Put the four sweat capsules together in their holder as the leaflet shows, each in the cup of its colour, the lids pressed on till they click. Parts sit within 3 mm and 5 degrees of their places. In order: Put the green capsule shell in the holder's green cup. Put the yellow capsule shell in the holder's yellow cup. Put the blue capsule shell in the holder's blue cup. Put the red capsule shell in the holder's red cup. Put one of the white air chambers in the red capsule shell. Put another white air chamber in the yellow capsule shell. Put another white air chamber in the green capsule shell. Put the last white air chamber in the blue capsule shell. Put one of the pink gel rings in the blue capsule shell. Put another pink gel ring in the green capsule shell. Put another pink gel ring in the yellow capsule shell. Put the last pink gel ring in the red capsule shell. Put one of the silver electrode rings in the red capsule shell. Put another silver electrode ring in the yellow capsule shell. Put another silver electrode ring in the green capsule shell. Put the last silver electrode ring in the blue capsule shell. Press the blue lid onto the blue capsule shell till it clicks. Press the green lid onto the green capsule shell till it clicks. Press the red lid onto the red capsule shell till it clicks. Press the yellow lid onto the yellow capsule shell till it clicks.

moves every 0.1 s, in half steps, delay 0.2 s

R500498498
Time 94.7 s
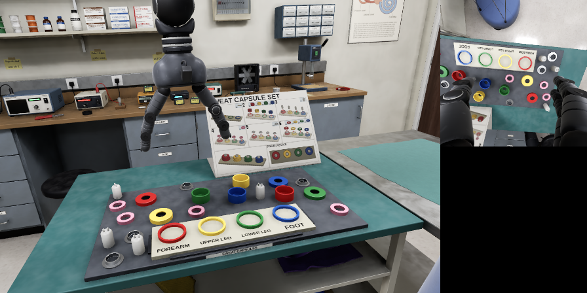C520 R479545397499600499403499475152t500408677i515590678m485590678e583426403

hold
R504498501 B500500502
R509498504500502500500 B500500505
R514498507500504500500 B500500508
R519498510500504500500 B500500510
R524498512500504500500 B500500512
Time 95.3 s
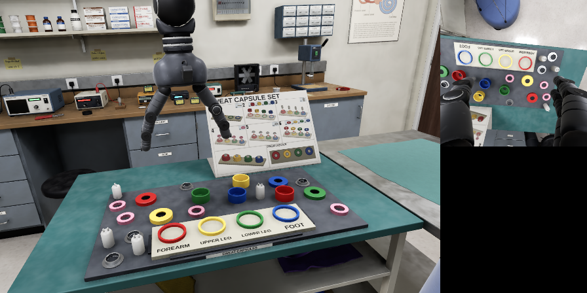C520 R479545397499600499403499475152t500408677i515590678m485590678e583426404

R527498516502506500500 B500500514
R532498519502508500500 B500500516
R535498522500508500500 B500500518
R539498523500508498500e536500511 B500500519
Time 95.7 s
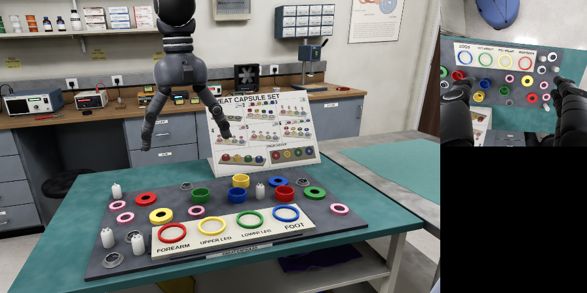C520 R479546397499600500403499475152t500408677i515590678m485590678e583426406

R541498523500508498500e536498511 B500500521
R541496525500508500500e541500514 B500500522
R544498526500508500500e546504517 B500500523
R546500527500510500500e545504515 B500500524
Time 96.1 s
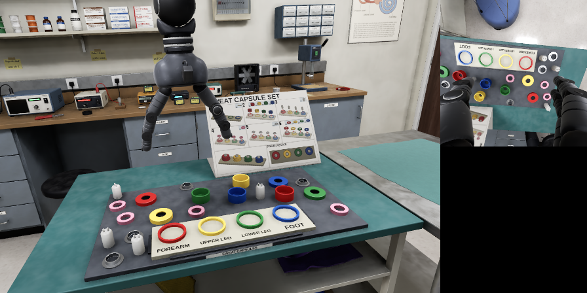C520 R479545397499600499403499476152t500408677i515590678m485590678e583426410

R549498529500510500500e548504517 B500500524
R549496529500510500500 B500500524
R549498529500510498500 B500500525
R546500527501510498500 B500500524
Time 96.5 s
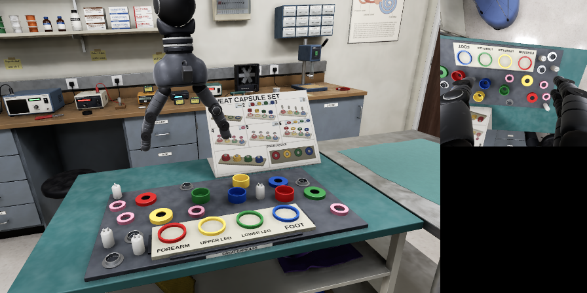C520 R479545397499600499403499476152t500408677i515590678m485590678e582426414

R544498526502508500500 B500500523
R546496525500508500500 B500500523
R544496526500508500500e544500511 B500500522
R541498525500508498500 B500500521
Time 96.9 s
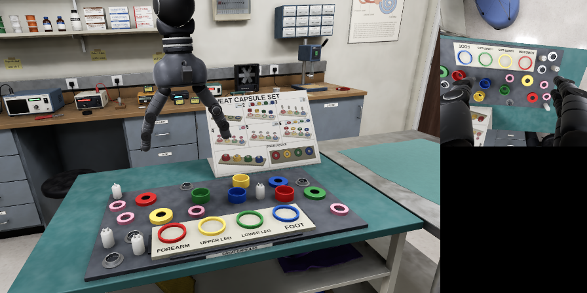C520 R479546397499600499403499475152t500408677i515590678m485590678e581427418

R536498520500508498500 B500500519
R532498519500508500500 B500500517
R529498517502506500500 B500500515
R526498514502504500500 B500500514
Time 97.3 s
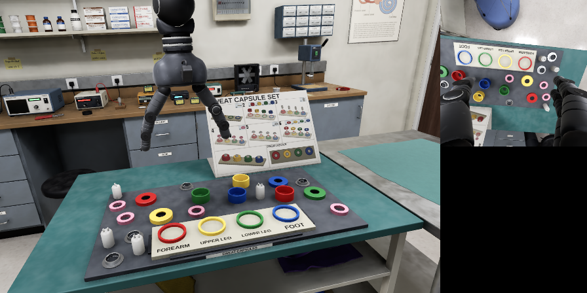C520 R478546397499600499403499475152t500408677i515590678m485590678e580427421

R521496509500504500500 B500500512
R517496508500504500500 B500500509
R512498507 B500500506
R507498502 B500500504
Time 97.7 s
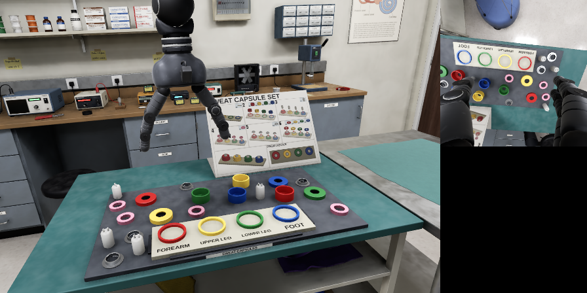C520 R478545396499600499403499475152t500408677i515590678m485590678e580427423

hold
R499498496500502500500
R499498496
hold
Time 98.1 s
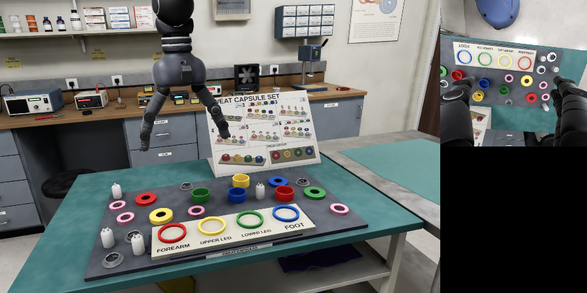C520 R478546396499600499403499475152t500408677i515590678m485590678e579427423

hold
R499500504t500508500i500492500m500492500
R501504512t500512500i500488500m500488500
R501516520t500511500i500489500m500489500
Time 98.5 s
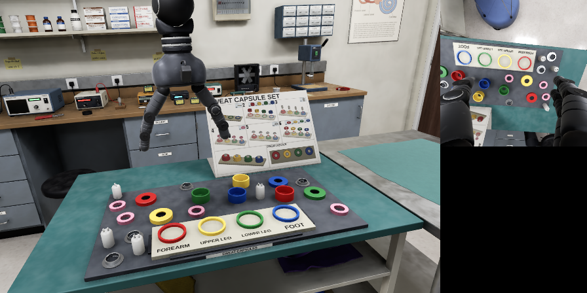C520 R478546397499600499403499475152t500410677i515588679m485588679e579427423

R502528524t500509499i500490499m500490499
R502540531t500507499i500489499m500489499
R503546534t500506500i500489500m500489500
R501548537t500506500i500488500m500488500e499532513
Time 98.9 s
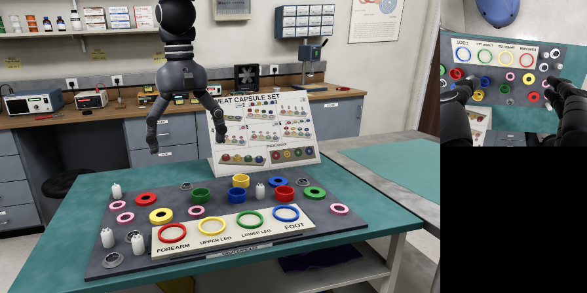C520 R479552403499600499403499475126t500424677i515572678m485572678e580432425

R503552534t500507500i500488500m500488500e499532513
R503550534t500508500i500488500m500488500e499534513
R503552536t500508500i500488500m500488500
R503552536t500509500i500488500m500488500
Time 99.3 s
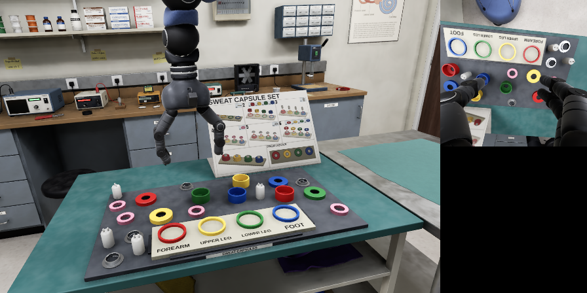C520 R479563411499600499403499475103t500432677i515558678m485558678e580438428

R501552537t500509500i500495500m500495500
R501552537t500509500i500495500m500495500
R501552537t500509500e494534510
R503552534t500510500
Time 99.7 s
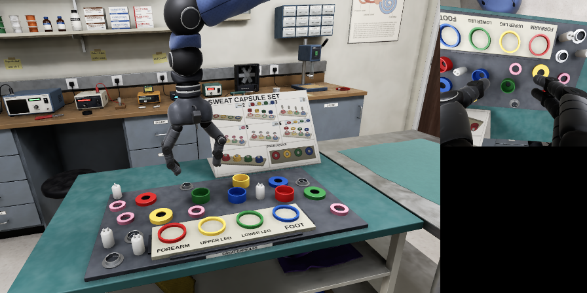C520 R479575420499600499403499475083t500443677i515548678m485548678e579446430

R503550534t500502500i500496500m500496500
R502550532502500501500t500510499i500490499m500490499
R502548532t500503500i500498500m500498500
R503540526t500502500i500503500m500503500
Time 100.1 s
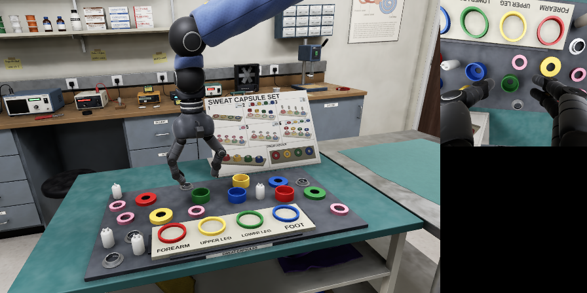C520 R480586428499600499403499475070t500451677i515543678m485543678e579453432

R503534520e493526504
R501524512i500503500m500503500e494516501
R500516506
R500508500
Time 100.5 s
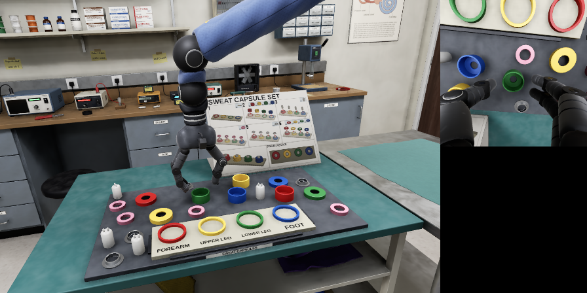C520 R480594433499600499403499475070t500453677i515545678m485545678e578458433

R500504498
hold
R499500496
hold
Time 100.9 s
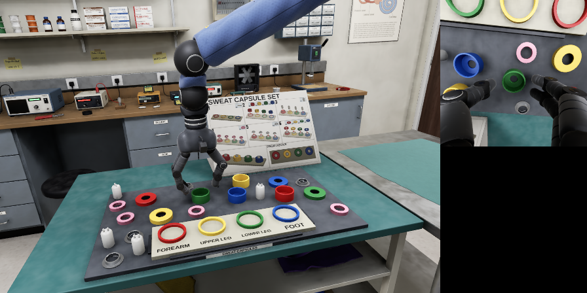C520 R480596433499600500403499476070t500453677i515545678m485545678e578459433

hold
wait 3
R499494496
R499494494
hold
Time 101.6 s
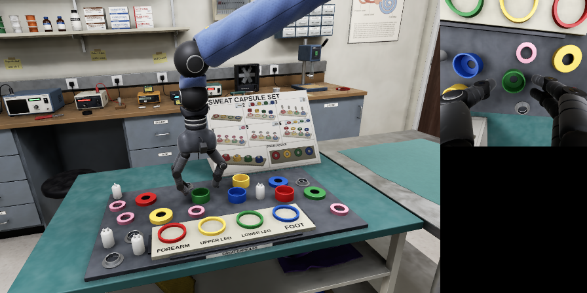C520 R480596433499600500403499476070t500453677i515545678m485545678e578459433

hold
hold
R500500500
R500502502
R502506501
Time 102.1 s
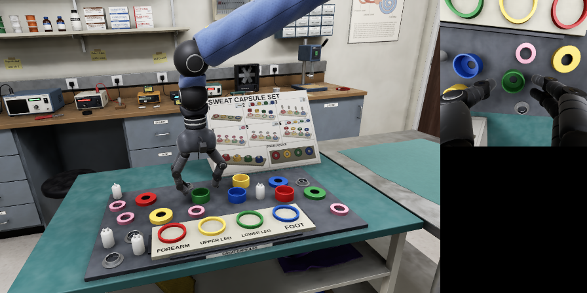C520 R480596433499600500403499476070t500453677i515545678m485545678e577459433

R502508500
R500508498
R500508498
R500508498
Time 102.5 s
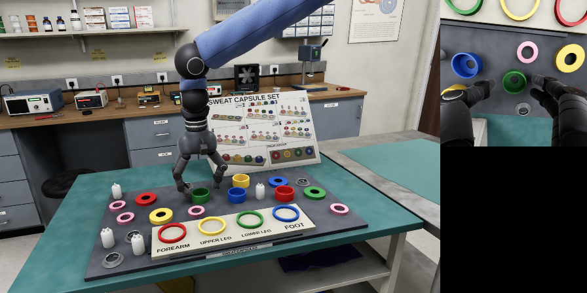C520 R481598434499600500403499476070t500453677i515545678m485545678e577460433

R500508498
R499508496
R499510496
R500510498
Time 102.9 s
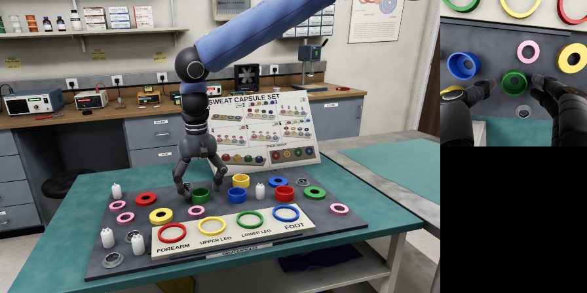C520 R481600434499600500403499476070t500453677i515545678m485545678e577462434

R500510498
R500508498
R499508496
R500508498
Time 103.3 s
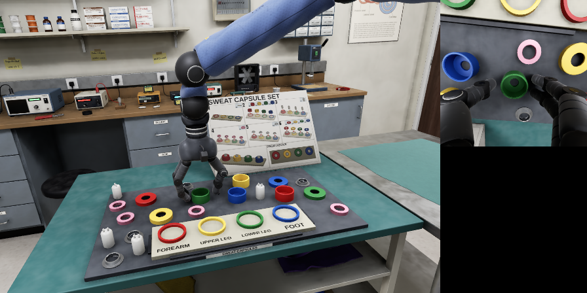C520 R480603434499600500403499476070t500453677i515545678m485545678e576464434

R500508498
R500508498
R499510496
R500496498
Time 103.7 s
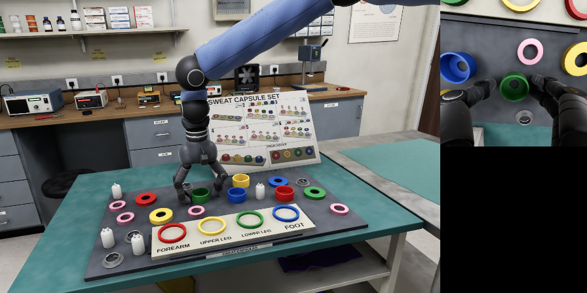C520 R480605434499600500403499476070t500453677i515545678m485545678e576465434

R501496498
hold
R501498496
hold
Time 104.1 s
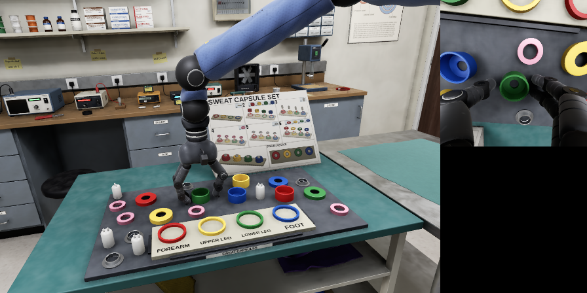C520 R480605434499600500403499476070t500453677i515545678m485545678e576465434

hold
R499488496t500506500i500494500m500494500
R499478496t500512500i500488500m500488500
Rt500512500i500488500m500488500
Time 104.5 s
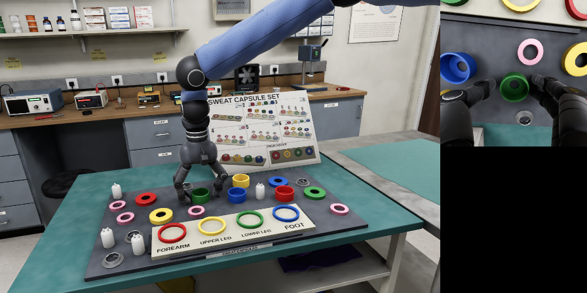C520 R481604434499600500403499476068t500454677i515544678m485544678e576465434

R500490498t500501500i500499500m500499500
Rt500505499i500497500m500497500
Rt500509498i500495499m500493499
Rt500513497i500490498m500489498
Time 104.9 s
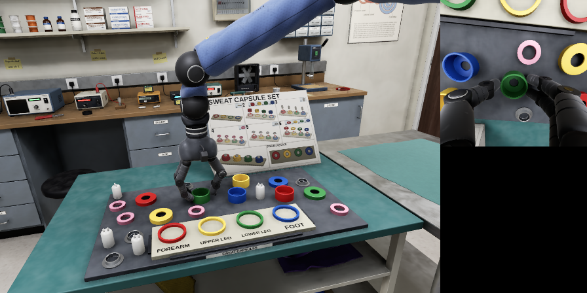C520 R480602434499600500403499476052t500462677i515536678m485537678e577464434

hold
R501496496t500512497i500492498m500489497
R508482490m500489498
R517468479
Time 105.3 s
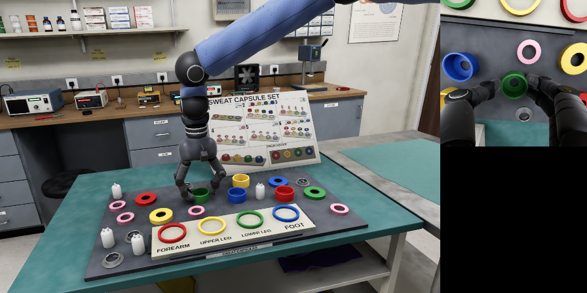C520 R481602434499600500403499476047t500465676i515534677m485535678e577464434

R537464460e530476503
R557470440
R568476429
R573486423500500498500e554492509
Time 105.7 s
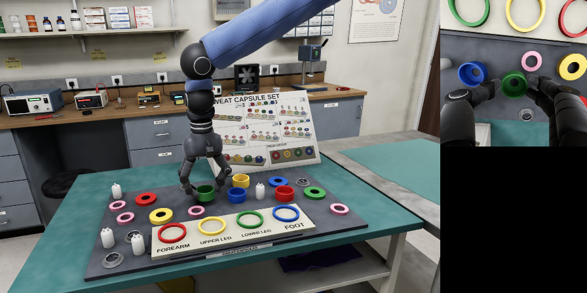C520 R488596426499600500403499476047t500465676i515533677m485535678e584459435

R573490422e547492507
R571490422e545494505
R570492426e545498505
R563496432e538502505
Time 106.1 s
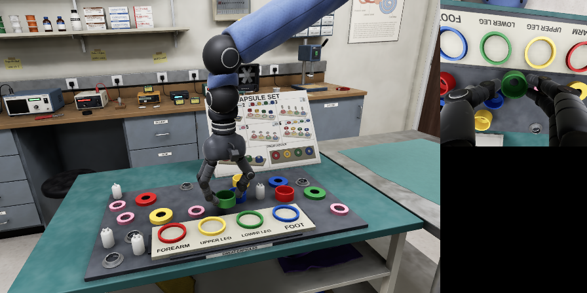C520 R503594411499600501403499476047t500465676i515533677m485535678e595456436

R549502448e526506504
R530506465
R514508482
R504508491
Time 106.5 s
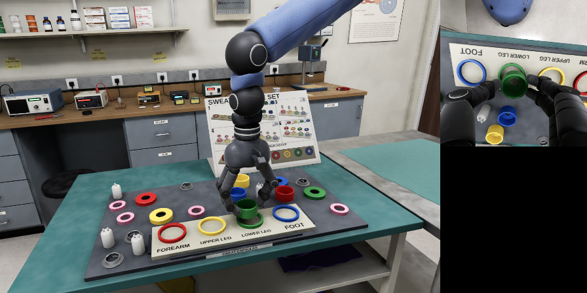C520 R514594400499600501403499475047t500465676i515533677m485535678e601456437

R499504496
R500502498
hold
hold
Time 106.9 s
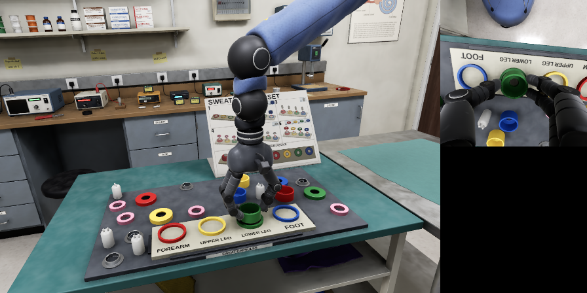C520 R515596399499600500403499475047t500465676i515533677m485535678e601457437

R499498496
hold
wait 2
R498498500
R499500504
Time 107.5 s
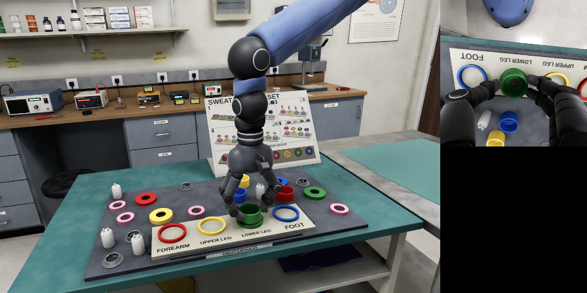C520 R515596399499600500403499476047t500465676i515533677m485535678e601458437

R499504504
R498506500
R500508498
R499506496
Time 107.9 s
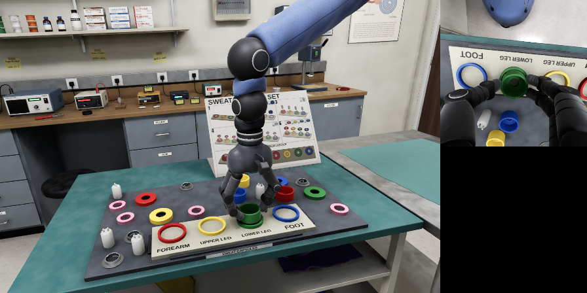C520 R514597401499600500403499475047t500465676i515533677m485535678e601459438

R499506496t500507499i500496500m500494499
Rt500501500i500499500m500499500
R500502498t500499500i500501500m500501500
Rt500498500i500503500m500503500
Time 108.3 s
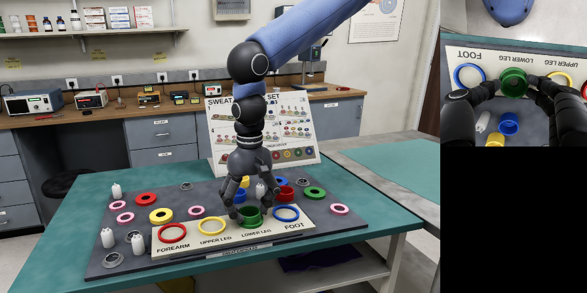C520 R514599400500600500403500476048t500464676i515534678m485535678e600460438

Rt500497500i500504500m500504500
Rt500495500i500505500m500505500
Ri500505500m500503500
hold
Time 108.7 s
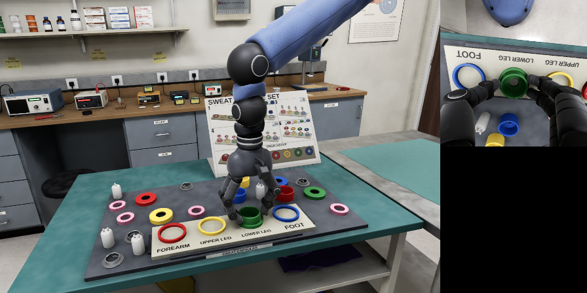C520 R514599401499600500403499476054t500461677i515537678m485539678e600460438

hold
R500482506t500497500i500504500m500503500
R499466521
R498460548e528474497
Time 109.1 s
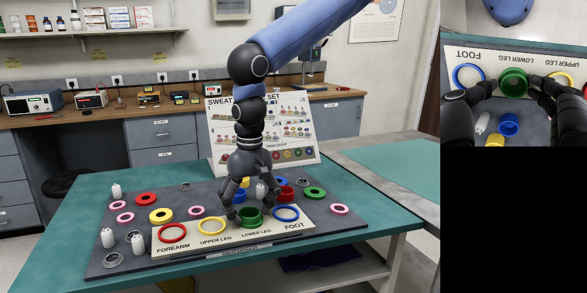C520 R514599401499600500403500475060t500458676i515540678m485541678e601460438

R496466571e528480497
R494474590e529490499
R496482598e527494499
R497484602e523496500
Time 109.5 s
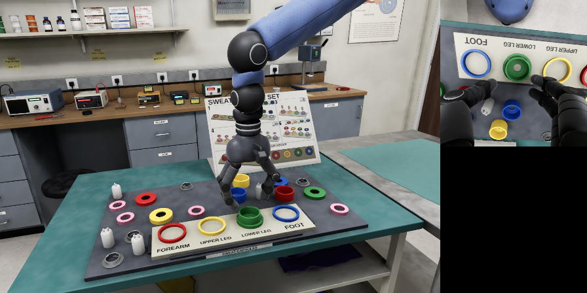C520 R514592413499600500403499475066t500455676i515543678m485543678e607455437

R497486600e515498500
R495486600e506500500
R496490598e498504500
R496502590e497512503
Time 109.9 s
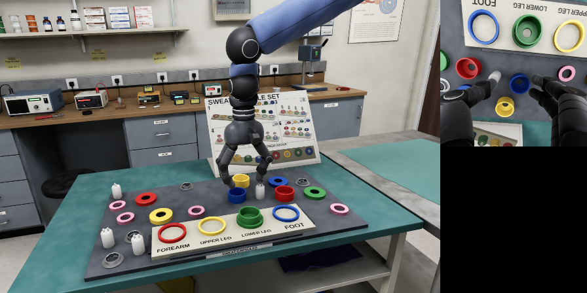C520 R513590435499600499403499475066t500455676i515544678m485543678e610454437

R498516579e491520504
R498526550e487526505
R498528523e489524505
R497520505e493518504
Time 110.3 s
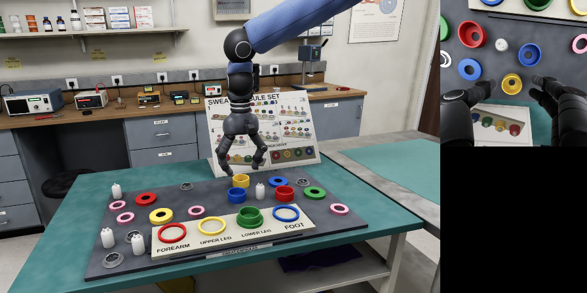C520 R513592453499600499403499476066t500455676i515544678m485543678e608456438

R500508498e494508501
Re496506501
hold
R500498498
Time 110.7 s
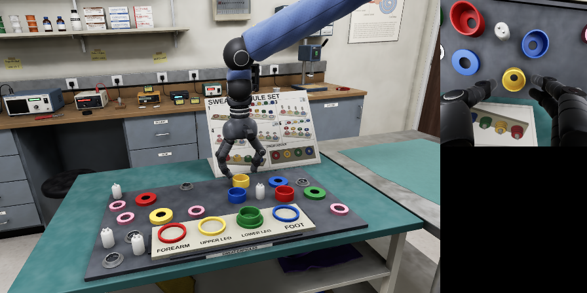C520 R512596455500600500403499475066t500455676i515544678m485543678e607458438

hold
hold
hold
R499510496
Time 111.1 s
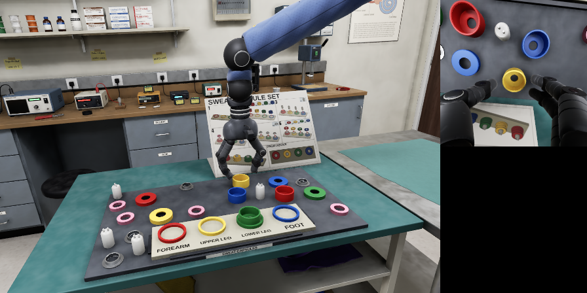C520 R512596455499600500403499475066t500455676i515544678m485543678e607458438

R500522498
R500528498
R500522498t500504500i500496500m500496500
R500514498t500512500i500488500m500488500
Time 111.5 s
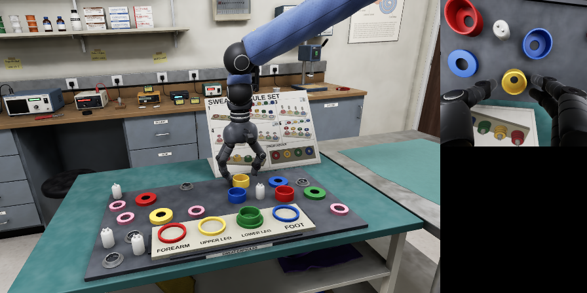C520 R512600455500600500403500476066t500455676i515544678m485543678e607461438

Rt500512500m500488500
R499500496t500501500i500499500m500498500
Rt500504499i500499500m500497499
Rt500509498i500495499m500494498
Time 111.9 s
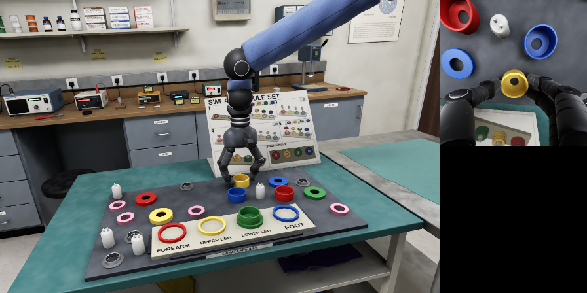C520 R512602455499600500403499476050t500463677i515535678m485535679e606462439

Rt500512497i500492498m500491498
hold
R501496498t500512497i500491498m500489498
hold
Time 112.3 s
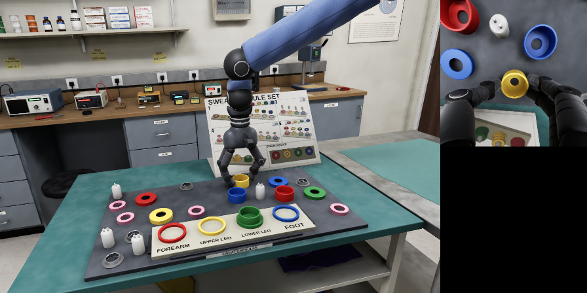C520 R512603455499600500403499476047t500465676i515535677m485535678e606462439

hold
R499478494
R495460487
R487446466e497474495
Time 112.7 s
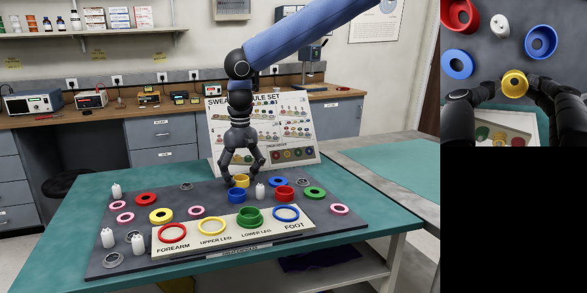C520 R513601455499600500403499476047t500465676i515534677m485535678e607462439

R479448441e488470493
R470460421e476480494
R464480408e466494496
R463494404e460504498
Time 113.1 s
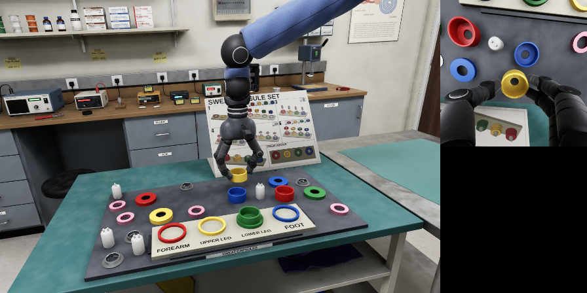C520 R509592444499600501403499475047t500465676i515534677m485535678e605455437

R465502402e460504498
R465502402
R465500402
R465502402
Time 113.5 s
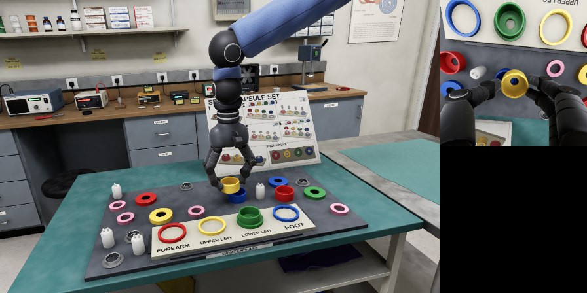C520 R501592424499600501403500476047t500465676i515534677m485535678e596455436

R463504402e445510494
R466506408e444508492
R469504419e448508491
R478508438
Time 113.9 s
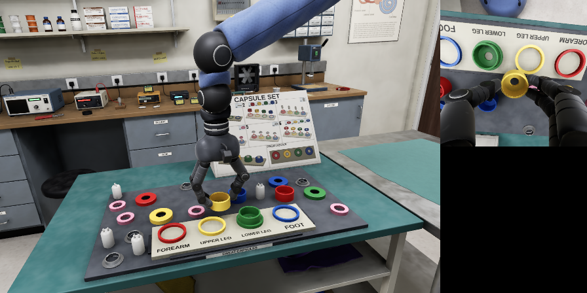C520 R494593405499600501403500476047t500465676i515534677m485535678e584456434

R486510460
R495510479
R498506492
R500504498
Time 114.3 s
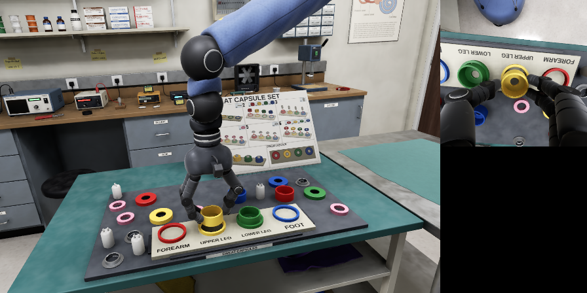C520 R490595396500600500403500476047t500465676i515534677m485535678e578458433

R500502498
hold
R500500498
hold
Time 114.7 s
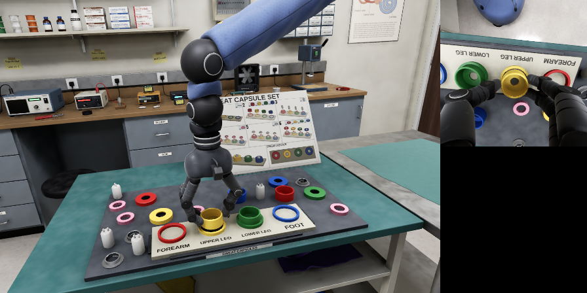C520 R490596395500600500403500476047t500465676i515534677m485535678e578459433

hold
hold
R499498496
R499500496
R500502498
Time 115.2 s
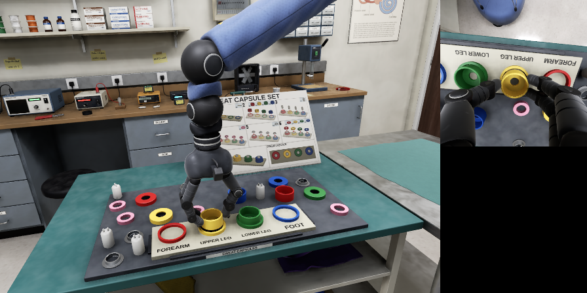C520 R490597396499600500403499476047t500465676i515534677m485535678e578460433

R500506498
R500508498
R499508496
R499506496t500506499i500495499m500494499
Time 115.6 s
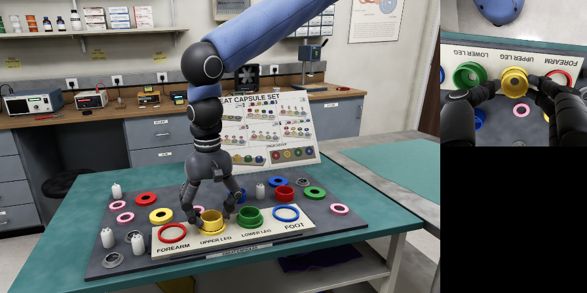C520 R490598396499600500403500476047t500465676i515534677m485535678e577461434

Rt500501500i500499500m500499500
Rt500499500i500501500m500501500
Rt500498500i500503500m500503500
Rt500497500i500504500m500504500
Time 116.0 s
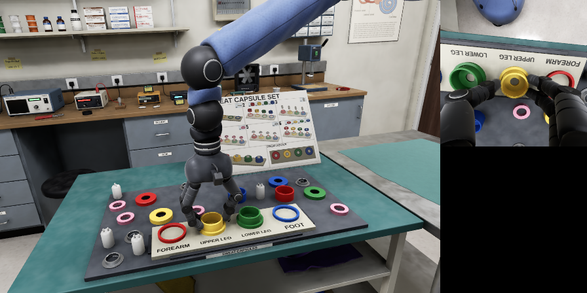C520 R490599396499600500403499476051t500463677i515536678m485536678e577462434

Rt500495500i500505500m500505500
hold
Rm500502500
hold
R500492500t500496500i500503500m500503500
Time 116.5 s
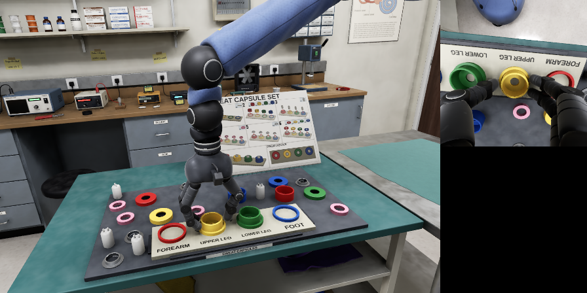C520 R490599396499600500403499476060t500458676i515540678m485541678e577462434

R503476503500498500500
R511464518500494500500e525476502
R521460542500488500500t500499500e542468504
R531468564500484500500e555474506
R538484577500480500500e558488508
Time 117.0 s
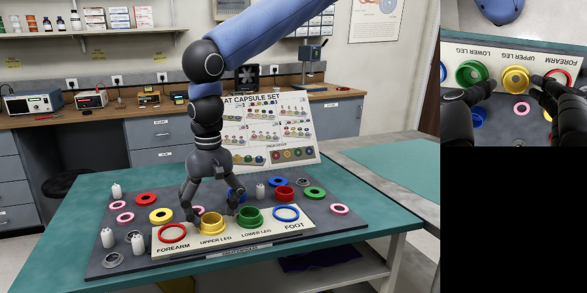C520 R492595399499600500404499472066t500455676i515543678m485543678e582457434

R540494585500478500500e560496509
R542502584500478500500e556500508
R539504581502480500500
R538506575502482500500
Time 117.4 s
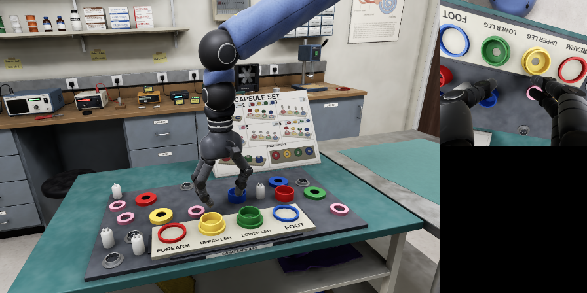C520 R500592415499600499409499459066t500455676i515543678m485543678e595454436

R530508560502486500500
R521510542502490500500
R512508522500494500500
R504504507
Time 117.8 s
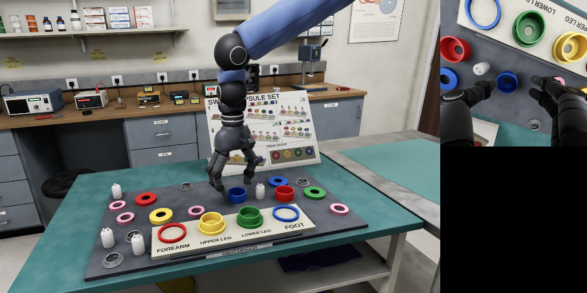C520 R507594431499600500415499448066t500455676i515543678m485543678e602455437

R500502500
R499500496502500500500
R499498496
hold
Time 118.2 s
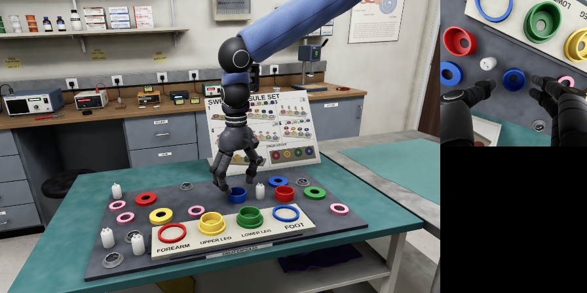C520 R508596433499600499416499446066t500455676i515543678m485543678e603456437

hold
R498510499e492504500
R498524499e486514502
R500528498
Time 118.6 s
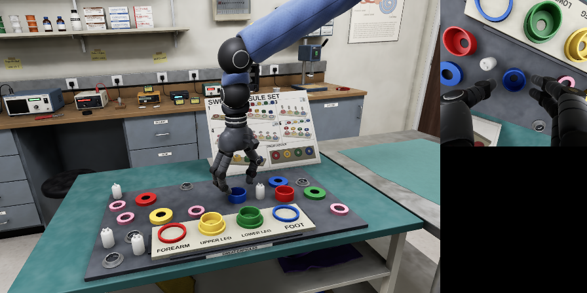C520 R508597433499600500416499446066t500455676i515543678m485543678e602456437

R501524498t500504500i500496500m500496500
R501516498t500512500i500488500m500488500
R500506498t500512500m500488500
Rt500502500i500499500m500498500
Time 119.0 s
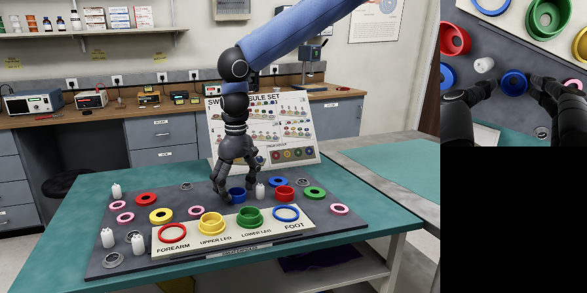C520 R508602433499600500416499446058t500459677i515539678m485540678e601459438

R499498496t500505499i500497500m500497499
Rt500510497i500494498m500493498
Rt500512497i500491498m500491498
Rt500512497i500491498m500490498
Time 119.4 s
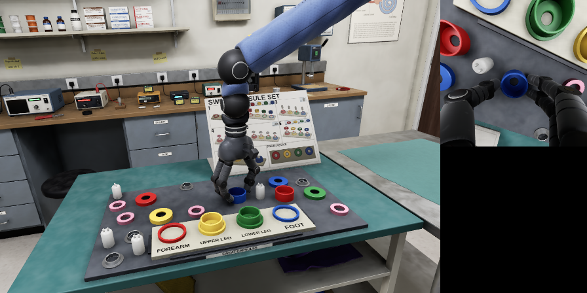C520 R508603433499600500416499446049t500464676i515535678m485535678e601460438

hold
R500494498
R501476496
R504456493
R516436481
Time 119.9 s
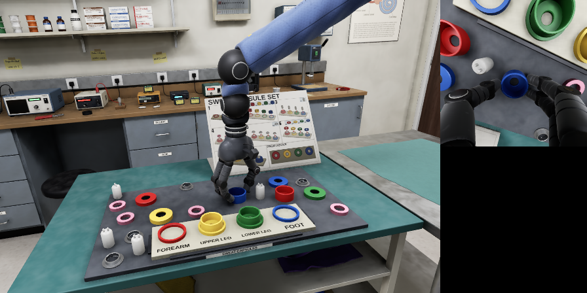C520 R508602433499600500416499446047t500465676i515534677m485535678e601459438

R533430469e539458492
R554446451e556464494
R570474437e561486497
R581502428e562506501
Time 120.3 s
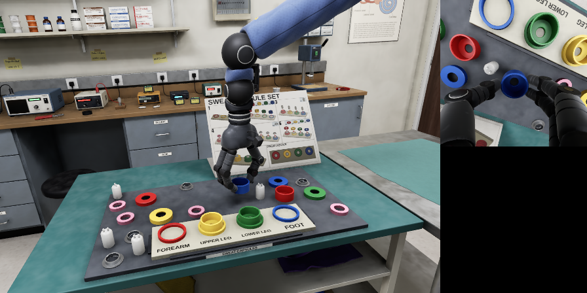C520 R513590429499600500416499446047t500465676i515534677m485535678e610450436

R579514428e558514502
R574520434e557526504
R567522438e560552507
R550520452e550554508
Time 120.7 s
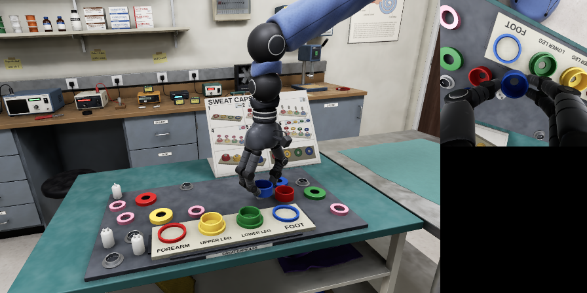C520 R529591415499600500416499446047t500465676i515534677m485535678e623452437

R531520469
R513514484
R502508491
R499502496
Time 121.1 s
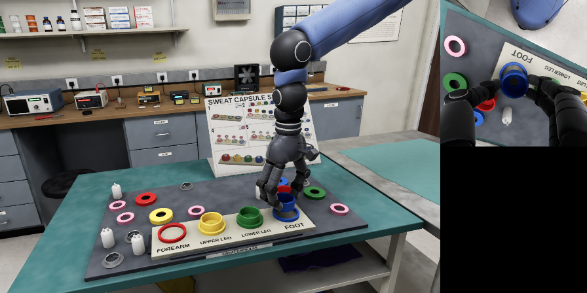C520 R539595407499600500416499446047t500465676i515534677m485535678e629460438

R500502498
hold
hold
hold
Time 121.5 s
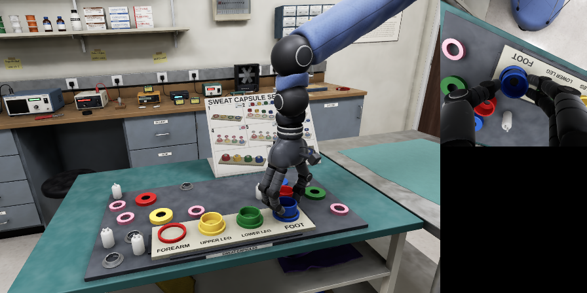C520 R539597407499600500416499446047t500465676i515534677m485535678e629461438

R499498496
R501500498
R502502500
R502504500
R500508498
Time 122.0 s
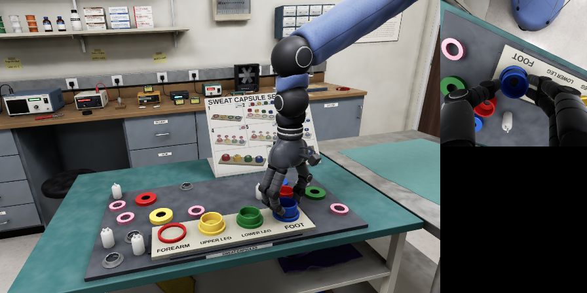C520 R539597407499600500416499446047t500465676i515534677m485535678e629461438

R499508496
R499508496t500510498i500492499m500492499
Rt500504499i500497499m500497499
R500502498t500499500i500501500m500501500
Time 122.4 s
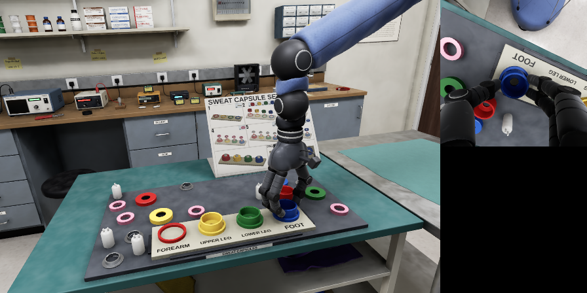C520 R539599407499600500416499446047t500465676i515534678m485535678e629462438

Rt500498500i500502500m500502500
Rt500497500i500503500m500503500
Rt500496500i500504500m500504500
Rt500495500i500505500m500504500
Ri500503500
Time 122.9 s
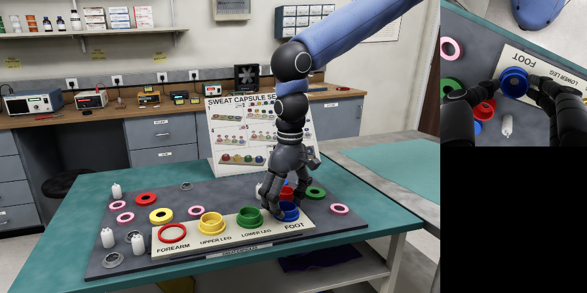C520 R539600407499600500416499446054t500461676i515538678m485538678e629463438

hold
Rt500497500i500503500m500503500
R500484500500498500500m500503500
R501470504
R505458521500496500500e525476492
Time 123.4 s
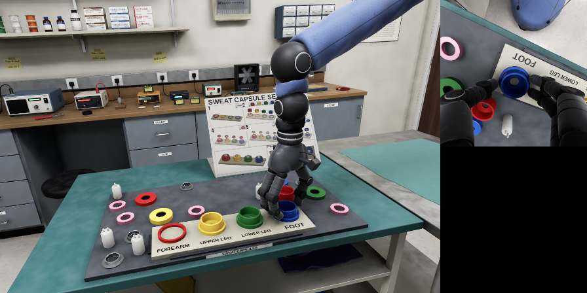C520 R539600407499600500416499446062t500457676i515541678m485541678e629462438

R509456543500492500500e534474489
R511466567500488500500e541482490
R515482583500486500500
R515498583500486500500
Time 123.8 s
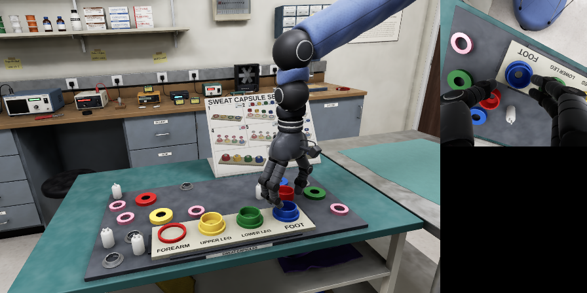C520 R540592414499600500418499442065t500456676i515543678m485543678e635457436

R512510571502488500500
R508518547502492500500
R502520524502494500500
R500514508
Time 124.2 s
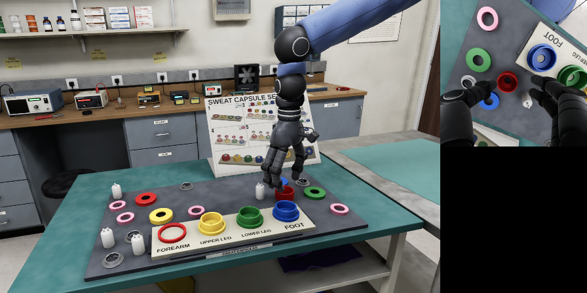C520 R543593431499600499424499435065t500456676i515543678m485543678e640459436

R500506500
hold
R501500498e504514501
Re504514501
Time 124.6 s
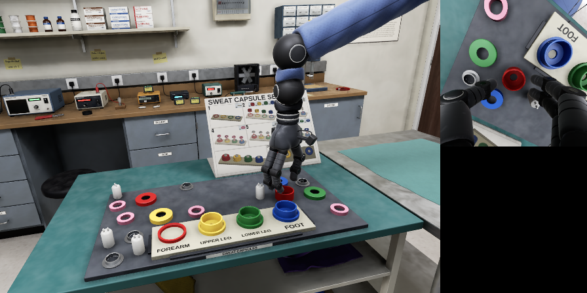C520 R544596433499600500425499433065t500456676i515543678m485543678e640460436

hold
hold
hold
R497510497
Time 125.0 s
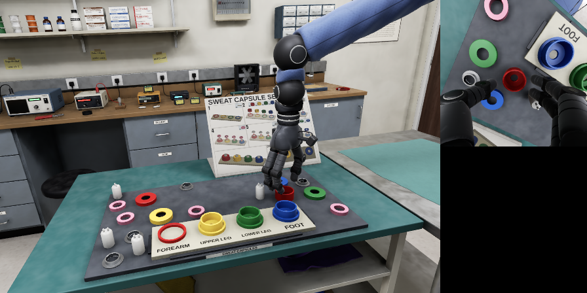C520 R544596433499600500425499433065t500456676i515543678m485543678e641461436

R497522497
R498528499e500534506
R498524499t500504500i500496500m500496500e503534505
R501516496t500512500i500489500m500488500e505526503
R501506496i500489500
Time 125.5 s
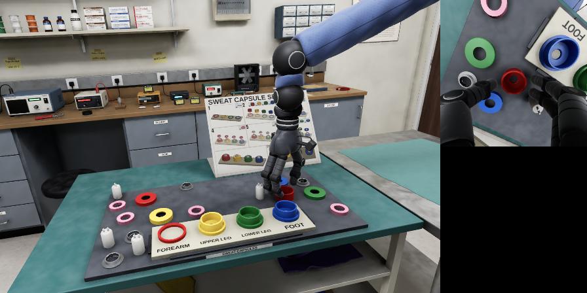C520 R543601433499600500425499433065t500456676i515543678m485543678e640466437

Rt500502500i500498500m500498500
Rt500504499i500497499m500497499
Rt500509498i500493499m500494499
Rt500511497i500492498m500492498
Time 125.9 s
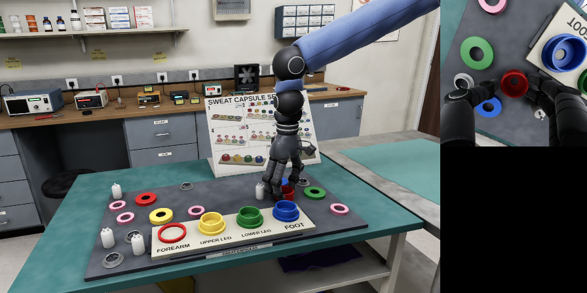C520 R544603433499600500425499433050t500463676i515536678m485535678e640468438

Rt500512497i500490498m500491498
hold
R499492496
R497476497
R492454494
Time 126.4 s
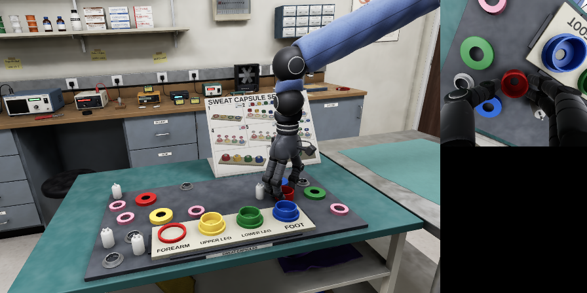C520 R544603433499600500425499433047t500465676i515535677m485534678e640468437

R478432485
R461422475e470458497
R433438463e439462503
R413462452e413478508
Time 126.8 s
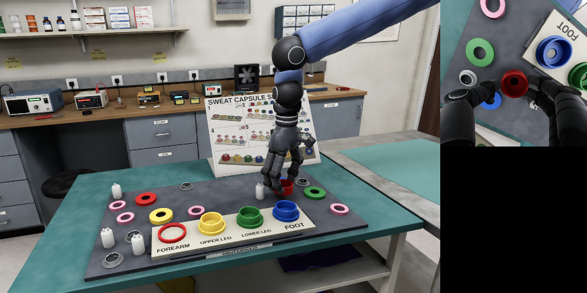C520 R540592431499600500425499433047t500465676i515535677m485534678e638461437

R404488446e399496509
R402500447e399502507
R402504447e396506504
R401504445e395508500
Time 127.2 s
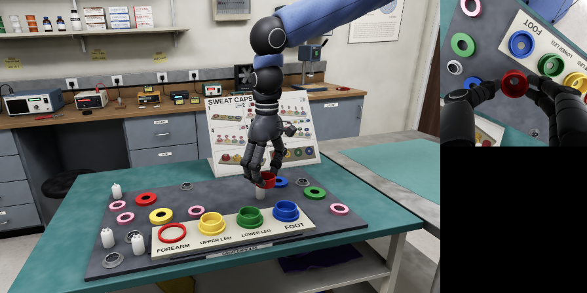C520 R523586422499600500425500433047t500465676i515535677m485534678e618458438

R403504444e396512496
R403504444e397512491
R403504444e398512487
R401504445e397514483
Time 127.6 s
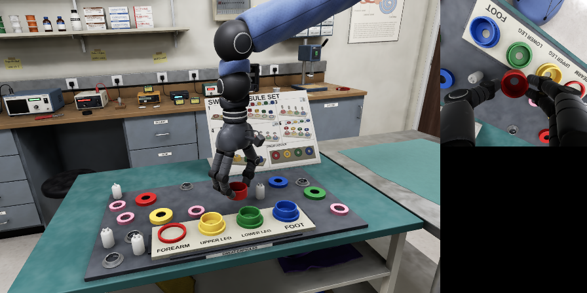C520 R502588411500600500425500433047t500465676i515535677m485534678e594459437

R403506444e400516480
R404506446e403514475
R409510449
R418516453
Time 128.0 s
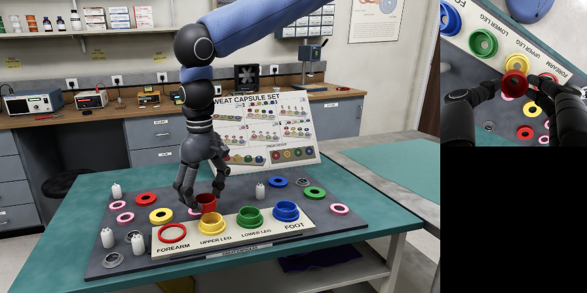C520 R481589399500600499425500434047t500465676i515535677m485534678e572461432

R442524465
R466526480
R487518491
R497510495
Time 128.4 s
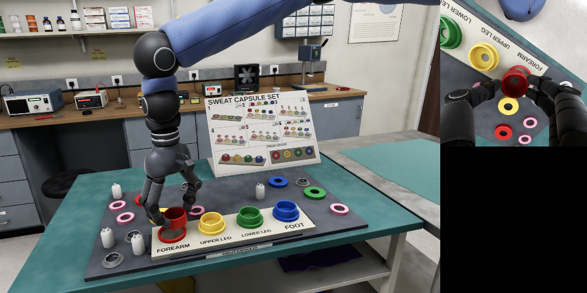C520 R466594391500600499425500434047t500465676i515535677m485534678e558466427

R500504498
R500502498
R500500498
hold
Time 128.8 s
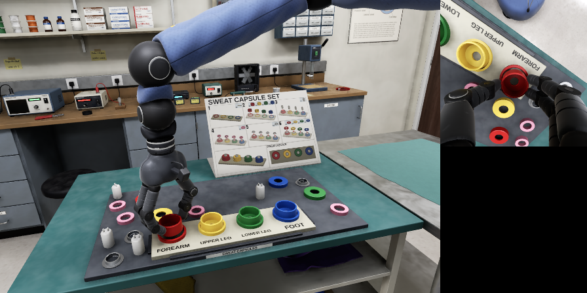C520 R465596391499600499425499433047t500465676i515535677m485534678e557467427

hold
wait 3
R501500496
R503502495
R501506498
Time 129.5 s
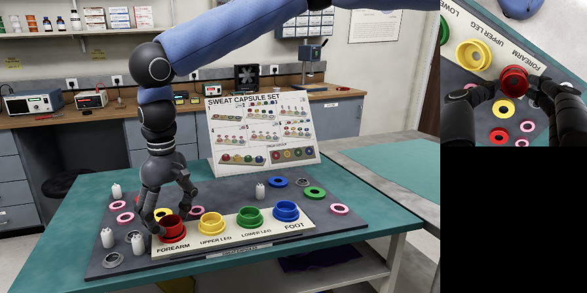C520 R465597391499600499425499433047t500465676i515535677m485534678e558467428

R500508498
R499508496
R499508496t500509498i500493499m500493499
Rt500503500i500497500m500497500
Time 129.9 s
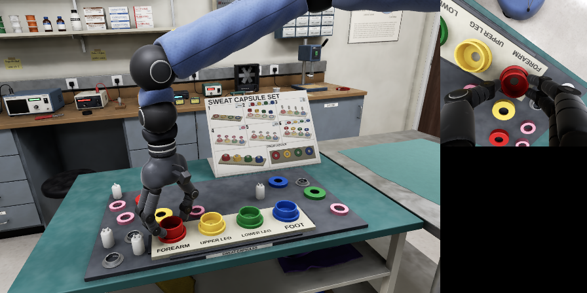C520 R466598391499600499425499433047t500465676i515535677m485534678e557469428

R501502498t500499500i500501500m500501500
Rt500498500i500502500m500502500
Rt500497500i500503500m500503500
Rt500496500i500504500m500504500
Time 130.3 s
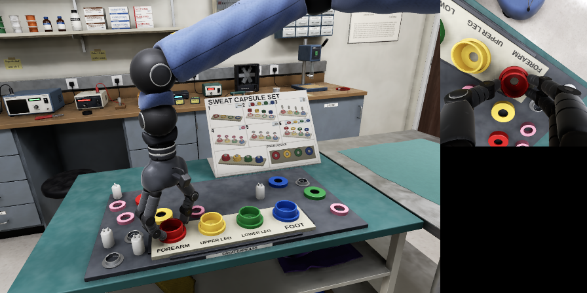C520 R466600391499600499425499433050t500464676i515536678m485535678e558469428

Rm500504500
Rt500497500
Rt500498500i500502500m500502500
R499496496
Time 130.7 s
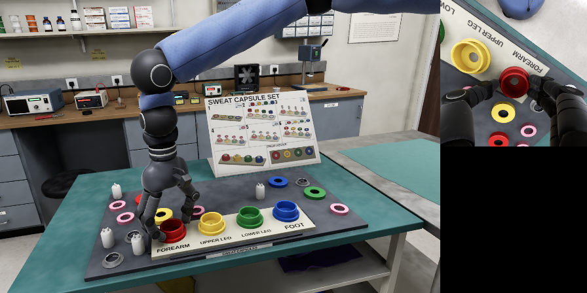C520 R466600391499600499425499433058t500459676i515540678m485540678e557469428

R500484498t500499500e497486497
R500468498e501478498
R495448497
R493440496
R482444494
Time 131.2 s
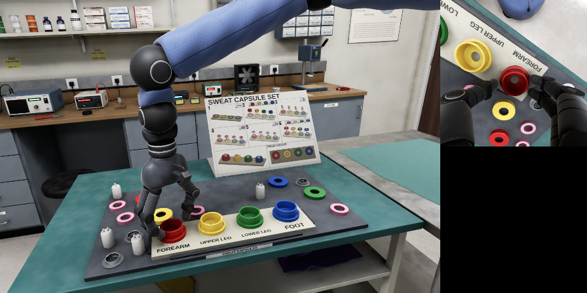C520 R466596391499600500425499433060t500458676i515541678m485540678e558465427

R469462491
R473478492
hold
hold
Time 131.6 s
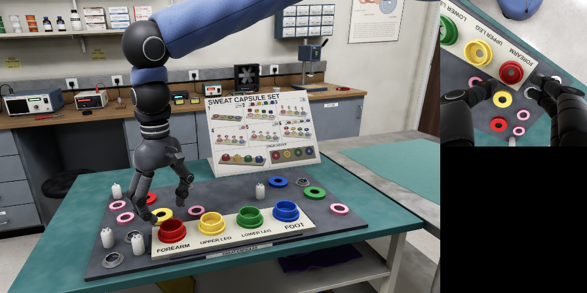C520 R461586390499600499425499433060t500458676i515541678m485540678e556461425

R501498498
Rm500501500
Rt500493502i500506502m500507502
Rt500478505i500522504m500522504
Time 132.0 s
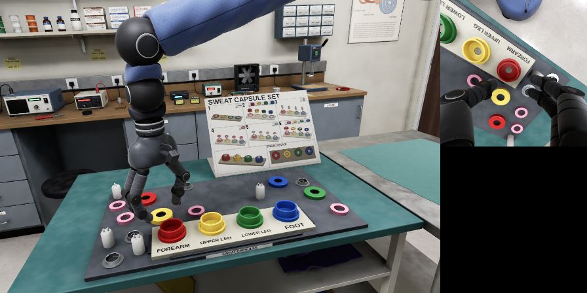C520 R461586390499600499425499433060t500458676i515541678m485540678e556460425

Rt500462503i500532503m500532503
Rt500459498i500541498m500541498
Rt500475497
Rt500487497i500518497m500518497
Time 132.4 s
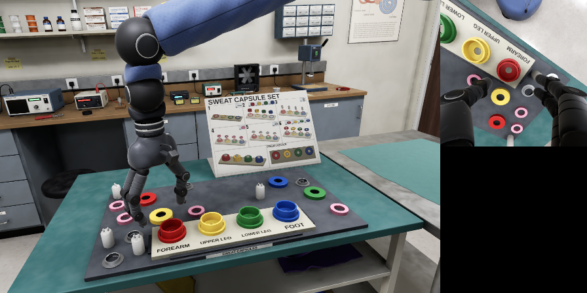C520 R461586390499600499425499433115t500429681i515566682m485566682e556461425

Rt500493497m500506498
Rt500495498
Rt500498500
R499496496
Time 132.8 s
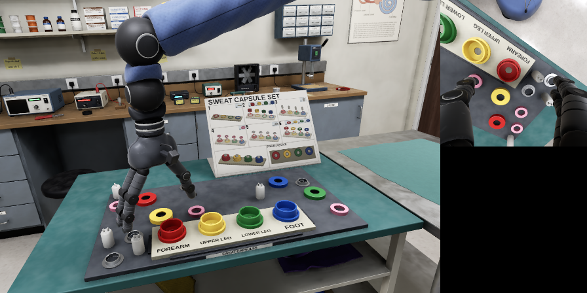C520 R461586390499600499425499433152t500409677i515591678m485590678e556461425

R497494497t500501500
R493492498t500501500
R491494496t500504499i500496499m500496500
R488496495t500512500i500488500m500488500
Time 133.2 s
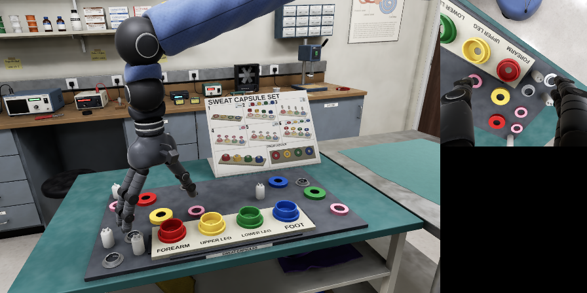C520 R461585390499600499425499433152t500408677i515591678m485590678e555460425

R488496495m500488500
R486496495t500511500i500489500m500489500
R484498496t500508500i500490500m500489500
R482500494t500506500i500490500m500488500e481500490
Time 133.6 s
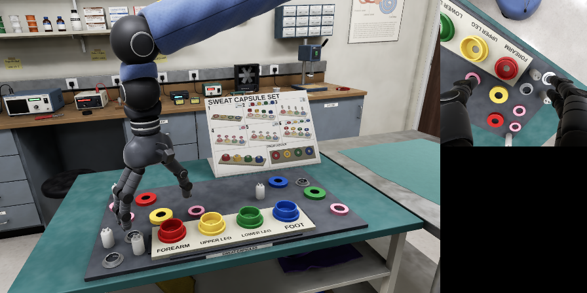C520 R458585389499600499425499433137t500419677i515579679m485578678e553460424

R480502493t500505500i500490500m500489500
R480502493t500506500i500490500m500488500
R480504495t500507500i500489500m500488500
R478502495t500508500i500489500m500488500
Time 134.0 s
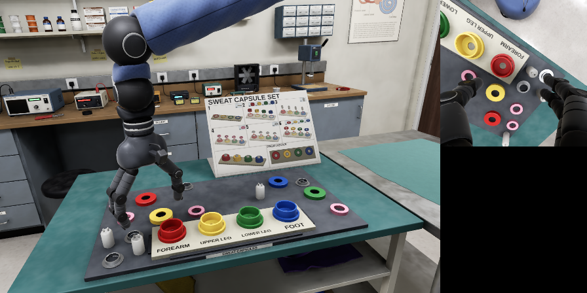C520 R454585388499600499425499433116t500428677i515567679m485565678e549460422

R476504494t500508500i500489500m500488500
R473504492t500509499i500489499m500488495
R475504492t500509500i500489496m500488490
R476504494t500509499i500488490m500487483
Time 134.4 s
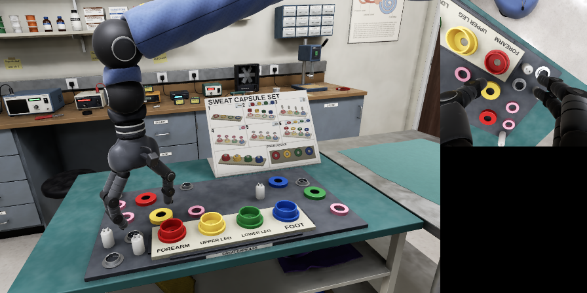C520 R450586388499600499425499433092t500437677i515554678m485550678e545462420

R476506494t500509500i500487484m500489487
R476506494t500510497i500488486m500489492
R476506494t500512490i500489491m500497497
R476506494t500512486i500497497m500496499
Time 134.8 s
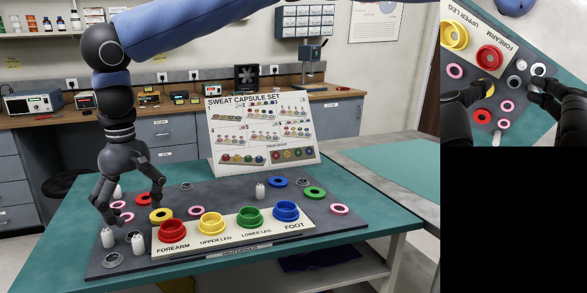C520 R445588387499600499425499433064t500448676i515537665m485533661e541463418

R475506492t500512486i500496500
R475506492t500510491i500497500
R476506494t500508496
R476506494t500496504m500498500e478504485
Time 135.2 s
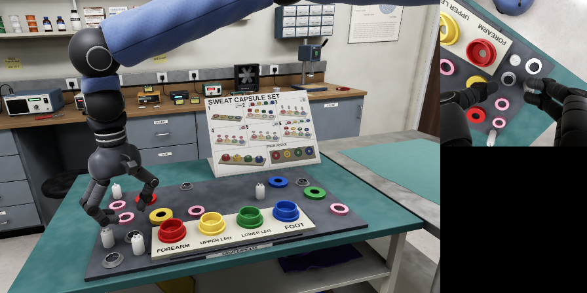C520 R439590386499600499425499433042t500464661i515530660m485529660e536465415

R478506493t500494503m500499500
R478504495t500500499
R480504495
R482504494
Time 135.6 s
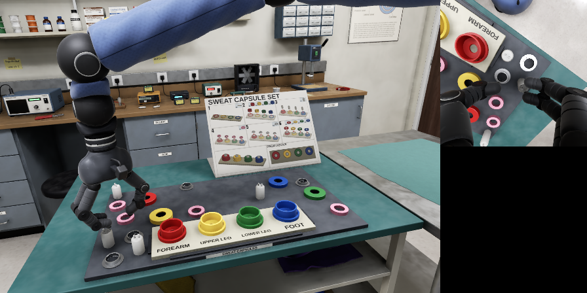C520 R435591385500600499425499433041t500464662i515528660m485527660e532466412

R484506494t500503499
R484506496t500503500
R486504495t500503500
R488504495
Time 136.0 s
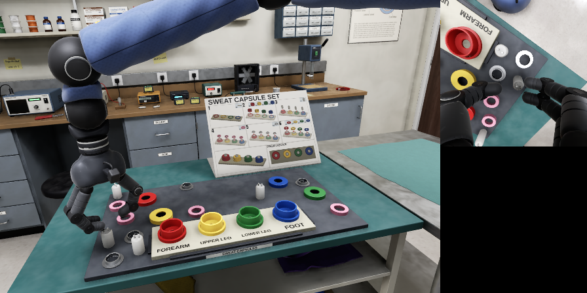C520 R431593385499600499425499433037t500469659i515528660m485527660e529468410

R490504494
R493504496
R493502496
R495502497
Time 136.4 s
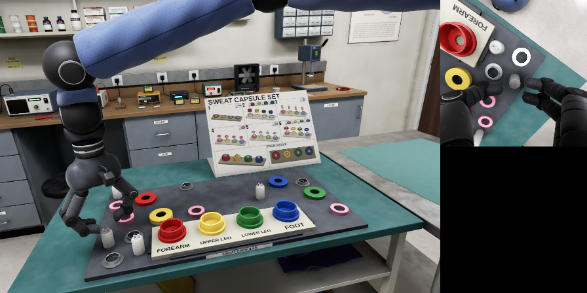C520 R429594384499600499425499433034t500471659i515528660m485527660e527469409

R497502497
R500502498
R500502498
hold
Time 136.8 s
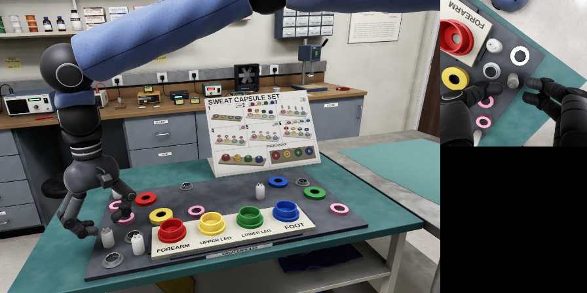C520 R428595384499600499425499433034t500471659i515528660m485527660e527470409

R499500496
hold
hold
hold
R502504501
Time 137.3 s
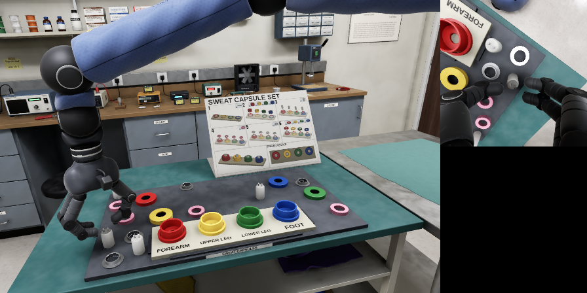C520 R428596384499600499425499433034t500471659i515528660m485527660e526470409

R505512503
R504528501
R502538500t500504500i500496500m500496501
R500530498t500512500i500488500m500488501
R499512496i500488500m500488500
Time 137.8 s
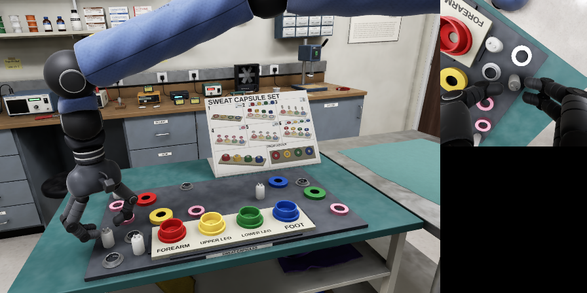C520 R428600385499600499425499433034t500471659i515527660m485527660e526474409

Rt500509500i500495500m500494500
R501498498t500496499m500499499
Rt500498498i500498498m500498498
Rt500500497i500496498m500496498
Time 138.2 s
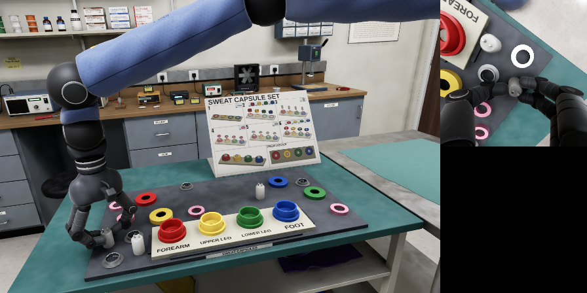C520 R428603385499600499425499433017t500480660i515519661m485519661e526475409

Rt500503497i500497498m500497498
Rt500503498
Rt500504499i500496499m500496499
hold
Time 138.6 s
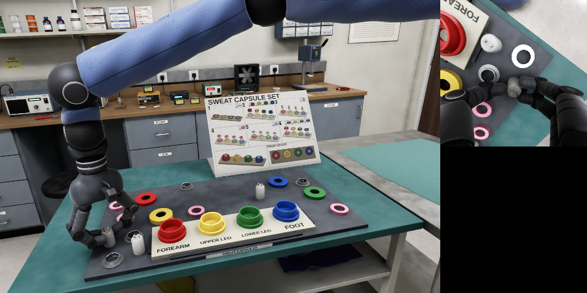C520 R428603385499600499425499433017t500478657i515517660m485517660e526475409

R501494498
R508478498500502500500t500504499m500496499
R518458499500504500500e517474510
R549448504500506500500e542464526
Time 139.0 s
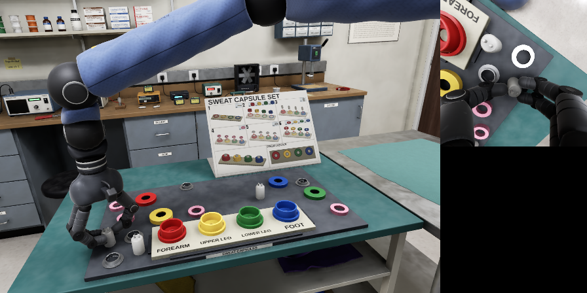C520 R429603385499600499425499434016t500478658i515517660m485517660e527474410

R578450507500510500500e567468543
R599460510500514500500e583476551
R608474512500514498500e590488553
R610488511500514498500e589498549
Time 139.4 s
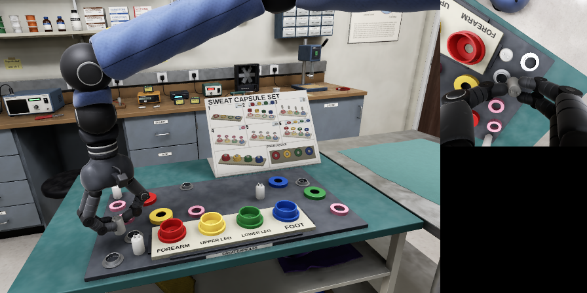C520 R440593387498600500421499438016t500479658i515517660m485517661e540466418

R599496510498514499500e581500541
R571510504498510499500
R542518502500506498500
R518518499
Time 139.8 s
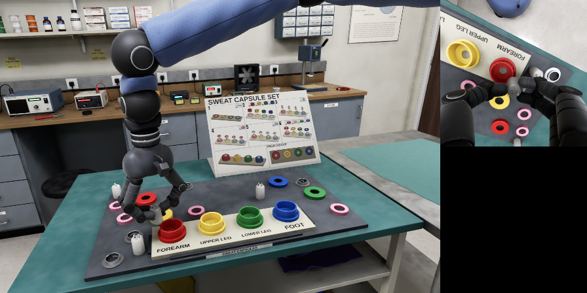C520 R462591390498600500416498446015t500479658i515517660m485516661e557465427

R505510497
R499506496
hold
R501500498
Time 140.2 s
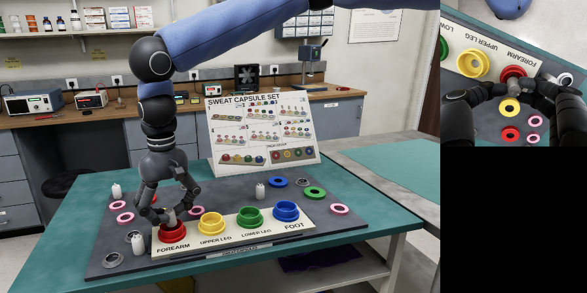C520 R466595390499600500415499448015t500479658i515517660m485516661e558468428

R501500498
hold
hold
hold
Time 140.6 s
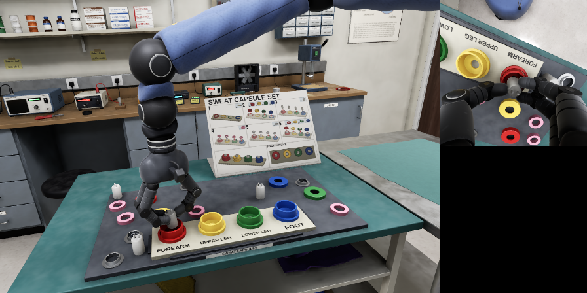C520 R466595390499600500415499448015t500479658i515517660m485516661e559468428

R497506497499510502500
R495514497497516505500
R498516499499512504500i500496498m500496498
R500512498
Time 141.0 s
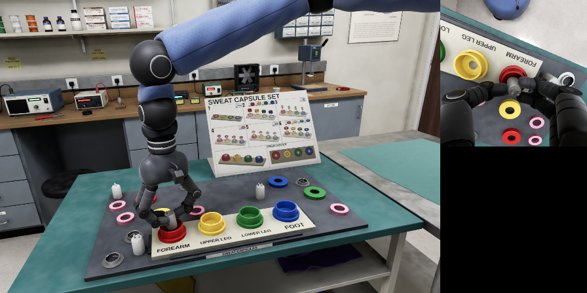C520 R465597390497600499412497453015t500479658i515517660m485516661e560470429

R499508496500502502500
R499506496t500503499i500497498m500497498
R500504498500500500500t500501500i500499500m500499500
Rt500499500i500501500m500501500
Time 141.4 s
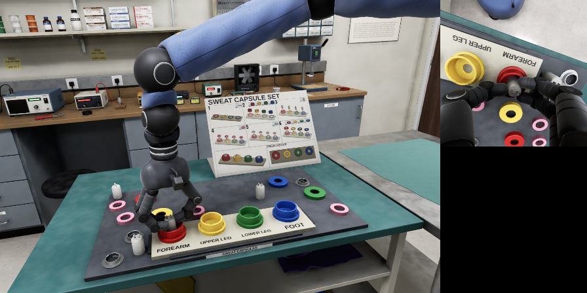C520 R465599390496600499411496455015t500479658i515517660m485516661e560472429

Rt500498500i500502500m500502500
Rt500496500i500504500m500504500
Rt500495500i500505500m500505500
Rt500493501i500507500m500508500
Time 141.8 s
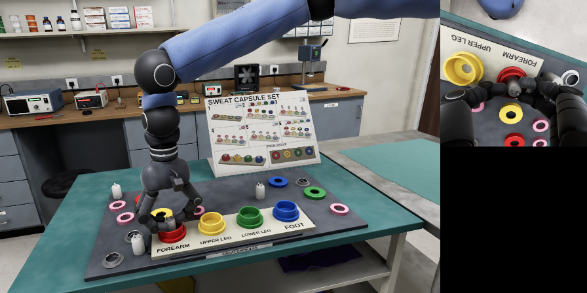C520 R465600390496600499411496455020t500477658i515519660m485518661e560473429

Rt500494501m500506499
Rt500495501
Rt500497500
hold
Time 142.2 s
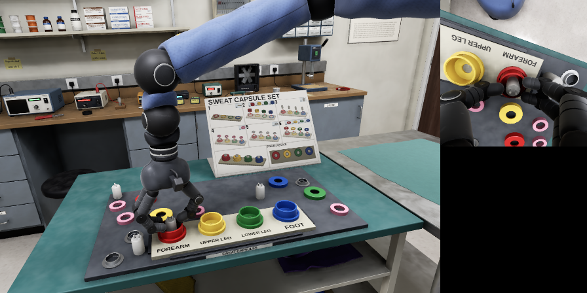C520 R465600390496600499411496455033t500470659i515525660m485525660e560473429

R501494496t500497500i500502500m500502500
R499478496500504500500t500498500
R494462493500508500500t500501500
R481452484500518498500t500503500e483478490
R466454474501526498500t500503500e464480482
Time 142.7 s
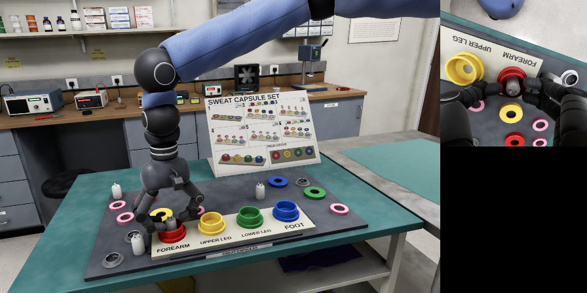C520 R465597390496600499410496457038t500467659i515527660m485527660e560471429

R457472468501532498500t500502500e453488477
R452496465501534498500e443492471
R452510465501536498500e438490466
R454514466501534498500e443500469
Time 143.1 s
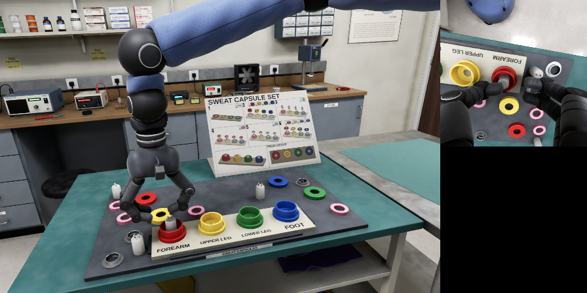C520 R458590385497600499403497475035t500470658i515527661m485528660e551467424

R464518472500528500500e458520480
R476518479500520500500e472528489
R489512488500510500500e484520494
R496506493e493512498
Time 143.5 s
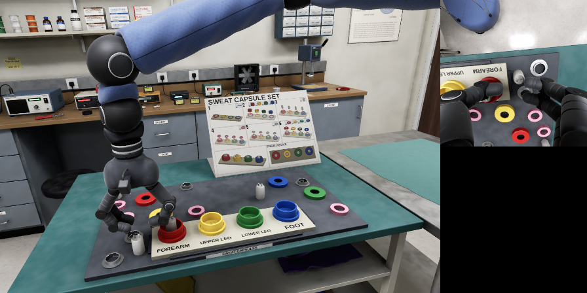C520 R450594379499600500400499498035t500471658i515528661m485528660e541469419

Re498504499
R500500498
hold
R500498498
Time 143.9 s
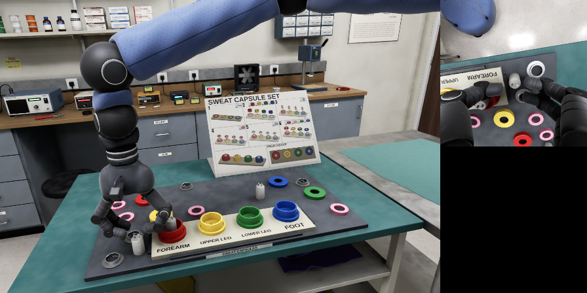C520 R449596378499600500400499500035t500471658i515528661m485528660e540470419

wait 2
R500512498
R501526498
R501532496
R499528496t500504500i500495500m500496500
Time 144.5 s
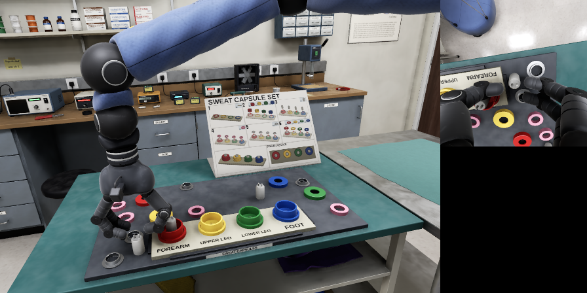C520 R449598378499600500400499500035t500471658i515528661m485528660e540472419

R499518496t500512500i500487500m500488500
R500508498m500488500
Rt500509500i500494499m500495500
Rt500496500
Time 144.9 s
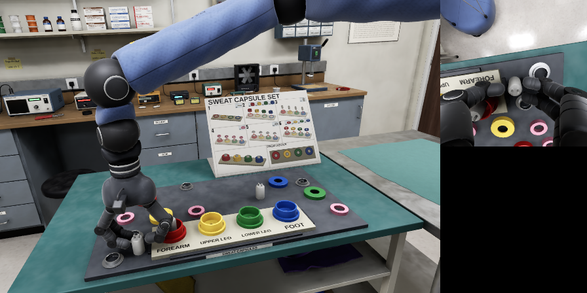C520 R449603378499600500400499500021t500478659i515520661m485521660e540475419

Rt500497499i500497498m500499499
Rt500499498i500495498m500497498
Rt500503497m500496498
Rt500503498i500498499
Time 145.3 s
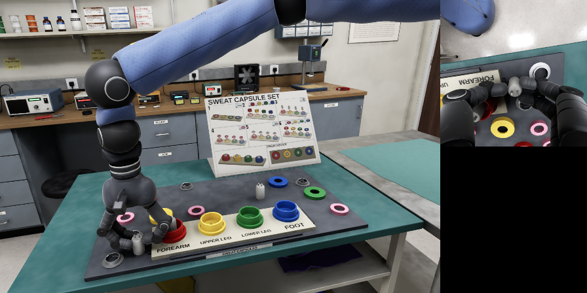C520 R449603378499600500400499500019t500477659i515517660m485518660e540475419

Rt500505499i500496499m500496499
Rt500504499
R501494496t500502500i500497500m500497500
R501478498i500497499m500497499
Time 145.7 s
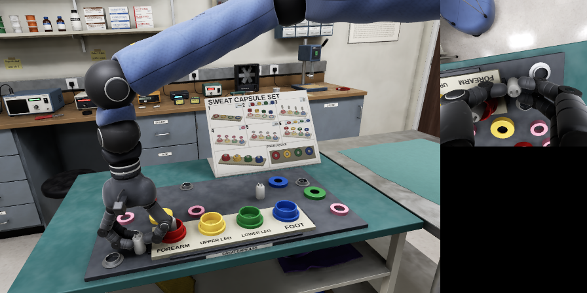C520 R449603378499600500400499500016t500478658i515516660m485517660e540475419

R504458499e509472502
R516436506e523458509
R534424510e539450515
R557428521500498500500
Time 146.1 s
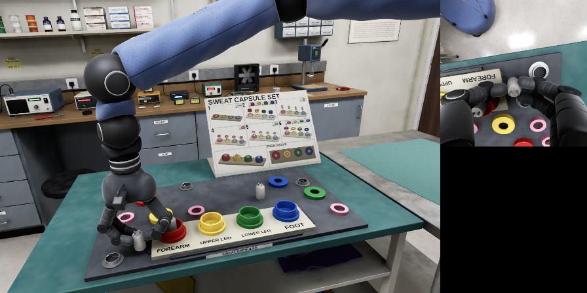C520 R449598378499600500400499500016t500478658i515516661m485517660e542469420

R578448530t500503499i500497498m500496498
R590468537500496498500t500504499i500496498
R594484538500496498500e588488535
R596496537500496498500t500505498i500495498m500495498e589492533
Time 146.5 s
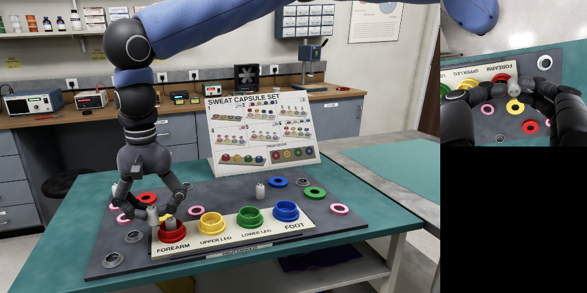C520 R463585384498600500400498499016t500478658i515516661m485517660e558461427

R593504534500496498500t500504499i500496498e590498531
R584522530m500496498e579514527
R566538524500498498500t500503499e559528522
R540542512e530530513
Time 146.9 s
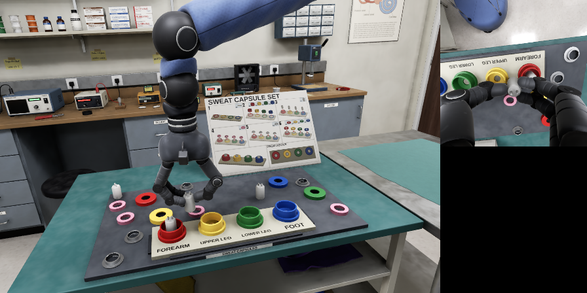C520 R483585392498600500400498496016t500478658i515516661m485517660e577461433

R517538504e512526507
R502522500
R500512498
hold
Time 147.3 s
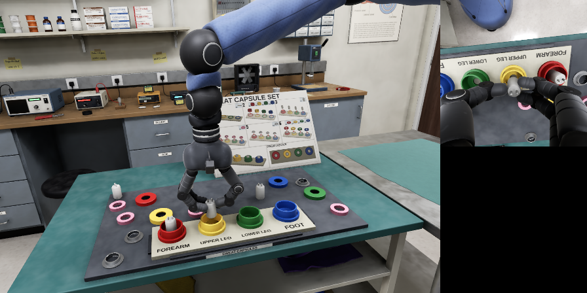C520 R490593395499600500400499495016t500478658i515516661m485517660e581465435

R501502498
hold
R499500496
hold
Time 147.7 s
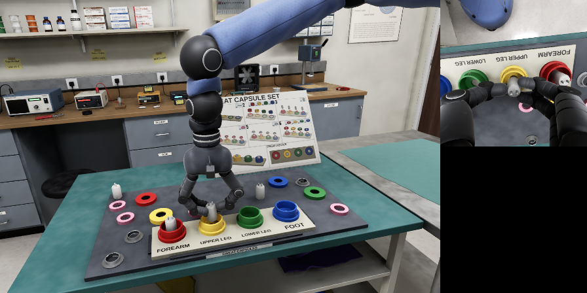C520 R490595395499600500400499495016t500478658i515516661m485517660e581466435

hold
R500498498
hold
hold
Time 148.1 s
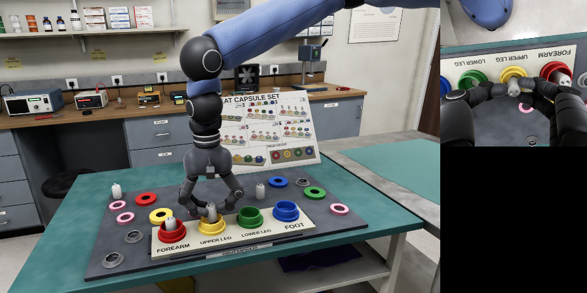C520 R490595395499600500400499495016t500478658i515516661m485517660e580466435

hold
R497506497500498500500
R495514497500496500500
R497516497
R500512498
R500508498
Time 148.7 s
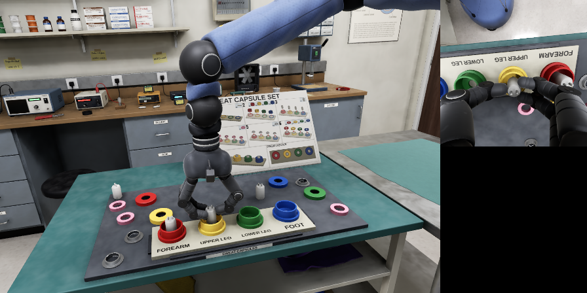C520 R490598395499600500400499493016t500478658i515516661m485517660e580468435

R500506498t500502499i500497499
R499504496t500501500i500499500m500499500
Rt500499500i500501500m500501500
Rt500498500i500502500m500502500
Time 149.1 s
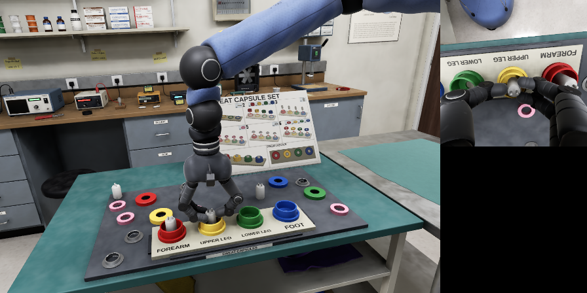C520 R490600395499600500400499493016t500478658i515516661m485517660e579470436

Rt500497500i500504500m500504500
R500496498t500496500i500505500m500505500
Rt500494500i500510500m500508500
Rt500498500i500508499m500506499
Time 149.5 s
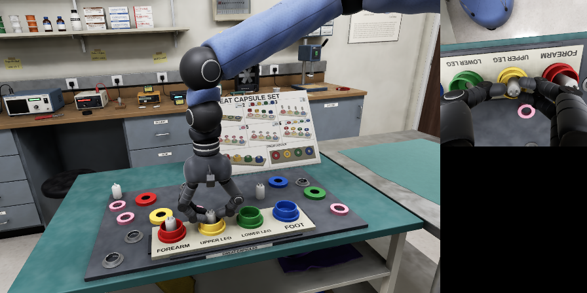C520 R489600395499600500400499493023t500475659i515519661m485520661e579470436

R501498496i500504499
R499494496t500499500i500502500m500502500
R498478499t500499500m500502500
R491460504
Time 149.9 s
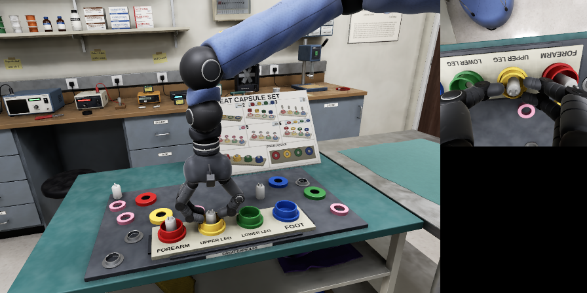C520 R490599395499600500400499493032t500472658i515526660m485526660e579469436

R469450516i500501500e485468491
R443450529
R424466540
R413486549
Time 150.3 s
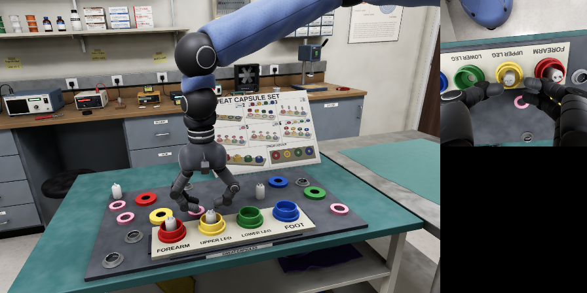C520 R483590399499600500400499493034t500471658i515527660m485527660e577463434

R408498552e435506479
R410502552e432504476
R410502552
R410504552
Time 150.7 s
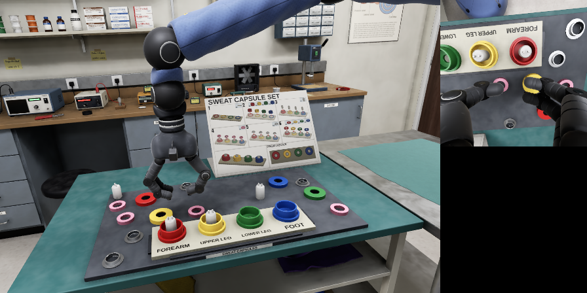C520 R465590410500600499400500493034t500471658i515527660m485527660e564464429

R412506551
R410506552e423518464
R410504552
R410502552
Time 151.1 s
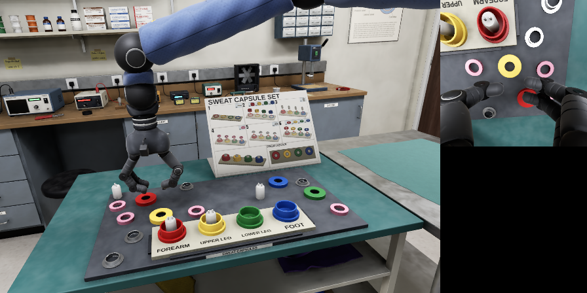C520 R446591421500600499400500493034t500471658i515527660m485527660e548467423

R410504552
R410504552
R415506548e399540427
R423508545e399542419
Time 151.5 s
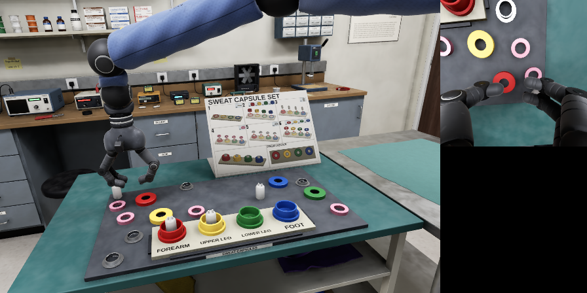C520 R427592432500600498400500493034t500471658i515527660m485527660e529473411

R442510531
R462510520
R484508510
R496506501
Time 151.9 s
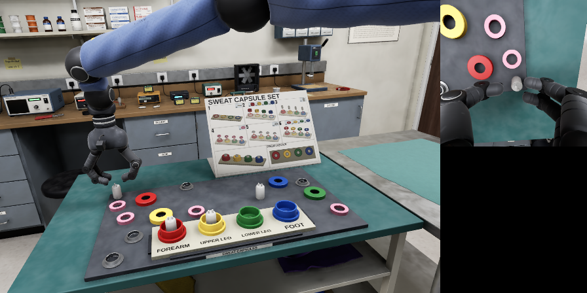C520 R414595440500600499400499493034t500471658i515527660m485527660e513479398

hold
hold
hold
hold
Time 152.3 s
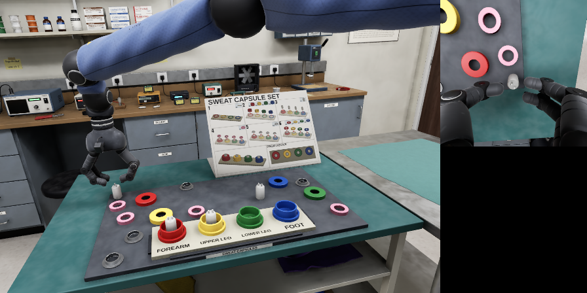C520 R413596441499600499400499493034t500471658i515527660m485527660e512481397

hold
R503498497
hold
hold
hold
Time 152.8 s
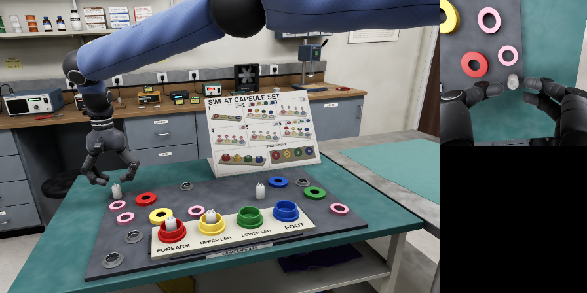C520 R413596441499600500400499493034t500471658i515527660m485527660e513480397

R506504499
R510512499
R508528500
R504538499t500505500i500495500m500496500
R501532498t500513500i500488500m500488500
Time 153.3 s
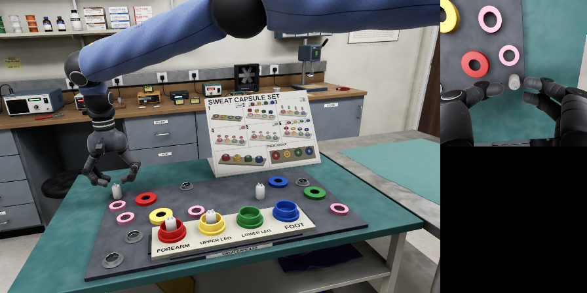C520 R414598441499600500400499493034t500471658i515527660m485527660e513482398

R501514496i500488500m500488500
Rt500499499i500499499m500500499
Rt500498498i500500498m500500498
Rt500501498i500499498m500499498
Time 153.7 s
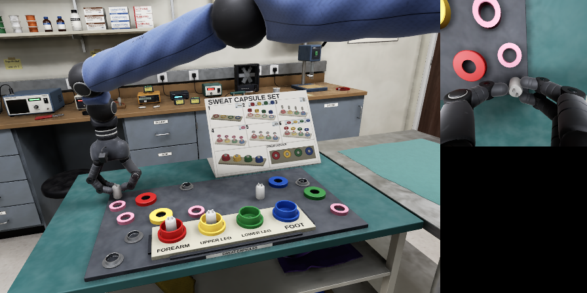C520 R414603441499600500400499493016t500480659i515519661m485519661e513485397

Rt500504498i500497498m500497499
Rt500503499i500497499
Rm500497500
Rt500502500
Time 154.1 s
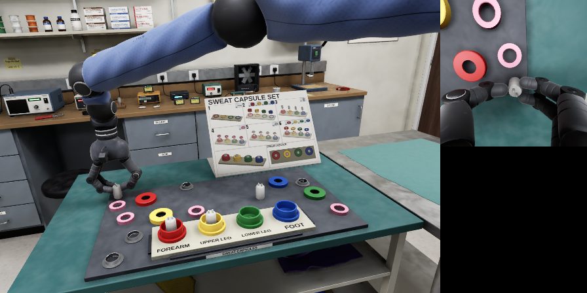C520 R415603441499600500400499493017t500480657i515519659m485520659e513485398

Rt500503500
R503496497
R513482493502496500500i500497500m500497499
R528468487502492500500m500496498
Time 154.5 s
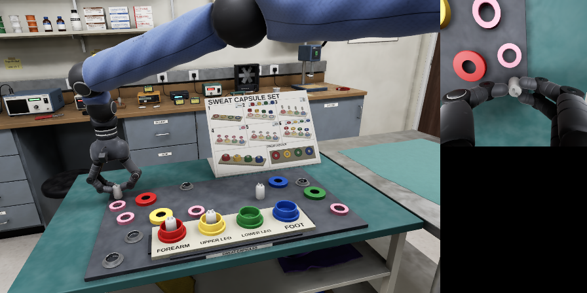C520 R415603441499600500400499493016t500480658i515518659m485519660e513485398

R554464478500484500500t500504498i500496499
R578472468498476500500
R595478461498472500500e594450569
R601484458498470499500t500504499m500495498e592456559
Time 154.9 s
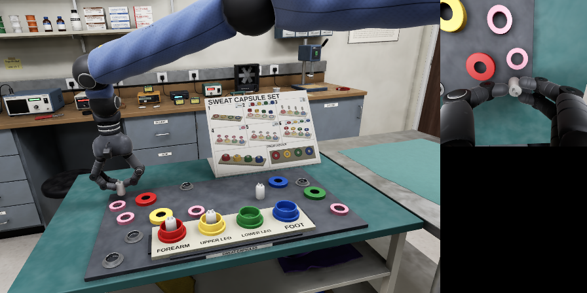C520 R422598438499600501401499485016t500480658i515518660m485519660e527475410

R604490455498468499500e588464552
R604492455498466499500e584468545
R605490457498468499500
R603490457497468497500
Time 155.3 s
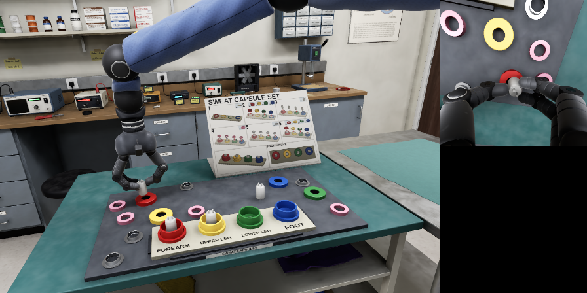C520 R443595430498600501407498463016t500480658i515518660m485519660e548464422

R605490457497468497500
R604490455497466497500e574472524
R604490455498466499500e576474522
R602488455500468498500e575474518
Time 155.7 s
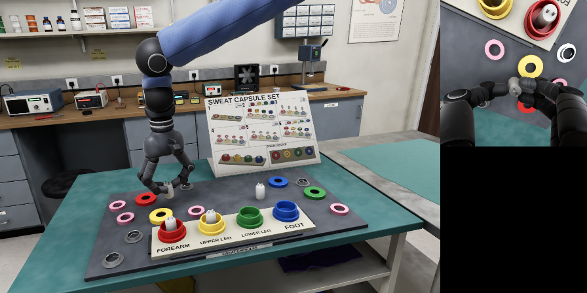C520 R465593421498600500418499442016t500480658i515518660m485519660e566458429

R605492457500468498500e574480516
R603490457498468499500e571480513
R602490455497468497500
R601490458497468497500
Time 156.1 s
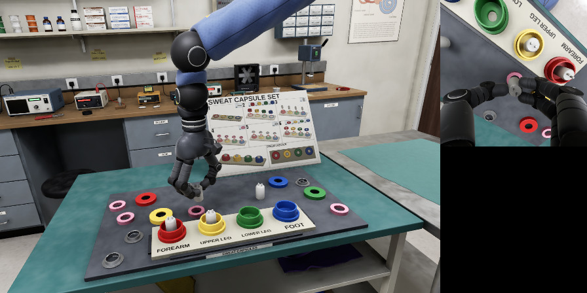C520 R486591413498600500434499425016t500480658i515518660m485519660e583452433

R599498458500468498500
R590504463500472498500e564496508
R567514471500480498500e543500506
R538520480500486498500e520512505
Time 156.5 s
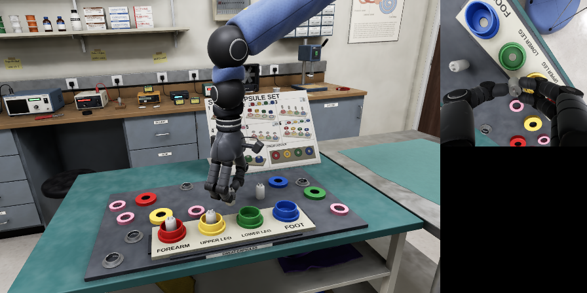C520 R507591404498600500453499412016t500480658i515518660m485519660e598449435

R516518490
R505512495
R500506498498500499500
hold
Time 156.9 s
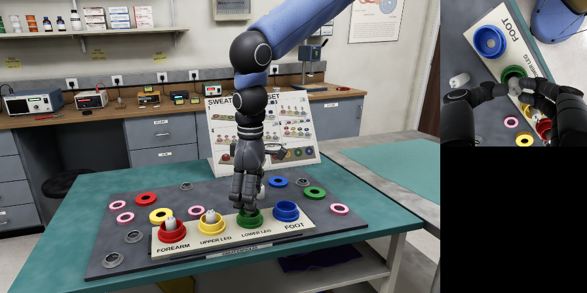C520 R515594401499600500461499408016t500480658i515518660m485519660e600451436

R500500498
hold
hold
hold
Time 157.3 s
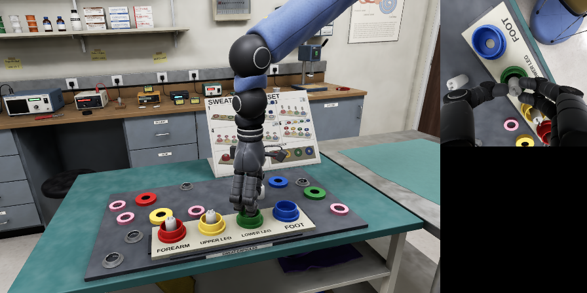C520 R515595401499600499461498408016t500480658i515518660m485519660e600452436

hold
hold
hold
R497496497
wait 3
R498506499
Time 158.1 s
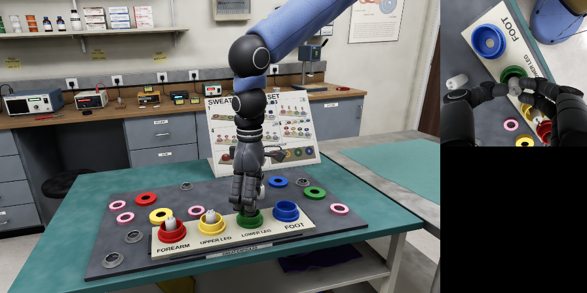C520 R514595401499600499461498408016t500480658i515518660m485519660e600451436

R495514497
R495516497
R497512497
R500508498
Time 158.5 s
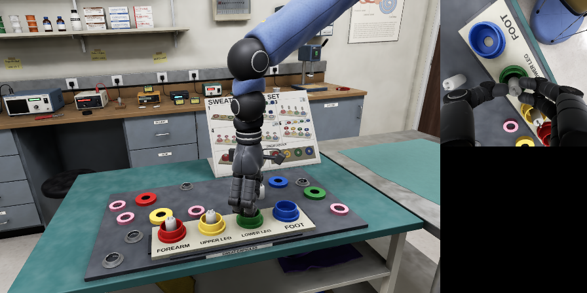C520 R514598401500600498461498408016t500480658i515518660m485519660e598453436

R501506498t500503499i500497499m500496498
R500506498t500501500i500499500m500499500
Rt500499500i500501500m500501500
Rt500498500i500502500m500503500
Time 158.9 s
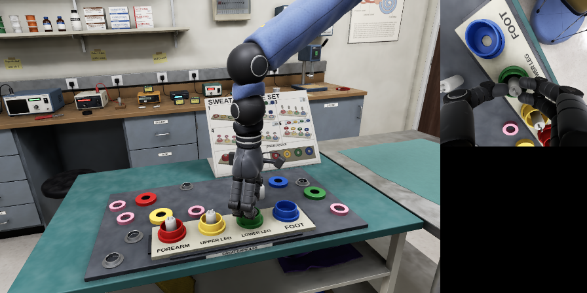C520 R514600401500600498461498408016t500480658i515518660m485519660e598455436

R500498498t500497500i500504500m500504500
Rt500496500i500505500m500505500
Rt500495500i500506500m500504500
Rm500503500
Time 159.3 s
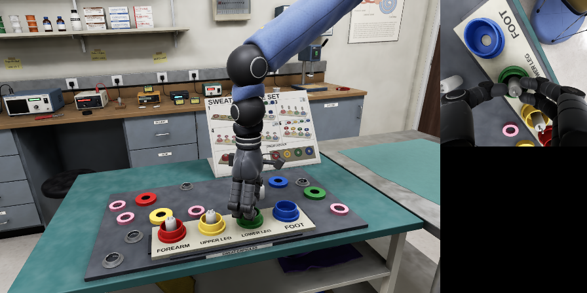C520 R514600401499600498461498408023t500477658i515521660m485523660e598455436

Rt500498501
R500494498t500497501i500503500m500503500
R500476502
R502458510e519472495
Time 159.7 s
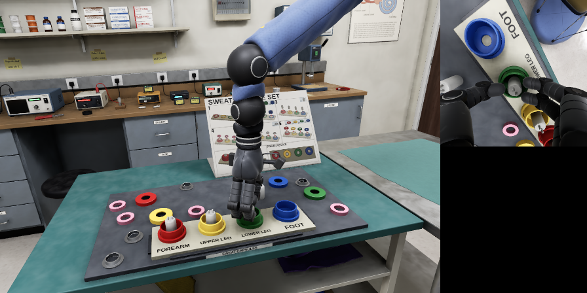C520 R514600401499600499461498408031t500473659i515526660m485526660e598455436

R513448534e540462494
R524450560
R531468583e574508506
R534492592e575538512
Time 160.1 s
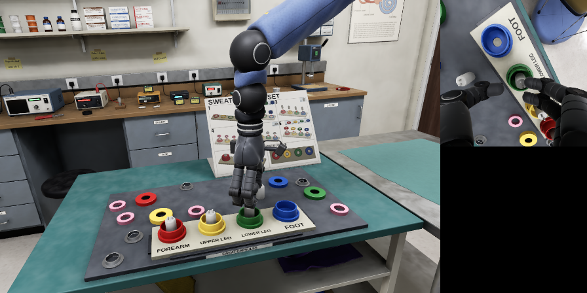C520 R517590409499600499461499408034t500471659i515528660m485528660e606448435

R536512594e560540509
R530518583502500500500
R519522557
R512524530
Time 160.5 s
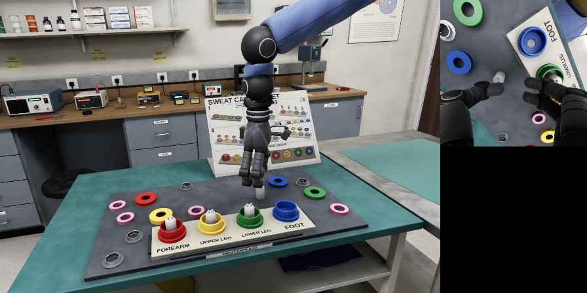C520 R524592429499600498461498408034t500471659i515528660m485528660e619454437

R505518511
R502508501
hold
hold
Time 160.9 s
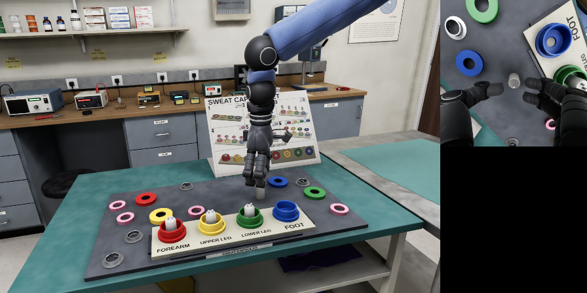C520 R525596433499600499461499408034t500471659i515528660m485528660e620457438

hold
R500512498
R500526498
R499532496e500540508
R497526497t500506500i500496500m500496500e506548509
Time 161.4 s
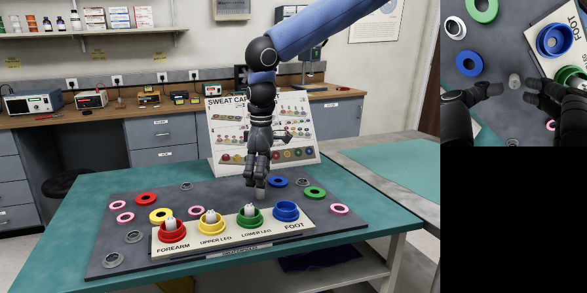C520 R526598433499600499461499408034t500471659i515528660m485528660e620459438

R501518496t500513500i500488500m500488500e508540506
Ri500488500m500488500
R499500496t500499499i500500499m500500499
Rt500498498i500502498m500501498
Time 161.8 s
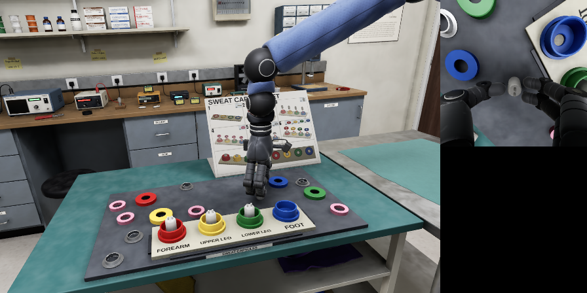C520 R526603433500600499461499408019t500480659i515521660m485521660e621465439

Rt500501497i500501498m500499498
Ri500498499
R500496498t500501500i500499500m500499500
Rt500501500i500499500m500499500
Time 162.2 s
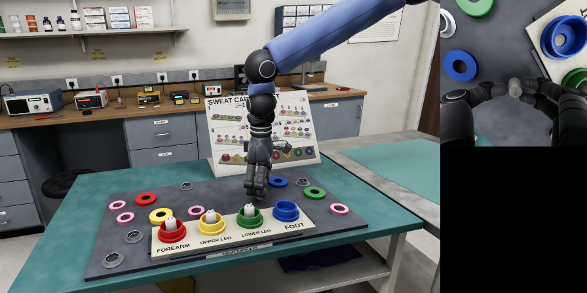C520 R525604433499600499461499408019t500479657i515521659m485521659e620465439

hold
Rt500502500i500499500m500498500
R499494496500498500500i500498500
R502480493500494500500
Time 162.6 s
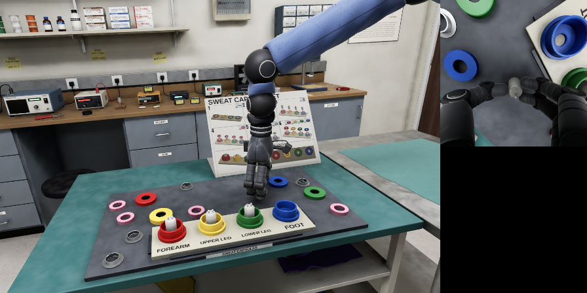C520 R525603433499600499461499408018t500480657i515520659m485521659e620465439

R505462488500490500500t500502499m500497499
R513452472500482500500
R522452455500472500500
R525462446500466500500i500498500
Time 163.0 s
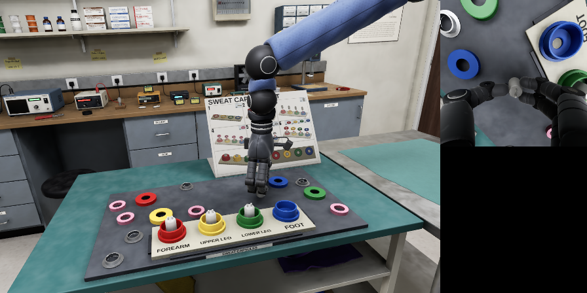C520 R526599432499600499466499406017t500480658i515519659m485520660e623462439

R526474442500464498500t500503499e519478495
R527482444500466498500m500497499e513482495
R526486442500466498500t500504499i500498499e514490497
R528494441500466498500t500503499e514498498
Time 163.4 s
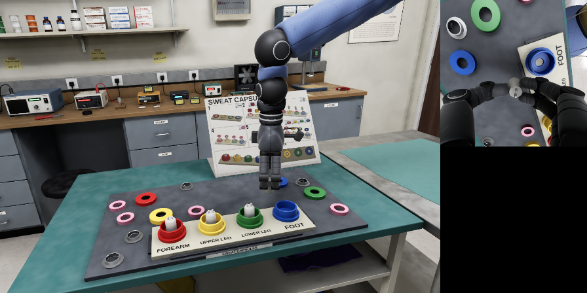C520 R532592421499600499490499400017t500480658i515519660m485520660e627457437

R527500446500466498500t500502499e515500500
R520510458498472500500e508506500
R513516470498482500500t500503498m500496498
R506516484500492498500t500503499
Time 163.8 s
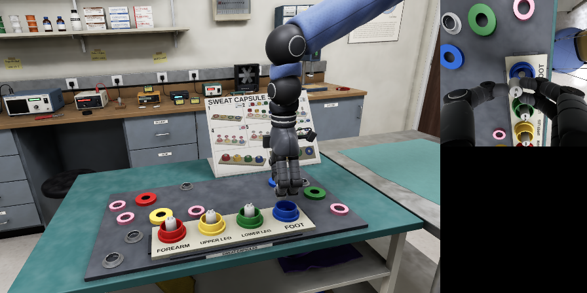C520 R538591410500600500515500401016t500481658i515519659m485520660e629456437

R502510493t500502500m500497499
R499504496500500500500
R500502498t500502499
hold
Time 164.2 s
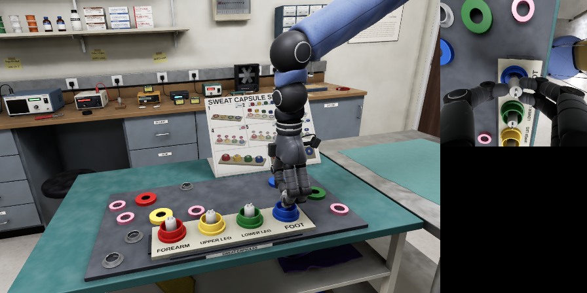C520 R539595407500600499520499402017t500480658i515519659m485520660e628457437

hold
R499498496
hold
hold
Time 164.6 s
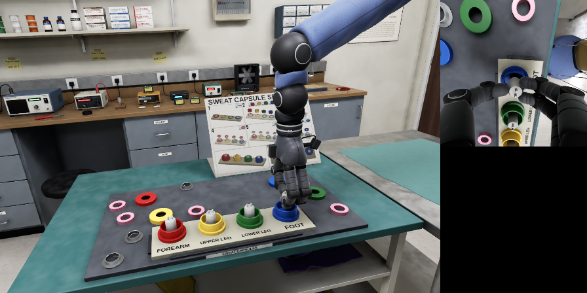C520 R539595407500600499520499402017t500480658i515519659m485520660e628458437

hold
R499506496501500498500
R497514495503502495500
R497516495
R497512497
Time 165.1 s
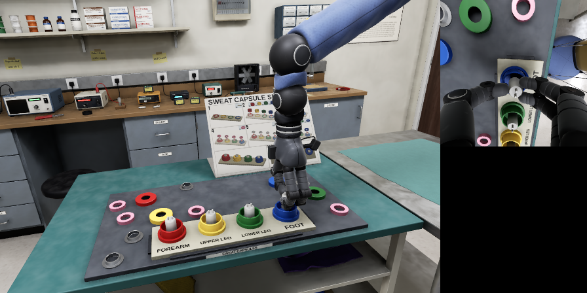C520 R539597407502600500520499402017t500480658i515519659m485520660e626459438

R500508498
R500504498i500499500m500498499
R500502498t500501500m500499500
Rt500499500i500501500m500501500e509520502
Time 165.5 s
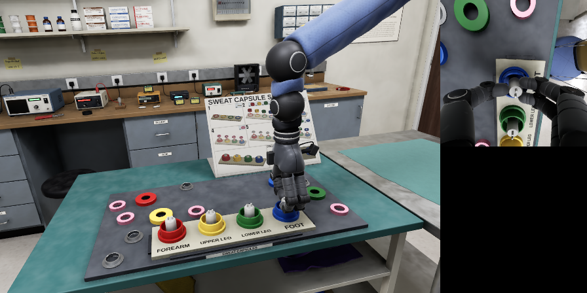C520 R539600407502600500519500402017t500480658i515519659m485520660e624460438

Rt500498500i500502500m500502500e517530504
Rt500496500i500504500m500504500e515530502
Rt500495500i500505500m500505500
Rt500495500
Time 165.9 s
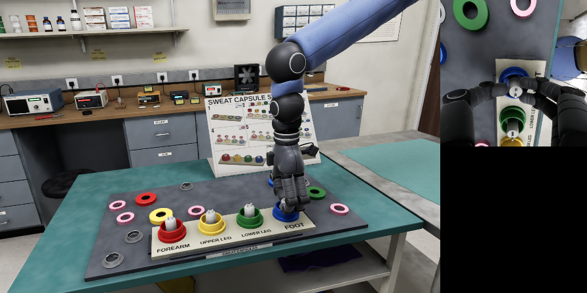C520 R539600407502600500519500402021t500478658i515521660m485522660e626464439

R499496496i500503500m500502500
hold
R501496498t500497500i500503500m500502500
R512484499500502500500t500489502i500511502m500511502
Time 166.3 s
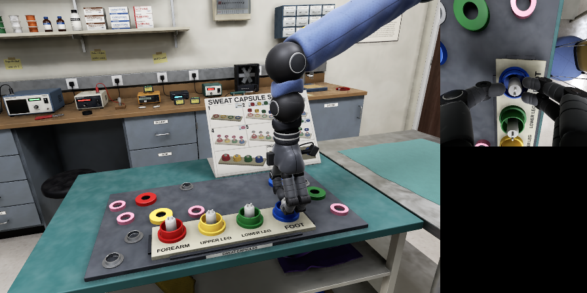C520 R538600407502600500519500402029t500474658i515525660m485525660e626464439

R529474501500508500500
R559480506500514502500t500492502i500508502
R585496509500520502500t500497501
R602510511500522502500
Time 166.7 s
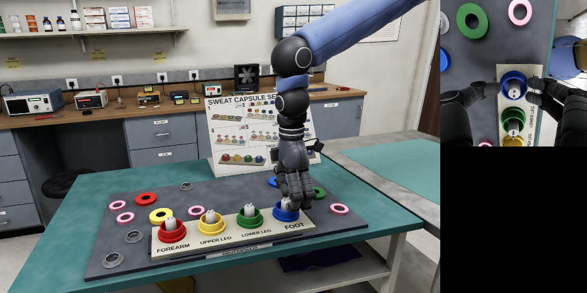C520 R545597408501600500514500401049t500463660i515535662m485535662e635463438

R602518511500522500500e621526473
R598522512500522500500e611526467
R587522511500522500500e603526465
R566520506500516500500
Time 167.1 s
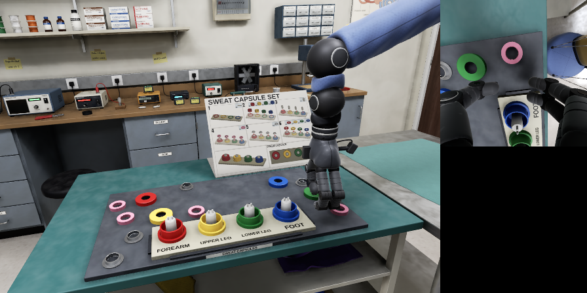C520 R566600411500600500498500400051t500462661i515536662m485536662e660468432

R542518502502510500500
R519512501502506500500
R504504499
R500500498
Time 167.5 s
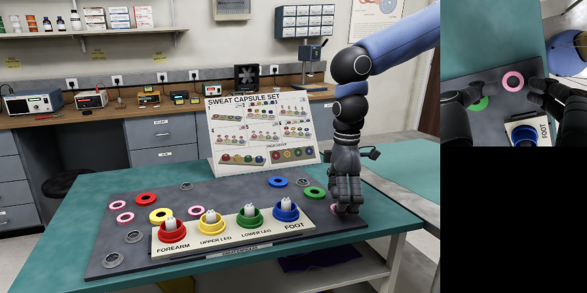C520 R577605413500600500489500401051t500462661i515536662m485536662e672473428

hold
hold
hold
R500502498
R502510500e512522497
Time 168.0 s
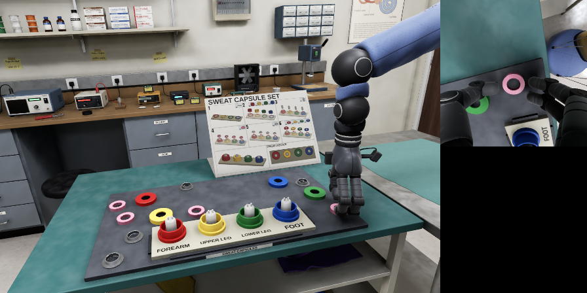C520 R577605413500600500489500401051t500462661i515536662m485536662e672473428

R502520500e514540497
R501524498t500505498i500496498m500496498
R499518496t500512498i500488498m500488498
R499506496t500502499i500499500m500499500
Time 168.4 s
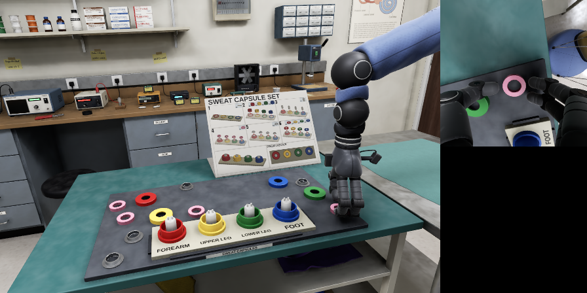C520 R577608413500600500489500401051t500462661i515536662m485536662e673478428

R499504496t500505498i500495499m500495499
Rt500506497i500496498m500495498
Rm500496499
Rm500496499
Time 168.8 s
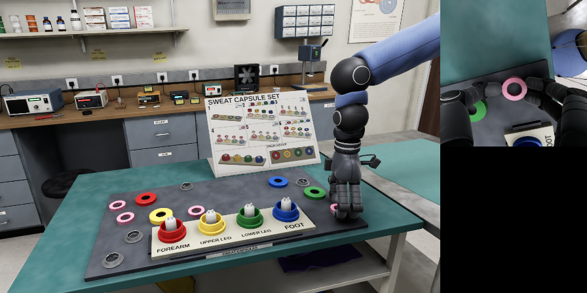C520 R577610413500600500489500401039t500469659i515530660m485530660e673479428

hold
Rt500504499
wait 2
R491488496t500503499
R478474495i500498500m500497500
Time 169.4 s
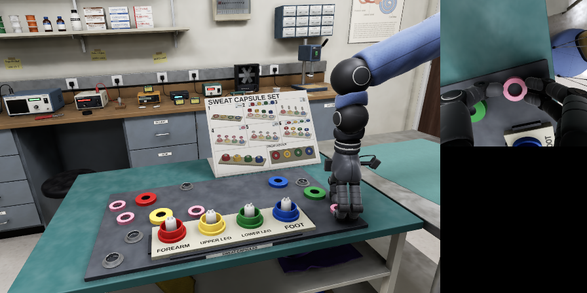C520 R577610413500600500489500401036t500471658i515529659m485530659e673479428

R456460491t500502499
R437452487
R424450486e426468525
R418452486e420468525
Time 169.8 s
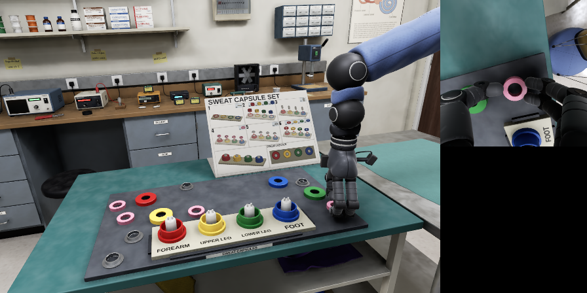C520 R571605412499600500489500401036t500471658i515529660m485530660e665475431

R416452486e417468521
R416454486m500498499
R420460487
R431472487
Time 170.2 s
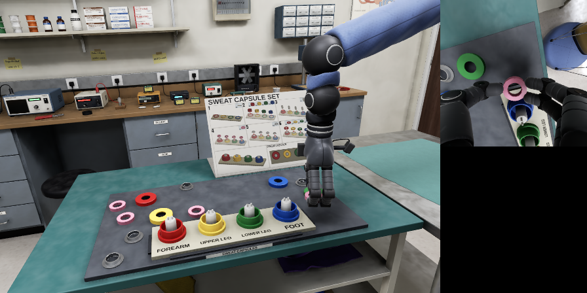C520 R554595410500600500489500401037t500470658i515529660m485530660e646468436

R448492489t500502500i500499500
R469508491
R486512495
R496506499
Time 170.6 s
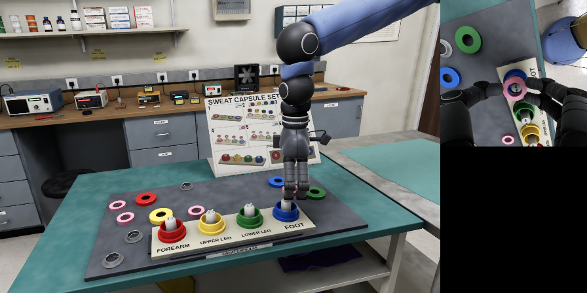C520 R540591407500600500489500401037t500470659i515529660m485530660e634466438

R500502498
R499502496e502500500
hold
hold
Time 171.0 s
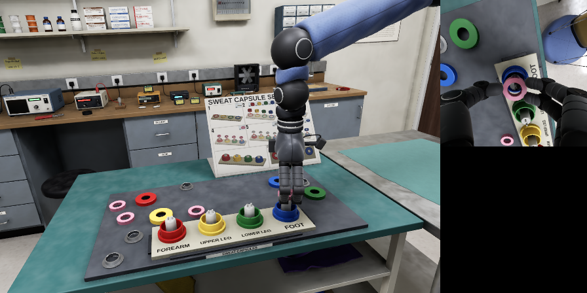C520 R540593407500600500489500401037t500470659i515529660m485530660e633467438

R500498498
hold
hold
hold
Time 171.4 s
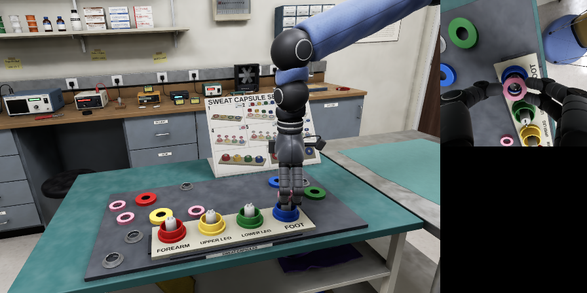C520 R539594407500600500489500401037t500470659i515529660m485530660e633467438

R499504496
R497512495
R497518495
R499520496t500502499
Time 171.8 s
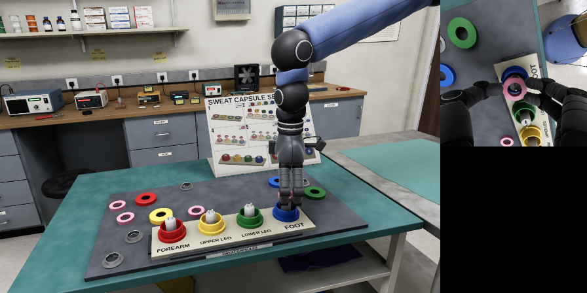C520 R539595407500600500489500401037t500470659i515529660m485530660e633468439

R501520498t500501500i500499500m500499500
R500516498t500499500i500501500m500501500
R500508498t500498500i500502500m500502500
R499502496t500497500i500504500m500503500
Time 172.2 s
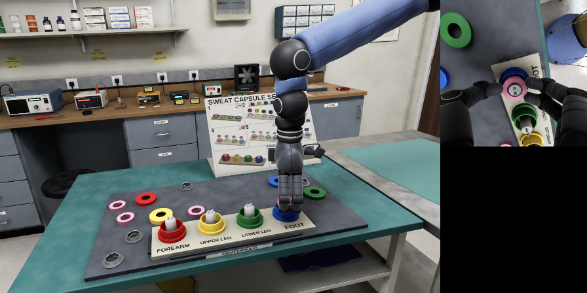C520 R539600407500600500489500401039t500469659i515530660m485530660e632471439

Rt500497500i500504500m500503500
Rm500503501
Ri500503500m500503501
Ri500501500
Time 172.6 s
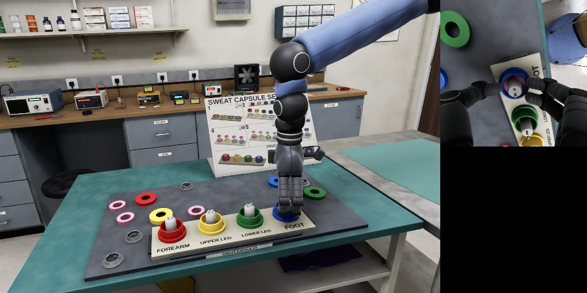C520 R539600407500600500489500401045t500466659i515534660m485533660e632471439

hold
Rm500503501
R500496498t500497502i500502503m500505504
R496480499i500502502m500503502
R487460499m500500501
R462450504e475466498
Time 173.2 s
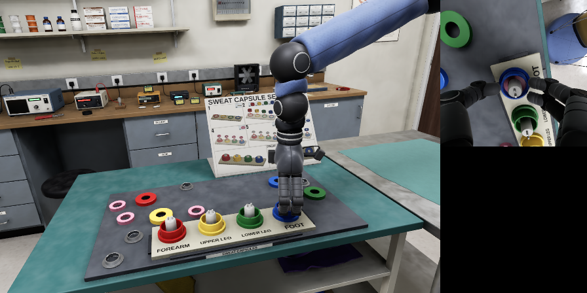C520 R539599407500600500489500401051t500464661i515536662m485538663e632470439

R434452509
R408468513
R396488514500502500500
R395502517
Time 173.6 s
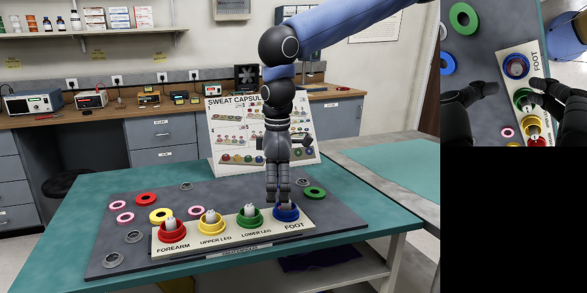C520 R527590409500600500489500401051t500463661i515536662m485537663e621464439

R397506516e407506499
R396506514e406504495
R396506514502502501500
R394508515
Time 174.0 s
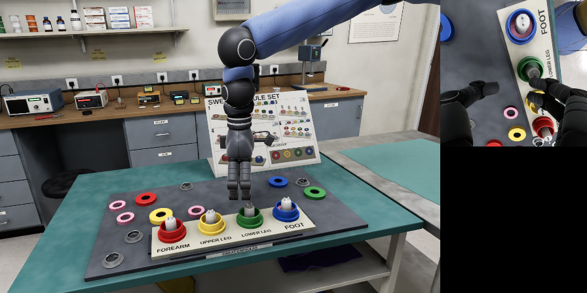C520 R505591413500600499488499401051t500463661i515536662m485537663e600465439

R393506517
R395508517
R397508516502502501500e408512478
R396506514
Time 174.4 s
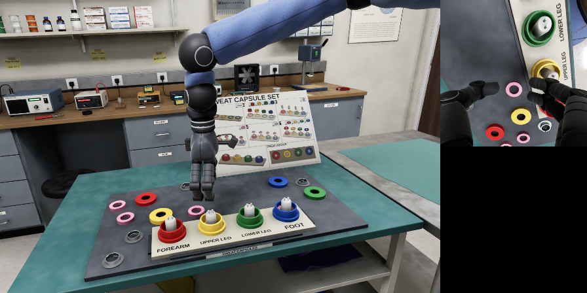C520 R482594417500600499487500401051t500463661i515536662m485537663e580468435

R392506515
R394508515
R395508517502502501500
R395506517
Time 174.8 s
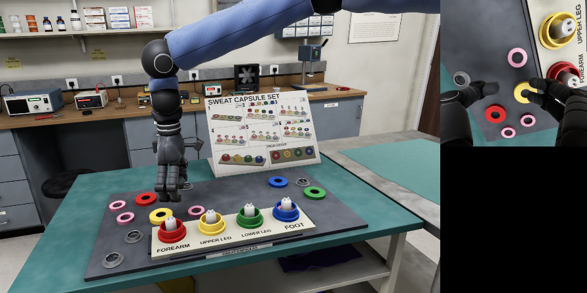C520 R460596420501600500486500401051t500463661i515536662m485537663e560470429

R393506517e401522451
R394508515e399520443
R397508516502502501500
R403514515
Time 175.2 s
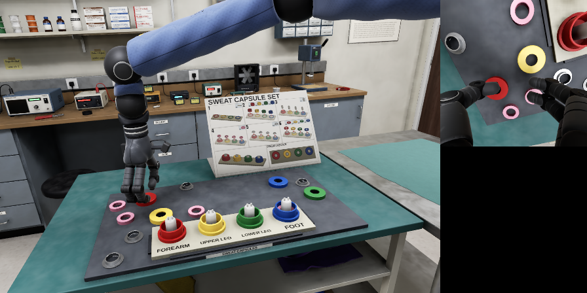C520 R438598424501600499485499401051t500463661i515536662m485537663e539474419

R415518514
R440524509
R466526505
R488518503
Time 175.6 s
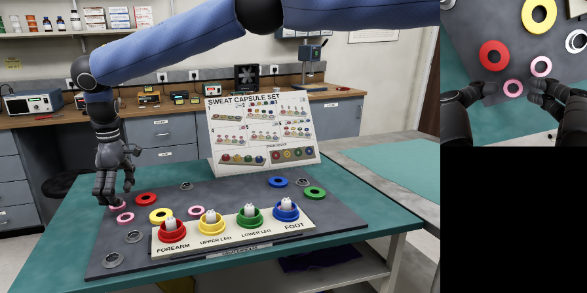C520 R420602427501600499484499401051t500463661i515536662m485537663e521481406

R498508500
hold
R501500498
hold
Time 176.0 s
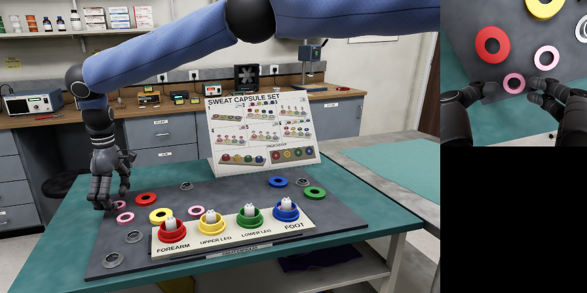C520 R418605428500600500484500401051t500463661i515536662m485537663e519483404

hold
hold
hold
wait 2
R503498497
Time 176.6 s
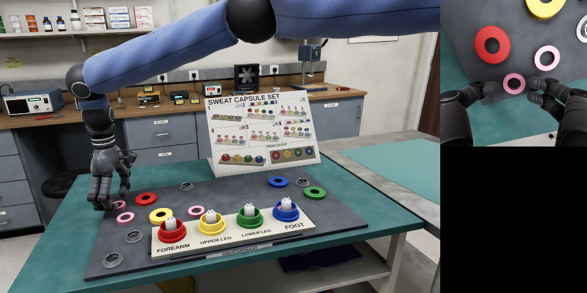C520 R418605428500600500484500401051t500463661i515536662m485537663e520483404

hold
hold
hold
R501508496
R503518495
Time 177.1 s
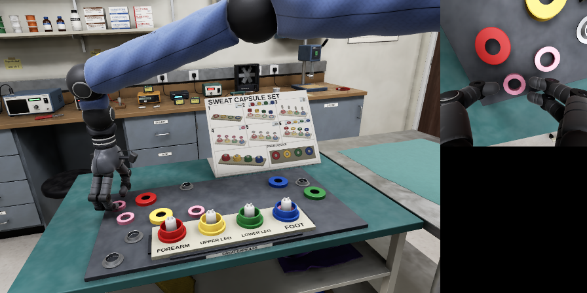C520 R418605428500600500484500401051t500463661i515536662m485537663e520483405

R503522495
R500516498t500505497i500495498m500495497
R499510496t500512497i500488498m500488497
R501506496t500502498i500499500m500499500
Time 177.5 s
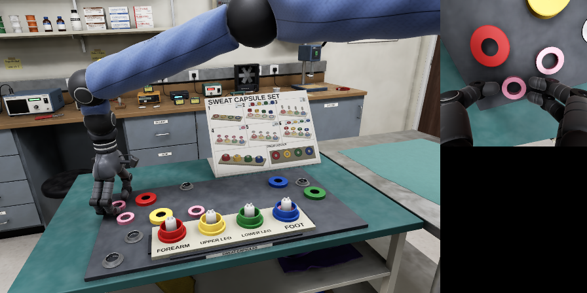C520 R419609427500600500484500401050t500464661i515535662m485536662e520486404

R501504498t500501498i500499499m500499499
Rt500502498i500500499m500499499
hold
Rt500505499i500496499m500496499
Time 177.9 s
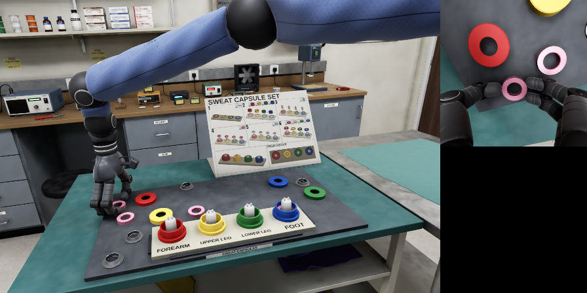C520 R419610427500600500484500401040t500468658i515531659m485531659e519487404

hold
hold
R513484495m500496500
R528466489t500502500i500498500
R558456483m500497500e557460547
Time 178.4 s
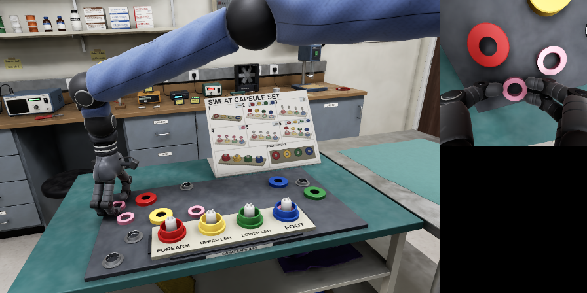C520 R419610427500600500484500401037t500470658i515529659m485530659e521486405

R584460474e582460562
R604466469i500498500e595464564
R609474468
R609478468
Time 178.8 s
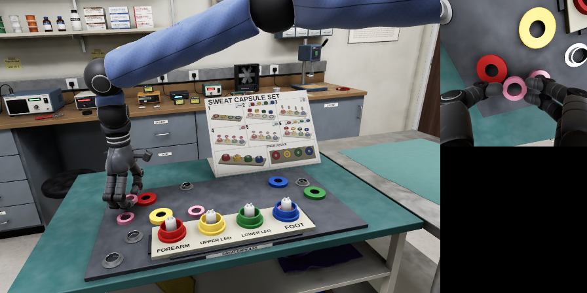C520 R435602423499600501484501401037t500470658i515529660m485530660e537477418

R607478466
R609480466
R609478466e594484538
R609478468e588482531
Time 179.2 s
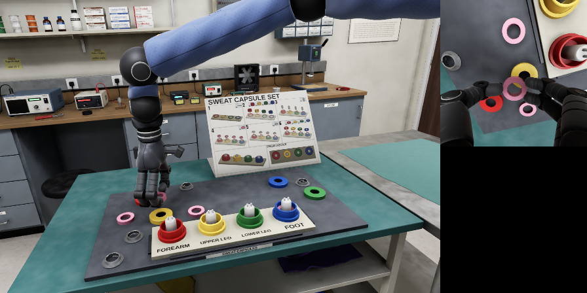C520 R458597417499600502484501401037t500470658i515529660m485530660e559472429

R609478468e587484527
R609480466e593486526
R607480466e592488522
R609478468e591490518
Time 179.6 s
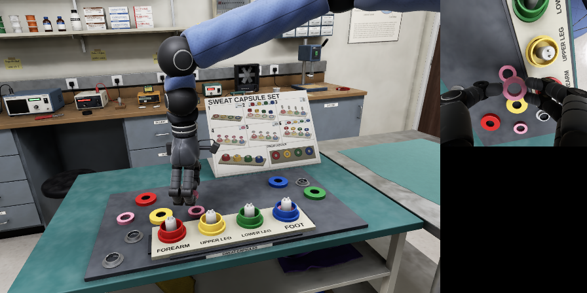C520 R481593411499600501484501401037t500470658i515529660m485530660e579468435

R608478468e593490516
R605486467498502499500e592492512
R595494469e585498509
R571506478e555510505
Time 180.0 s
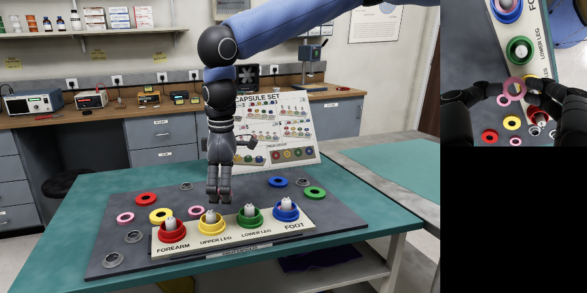C520 R504590405499600501484501401037t500470658i515529660m485530660e598465438

R542518485
R516518492
R503510497
R500504498500498498500
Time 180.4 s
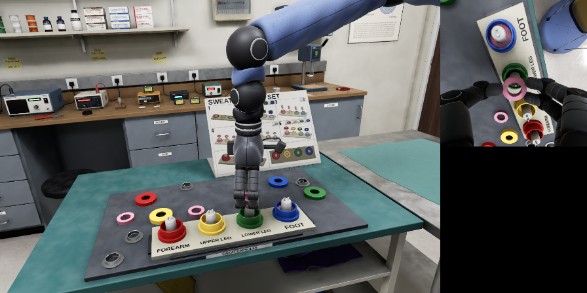C520 R514592402499600500483500401037t500470658i515529660m485530660e606467439

R501502496
R501500496
hold
hold
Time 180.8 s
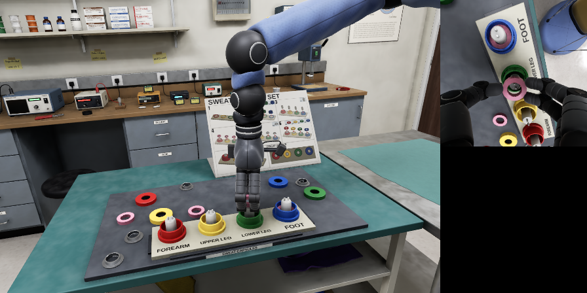C520 R515593402500600500484500401037t500470658i515529660m485530660e606467439

hold
hold
hold
R497498497
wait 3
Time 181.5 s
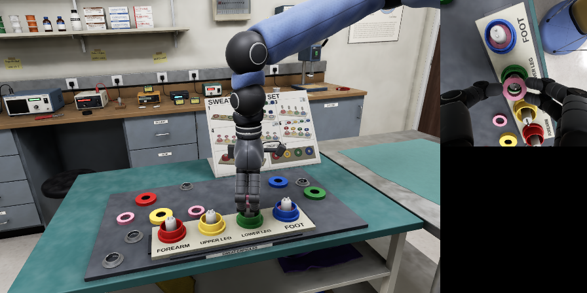C520 R514594402500600500484500401037t500470658i515529660m485530660e605467439

R499504496
R499512496
R499518496
R500520498i500499500m500498500
R500518498t500501500m500499500
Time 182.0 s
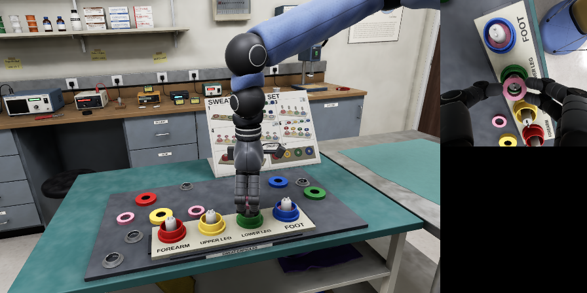C520 R514596401500600500484500401037t500470658i515529660m485530660e605469440

R499516496t500499500i500501500m500501500
R499508496t500498500i500502500m500502500
R500502498t500497500i500504500m500503500
R500500498t500497500m500503500
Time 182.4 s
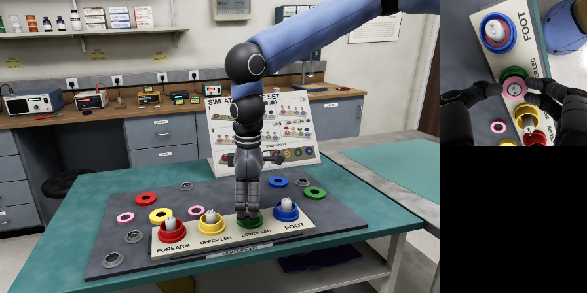C520 R514600401500600500484500401039t500469659i515530660m485531660e604472440

Rm500503500
Ri500502500
Ri500502500m500503501
Rm500501500
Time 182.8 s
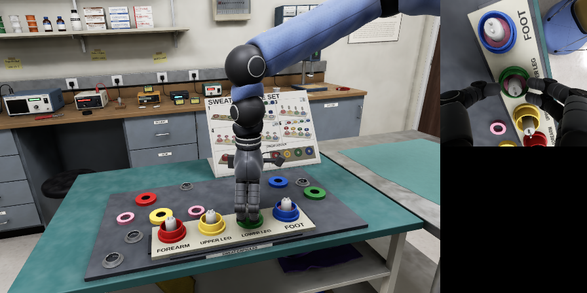C520 R514600402500600500484500401045t500466659i515532660m485533660e604472440

Ri500502501m500499500
R499494496500502500500t500498501i500505503m500501502
R494480500500508500500t500497502i500505504
R486464503500516500500
R475462508502526500500i500500501
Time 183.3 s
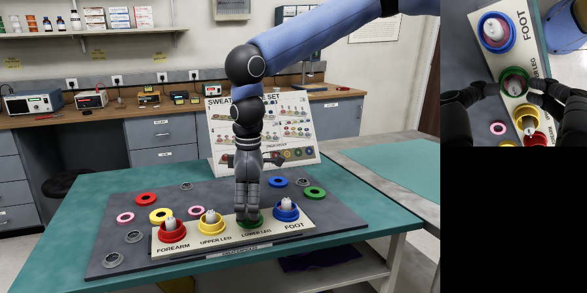C520 R514599402500600500482500402050t500464660i515536662m485536662e604471440

R466470511502534500500e479488497
R458480515500538500500e477492498
R458488515500538500500e472496497
R460494514500536500500e470488495
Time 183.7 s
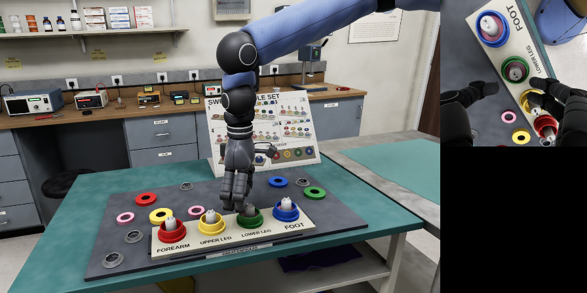C520 R507593404500600500460500408052t500463661i515537663m485536662e600468439

R460494514502536500500e467476494
R458496515502536501500e467484494
R460500512502536501500e472502497
R460500514500536500500e475512498
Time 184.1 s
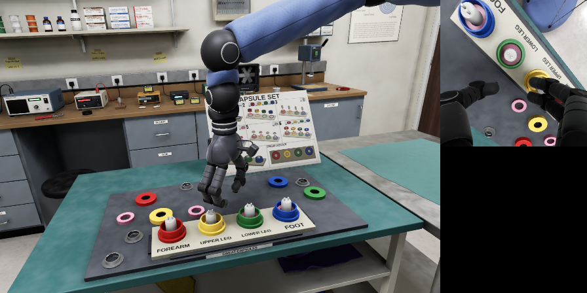C520 R499592408500600500437500422052t500463661i515537663m485536662e593465438

R459500517500538500500e470516497
R458504515500538500500e470518497
R460506512502536501500
R460510512502536501500
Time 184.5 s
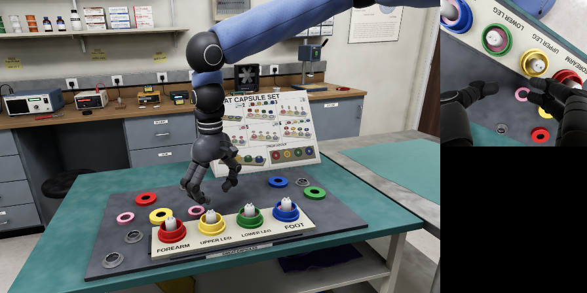C520 R490593412500600500418500442052t500463661i515537663m485536662e586467437

R458514515500538502500
R462526512500536500500
R468536512502534500500
R475540508502526501500
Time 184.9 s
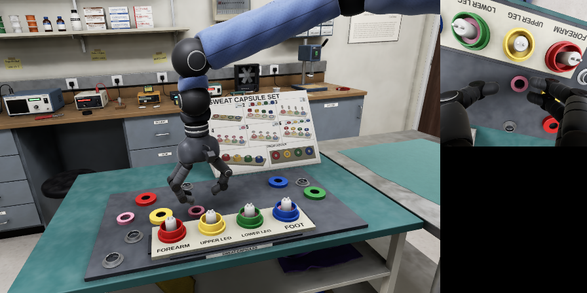C520 R482597415500600499406500466052t500463661i515537663m485536662e579472436

R486536502500516502500e487528499
R496522499500508502500
R499508496
R501502496
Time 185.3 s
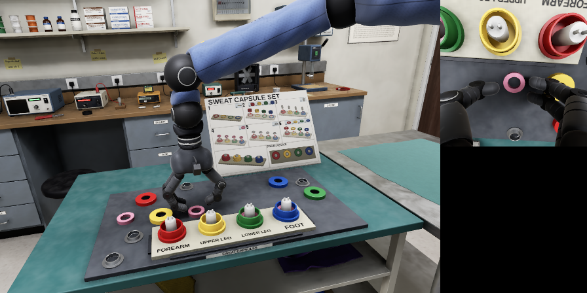C520 R478604417500600500402500480052t500463661i515537663m485536662e576478435

hold
hold
R501508498
R501520498
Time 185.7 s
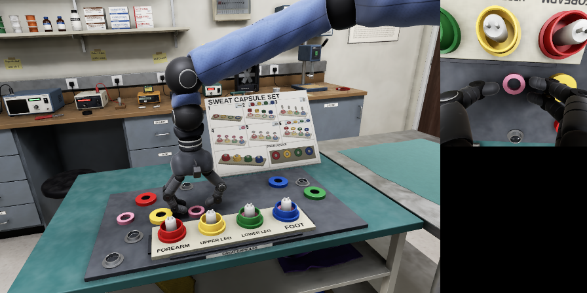C520 R478605416500600500402500480052t500463661i515537663m485536662e576478435

R501522496
R499516496t500505498i500495497m500496498
R500510498t500512498i500488497m500488498
R501510498t500501499i500499500m500499500
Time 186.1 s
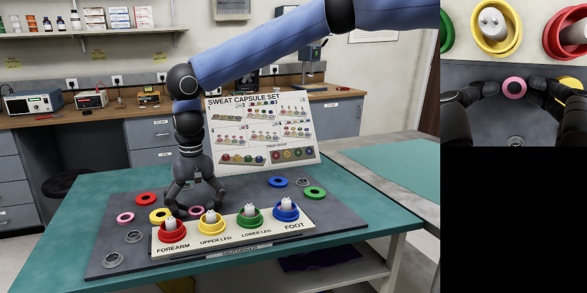C520 R478609416500600500402500480050t500464660i515536662m485536662e576481436

Rt500501498i500499499m500499499
Rt500506498i500495499m500495499
Rt500508498i500494499m500494499
hold
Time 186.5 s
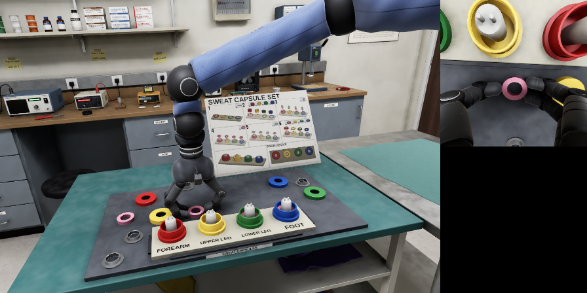C520 R478610416499600500402499480039t500469658i515531659m485531659e576482436

Rm500494499
Ri500495499
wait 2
R503486497t500503499i500496499m500496499
R505466495i500497500
R509440485t500502499i500498500m500498500e508466500
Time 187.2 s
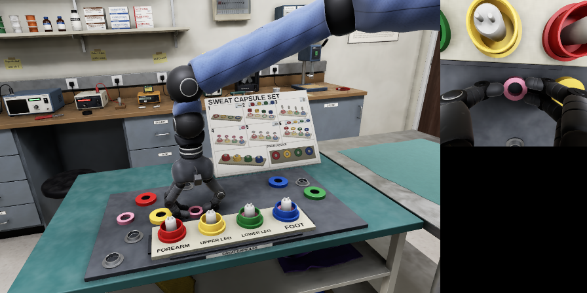C520 R478610416500600500402500480035t500472658i515529659m485529659e576481436

R515426471e507432496
R524428450e509420494
R535442433e509442494
R539462426500500498500
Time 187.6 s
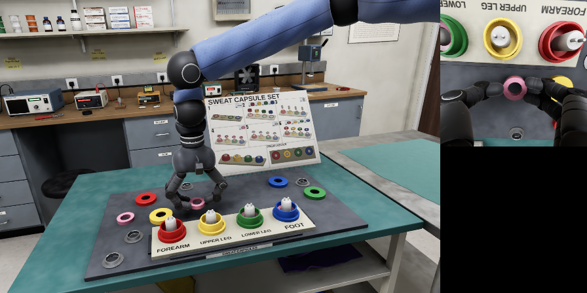C520 R481598413499600500402499480035t500471658i515529660m485529660e578469435

R538478430
R530494447
R516502467
R506506484
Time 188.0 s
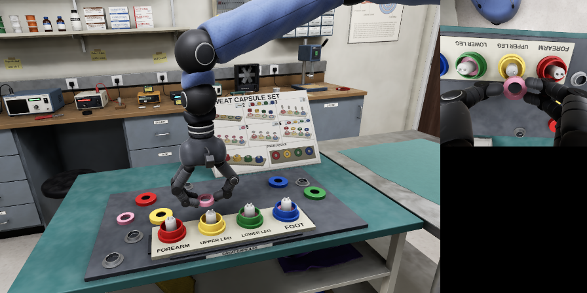C520 R489591398500600501402500480036t500471658i515529660m485529660e581465435

R500506494
R499506496
R499504496
hold
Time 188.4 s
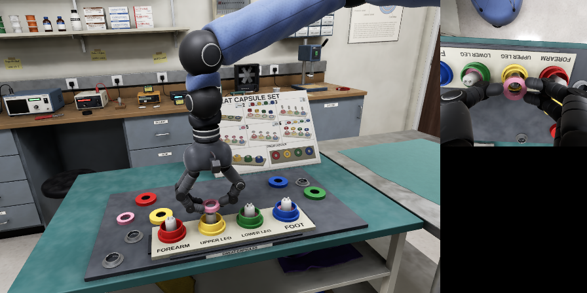C520 R490593396500600500402500480036t500471658i515529660m485529660e581466435

R500498498
R500498498
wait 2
R499504496
R499512496
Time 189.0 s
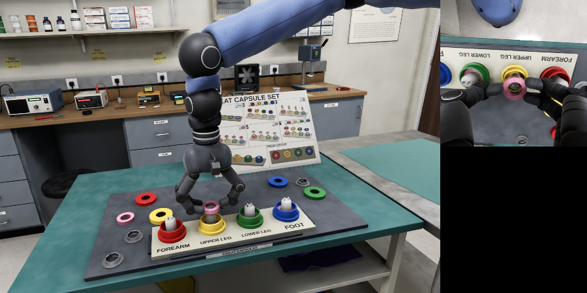C520 R490593396500600500402500480036t500471658i515529660m485529660e581467435

R499518496
R500520498t500501499e494512500
R501520498t500501500i500499500m500499500
R501516498t500499500i500501500m500501500
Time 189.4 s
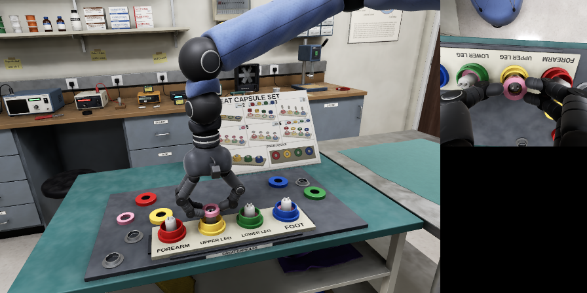C520 R490597396500600500402500480036t500471658i515529660m485529660e580469436

R501510496t500498500i500502500m500502500
R499504496t500497500i500504500m500504500
Rt500497500i500504500m500504500
Ri500504500m500504500
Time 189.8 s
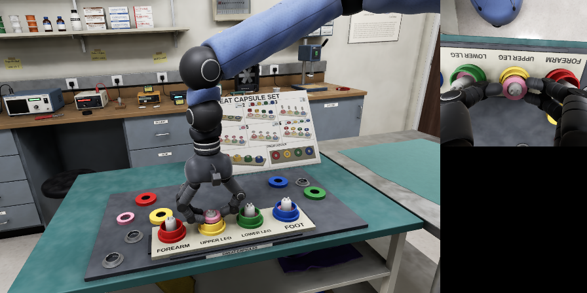C520 R490600396500600500402500480039t500469659i515530660m485530660e579470436

Ri500504500m500504500
hold
hold
Rt500499500m500500501
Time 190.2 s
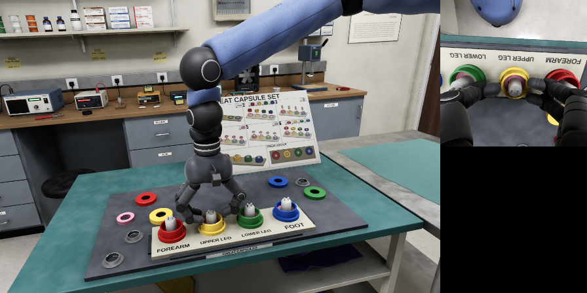C520 R490600396500600500402500480046t500466659i515534659m485534660e580470436

R500494498t500497502i500501503m500501503
R496478499500498500500
R488462501
R464454505500494500500t500499501
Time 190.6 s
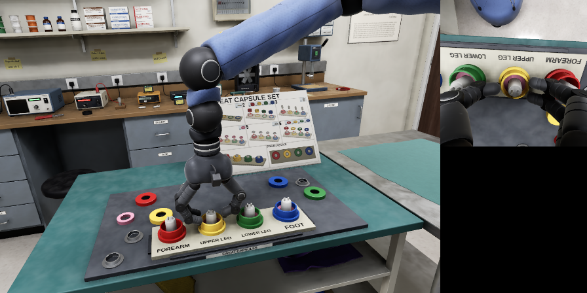C520 R490599396500600500402500479050t500464660i515536662m485536662e580469436

R437456514502488500500
R414474520502484500500e434482478
R403496523500484500500e423496474
R401512523500484500500
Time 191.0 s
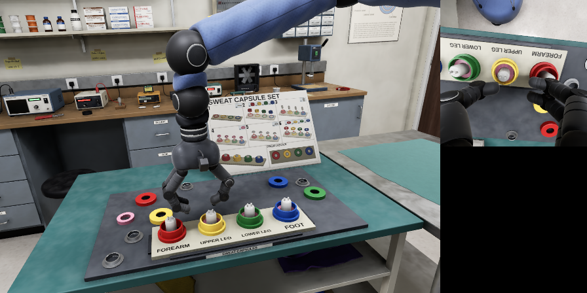C520 R478591399500600500404500472051t500463661i515536663m485536663e571464432

R401514525500484500500
R403516525502484501500
R403516525502484501500
R403516523502484501500e415514458
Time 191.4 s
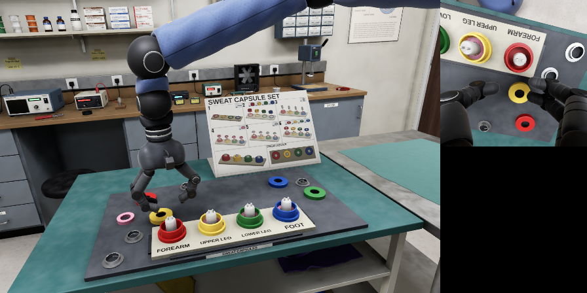C520 R458594404501600499408501461051t500463661i515536663m485536663e555467426

R403518523502484501500
R408522521502484501500
R422528518502486501500
R445530512503490503500
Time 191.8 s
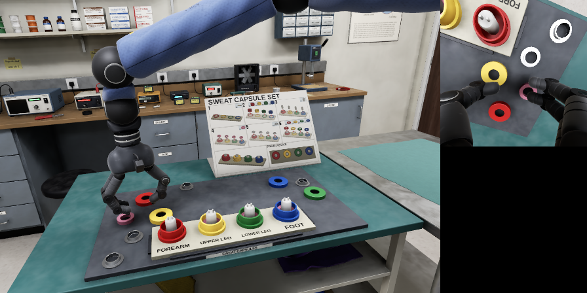C520 R438598409501600499413501450051t500463661i515536663m485536663e537470416

R470528505503494503500
R490518502
R498508499
hold
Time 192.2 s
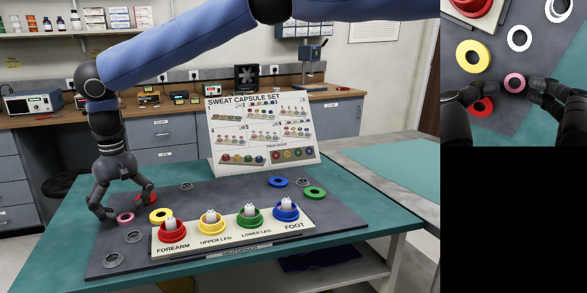C520 R430605411500600500416500446051t500463661i515536663m485536663e530475412

R501500498500500500500
hold
hold
hold
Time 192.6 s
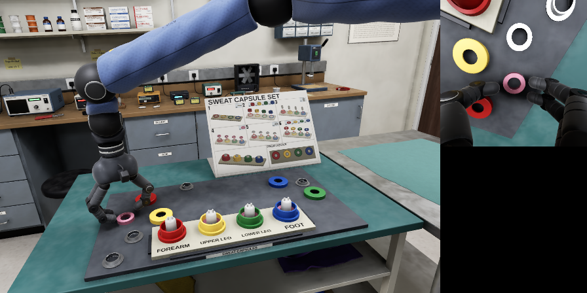C520 R430605411500600500416500446051t500463661i515536663m485536663e530476412

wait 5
R501508496
R503518495
R501522496
R499518496t500504498i500496498m500496498
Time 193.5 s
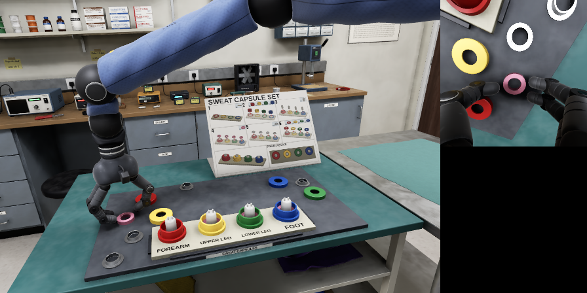C520 R430607411500600500416500446051t500463661i515536663m485536663e530477412

R499512496t500511498i500488498m500488498
R501508498t500501499i500499500m500499500
Rt500502498i500498498m500498498
Rt500502497i500499498m500499498
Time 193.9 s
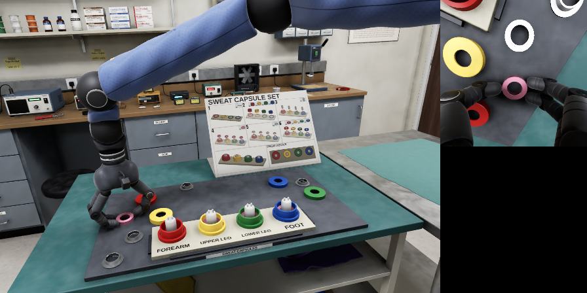C520 R429610411500600500416500446040t500469660i515530661m485531661e529479412

Rt500507497i500494498m500494498
hold
hold
hold
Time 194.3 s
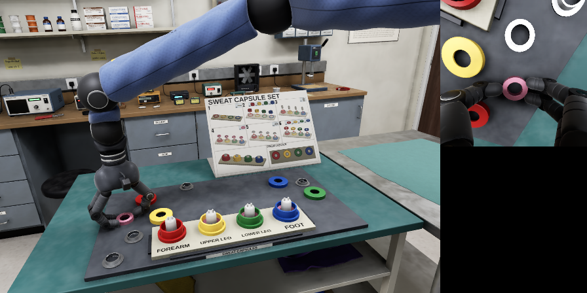C520 R430610411500600500416500446037t500470657i515530659m485530659e530479412

R513488493t500504500i500496500e505490503
R525472485t500503500i500497500m500497500e517476510
R543458473e535470522
R560452462e547470529
R572450457e555464531
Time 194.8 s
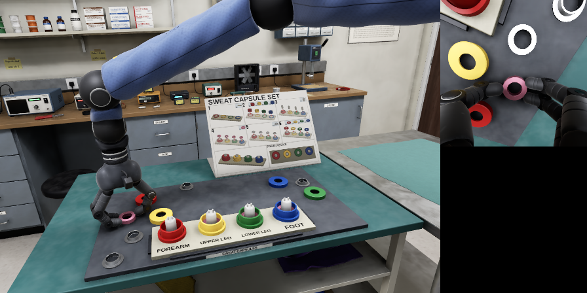C520 R433607409500600500416500446037t500470658i515529660m485529660e534475415

R576454452e559464530
R576454452m500498500
R578456451t500502499
R575462454
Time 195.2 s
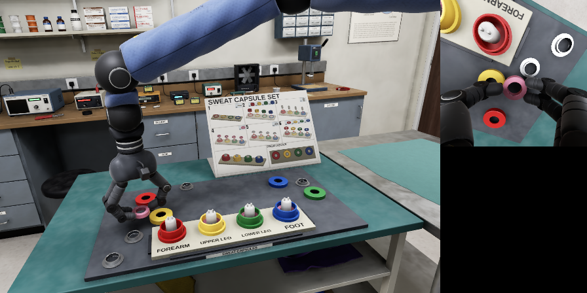C520 R448597401499600501416500446037t500470659i515529660m485529660e547466422

R568472458i500498499m500498499
R550492469
R529506478e514502507
R512512489
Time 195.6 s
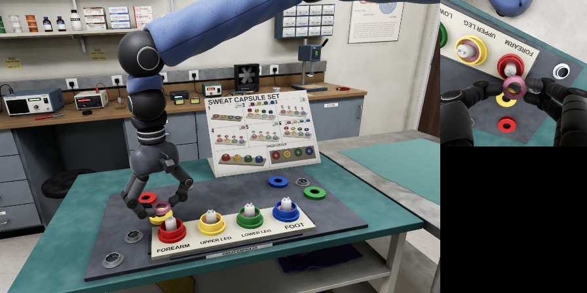C520 R463590392499600501416500446037t500470659i515529660m485529660e557463427

R502508493
R501504498
R501502498
hold
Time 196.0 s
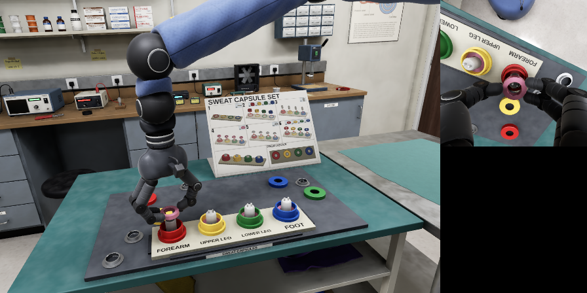C520 R466593390500600500416500446037t500470659i515529660m485529660e557463427

R500500498
hold
hold
hold
R499504496
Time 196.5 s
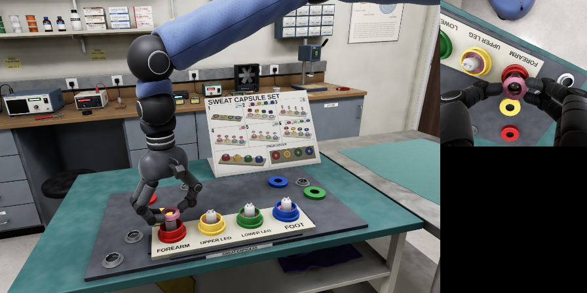C520 R466593391500600500416500446037t500470659i515529660m485529660e557464427

R499512494
R499518494
R499520496i500499500m500499500
R500520498t500501500
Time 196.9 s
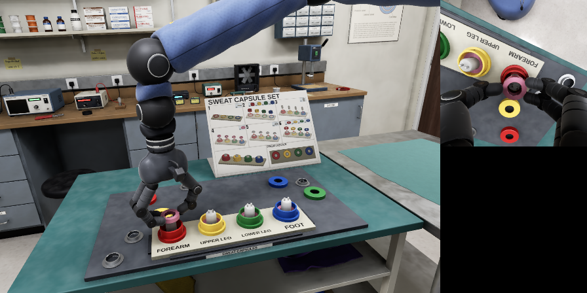C520 R466596390500600500416500446037t500470659i515529660m485529660e556465427

R500516498t500499500i500501500m500501500
R500508498t500498500i500502500m500502500
R499502496t500497500i500503500m500503500
Rt500497500i500503500m500503500
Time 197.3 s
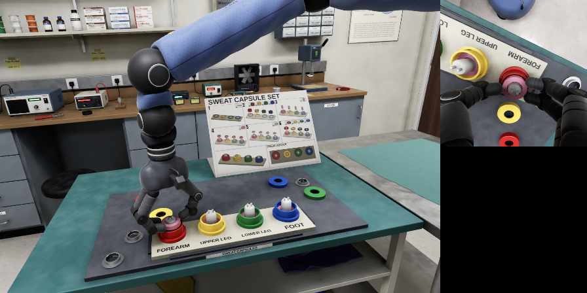C520 R466600390500600500416500446040t500468659i515531660m485531660e556468427

Rm500503500
R500498498
Rt500499500
hold
hold
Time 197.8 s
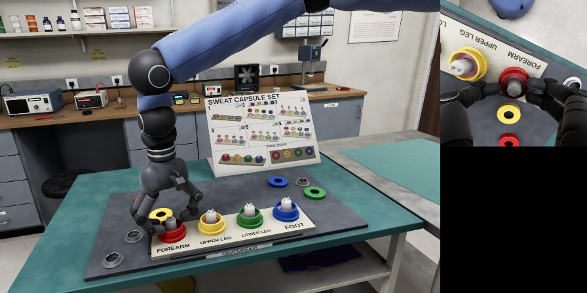C520 R466600390500600500416500446046t500465659i515533660m485534660e556468427

R500480498
R497462495
R478450485e485474489
R456456472t500499501e461474477
R431476458t500501500i500498500m500498500e436492467
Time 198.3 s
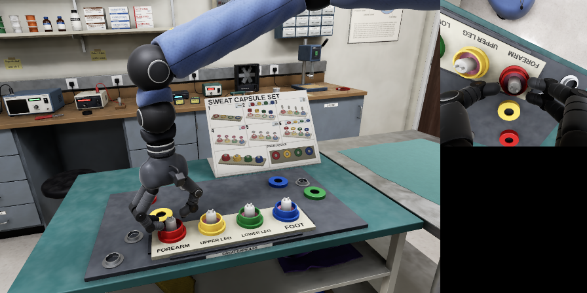C520 R465595390500600500416500446047t500465659i515533660m485534660e555465426

R419502449i500499500m500499500e422514460
R412518448i500499500m500498500e414528456
R415528450i500501500m500500499e418534455
R427536457m500501500e429536458
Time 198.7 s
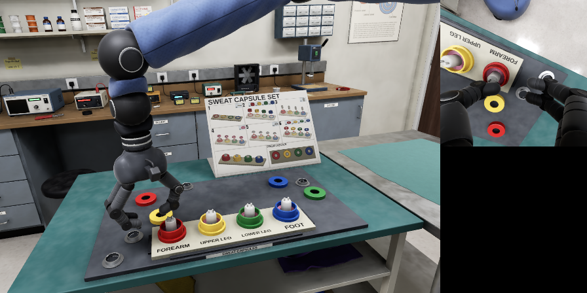C520 R451592381500600500416500446045t500465659i515532660m485533660e540465418

R441544463m500501500e441540463
R465542476e464538478
R482534488e478528487
R495520495
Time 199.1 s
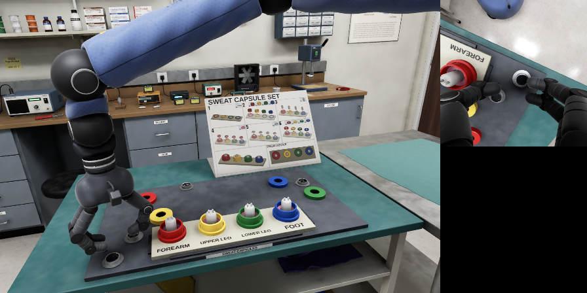C520 R436601373501600500416501446045t500466659i515533660m485533660e527472410

R501510496
hold
R501500498
hold
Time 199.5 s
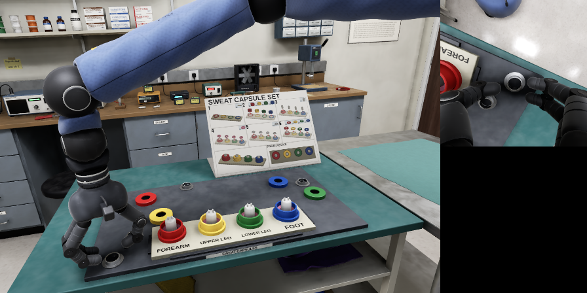C520 R435605372500600500416500446045t500466659i515533660m485533660e526474409

hold
R500510498
R500520498
R499524496
R499518496t500506500i500496500m500496500
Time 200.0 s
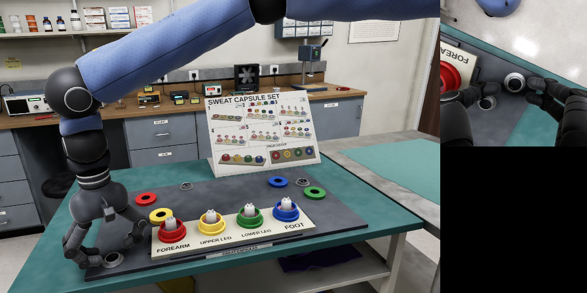C520 R435606372500600500416500446045t500466659i515533660m485533660e526476409

R499514496i500495500m500495500
R500508498t500506500i500495500
Ri500495501m500495501
Rt500503500
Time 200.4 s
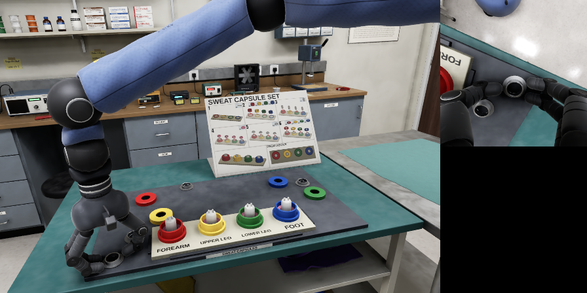C520 R435610372500600500416500446038t500470659i515531659m485530660e525478409

Rt500498499i500500501m500500501
Rt500500498i500499499m500499499
Rt500501498
Rt500502500i500498500m500498500
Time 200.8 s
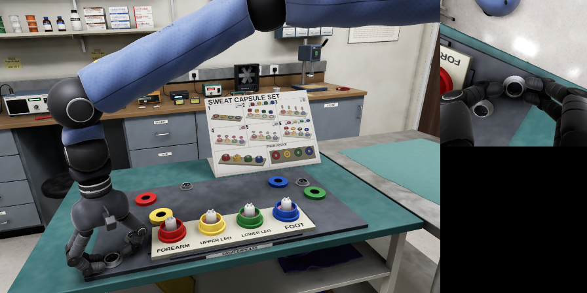C520 R435610372500600500416500446036t500470658i515529659m485529660e526478409

Rt500502500
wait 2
R502496500
R504486499
R507470502
R516452506
R538440519t500503499i500498499m500498499e539458525
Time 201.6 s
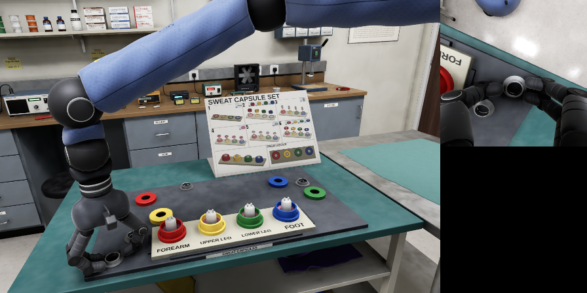C520 R435608372500600500416500446036t500471658i515529660m485528660e527476410

R562434532e561452538
R581440543e580458548
R589452549e589464549
R589466549e588474546
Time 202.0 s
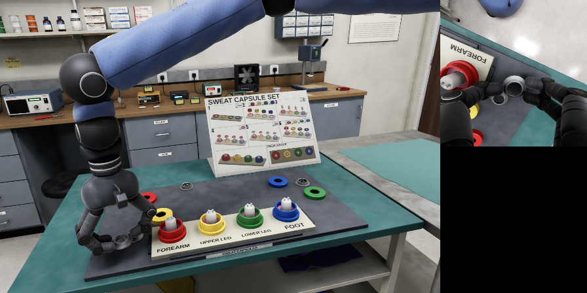C520 R445596378500600501416500446036t500471658i515529660m485528660e539467417

R584474547e582480539
R562494532e559498528
R538510519e533506516
R516514506
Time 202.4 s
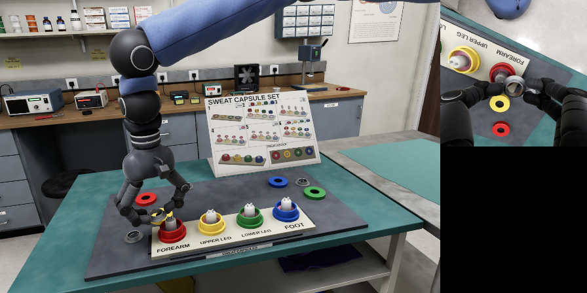C520 R463590389499600501416500446036t500471658i515529660m485528660e556462426

R504510501
R500504498
R501502498
R501500498
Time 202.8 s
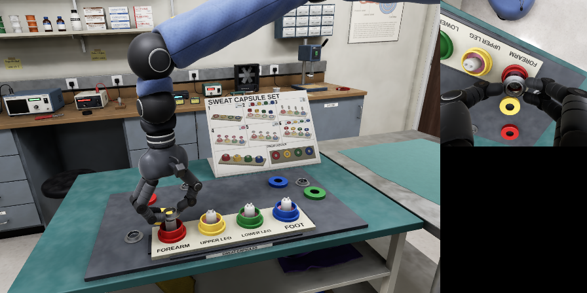C520 R466593390500600500416500446036t500471658i515529660m485528660e557463427

hold
hold
R499500496
hold
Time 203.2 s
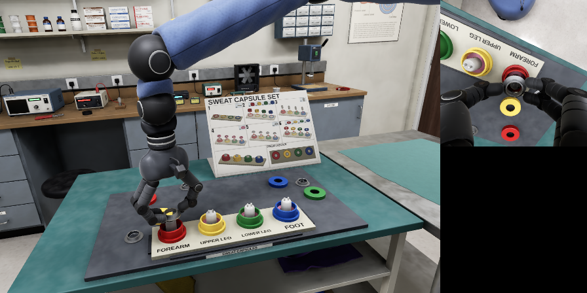C520 R466593391500600500416500446036t500471658i515529660m485528660e558463427

hold
R497504497
R495510495
R495518495
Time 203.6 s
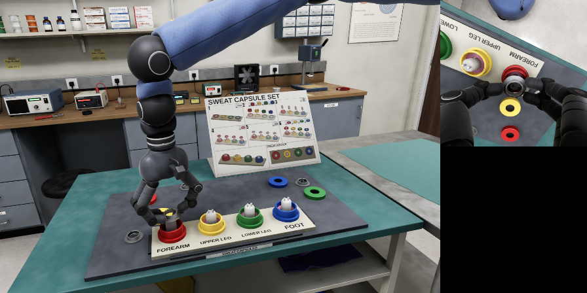C520 R466594390500600500416500446036t500471658i515529660m485528660e557464427

R497520497t500502499
R500520498t500501500i500499500m500499500
R500514498t500499500i500501500m500501500
R500508498t500498500i500503500m500503500
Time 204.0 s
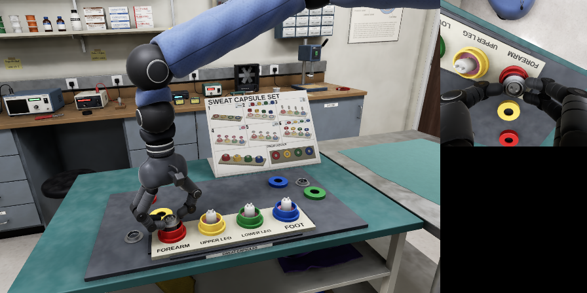C520 R466598390500600500416500446036t500471659i515529660m485528660e556467427

R499502496t500496500i500504500m500504500
Rt500496500m500504500
hold
R500498498
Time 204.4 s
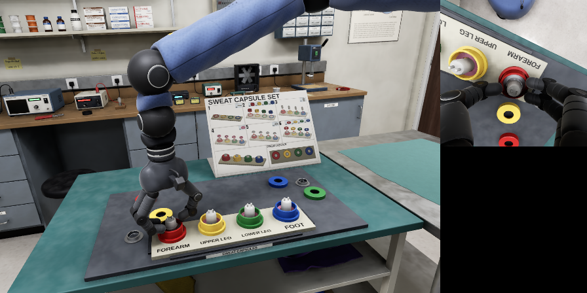C520 R466600390500600500416500446042t500467659i515532660m485532660e556468427

Rt500499500
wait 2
R495482497500492500500
R489466499500482500500
R477468500500472500500
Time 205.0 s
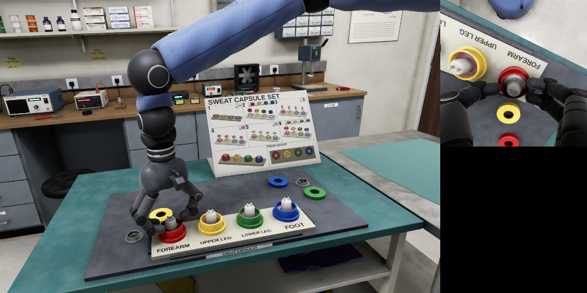C520 R465599390500600500417500444045t500466659i515532660m485533660e556467427

R471480499500466500500e475476484
R467494498500462500500e468484481
R465500501500464500500
R468506502500464500500
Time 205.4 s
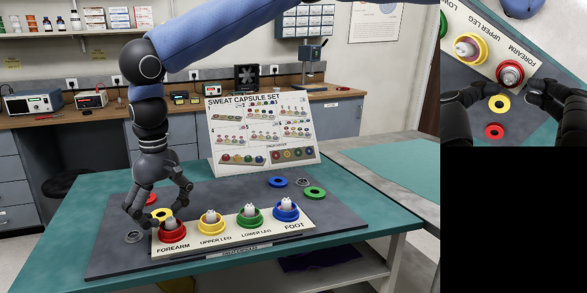C520 R460595390500600500432500427045t500466659i515532660m485533660e552462424

R468508502500462500500
R467510500500462500500
R467512500502464500500
R467514500502464500500
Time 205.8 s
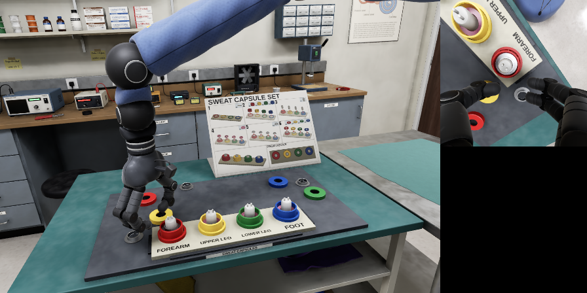C520 R453597391500600500455500411045t500466659i515532660m485533660e545462420

R467514500500464502500e466502480
R467514500500464502500
R469516500500464502500
R471518499500466500500
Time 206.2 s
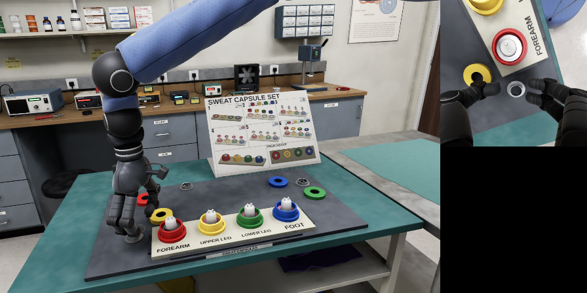C520 R446600392500600500480500402045t500466659i515532660m485533660e538462416

R477520500500472500500
R485514500500484500500
R496506499
R500500498502500501500
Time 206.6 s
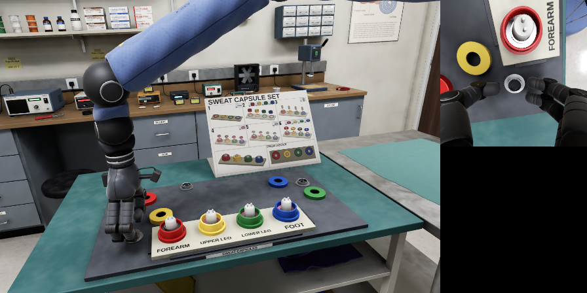C520 R441605392500600499499499400045t500466659i515532660m485533660e533463413

hold
hold
hold
R499504496
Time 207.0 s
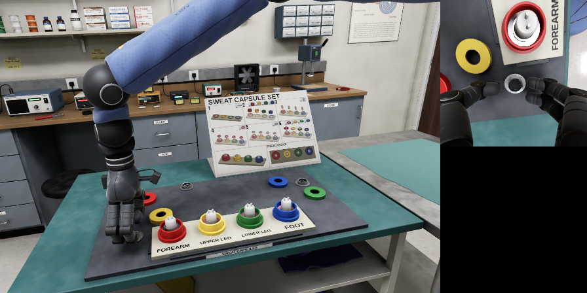C520 R441605392500600500499500400045t500466659i515532660m485533660e533464413

R497510495
R497520495
R499526496t500506500i500496500m500496500
R501522496i500495500m500495500
R501510498t500506500i500495500m500495500
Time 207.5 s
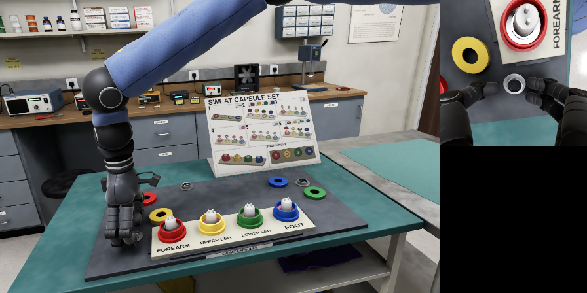C520 R440608392500600500499500400045t500466659i515532660m485533660e532467412

Rt500499500i500496501m500496501
Ri500500501m500496501
Rt500500499m500499500
Rt500503499i500498500m500499500
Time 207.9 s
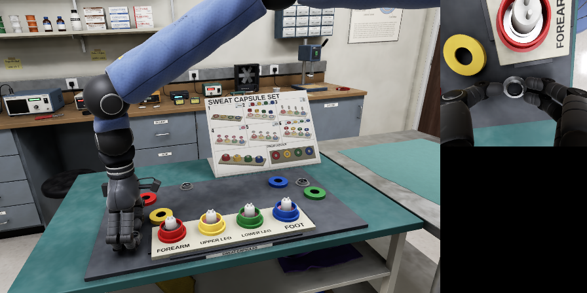C520 R441610391500600500499500400036t500470659i515528660m485529660e532468413

hold
Rm500498500
Rm500498500
hold
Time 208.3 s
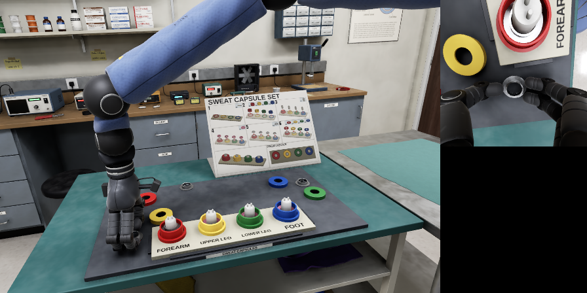C520 R441610392500600500499500400036t500471658i515529659m485529659e532468413

hold
R500496500
R502486500
R502470500e501480498
R506454499e508468500
R518434497e522456507
R537424499e539450515
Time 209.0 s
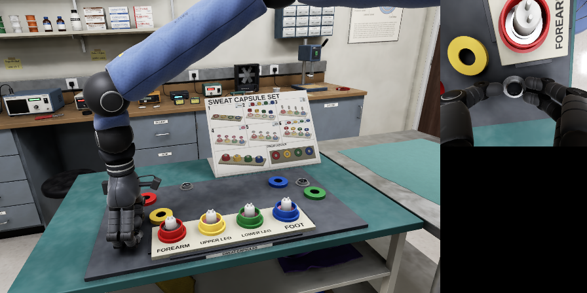C520 R441606392500600500499500400035t500471658i515528660m485528660e533463413

R561430503e558454526
R582450504e572460533
R597472506e577474536
R603486507e580486537
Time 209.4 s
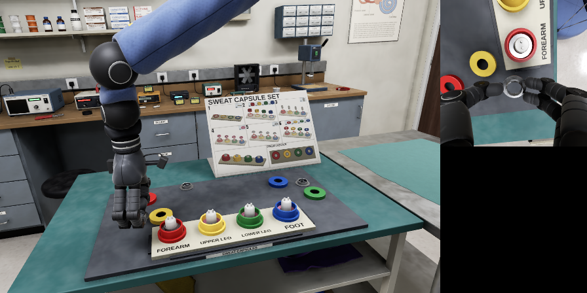C520 R450593393499600501499501400035t500471658i515528660m485528660e545452418

R605496506e582492537
R602498505e581492533
R596500504e578496530
R585502503e570500525
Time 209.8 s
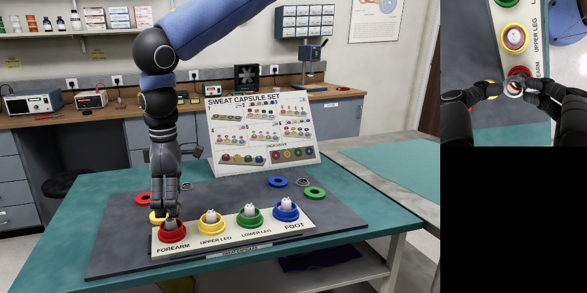C520 R472590395499600501499501400035t500471658i515528660m485528660e563449426

R565504502e550506518
R543508499e532506512
R520508499
R505508497
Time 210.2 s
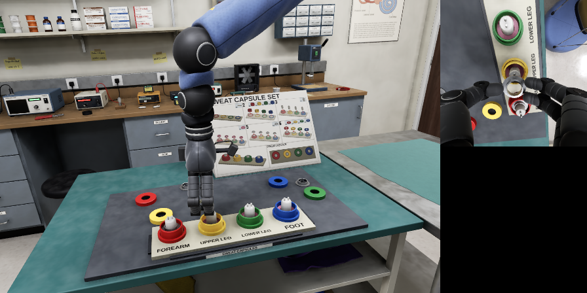C520 R488591396499600501499501400035t500471658i515528660m485528660e575448430

R499504496500500498500
R499502496
R500500498
R500500498i500497498m500498499
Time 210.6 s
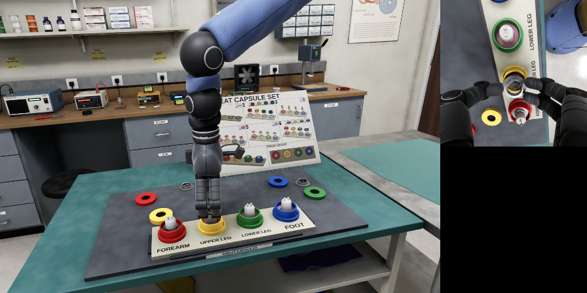C520 R490593396500600500499500400035t500471658i515528660m485528660e575449430

hold
hold
hold
hold
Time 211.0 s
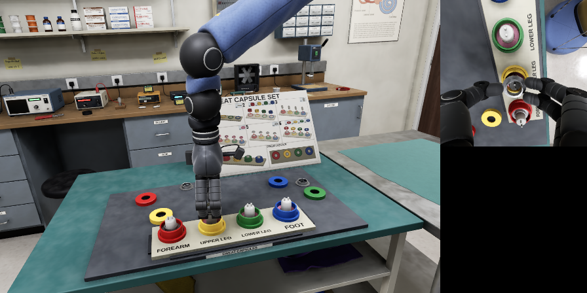C520 R490593396500600500499500400035t500470659i515528660m485528660e575450430

R497504495
R494512493
R497518495
R499520496i500498500
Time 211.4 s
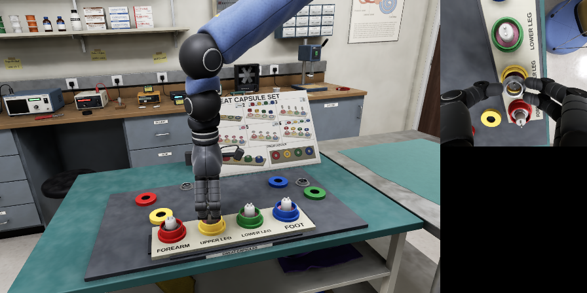C520 R489595396500600500499500400035t500470659i515528660m485528660e574451430

R500520498t500501500i500499500m500499500
R500516498t500499500i500501500m500501500
R500510498t500497500i500502500m500502500
Rt500496500i500504500m500504500
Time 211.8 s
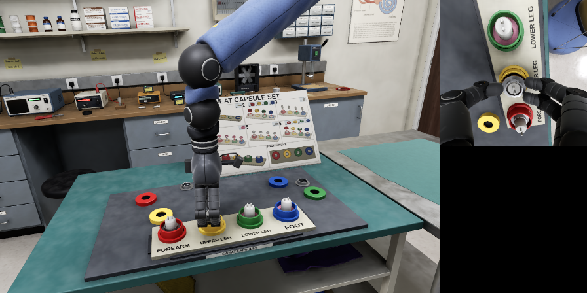C520 R489599396500600500499500400035t500470659i515528660m485528660e572454431

Rt500496500i500504500m500504500
R501498496
Ri500502500
Ri500502500
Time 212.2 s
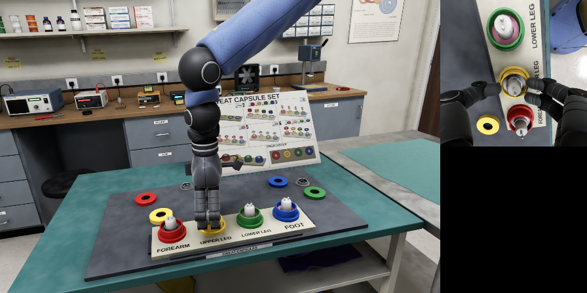C520 R489600396500600500499500400043t500466659i515532660m485532660e572455431

hold
hold
R500478498500502500500e506486499
R499460502500504500500e512474497
R489450523500512500500e516476498
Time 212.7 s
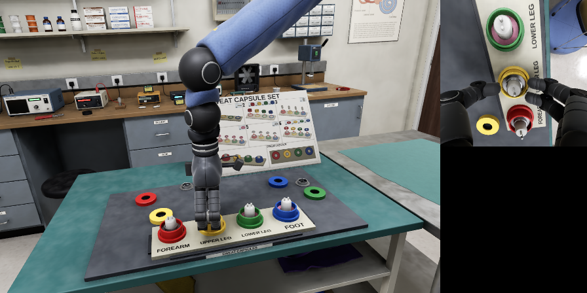C520 R489599396500600500499500400045t500465659i515533660m485532660e573454431

R479456549500520500500e516484500
R469478574500530500500e509502504
R465502589500534500500e500522506
R465516596500536500500e491534506
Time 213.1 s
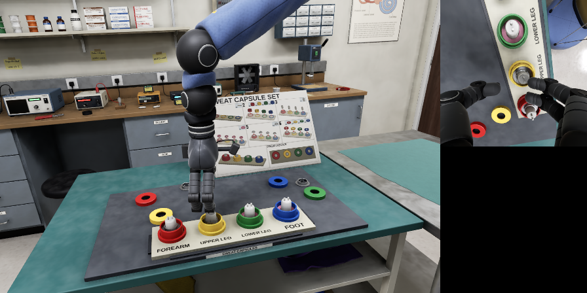C520 R486591405500600500485500401045t500465659i515534660m485532660e575450430

R464520594502536500500e487536505
R464520594502536501500e483538504
R464520592502536501500e480540503
R464518594502536501500e471540499
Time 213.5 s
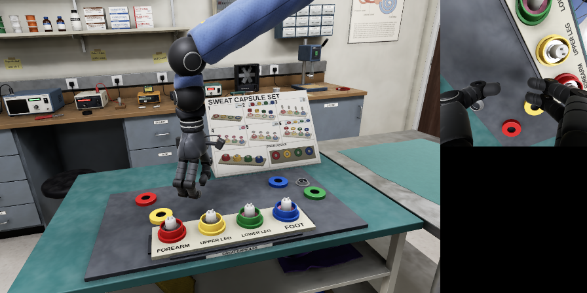C520 R478595426500600499460499408045t500465659i515534660m485532660e573456431

R466520591502534501500
R467520587504532501500
R470522578504530501500
R475520556502522501500
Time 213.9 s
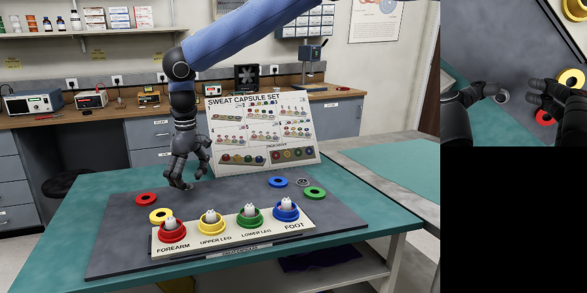C520 R471600446500600499438499422045t500465659i515533660m485532660e567464431

R486518535502514501500
R493510514
R496504501502502500500
R499500496
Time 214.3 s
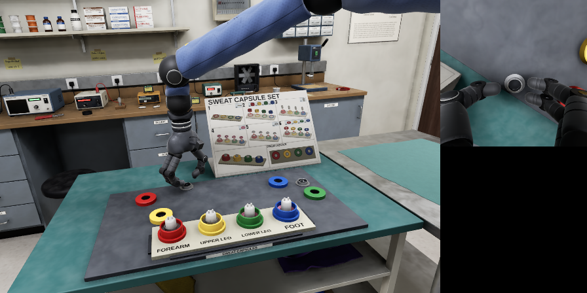C520 R468604455500600500429500429045t500465659i515533660m485532660e563470430

hold
hold
hold
R499508496
R497520495
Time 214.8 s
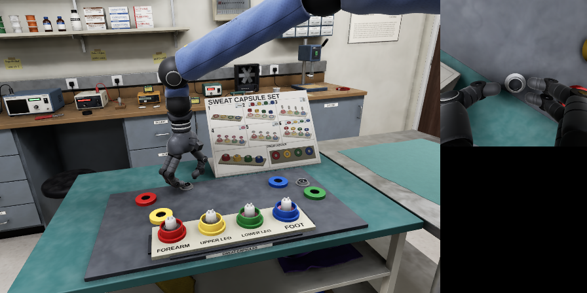C520 R467605455500600500429500430045t500465659i515534660m485532660e563470430

R497524495e484518496
R499518496t500502500i500496500m500496500
R500510498t500510500i500490500
R501506498t500506500i500494500m500496500
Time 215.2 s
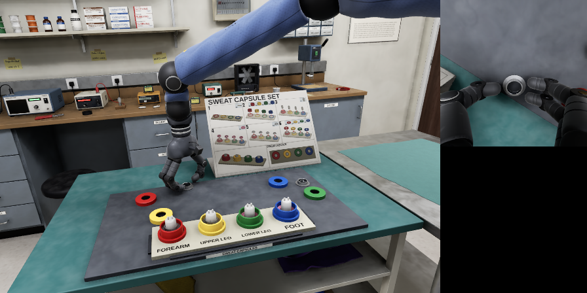C520 R467609455500600500429500430045t500465659i515533660m485532660e561472430

R502504500t500505500i500496501m500496501
Rt500498499i500500501m500500501
Rt500500499i500498500m500499500
Rt500501499
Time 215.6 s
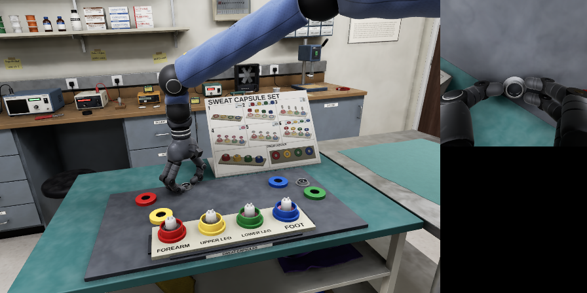C520 R467610454500600500429500429036t500471659i515528660m485529660e561473430

Ri500498500m500498500
Rt500502499
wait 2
R502496500
R504486499
R512476489
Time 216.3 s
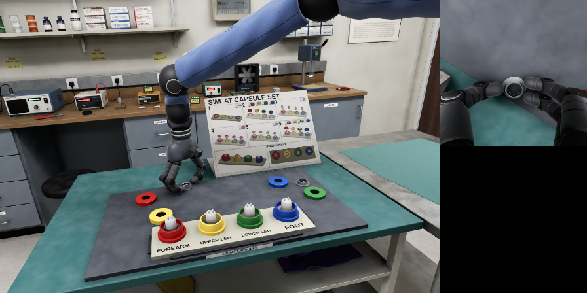C520 R467610454500600500429500430036t500470658i515528660m485529660e561473430

R522468472
R541466450
R555468432e558474516
R565472423500500500500e562472515
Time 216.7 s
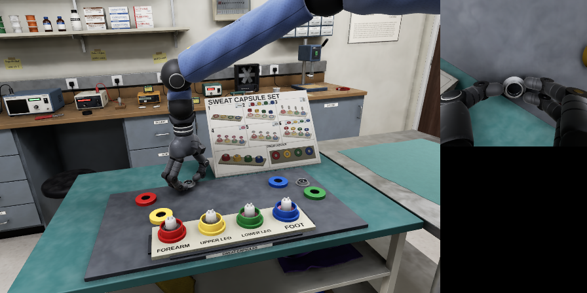C520 R472605450500600500429500430035t500470658i515527660m485529660e568469432

R568474419
R568476419
R568474419
R568476419e556484508
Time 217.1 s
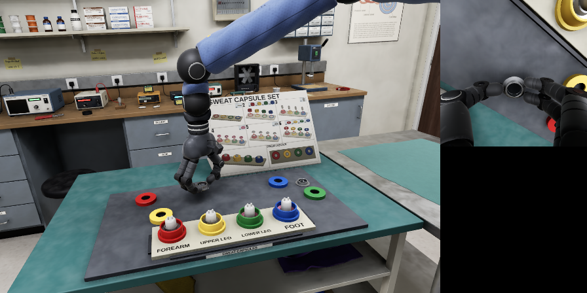C520 R486599434499600501429500430035t500470658i515527660m485529660e582463435

R569476416e551482506
R570474418e549482504
R567476417e547490505
R565478422e547490505
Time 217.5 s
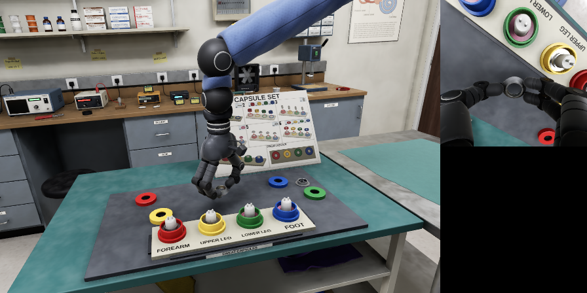C520 R500595417499600501429500430035t500470658i515527660m485529660e594458437

R558484429e538494503
R546492445e525498502
R529500462
R513504480
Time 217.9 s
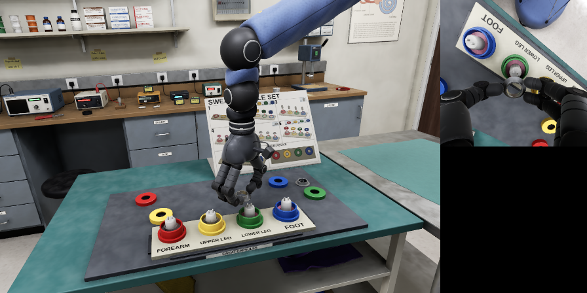C520 R513592403499600501429500430035t500470658i515527660m485529660e601456437

R504506493
R500504498
R500502498
R499502496t500502500i500498499m500497499
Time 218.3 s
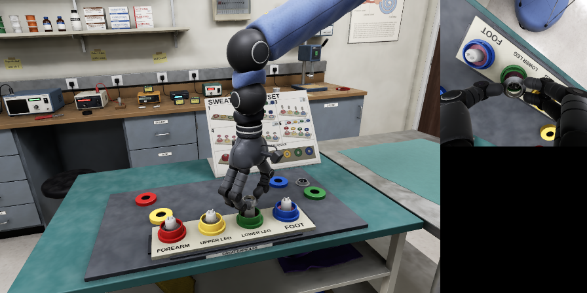C520 R514593401500600500429500430035t500470658i515527660m485529660e602457437

hold
hold
hold
R501504496
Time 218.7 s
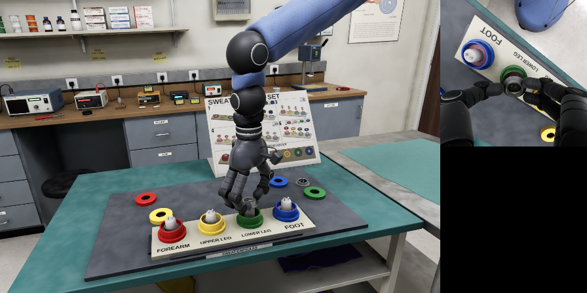C520 R514594401500600500429500430034t500471658i515526659m485529660e602457437

R501510496
R501518498
R500520498t500501500m500498499
R499518496m500499500
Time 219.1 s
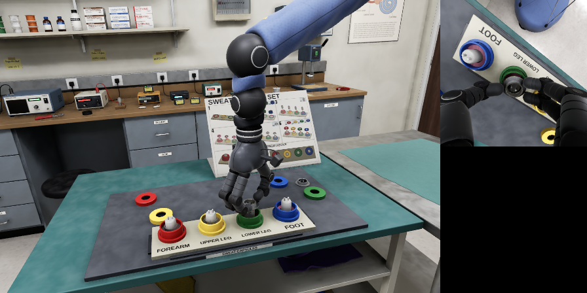C520 R515596401500600500429500430034t500471659i515526659m485529660e601459438

R499514496t500499500i500501500m500501500
R500508498t500498500i500503500m500503500
R500504498t500496500i500504500m500504500
Rt500496500i500506500
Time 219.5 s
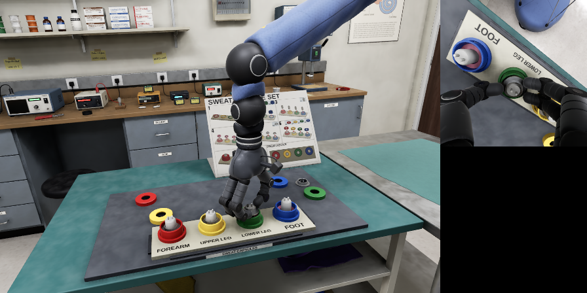C520 R515600401500600500429500430036t500470659i515526659m485529660e600462438

hold
Rm500502501
Rt500499500m500502501
hold
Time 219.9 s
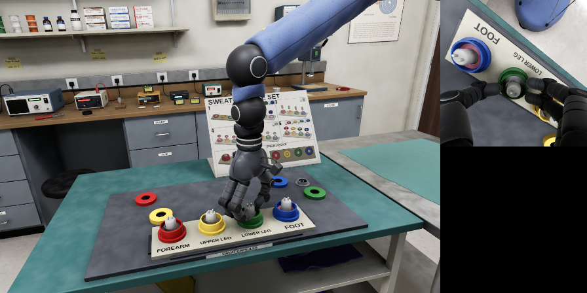C520 R514600401500600500429500430045t500466659i515532660m485533660e600462438

Rm500502501
R501494498m500501500
R504476501
R511456510e528470497
R531450531i500501501m500499500e555466496
R553458553500498500500e582476498
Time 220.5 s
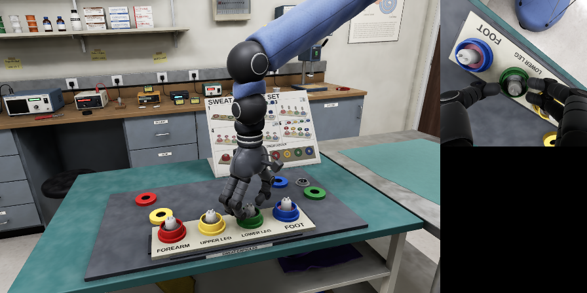C520 R516596402500600500429500430045t500466659i515532660m485534660e603459438

R570480571e601494499
R574500580500498500500e598506498
R576514580e594514497
R574514578500498498500e585516495
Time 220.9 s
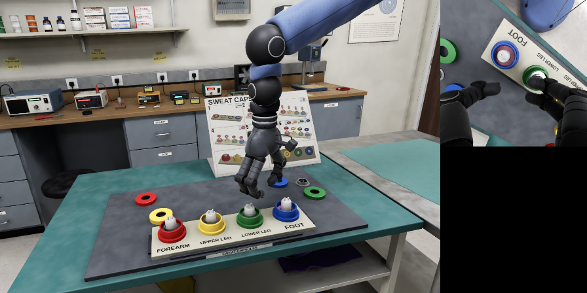C520 R529591416499600500430500429045t500466659i515533660m485533660e622456437

R574514580501498498500e589522494
R574514578502496500500e593546493
R576514580e590546489
R576516580502498500500
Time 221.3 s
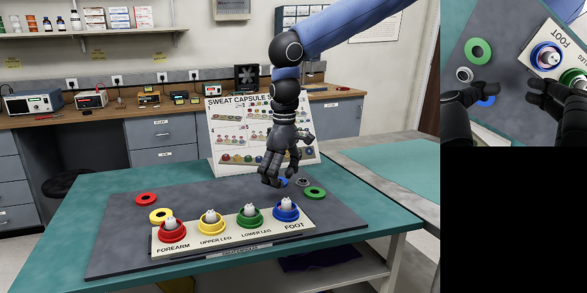C520 R545595434500600500431500427045t500466659i515533660m485533660e641461436

R571522577
R562526567502498500500
R545528546
R525528525
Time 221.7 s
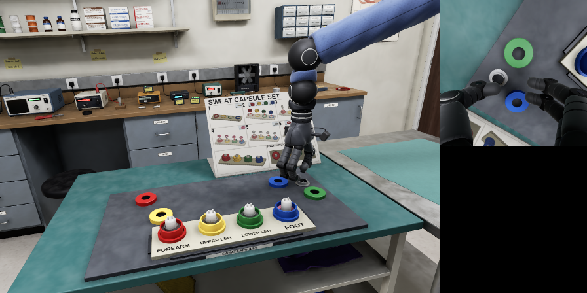C520 R560600450500600500433499426045t500466659i515533660m485533660e656467433

R510520508e511532501
R502508500e504530501
Re506520500
hold
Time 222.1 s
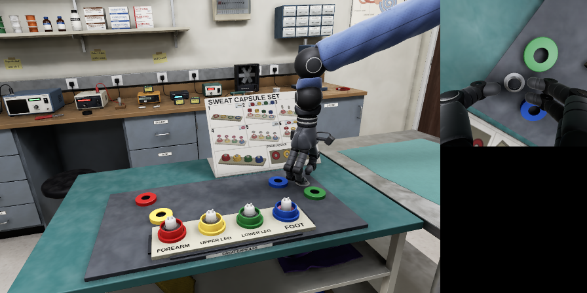C520 R564605454500600500433500426045t500466659i515533660m485533660e659472433

hold
hold
R500498498
hold
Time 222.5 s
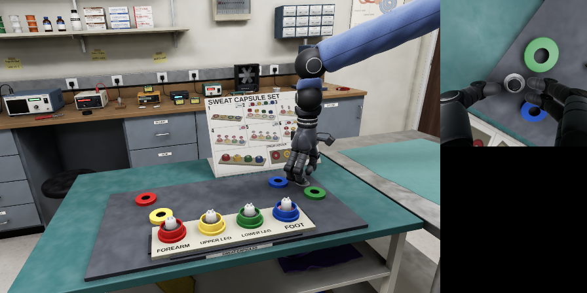C520 R564605454500600500433500426045t500466659i515533660m485533660e659473433

R500498498
R500508498
R498518499
R498520499
R498516499t500506500i500495500m500495500
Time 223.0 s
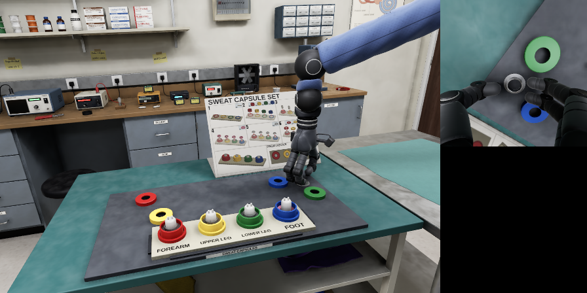C520 R564607454500600500433500426045t500466659i515533660m485533660e658474434

R500512498t500507500
R501508498i500495500m500495500
Rt500504500i500495500m500495500
Rt500498500i500499500m500495500
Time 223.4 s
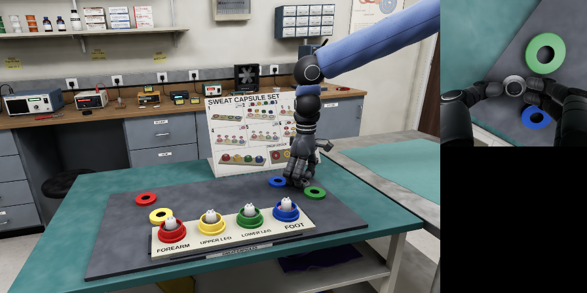C520 R563610454499600500433500426036t500471659i515530660m485529660e658476434

Rt500499499m500499500
Rt500501498i500498499m500498499
hold
Ri500497500
hold
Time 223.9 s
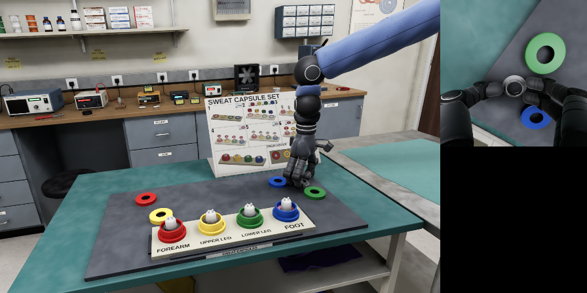C520 R563610454499600500433499426036t500471658i515530659m485529659e658476434

hold
R501496498
R501486498
R499470494
R494456485e503482497
R482448463e496478499
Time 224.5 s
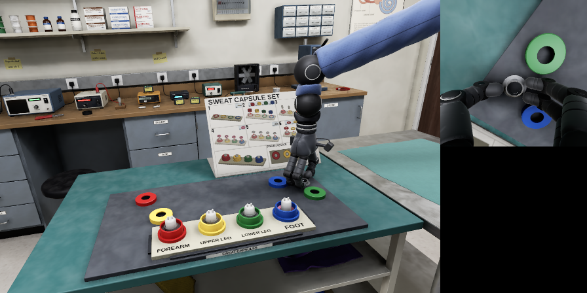C520 R563608454500600500433500426036t500470658i515529660m485528660e659475434

R471448441e486476502
R460456424e472482505
R453466415e467488508
R454474411e461492510
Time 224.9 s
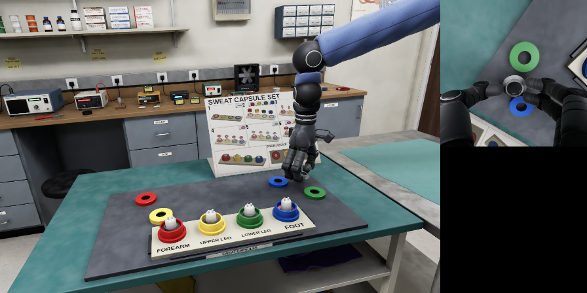C520 R558598444500600501433500426036t500470658i515529660m485528660e656470434

R454480411e455490511
R454482409e453492512
R454478409e447492511
R457482414e445494510
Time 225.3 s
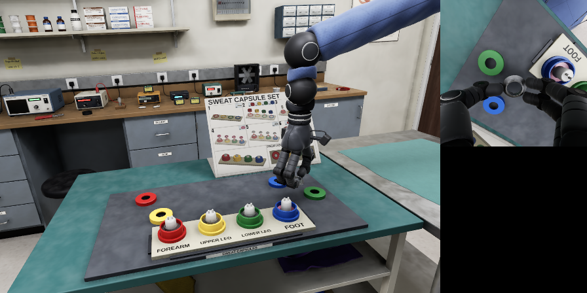C520 R548594425500600501433501426036t500470658i515529660m485528660e646467436

R462488423
R471496441
R480500462
R491504480
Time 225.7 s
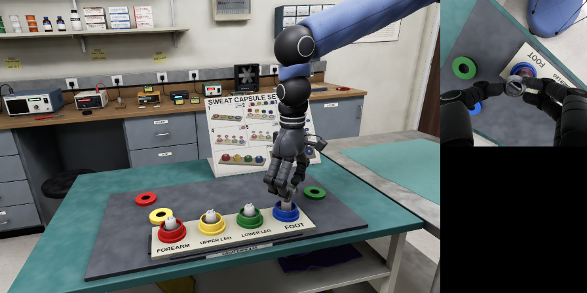C520 R540592410500600501433501426036t500470658i515529660m485528660e635465438

R498506490
R499504496
R500502498
R500500498
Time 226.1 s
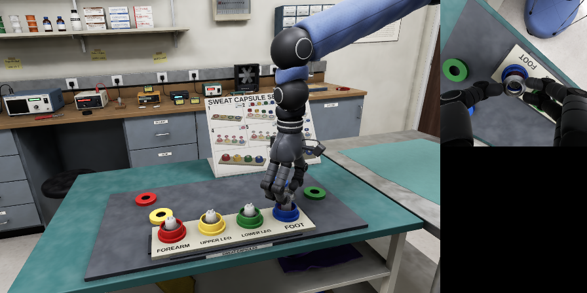C520 R539593407500600500433500426036t500470658i515529660m485528660e633467438

hold
R499498496
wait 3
R497504497
R497512497
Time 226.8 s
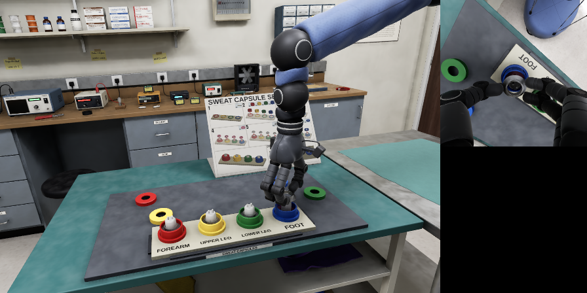C520 R539594407500600500433500426036t500470658i515529660m485528660e633467439

R497518497
R499520496t500501500i500498499
R499518496i500499500m500499500
R499514496t500499500i500501500m500501500e498508500
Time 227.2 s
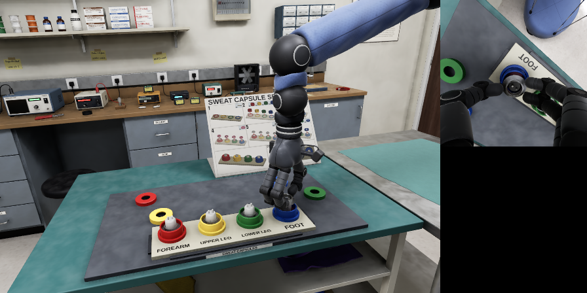C520 R539598407500600500433500426036t500470658i515529660m485528660e631469439

R500508498t500498500i500503500m500503500
R500502498t500496500i500504500m500504500
Rm500504500
hold
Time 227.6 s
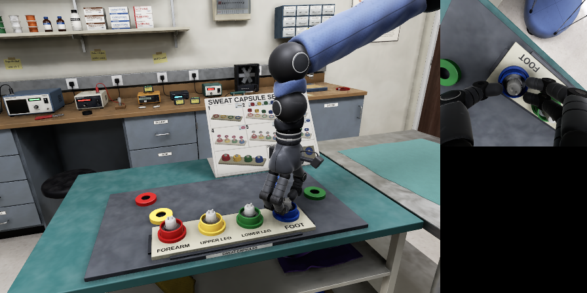C520 R539600407500600500433500426040t500468658i515531660m485530660e631470439

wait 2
R501498498t500501500i500500501m500499500
R503498497
R503496497i500499500
R501494496i500499500
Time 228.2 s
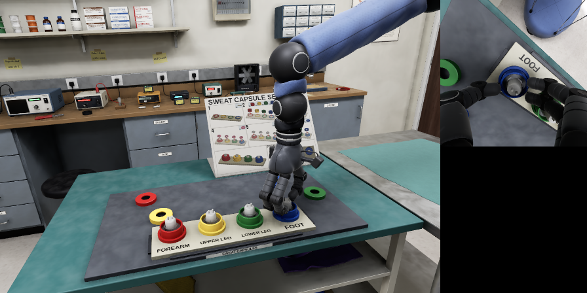C520 R539600407500600500433500426044t500467658i515533660m485532660e631470439

R499494496
Rt500509500i500492500m500492500
Rt500512501i500488500m500488500
Rt500511500i500488500m500488500
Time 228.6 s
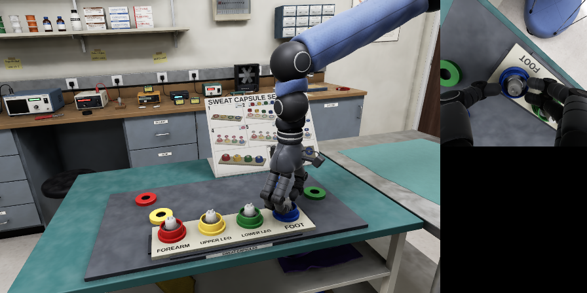C520 R539600407500600500433500426042t500467658i515532660m485531660e631470439

Rt500508500i500489500m500489500
Rt500506500i500495500m500495500
Rt500494500i500498500m500499500
Rt500496499i500499499m500499499
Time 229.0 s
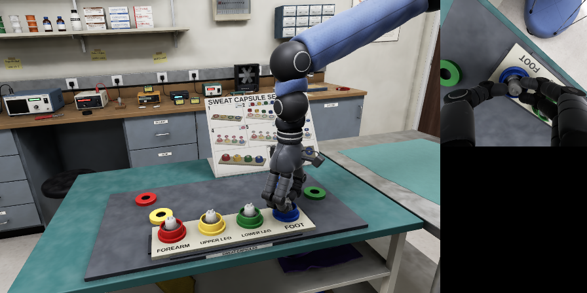C520 R539599407500600500433500426017t500479659i515519661m485519660e631470439

Rt500498498i500498498m500498498
Rt500502498i500497498m500497498
hold
Rt500504499i500495499m500495499
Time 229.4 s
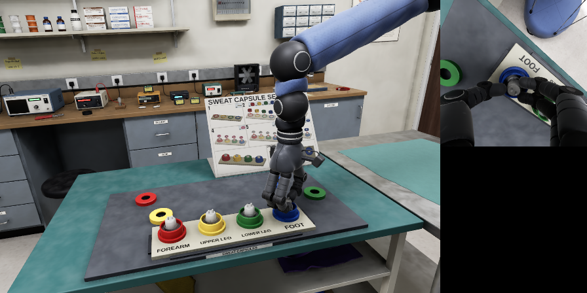C520 R539599407500600500433500426019t500476658i515517660m485517659e631470439

Ri500496499
Rt500504499
Rt500504499
Ri500496498
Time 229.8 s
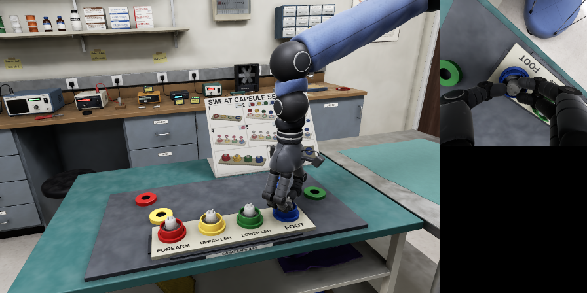C520 R539599407500600500433500426017t500477658i515516660m485516660e631470439

hold
hold
hold
R501496498500492500500
R501496498500486500500
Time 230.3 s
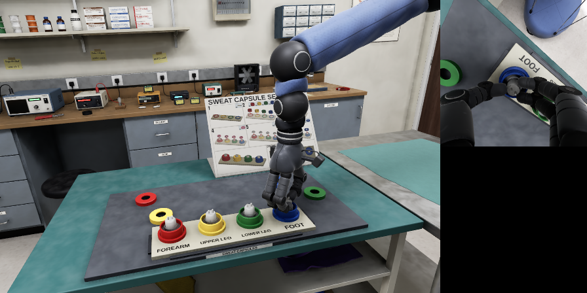C520 R539599407500600500433500426017t500477658i515516660m485516660e631470439

R500498498500488500500
hold
hold
Rt500503499i500497499m500497499
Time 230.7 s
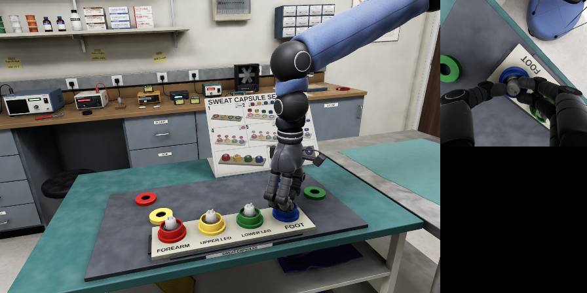C520 R539599407500600500438500421017t500477658i515516660m485516660e632470439

Rt500501500i500499500m500499500
Rt500499500i500501500m500501500
Rt500498500i500502500m500502500
Rt500496500i500504500m500504500
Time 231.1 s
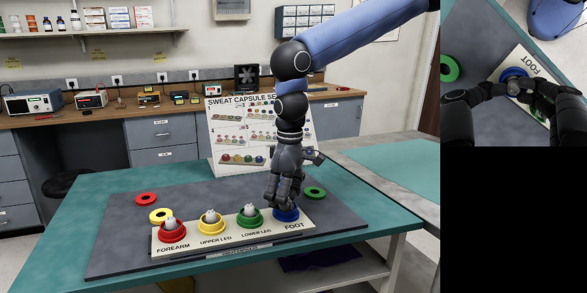C520 R539599407500600500438500421018t500477658i515517660m485517660e632470439

Rt500495500i500505500m500505500
R499496496t500493500i500510500m500510500
Rt500496500
hold
hold
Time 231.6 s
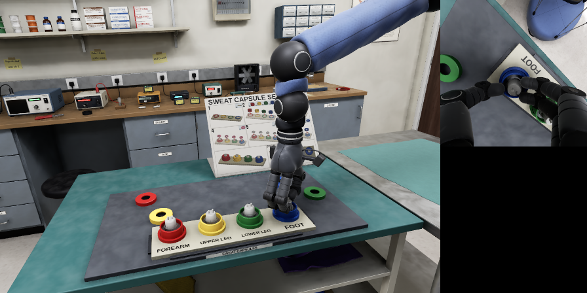C520 R539599407500600500438500421032t500470658i515524660m485524660e632470439

hold
hold
Rt500501500
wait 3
R500482498
R500466498
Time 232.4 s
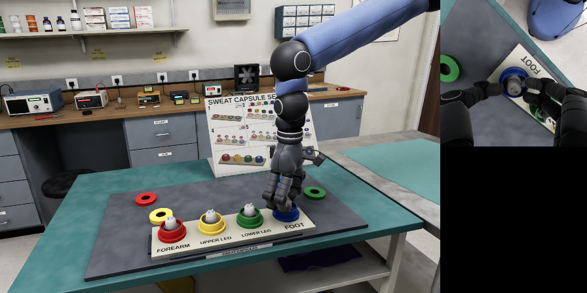C520 R539599407500600500438500421036t500470658i515528660m485528660e632470439

R500448500
R501440504e516464492
R501448518
R503464526
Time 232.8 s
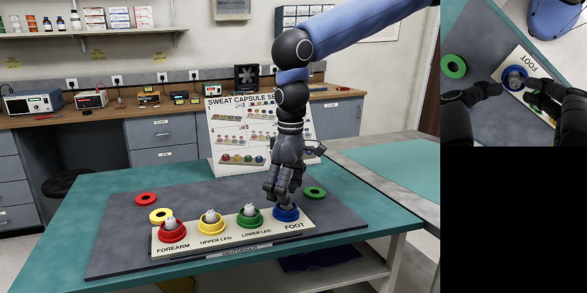C520 R539590408499600500438500421036t500470658i515528660m485528660e634464438

R503482520
hold
R500498498
hold
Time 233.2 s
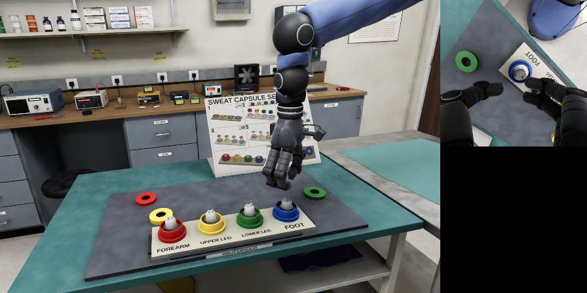C520 R540586412499600500438499421036t500470658i515528660m485528660e637462437

hold
hold
Rt500497503i500503502m500503502
Rt500486512i500516512m500516512
Rt500465520i500538519m500538519
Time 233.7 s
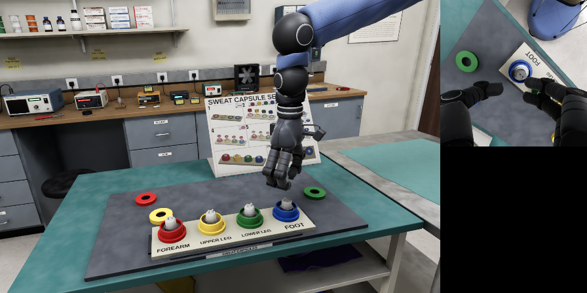C520 R540586412500600500438500421037t500470659i515529661m485529661e637462437

Rt500451516i500547516m500547516
Rt500458506i500540506m500540506
Rt500476500
Rt500486497i500513498m500514498
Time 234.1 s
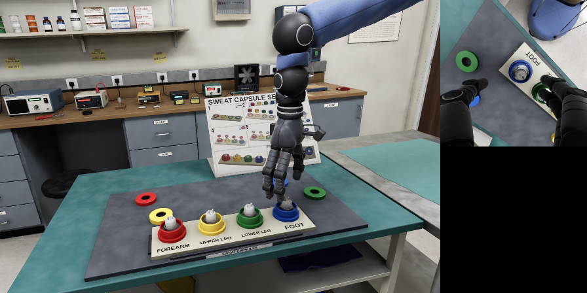C520 R540586412500600500438500421133t500422679i515577680m485577680e637462437

hold
Ri500505499
R498496500
R499492504
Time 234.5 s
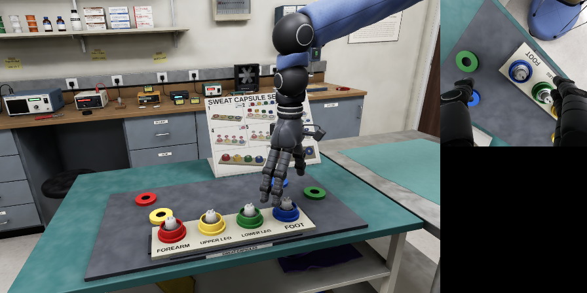C520 R540586412500600500438500421152t500408677i515590678m485591678e637462437

R501490510
R503494518
R503498526t500509500i500491500m500491500
R502502531t500513500i500488500m500487500
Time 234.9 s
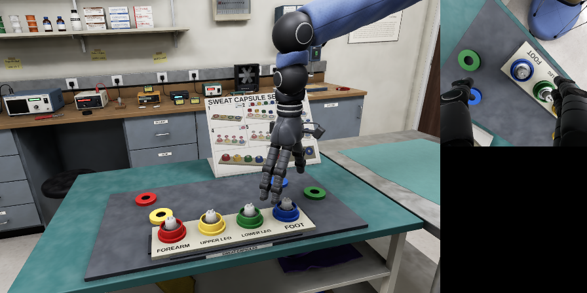C520 R540585415500600500438500421152t500408676i515591678m485591678e638461437

R503506536t500512500i500489500
R502508541t500509500i500489500m500490500
R505510542t500507500i500489500m500489500
R505512544t500506500i500489500m500489500e506504499
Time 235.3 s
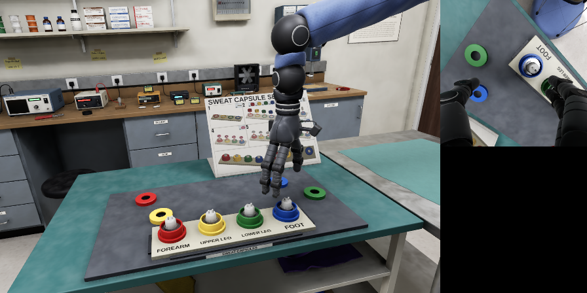C520 R541586423500600500438499421133t500422677i515577678m485577678e640463437

R505512542t500506500i500489500m500489500e504506499
R503510543502500500500t500506500i500489500m500489500
R503512545t500507500i500489500m500489500
R503512545t500508500i500489500m500489500
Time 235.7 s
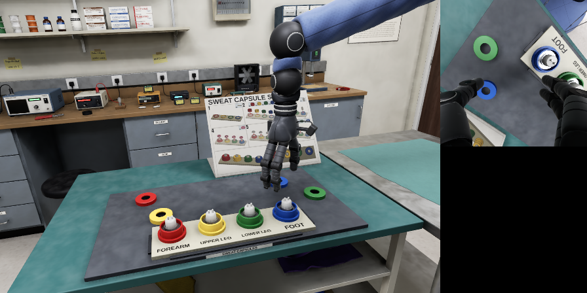C520 R542589432500600500438500421110t500430677i515563678m485563678e641464437

R505514544t500509500i500489500m500489500
R505514544t500509500i500495500m500490500
R503512543t500509500i500495500m500495500
R502512541t500509500i500496500m500497500
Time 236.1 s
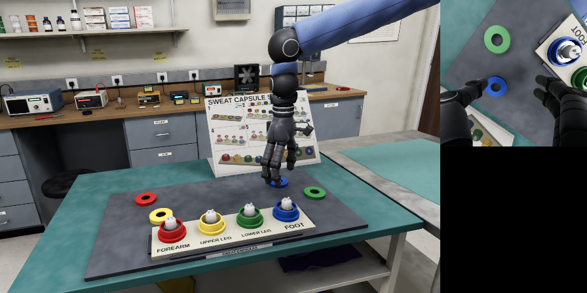C520 R543593443500600500438500421088t500440677i515551678m485550678e642466437

R503512536t500509500e494504501
R504512532t500499500i500497500m500497500e494504501
R501508527t500502499i500495499m500495499
R501510520t500501500i500499500m500499500
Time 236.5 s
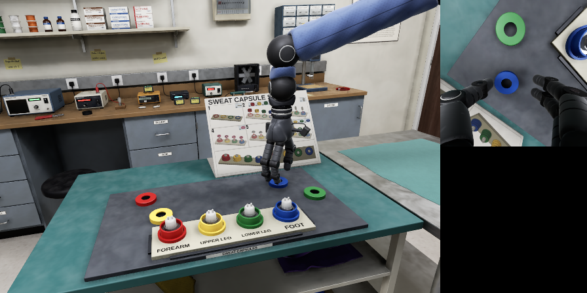C520 R543596451500600500438500421076t500449677i515547678m485547678e641467437

R502508516t500506500i500498500m500499500
R502506510t500503500i500502500m500502500
R501504504
R500504498
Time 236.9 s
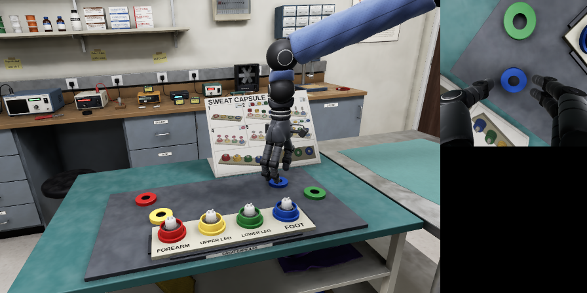C520 R544599455500600500438500421071t500452677i515545678m485545678e641469437

hold
R499500496
R500498498
hold
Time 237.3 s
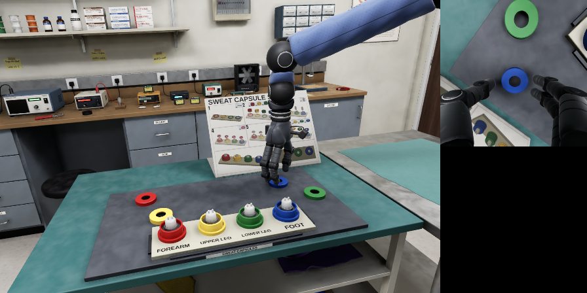C520 R544600455500600500438500421072t500452677i515546678m485546678e640469438

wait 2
R497508497
R497520497
R499524496
R500518498t500504500i500496500m500496500
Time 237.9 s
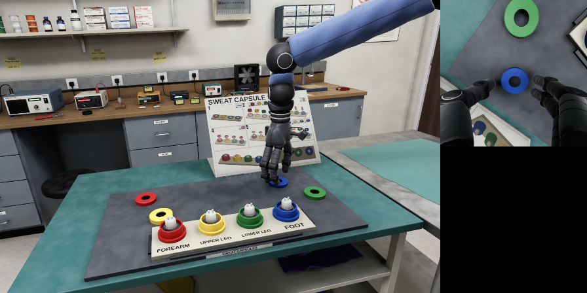C520 R543602455500600500438500421072t500452677i515546678m485546678e640471438

R500510498t500512500i500488500m500488500
R499506496t500512500i500488500m500488500
Rt500502500i500498500m500498500
Rt500503499i500496499m500495499
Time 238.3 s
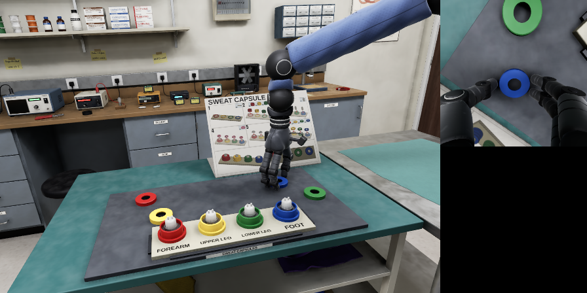C520 R543605455500600500438500421057t500461677i515540678m485540678e639472438

Rt500507498i500494499m500493499
Rt500508498i500493499
Rt500508499i500492499m500492499
Rm500491499
hold
Ri500491499
R501500496m500491499
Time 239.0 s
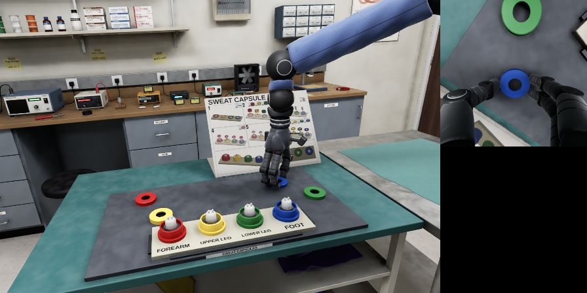C520 R543605455499600500438499421054t500463676i515539678m485540678e639473438

R500488484
R499472465
R495458439e505480497
R493450415e507476496
R491450401e503480497
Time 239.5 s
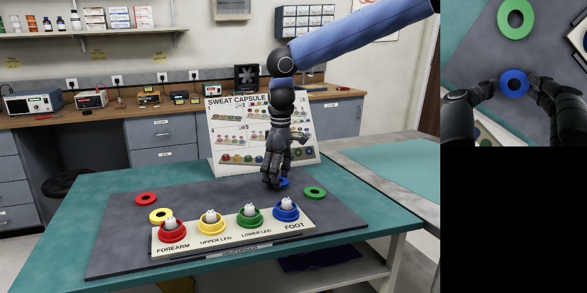C520 R543601449500600500438500421054t500461677i515537678m485538678e641470438

R490452397e500482498
R490454395e491478498
R490456395e487478499
R491462399e482484501
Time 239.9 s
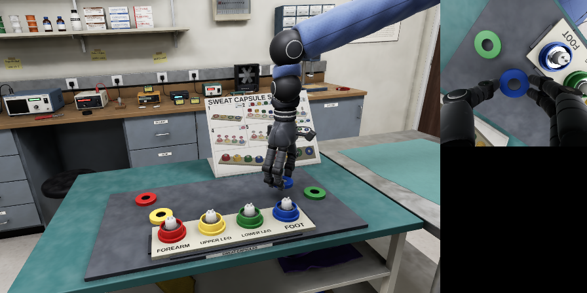C520 R541591428500600501438501421054t500461677i515537678m485538678e640465437

R490470405e480490503
R494490427e480500503
R496508453e486506503
R498514478e497510503
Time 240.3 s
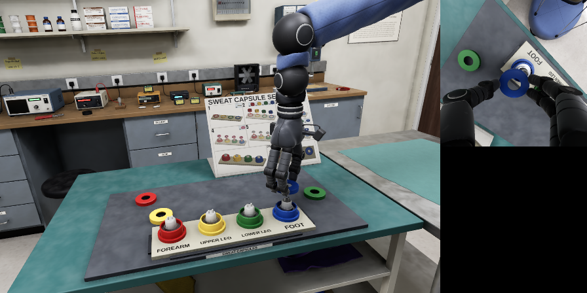C520 R540586410500600501438501421054t500461677i515537678m485538678e635462437

R498508492e500512502
R499504496
R499502496
hold
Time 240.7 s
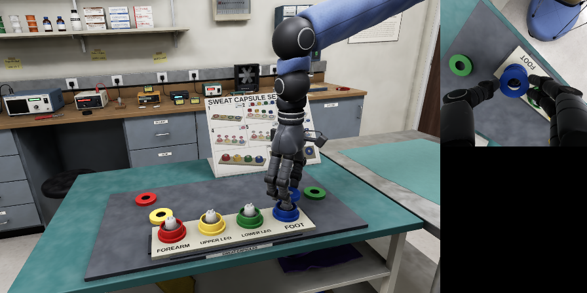C520 R540588407500600500438500421054t500461677i515537678m485538678e634463438

hold
R500498498
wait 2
Rt500509498i500494499m500494499
R499498496
R497504497
R497510497
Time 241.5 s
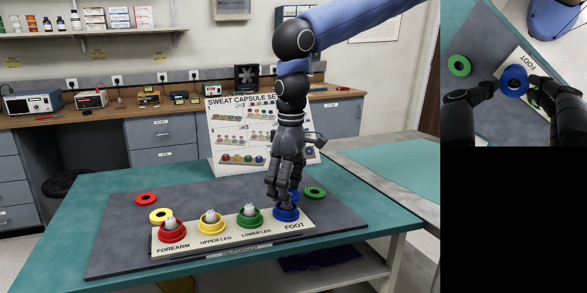C520 R540589407500600500438500421054t500462677i515537678m485538678e634463438

R497518497
R499522496
R499522496
R499518496
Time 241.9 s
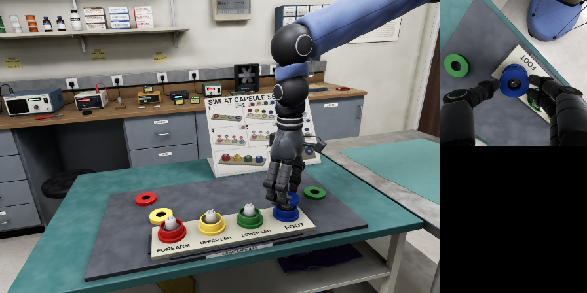C520 R539593407500600500438500421054t500462677i515537678m485538678e632466438

R499516496
R499512496
R499506496
hold
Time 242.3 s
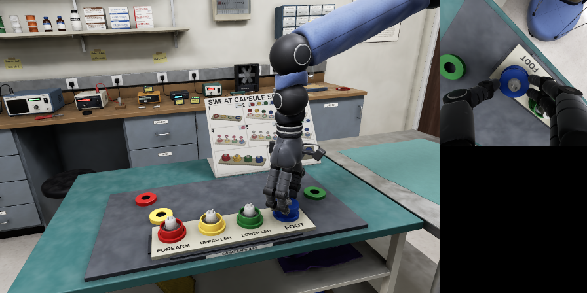C520 R539597407500600500438500421054t500462677i515538678m485538678e632469439

hold
R500502498t500515496i500489498m500489498
R500506498t500524493i500482496m500482496
R500510498t500525492i500481496m500481496e500506500
R499514496i500480496m500480496
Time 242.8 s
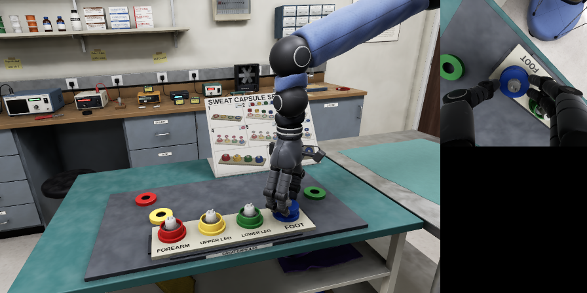C520 R539597407500600500438500421053t500462676i515538678m485538678e632469439

R499518496
R500520498t500524493
R500520498
R501518498t500526492i500480495m500480495
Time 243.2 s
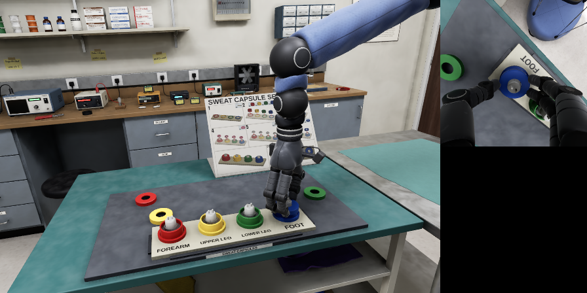C520 R539598407500600500438500421052t500462676i515537677m485537678e631469439

R501508498
R501500498t500520495i500484497m500484497
R500496498t500507499i500495500m500495500
R500494498t500499500i500501500m500501500
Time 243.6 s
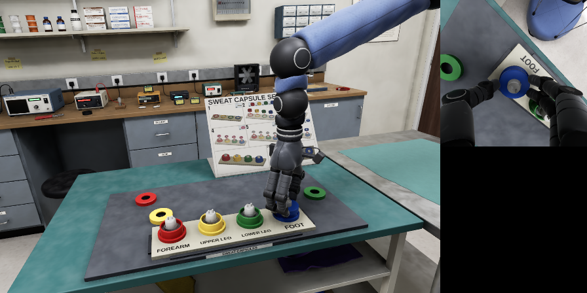C520 R539598407500600500438500421052t500462676i515537677m485537677e632469439

Rt500497500i500502500m500502500
R501496496t500497500i500503500m500502500
Rt500496500i500503500m500503500
Rt500495500i500505500m500505500
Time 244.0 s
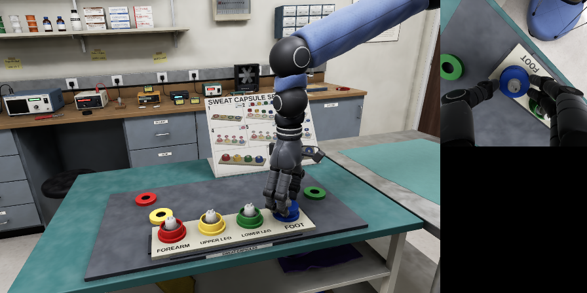C520 R539597407500600500438500421057t500460676i515539678m485539678e632469439

hold
Rt500497501
hold
hold
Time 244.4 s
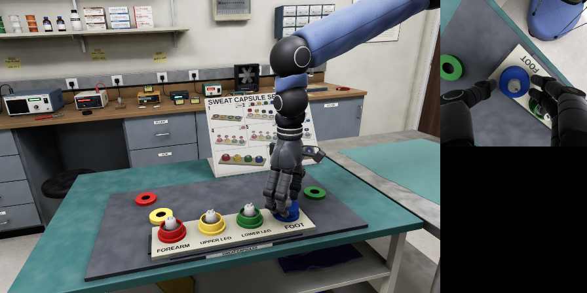C520 R539597407500600500438500421068t500454676i515544678m485544678e632469439

R500478500t500498500i500502500m500502500
R505458505
R521446519m500502500e547470488
R540448537e566474483
R559470553e584492481
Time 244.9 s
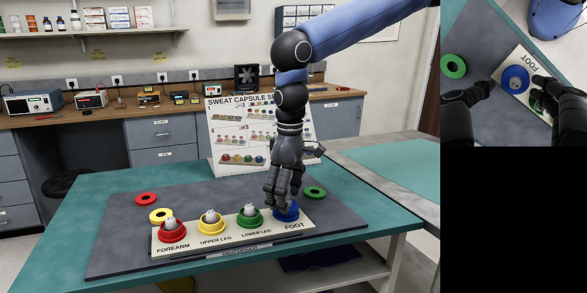C520 R540592408500600500438500421071t500452677i515546678m485546678e636465438

R568498565e594508480
R571522568
R569528569
R565534562
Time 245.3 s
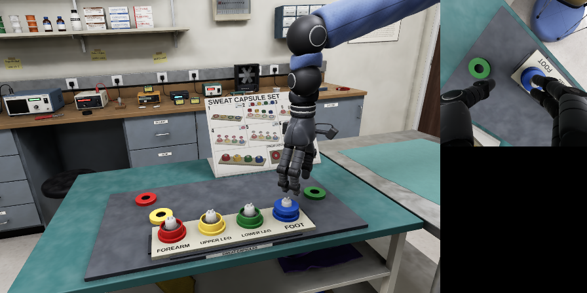C520 R553588420499600500438500421072t500452677i515546678m485546678e654465434

R557536554e558526483
R538534534e531520490
R521530517e516516496
R507520504
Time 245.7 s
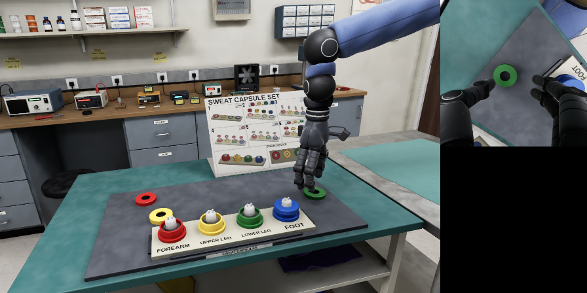C520 R566596434500600500438499421072t500452677i515546678m485546678e665470431

R500506500
R500500498
hold
hold
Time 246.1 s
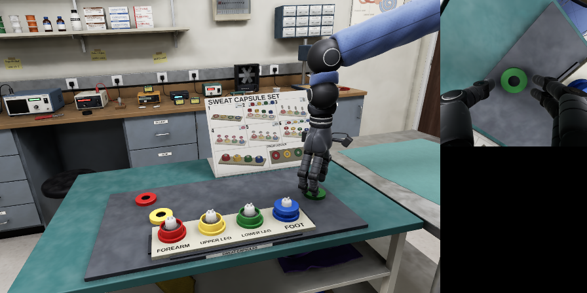C520 R567600435500600500438500421072t500452677i515546678m485546678e666471431

R499498496
hold
hold
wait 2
R500508498
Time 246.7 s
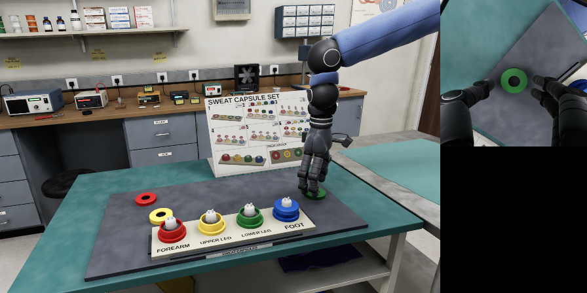C520 R567600435500600500438500421072t500452677i515546678m485546678e666471431

R500520498
R500524498
R500520498t500504500i500496500m500496500
R498512499t500512500i500488500m500488500
R499506496t500512500m500488500
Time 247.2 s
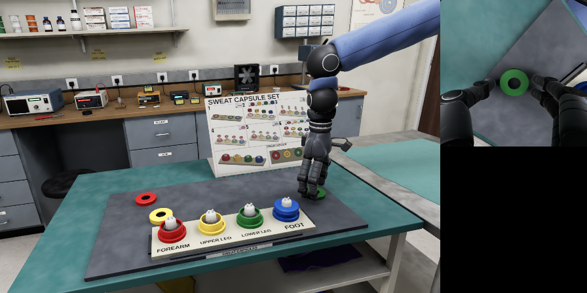C520 R567604435500600500438500421072t500452677i515546678m485546678e664474431

Rt500502500i500499500m500498500
Rt500503499i500497499m500495499
Rt500507498i500495499m500494499
Rt500508498i500494499m500493499
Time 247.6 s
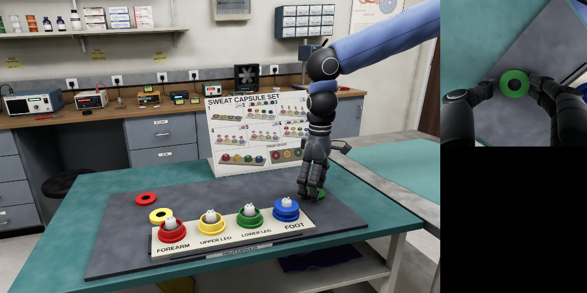C520 R567605435499600500438500421058t500459677i515539678m485541678e665474431

Rt500508498i500492499m500493499
Rt500507499i500491499
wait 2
R500482498t500507499m500493500
R497460495
R482434488e500468498
R467420475e484460502
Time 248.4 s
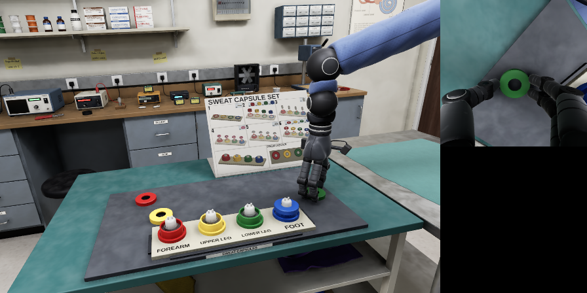C520 R567603435500600500438500421055t500461676i515538678m485538678e665473431

R443426463e455462511
R427448450e433472519
R414470446e413478524
R410486440e407486524
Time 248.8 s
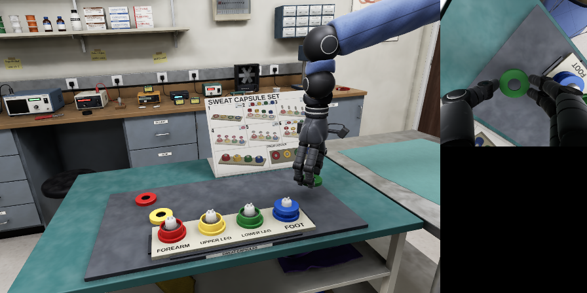C520 R559589430500600501438500421055t500461676i515538678m485538678e656465433

R410494440e400496521
R410492438e404496518
R410492440e400492513
R412494440
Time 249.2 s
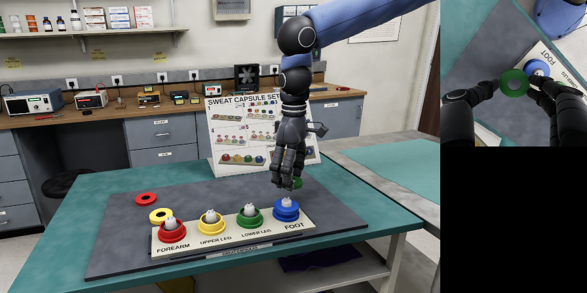C520 R540586418500600501438501421055t500461676i515538678m485538678e634462437

R415496443
R423500448
R443504461e436508502
R462506473e459506500
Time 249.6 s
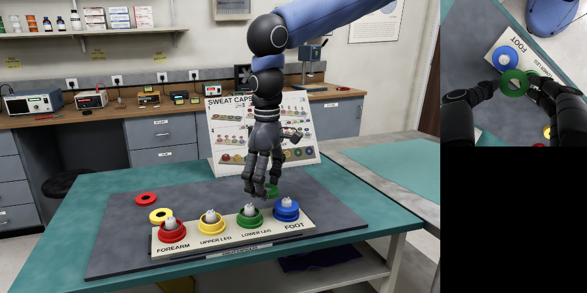C520 R522586406501600500438501421055t500461676i515538678m485538678e613461439

R482506486
R494506493
R500504498
R500502498
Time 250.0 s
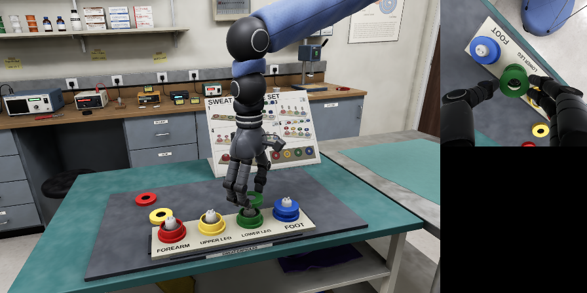C520 R515588401500600500438500421055t500461676i515538678m485538678e606462439

R500500498
R499500496
hold
hold
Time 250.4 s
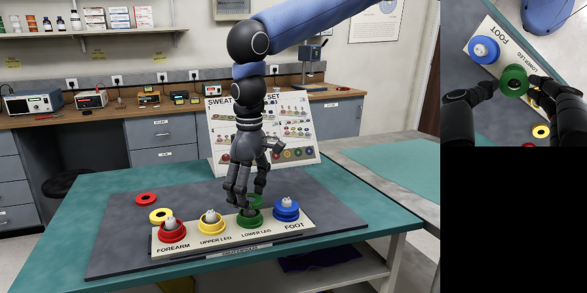C520 R515589401500600500438500421055t500461676i515538678m485538678e606463439

hold
R497504497
R497512497
R497518497
R499520496
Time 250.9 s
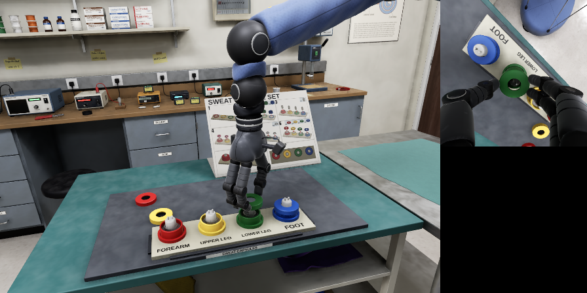C520 R515590401500600500438500421055t500461676i515538678m485538678e606464439

R499522496
R499520496
R500516498
R500512498
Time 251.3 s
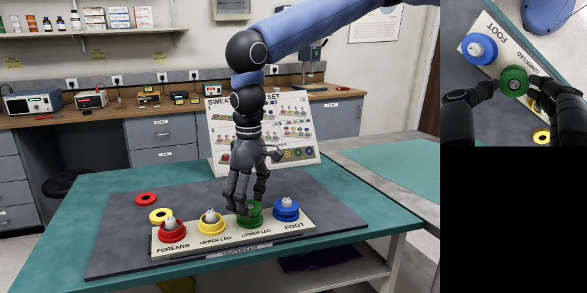C520 R514595401500600500438500421055t500461676i515538678m485538678e605467439

hold
R499500496
hold
hold
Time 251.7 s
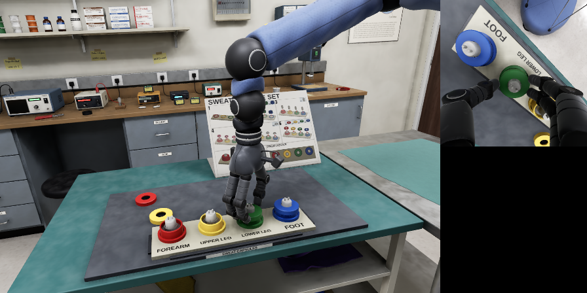C520 R514597401500600500438500421055t500461676i515538678m485538678e604469440

R501504498t500512498i500492499m500492498
R501508498t500521494i500485497m500485496
R500510498t500529491i500478495m500479494e502506501
R500514498m500479495e498506500
R499518496t500529491i500477495m500478495
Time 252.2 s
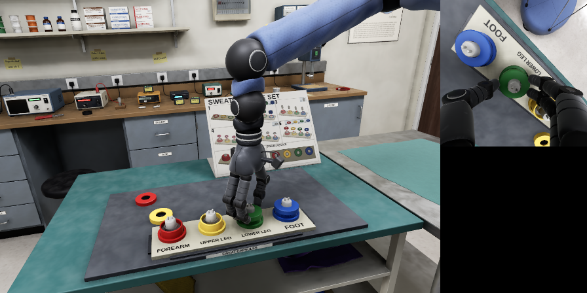C520 R514597401500600500438500421054t500461676i515537677m485538677e604469440

R499520496m500477495
hold
hold
R500508498
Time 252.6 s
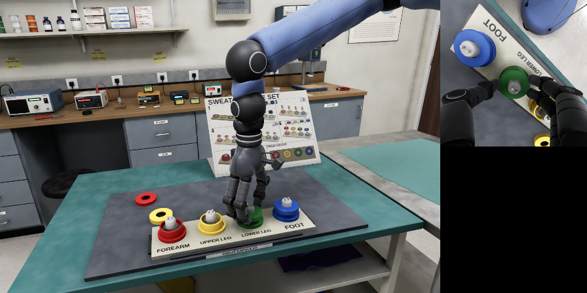C520 R514598401500600500438500421053t500461676i515537677m485537677e604469440

R499498496t500523494i500483497m500483497
R499496496t500508498i500494499m500494499
R499494496t500499500i500501500m500501500
Rt500498500i500502500m500502500
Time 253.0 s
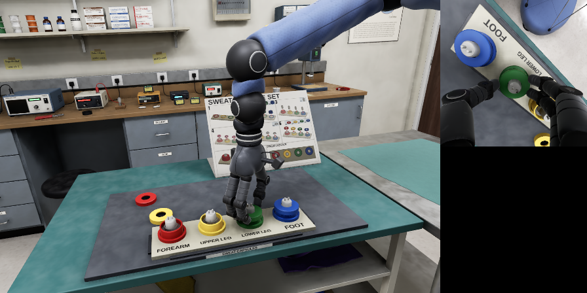C520 R514597401500600500438500421054t500461676i515537678m485537678e604468439

Rt500497500i500503500m500503500
Rt500497500i500504500m500504500
Rt500496500i500505500m500504500
Rm500504500
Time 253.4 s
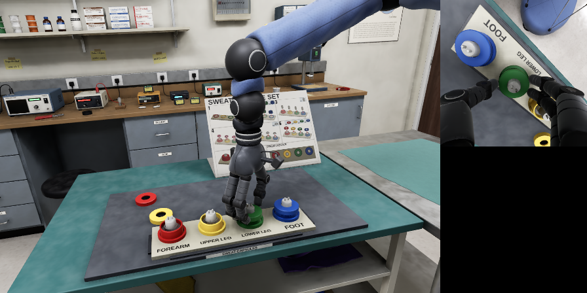C520 R514597401500600500438500421061t500457676i515540678m485540678e604468439

hold
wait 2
R498480499t500498501i500503501m500503501
R490460502
R466448513m500502500
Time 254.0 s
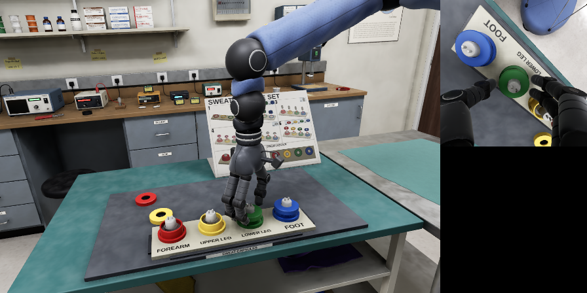C520 R514597401500600500438500421067t500454676i515544678m485544678e605467439

R442448523t500499500i500501500e465470492
R420466533e442478490
R409486538e432494491
R405500541e427506490
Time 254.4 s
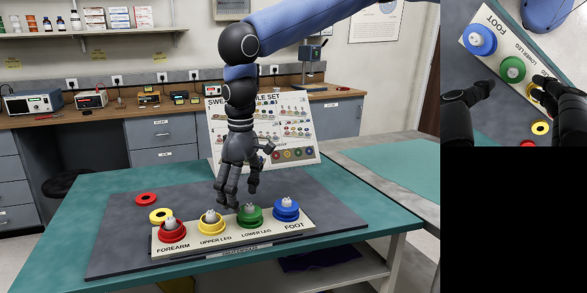C520 R506587405500600500438500421072t500452677i515546678m485546678e598461438

R405502541
R405504541
R405504541
R405506539e421514481
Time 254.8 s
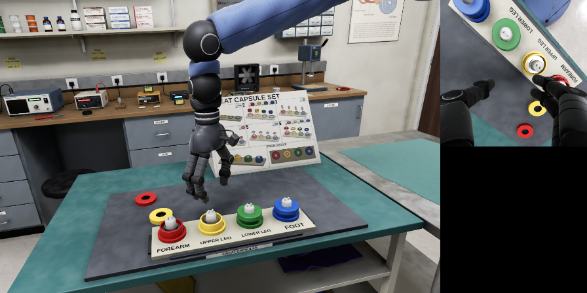C520 R486587414501600499438500421072t500452677i515547678m485546678e582463435

R403506539e415514476
R405504541e417514474
R405506541e416516470
R405508541
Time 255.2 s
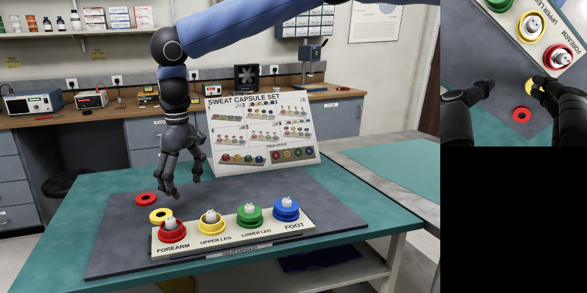C520 R466589423501600499438500421072t500452677i515547678m485546678e564465430

R407512538
R416520536
R429530530
R455536518
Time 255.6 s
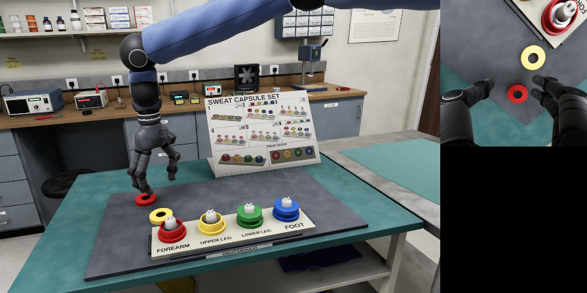C520 R446591432501600499438499421072t500452677i515547678m485546678e546469422

R477532508
R494522501
R500508498
R499500496502500501500
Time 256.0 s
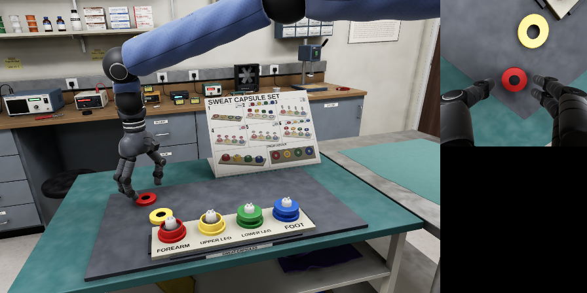C520 R438599436501600499438500421072t500452677i515547678m485546678e539475418

R499500496
hold
hold
hold
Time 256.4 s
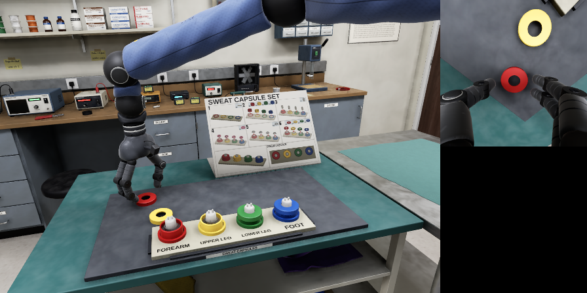C520 R438600436500600500438500421072t500452677i515547678m485546678e539476419

R501508498
R501518498
R501524496
R499520496t500504500i500496500m500496500
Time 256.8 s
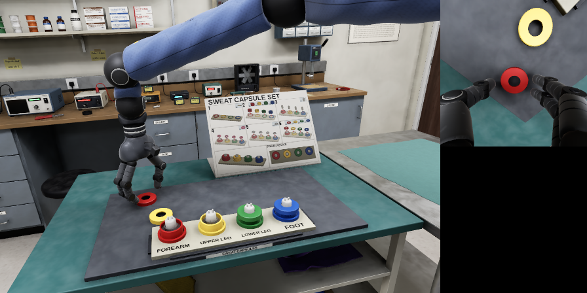C520 R438602436500600500438500421072t500452677i515547678m485546678e539477419

R499514496t500512500i500488500m500488500
R500506498t500512500i500488500
R501504498t500502500i500497500m500499500
Rt500503499i500494499m500498500
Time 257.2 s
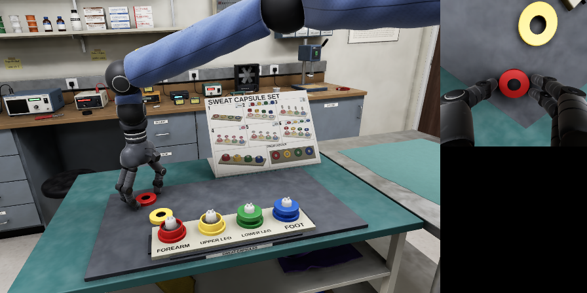C520 R438605435500600500438499421058t500460677i515542678m485539678e538479419

Rt500507498i500492499m500494499
Ri500492499
Rt500508498i500492499m500491498
Rm500491499
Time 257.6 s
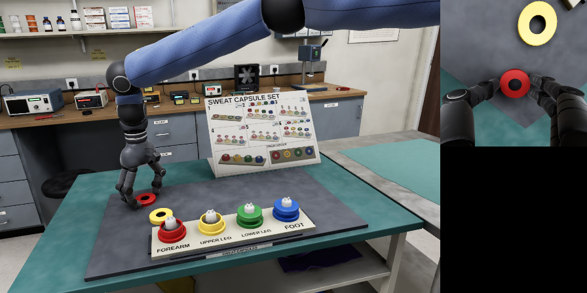C520 R438605435499600499438499421055t500462676i515540678m485539678e539480419

hold
Rt500507499i500492499
R503500497
R510490489e500490500
R516476475
R527462454
R539460434
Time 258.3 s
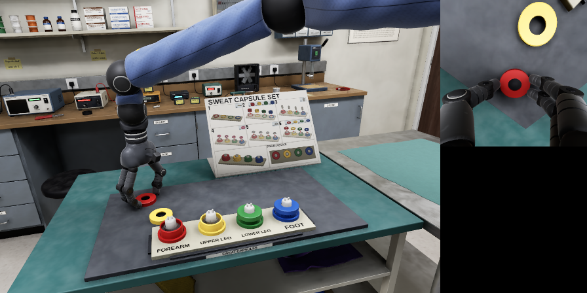C520 R439604434500600500438500422055t500461676i515539678m485538678e541477420

R547458424
R548460420e537472515
R549462417e532474512
R549462417e532480512
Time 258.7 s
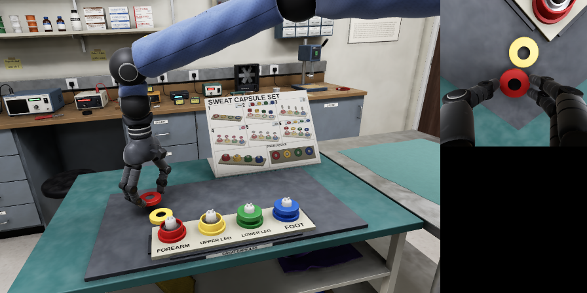C520 R447596421499600501438500421055t500461676i515539678m485538678e550470424

R549460415e529470509
R550464415e518450499
R548468420e514450497
R543478427e512472499
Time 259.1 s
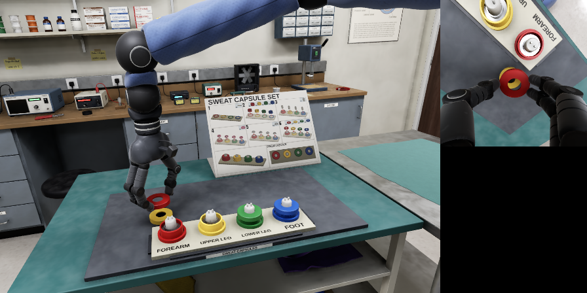C520 R457589404499600501438500421055t500461676i515539678m485538678e556462426

R530498449
R517512469
R507514486
R502510491
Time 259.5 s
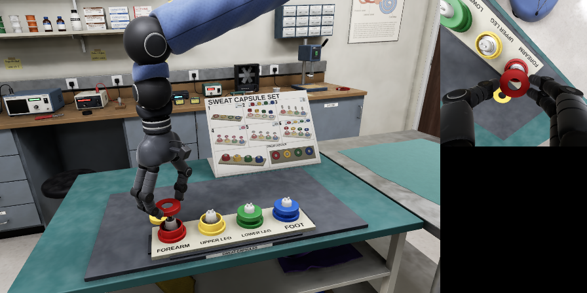C520 R465586392499600501438500421055t500461676i515539678m485538678e558459426

R501504496
R501502496
hold
hold
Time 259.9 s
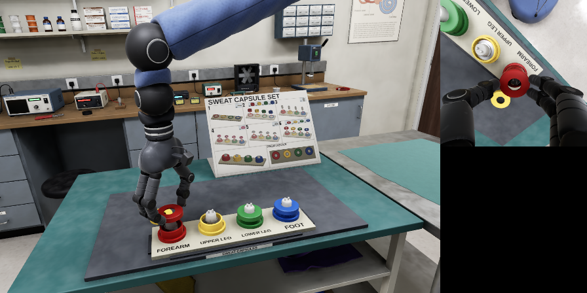C520 R466588391500600500438500421055t500461676i515539678m485538678e558460426

hold
R497506497
R497514497
R499520496
R499520496
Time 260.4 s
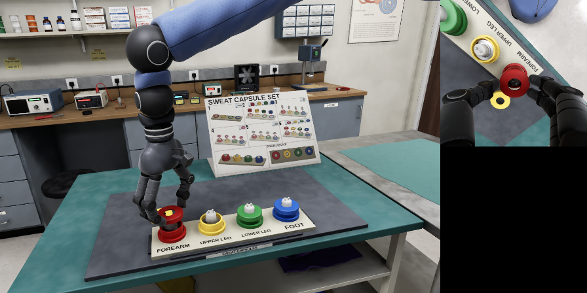C520 R465590391500600500438500421055t500461676i515539678m485538678e558461426

R500522498
R500520498
R501518498
R501514498
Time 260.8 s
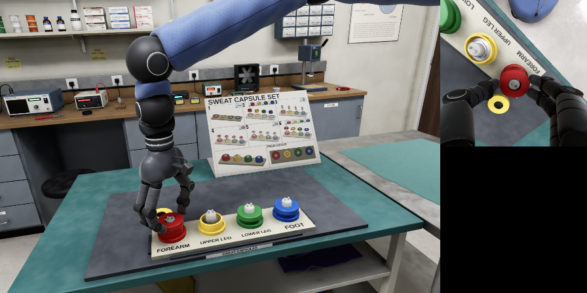C520 R465595391500600500438500421055t500461676i515539678m485538678e557465427

R500508498
hold
hold
R500506498t500516496i500489498m500487497
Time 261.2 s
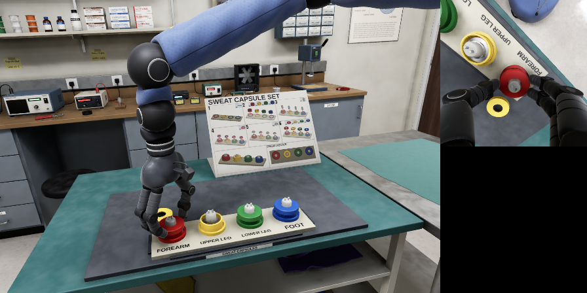C520 R465597391500600500438500421055t500461676i515539678m485538678e556466427

R499510496t500525493i500482496m500480495
R499512496t500528491i500479495m500478494e496504499
R499516496t500528491m500478494e496506499
R501520498i500479496e496516501
R501522498i500478495m500479495
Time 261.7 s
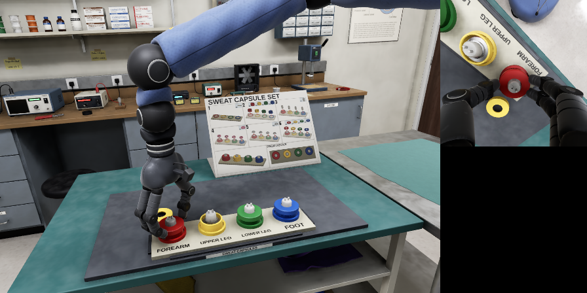C520 R465597391500600500438500421053t500462676i515538677m485537677e556466427

R501522496
R501520496t500529491i500477495m500478495
R501510496
R501500496t500523494i500483497m500483497
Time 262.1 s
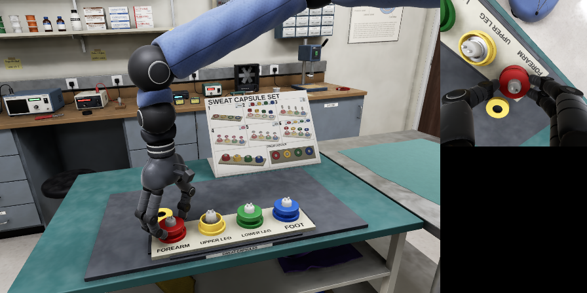C520 R465598391499600500438500421053t500462676i515537677m485536677e556467427

R501498496t500508498i500494499m500494499
R501496496t500499500i500501500m500501500
Rt500498500i500502500m500502500
Rt500497500i500503500m500503500
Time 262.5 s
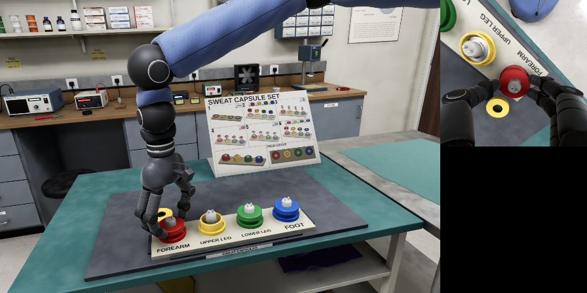C520 R465597391500600500438500421054t500461676i515538677m485537677e556466427

Rt500496500i500503500m500503500
Rt500495500i500504500m500505500
Rt500496501m500504501
Ri500502501
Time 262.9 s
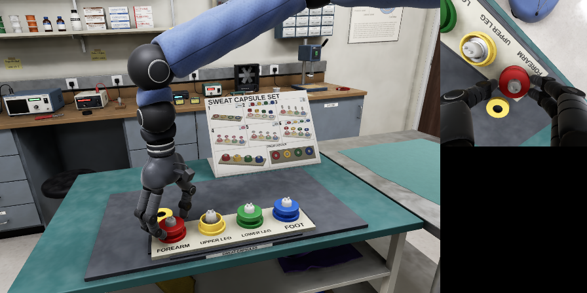C520 R466597390500600500438500421063t500456676i515542677m485541677e556466427

hold
hold
R495484505500506500500t500498500i500502500m500502500
R491470515500514500500
R486472526500524500500i500502500m500502500
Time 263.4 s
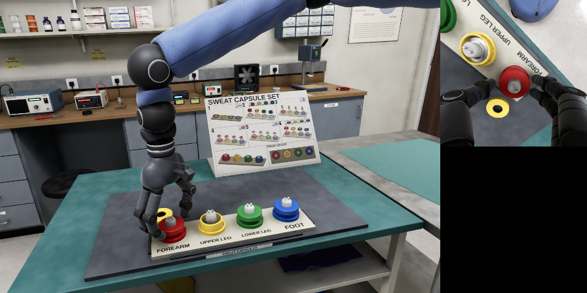C520 R465596391500600500437500422068t500454677i515544678m485544678e556466427

R482484536500530500500
R477492541500534500500e493508498
R475498541502534500500
R475502541502532500500
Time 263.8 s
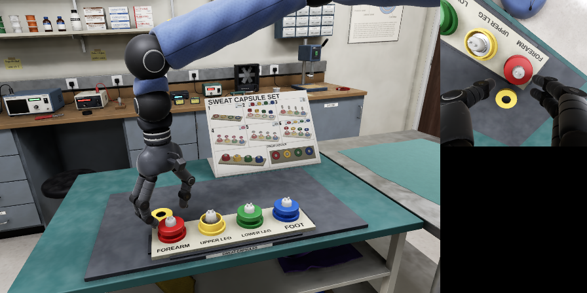C520 R462593398500600500423500437071t500452677i515546678m485546678e557465427

R477506541502532500500
R477510541500534502500
R478516536500532502500
R486522526502524500500
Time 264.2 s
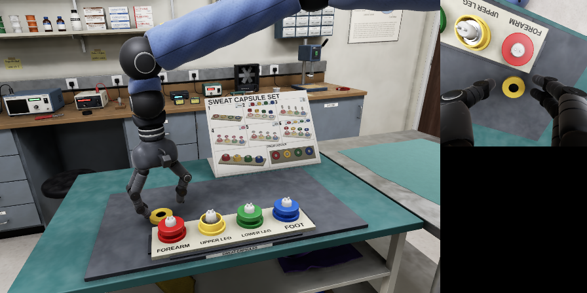C520 R457594408500600500409500457072t500452677i515546678m485546678e555469427

R489524515502516500500
R495518505
R500508500
hold
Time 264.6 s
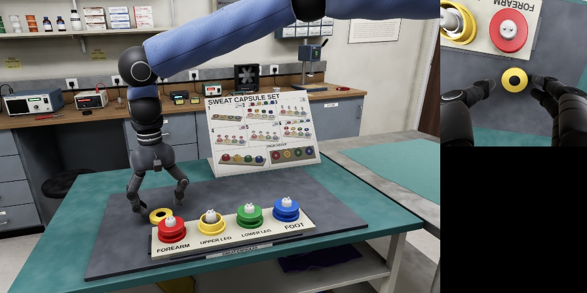C520 R454599412501600500405501469072t500452677i515546678m485546678e554474427

R499498496
hold
hold
hold
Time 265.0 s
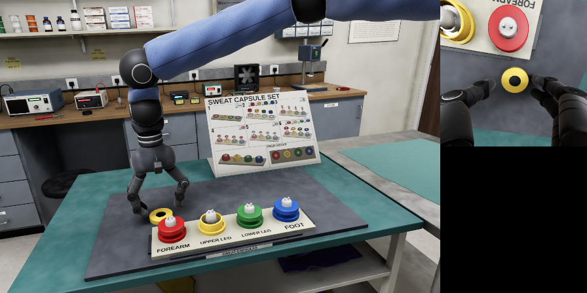C520 R455599412500600500405500469072t500452677i515546678m485546678e554474427

R500510498e493506498
R500520498
R499524496
R499520496t500504500i500496500m500496500
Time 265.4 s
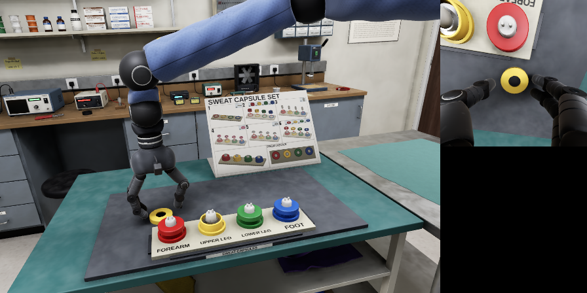C520 R454602412500600500405500469072t500452677i515546678m485546678e553475426

R500514498t500512500i500488500m500488500
R500508498t500512500i500488500m500488500
Rt500502500i500497500m500498500
Rt500503499i500494499m500497499
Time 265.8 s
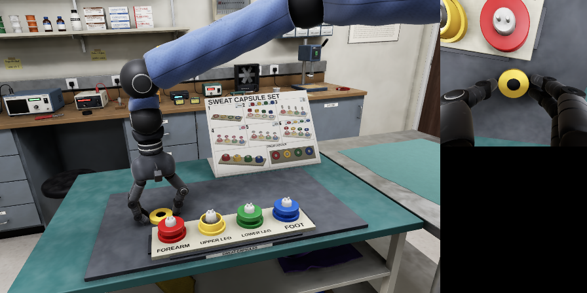C520 R454605412500600500405500469057t500461677i515541678m485539678e553477426

Rt500506498i500492498m500495498
Rt500508498i500491499m500494499
Rt500508499i500491499m500493499
hold
Rm500492499
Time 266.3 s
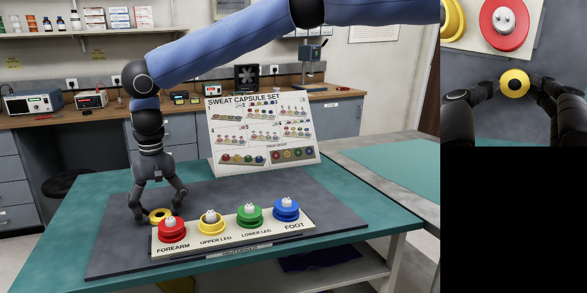C520 R454605412500600500405500469055t500462676i515540678m485538678e553477427

hold
R503500497
R505484497
R509464494
R521440486
R538428480e538452511
R560434470e549450514
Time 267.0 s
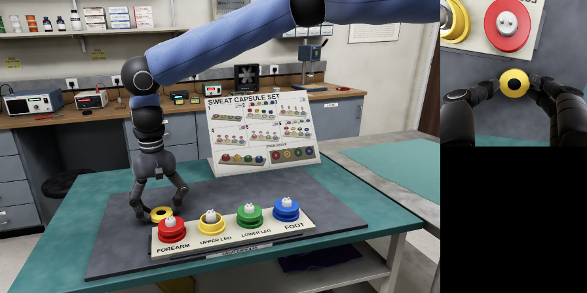C520 R455601412500600500405500469054t500461677i515539678m485537678e556473427

R579450461e557436512
R590468456e561446513
R592478456e566466516
R589488459e565490519
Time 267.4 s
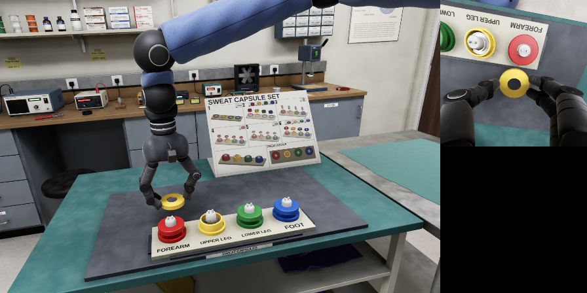C520 R469588405499600501405500469054t500461677i515539678m485537678e568460430

R579490463e558496516
R559498471e542500512
R540504477
R519508487
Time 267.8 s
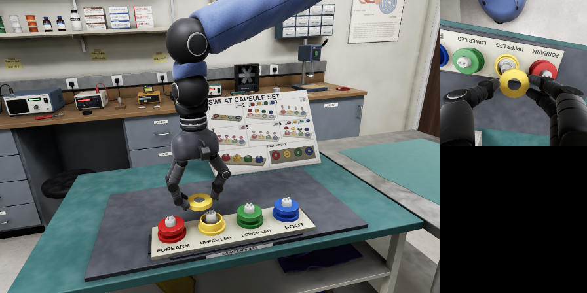C520 R487586398499600501405500469054t500461677i515539678m485537678e580458434

R504506493
R499504496
R500502498
R500500498
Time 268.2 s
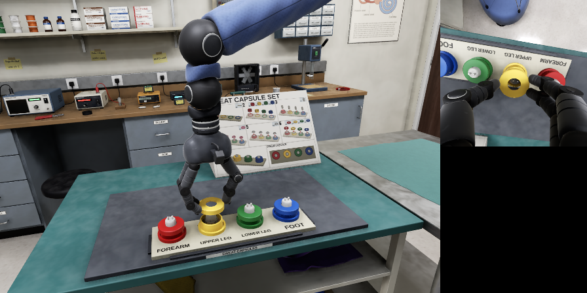C520 R490588396500600500405500469054t500461677i515539678m485537678e581459434

R499500496
hold
hold
hold
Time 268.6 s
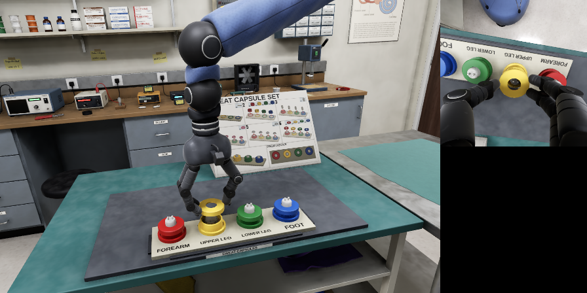C520 R490589396500600500405500469054t500461677i515539678m485537678e580459434

R497504497
R497512495
R497518495
R499520496
R500522498
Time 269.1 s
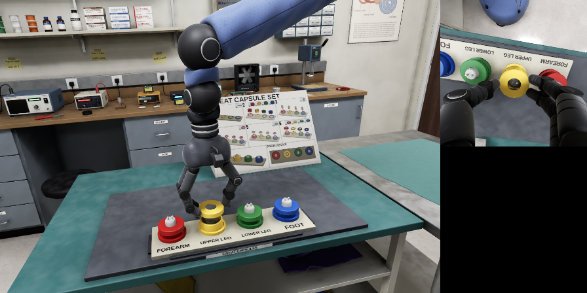C520 R490591396500600500405500469054t500461677i515539678m485537678e579461434

R500522498
R500516498
R501512496
R501506496
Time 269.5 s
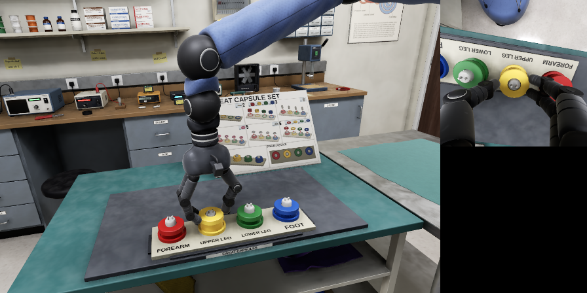C520 R490596396500600500405500469054t500461677i515539678m485537678e578465435

Rt500509498m500495500
hold
hold
R500504498t500515496i500488498m500489498
R500508498t500524493i500482497m500482496
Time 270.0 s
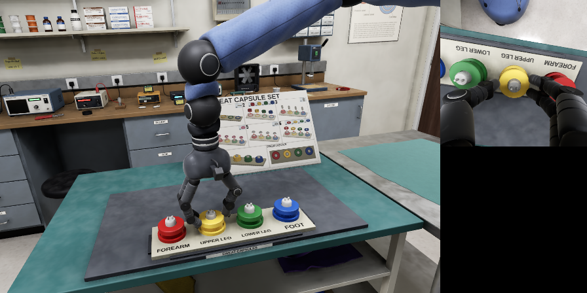C520 R490597396500600500405500469054t500461677i515539678m485537678e578465435

R499512496t500526492i500480496m500481495
R499516496t500526492i500479496m500481495
R499518496i500480496m500481496
R501522496t500525493i500479496m500481496
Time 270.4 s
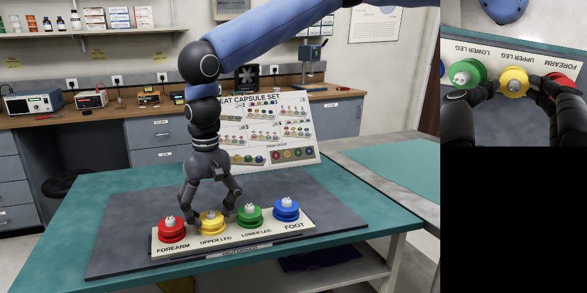C520 R490597396500600501405500469053t500462676i515538678m485536677e578466435

Rt500526492i500479495e500510502
hold
R501508496500502500500
R501500496t500521495i500484497m500485497
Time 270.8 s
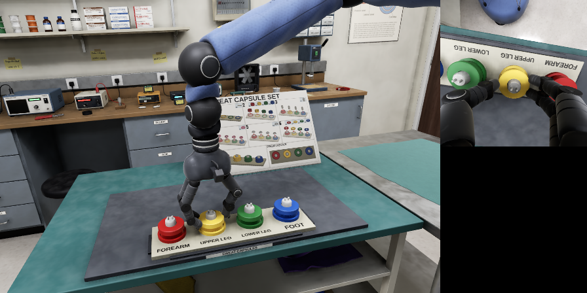C520 R490598396500600501405500469053t500461676i515537677m485536677e578466435

R501496496t500507499i500495499m500495499
R501494496t500499500i500501500m500501500
Rt500498500i500502500m500502500
Rt500497500i500503500m500503500
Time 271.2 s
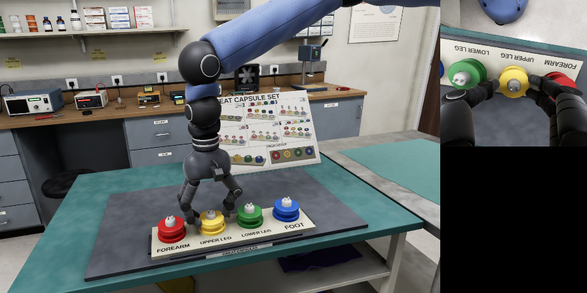C520 R490597396500600500405500470055t500460676i515538678m485537677e578465435

Rt500496500i500504500m500504500
Rt500495500i500505500m500507500
Rt500497500m500505500
hold
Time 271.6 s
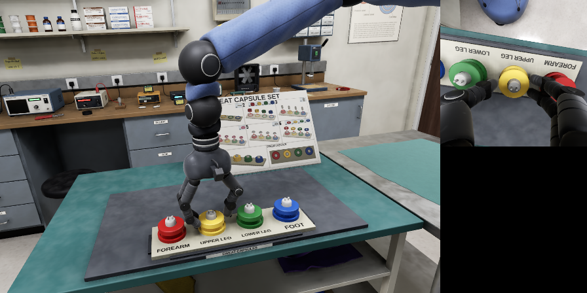C520 R490597395500600500405500470063t500456676i515542678m485541677e579465435

hold
Rm500501501
R500494498t500495501i500504501m500505501
R500476498t500488501i500511501m500511501
R500452498m500510500
R500422500500504500500t500493500e517452496
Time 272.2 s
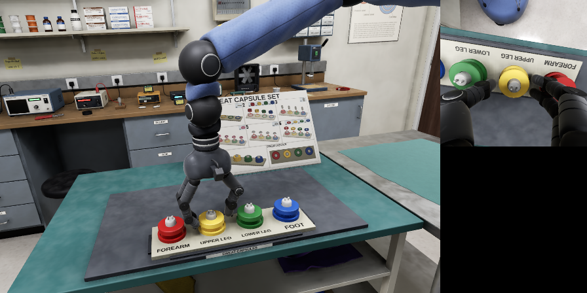C520 R490596396500600500405500470072t500452677i515546678m485546678e579464435

R503402505500506500500i500503499e525440494
R511398520500508498500e540440496
R521410534500510498500e547450496
R520434536500510498500e539446492
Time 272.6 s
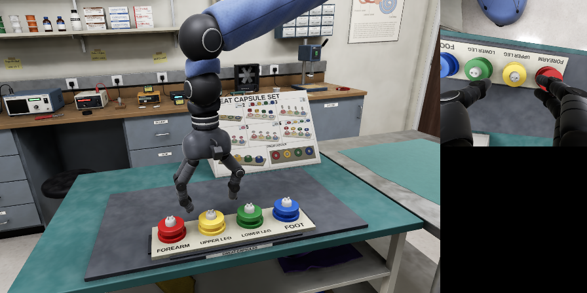C520 R491580397499600500404500473090t500443677i515555678m485555678e585452434

R516456529e524444488
R506476515500504500500e510464489
R500488502500502500500
hold
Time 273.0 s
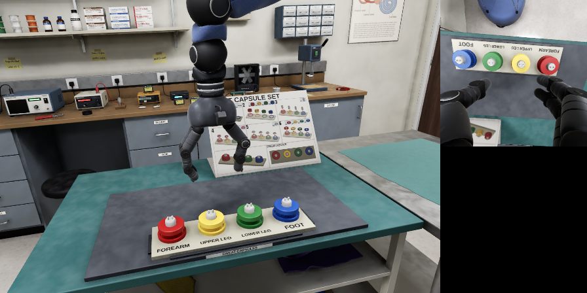C520 R494567404500600500402500478090t500443677i515555678m485555678e591441431

hold
hold
hold
hold
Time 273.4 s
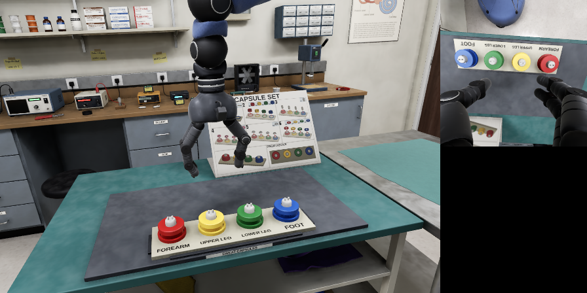C520 R494567404500600500402500479090t500443677i515555678m485555678e591441431

hold
hold
R500498498
hold
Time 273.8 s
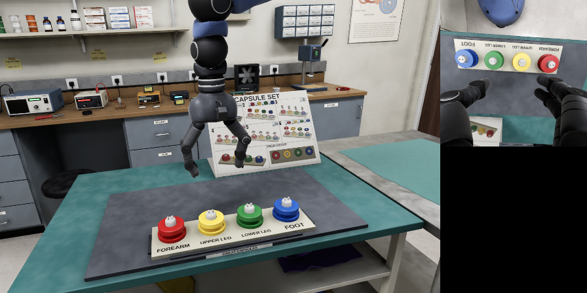C520 R494567404500600500402500479090t500443677i515555678m485555678e591441431

hold
hold
hold
hold
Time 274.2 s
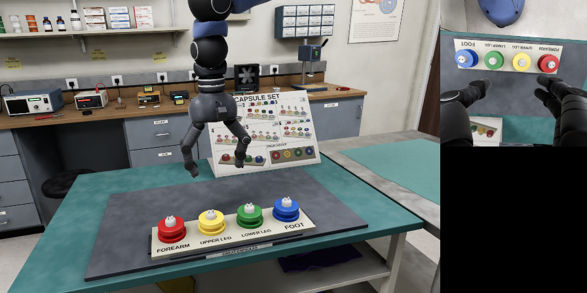C520 R494567404500600500402500478090t500443677i515555678m485555678e591441431

done
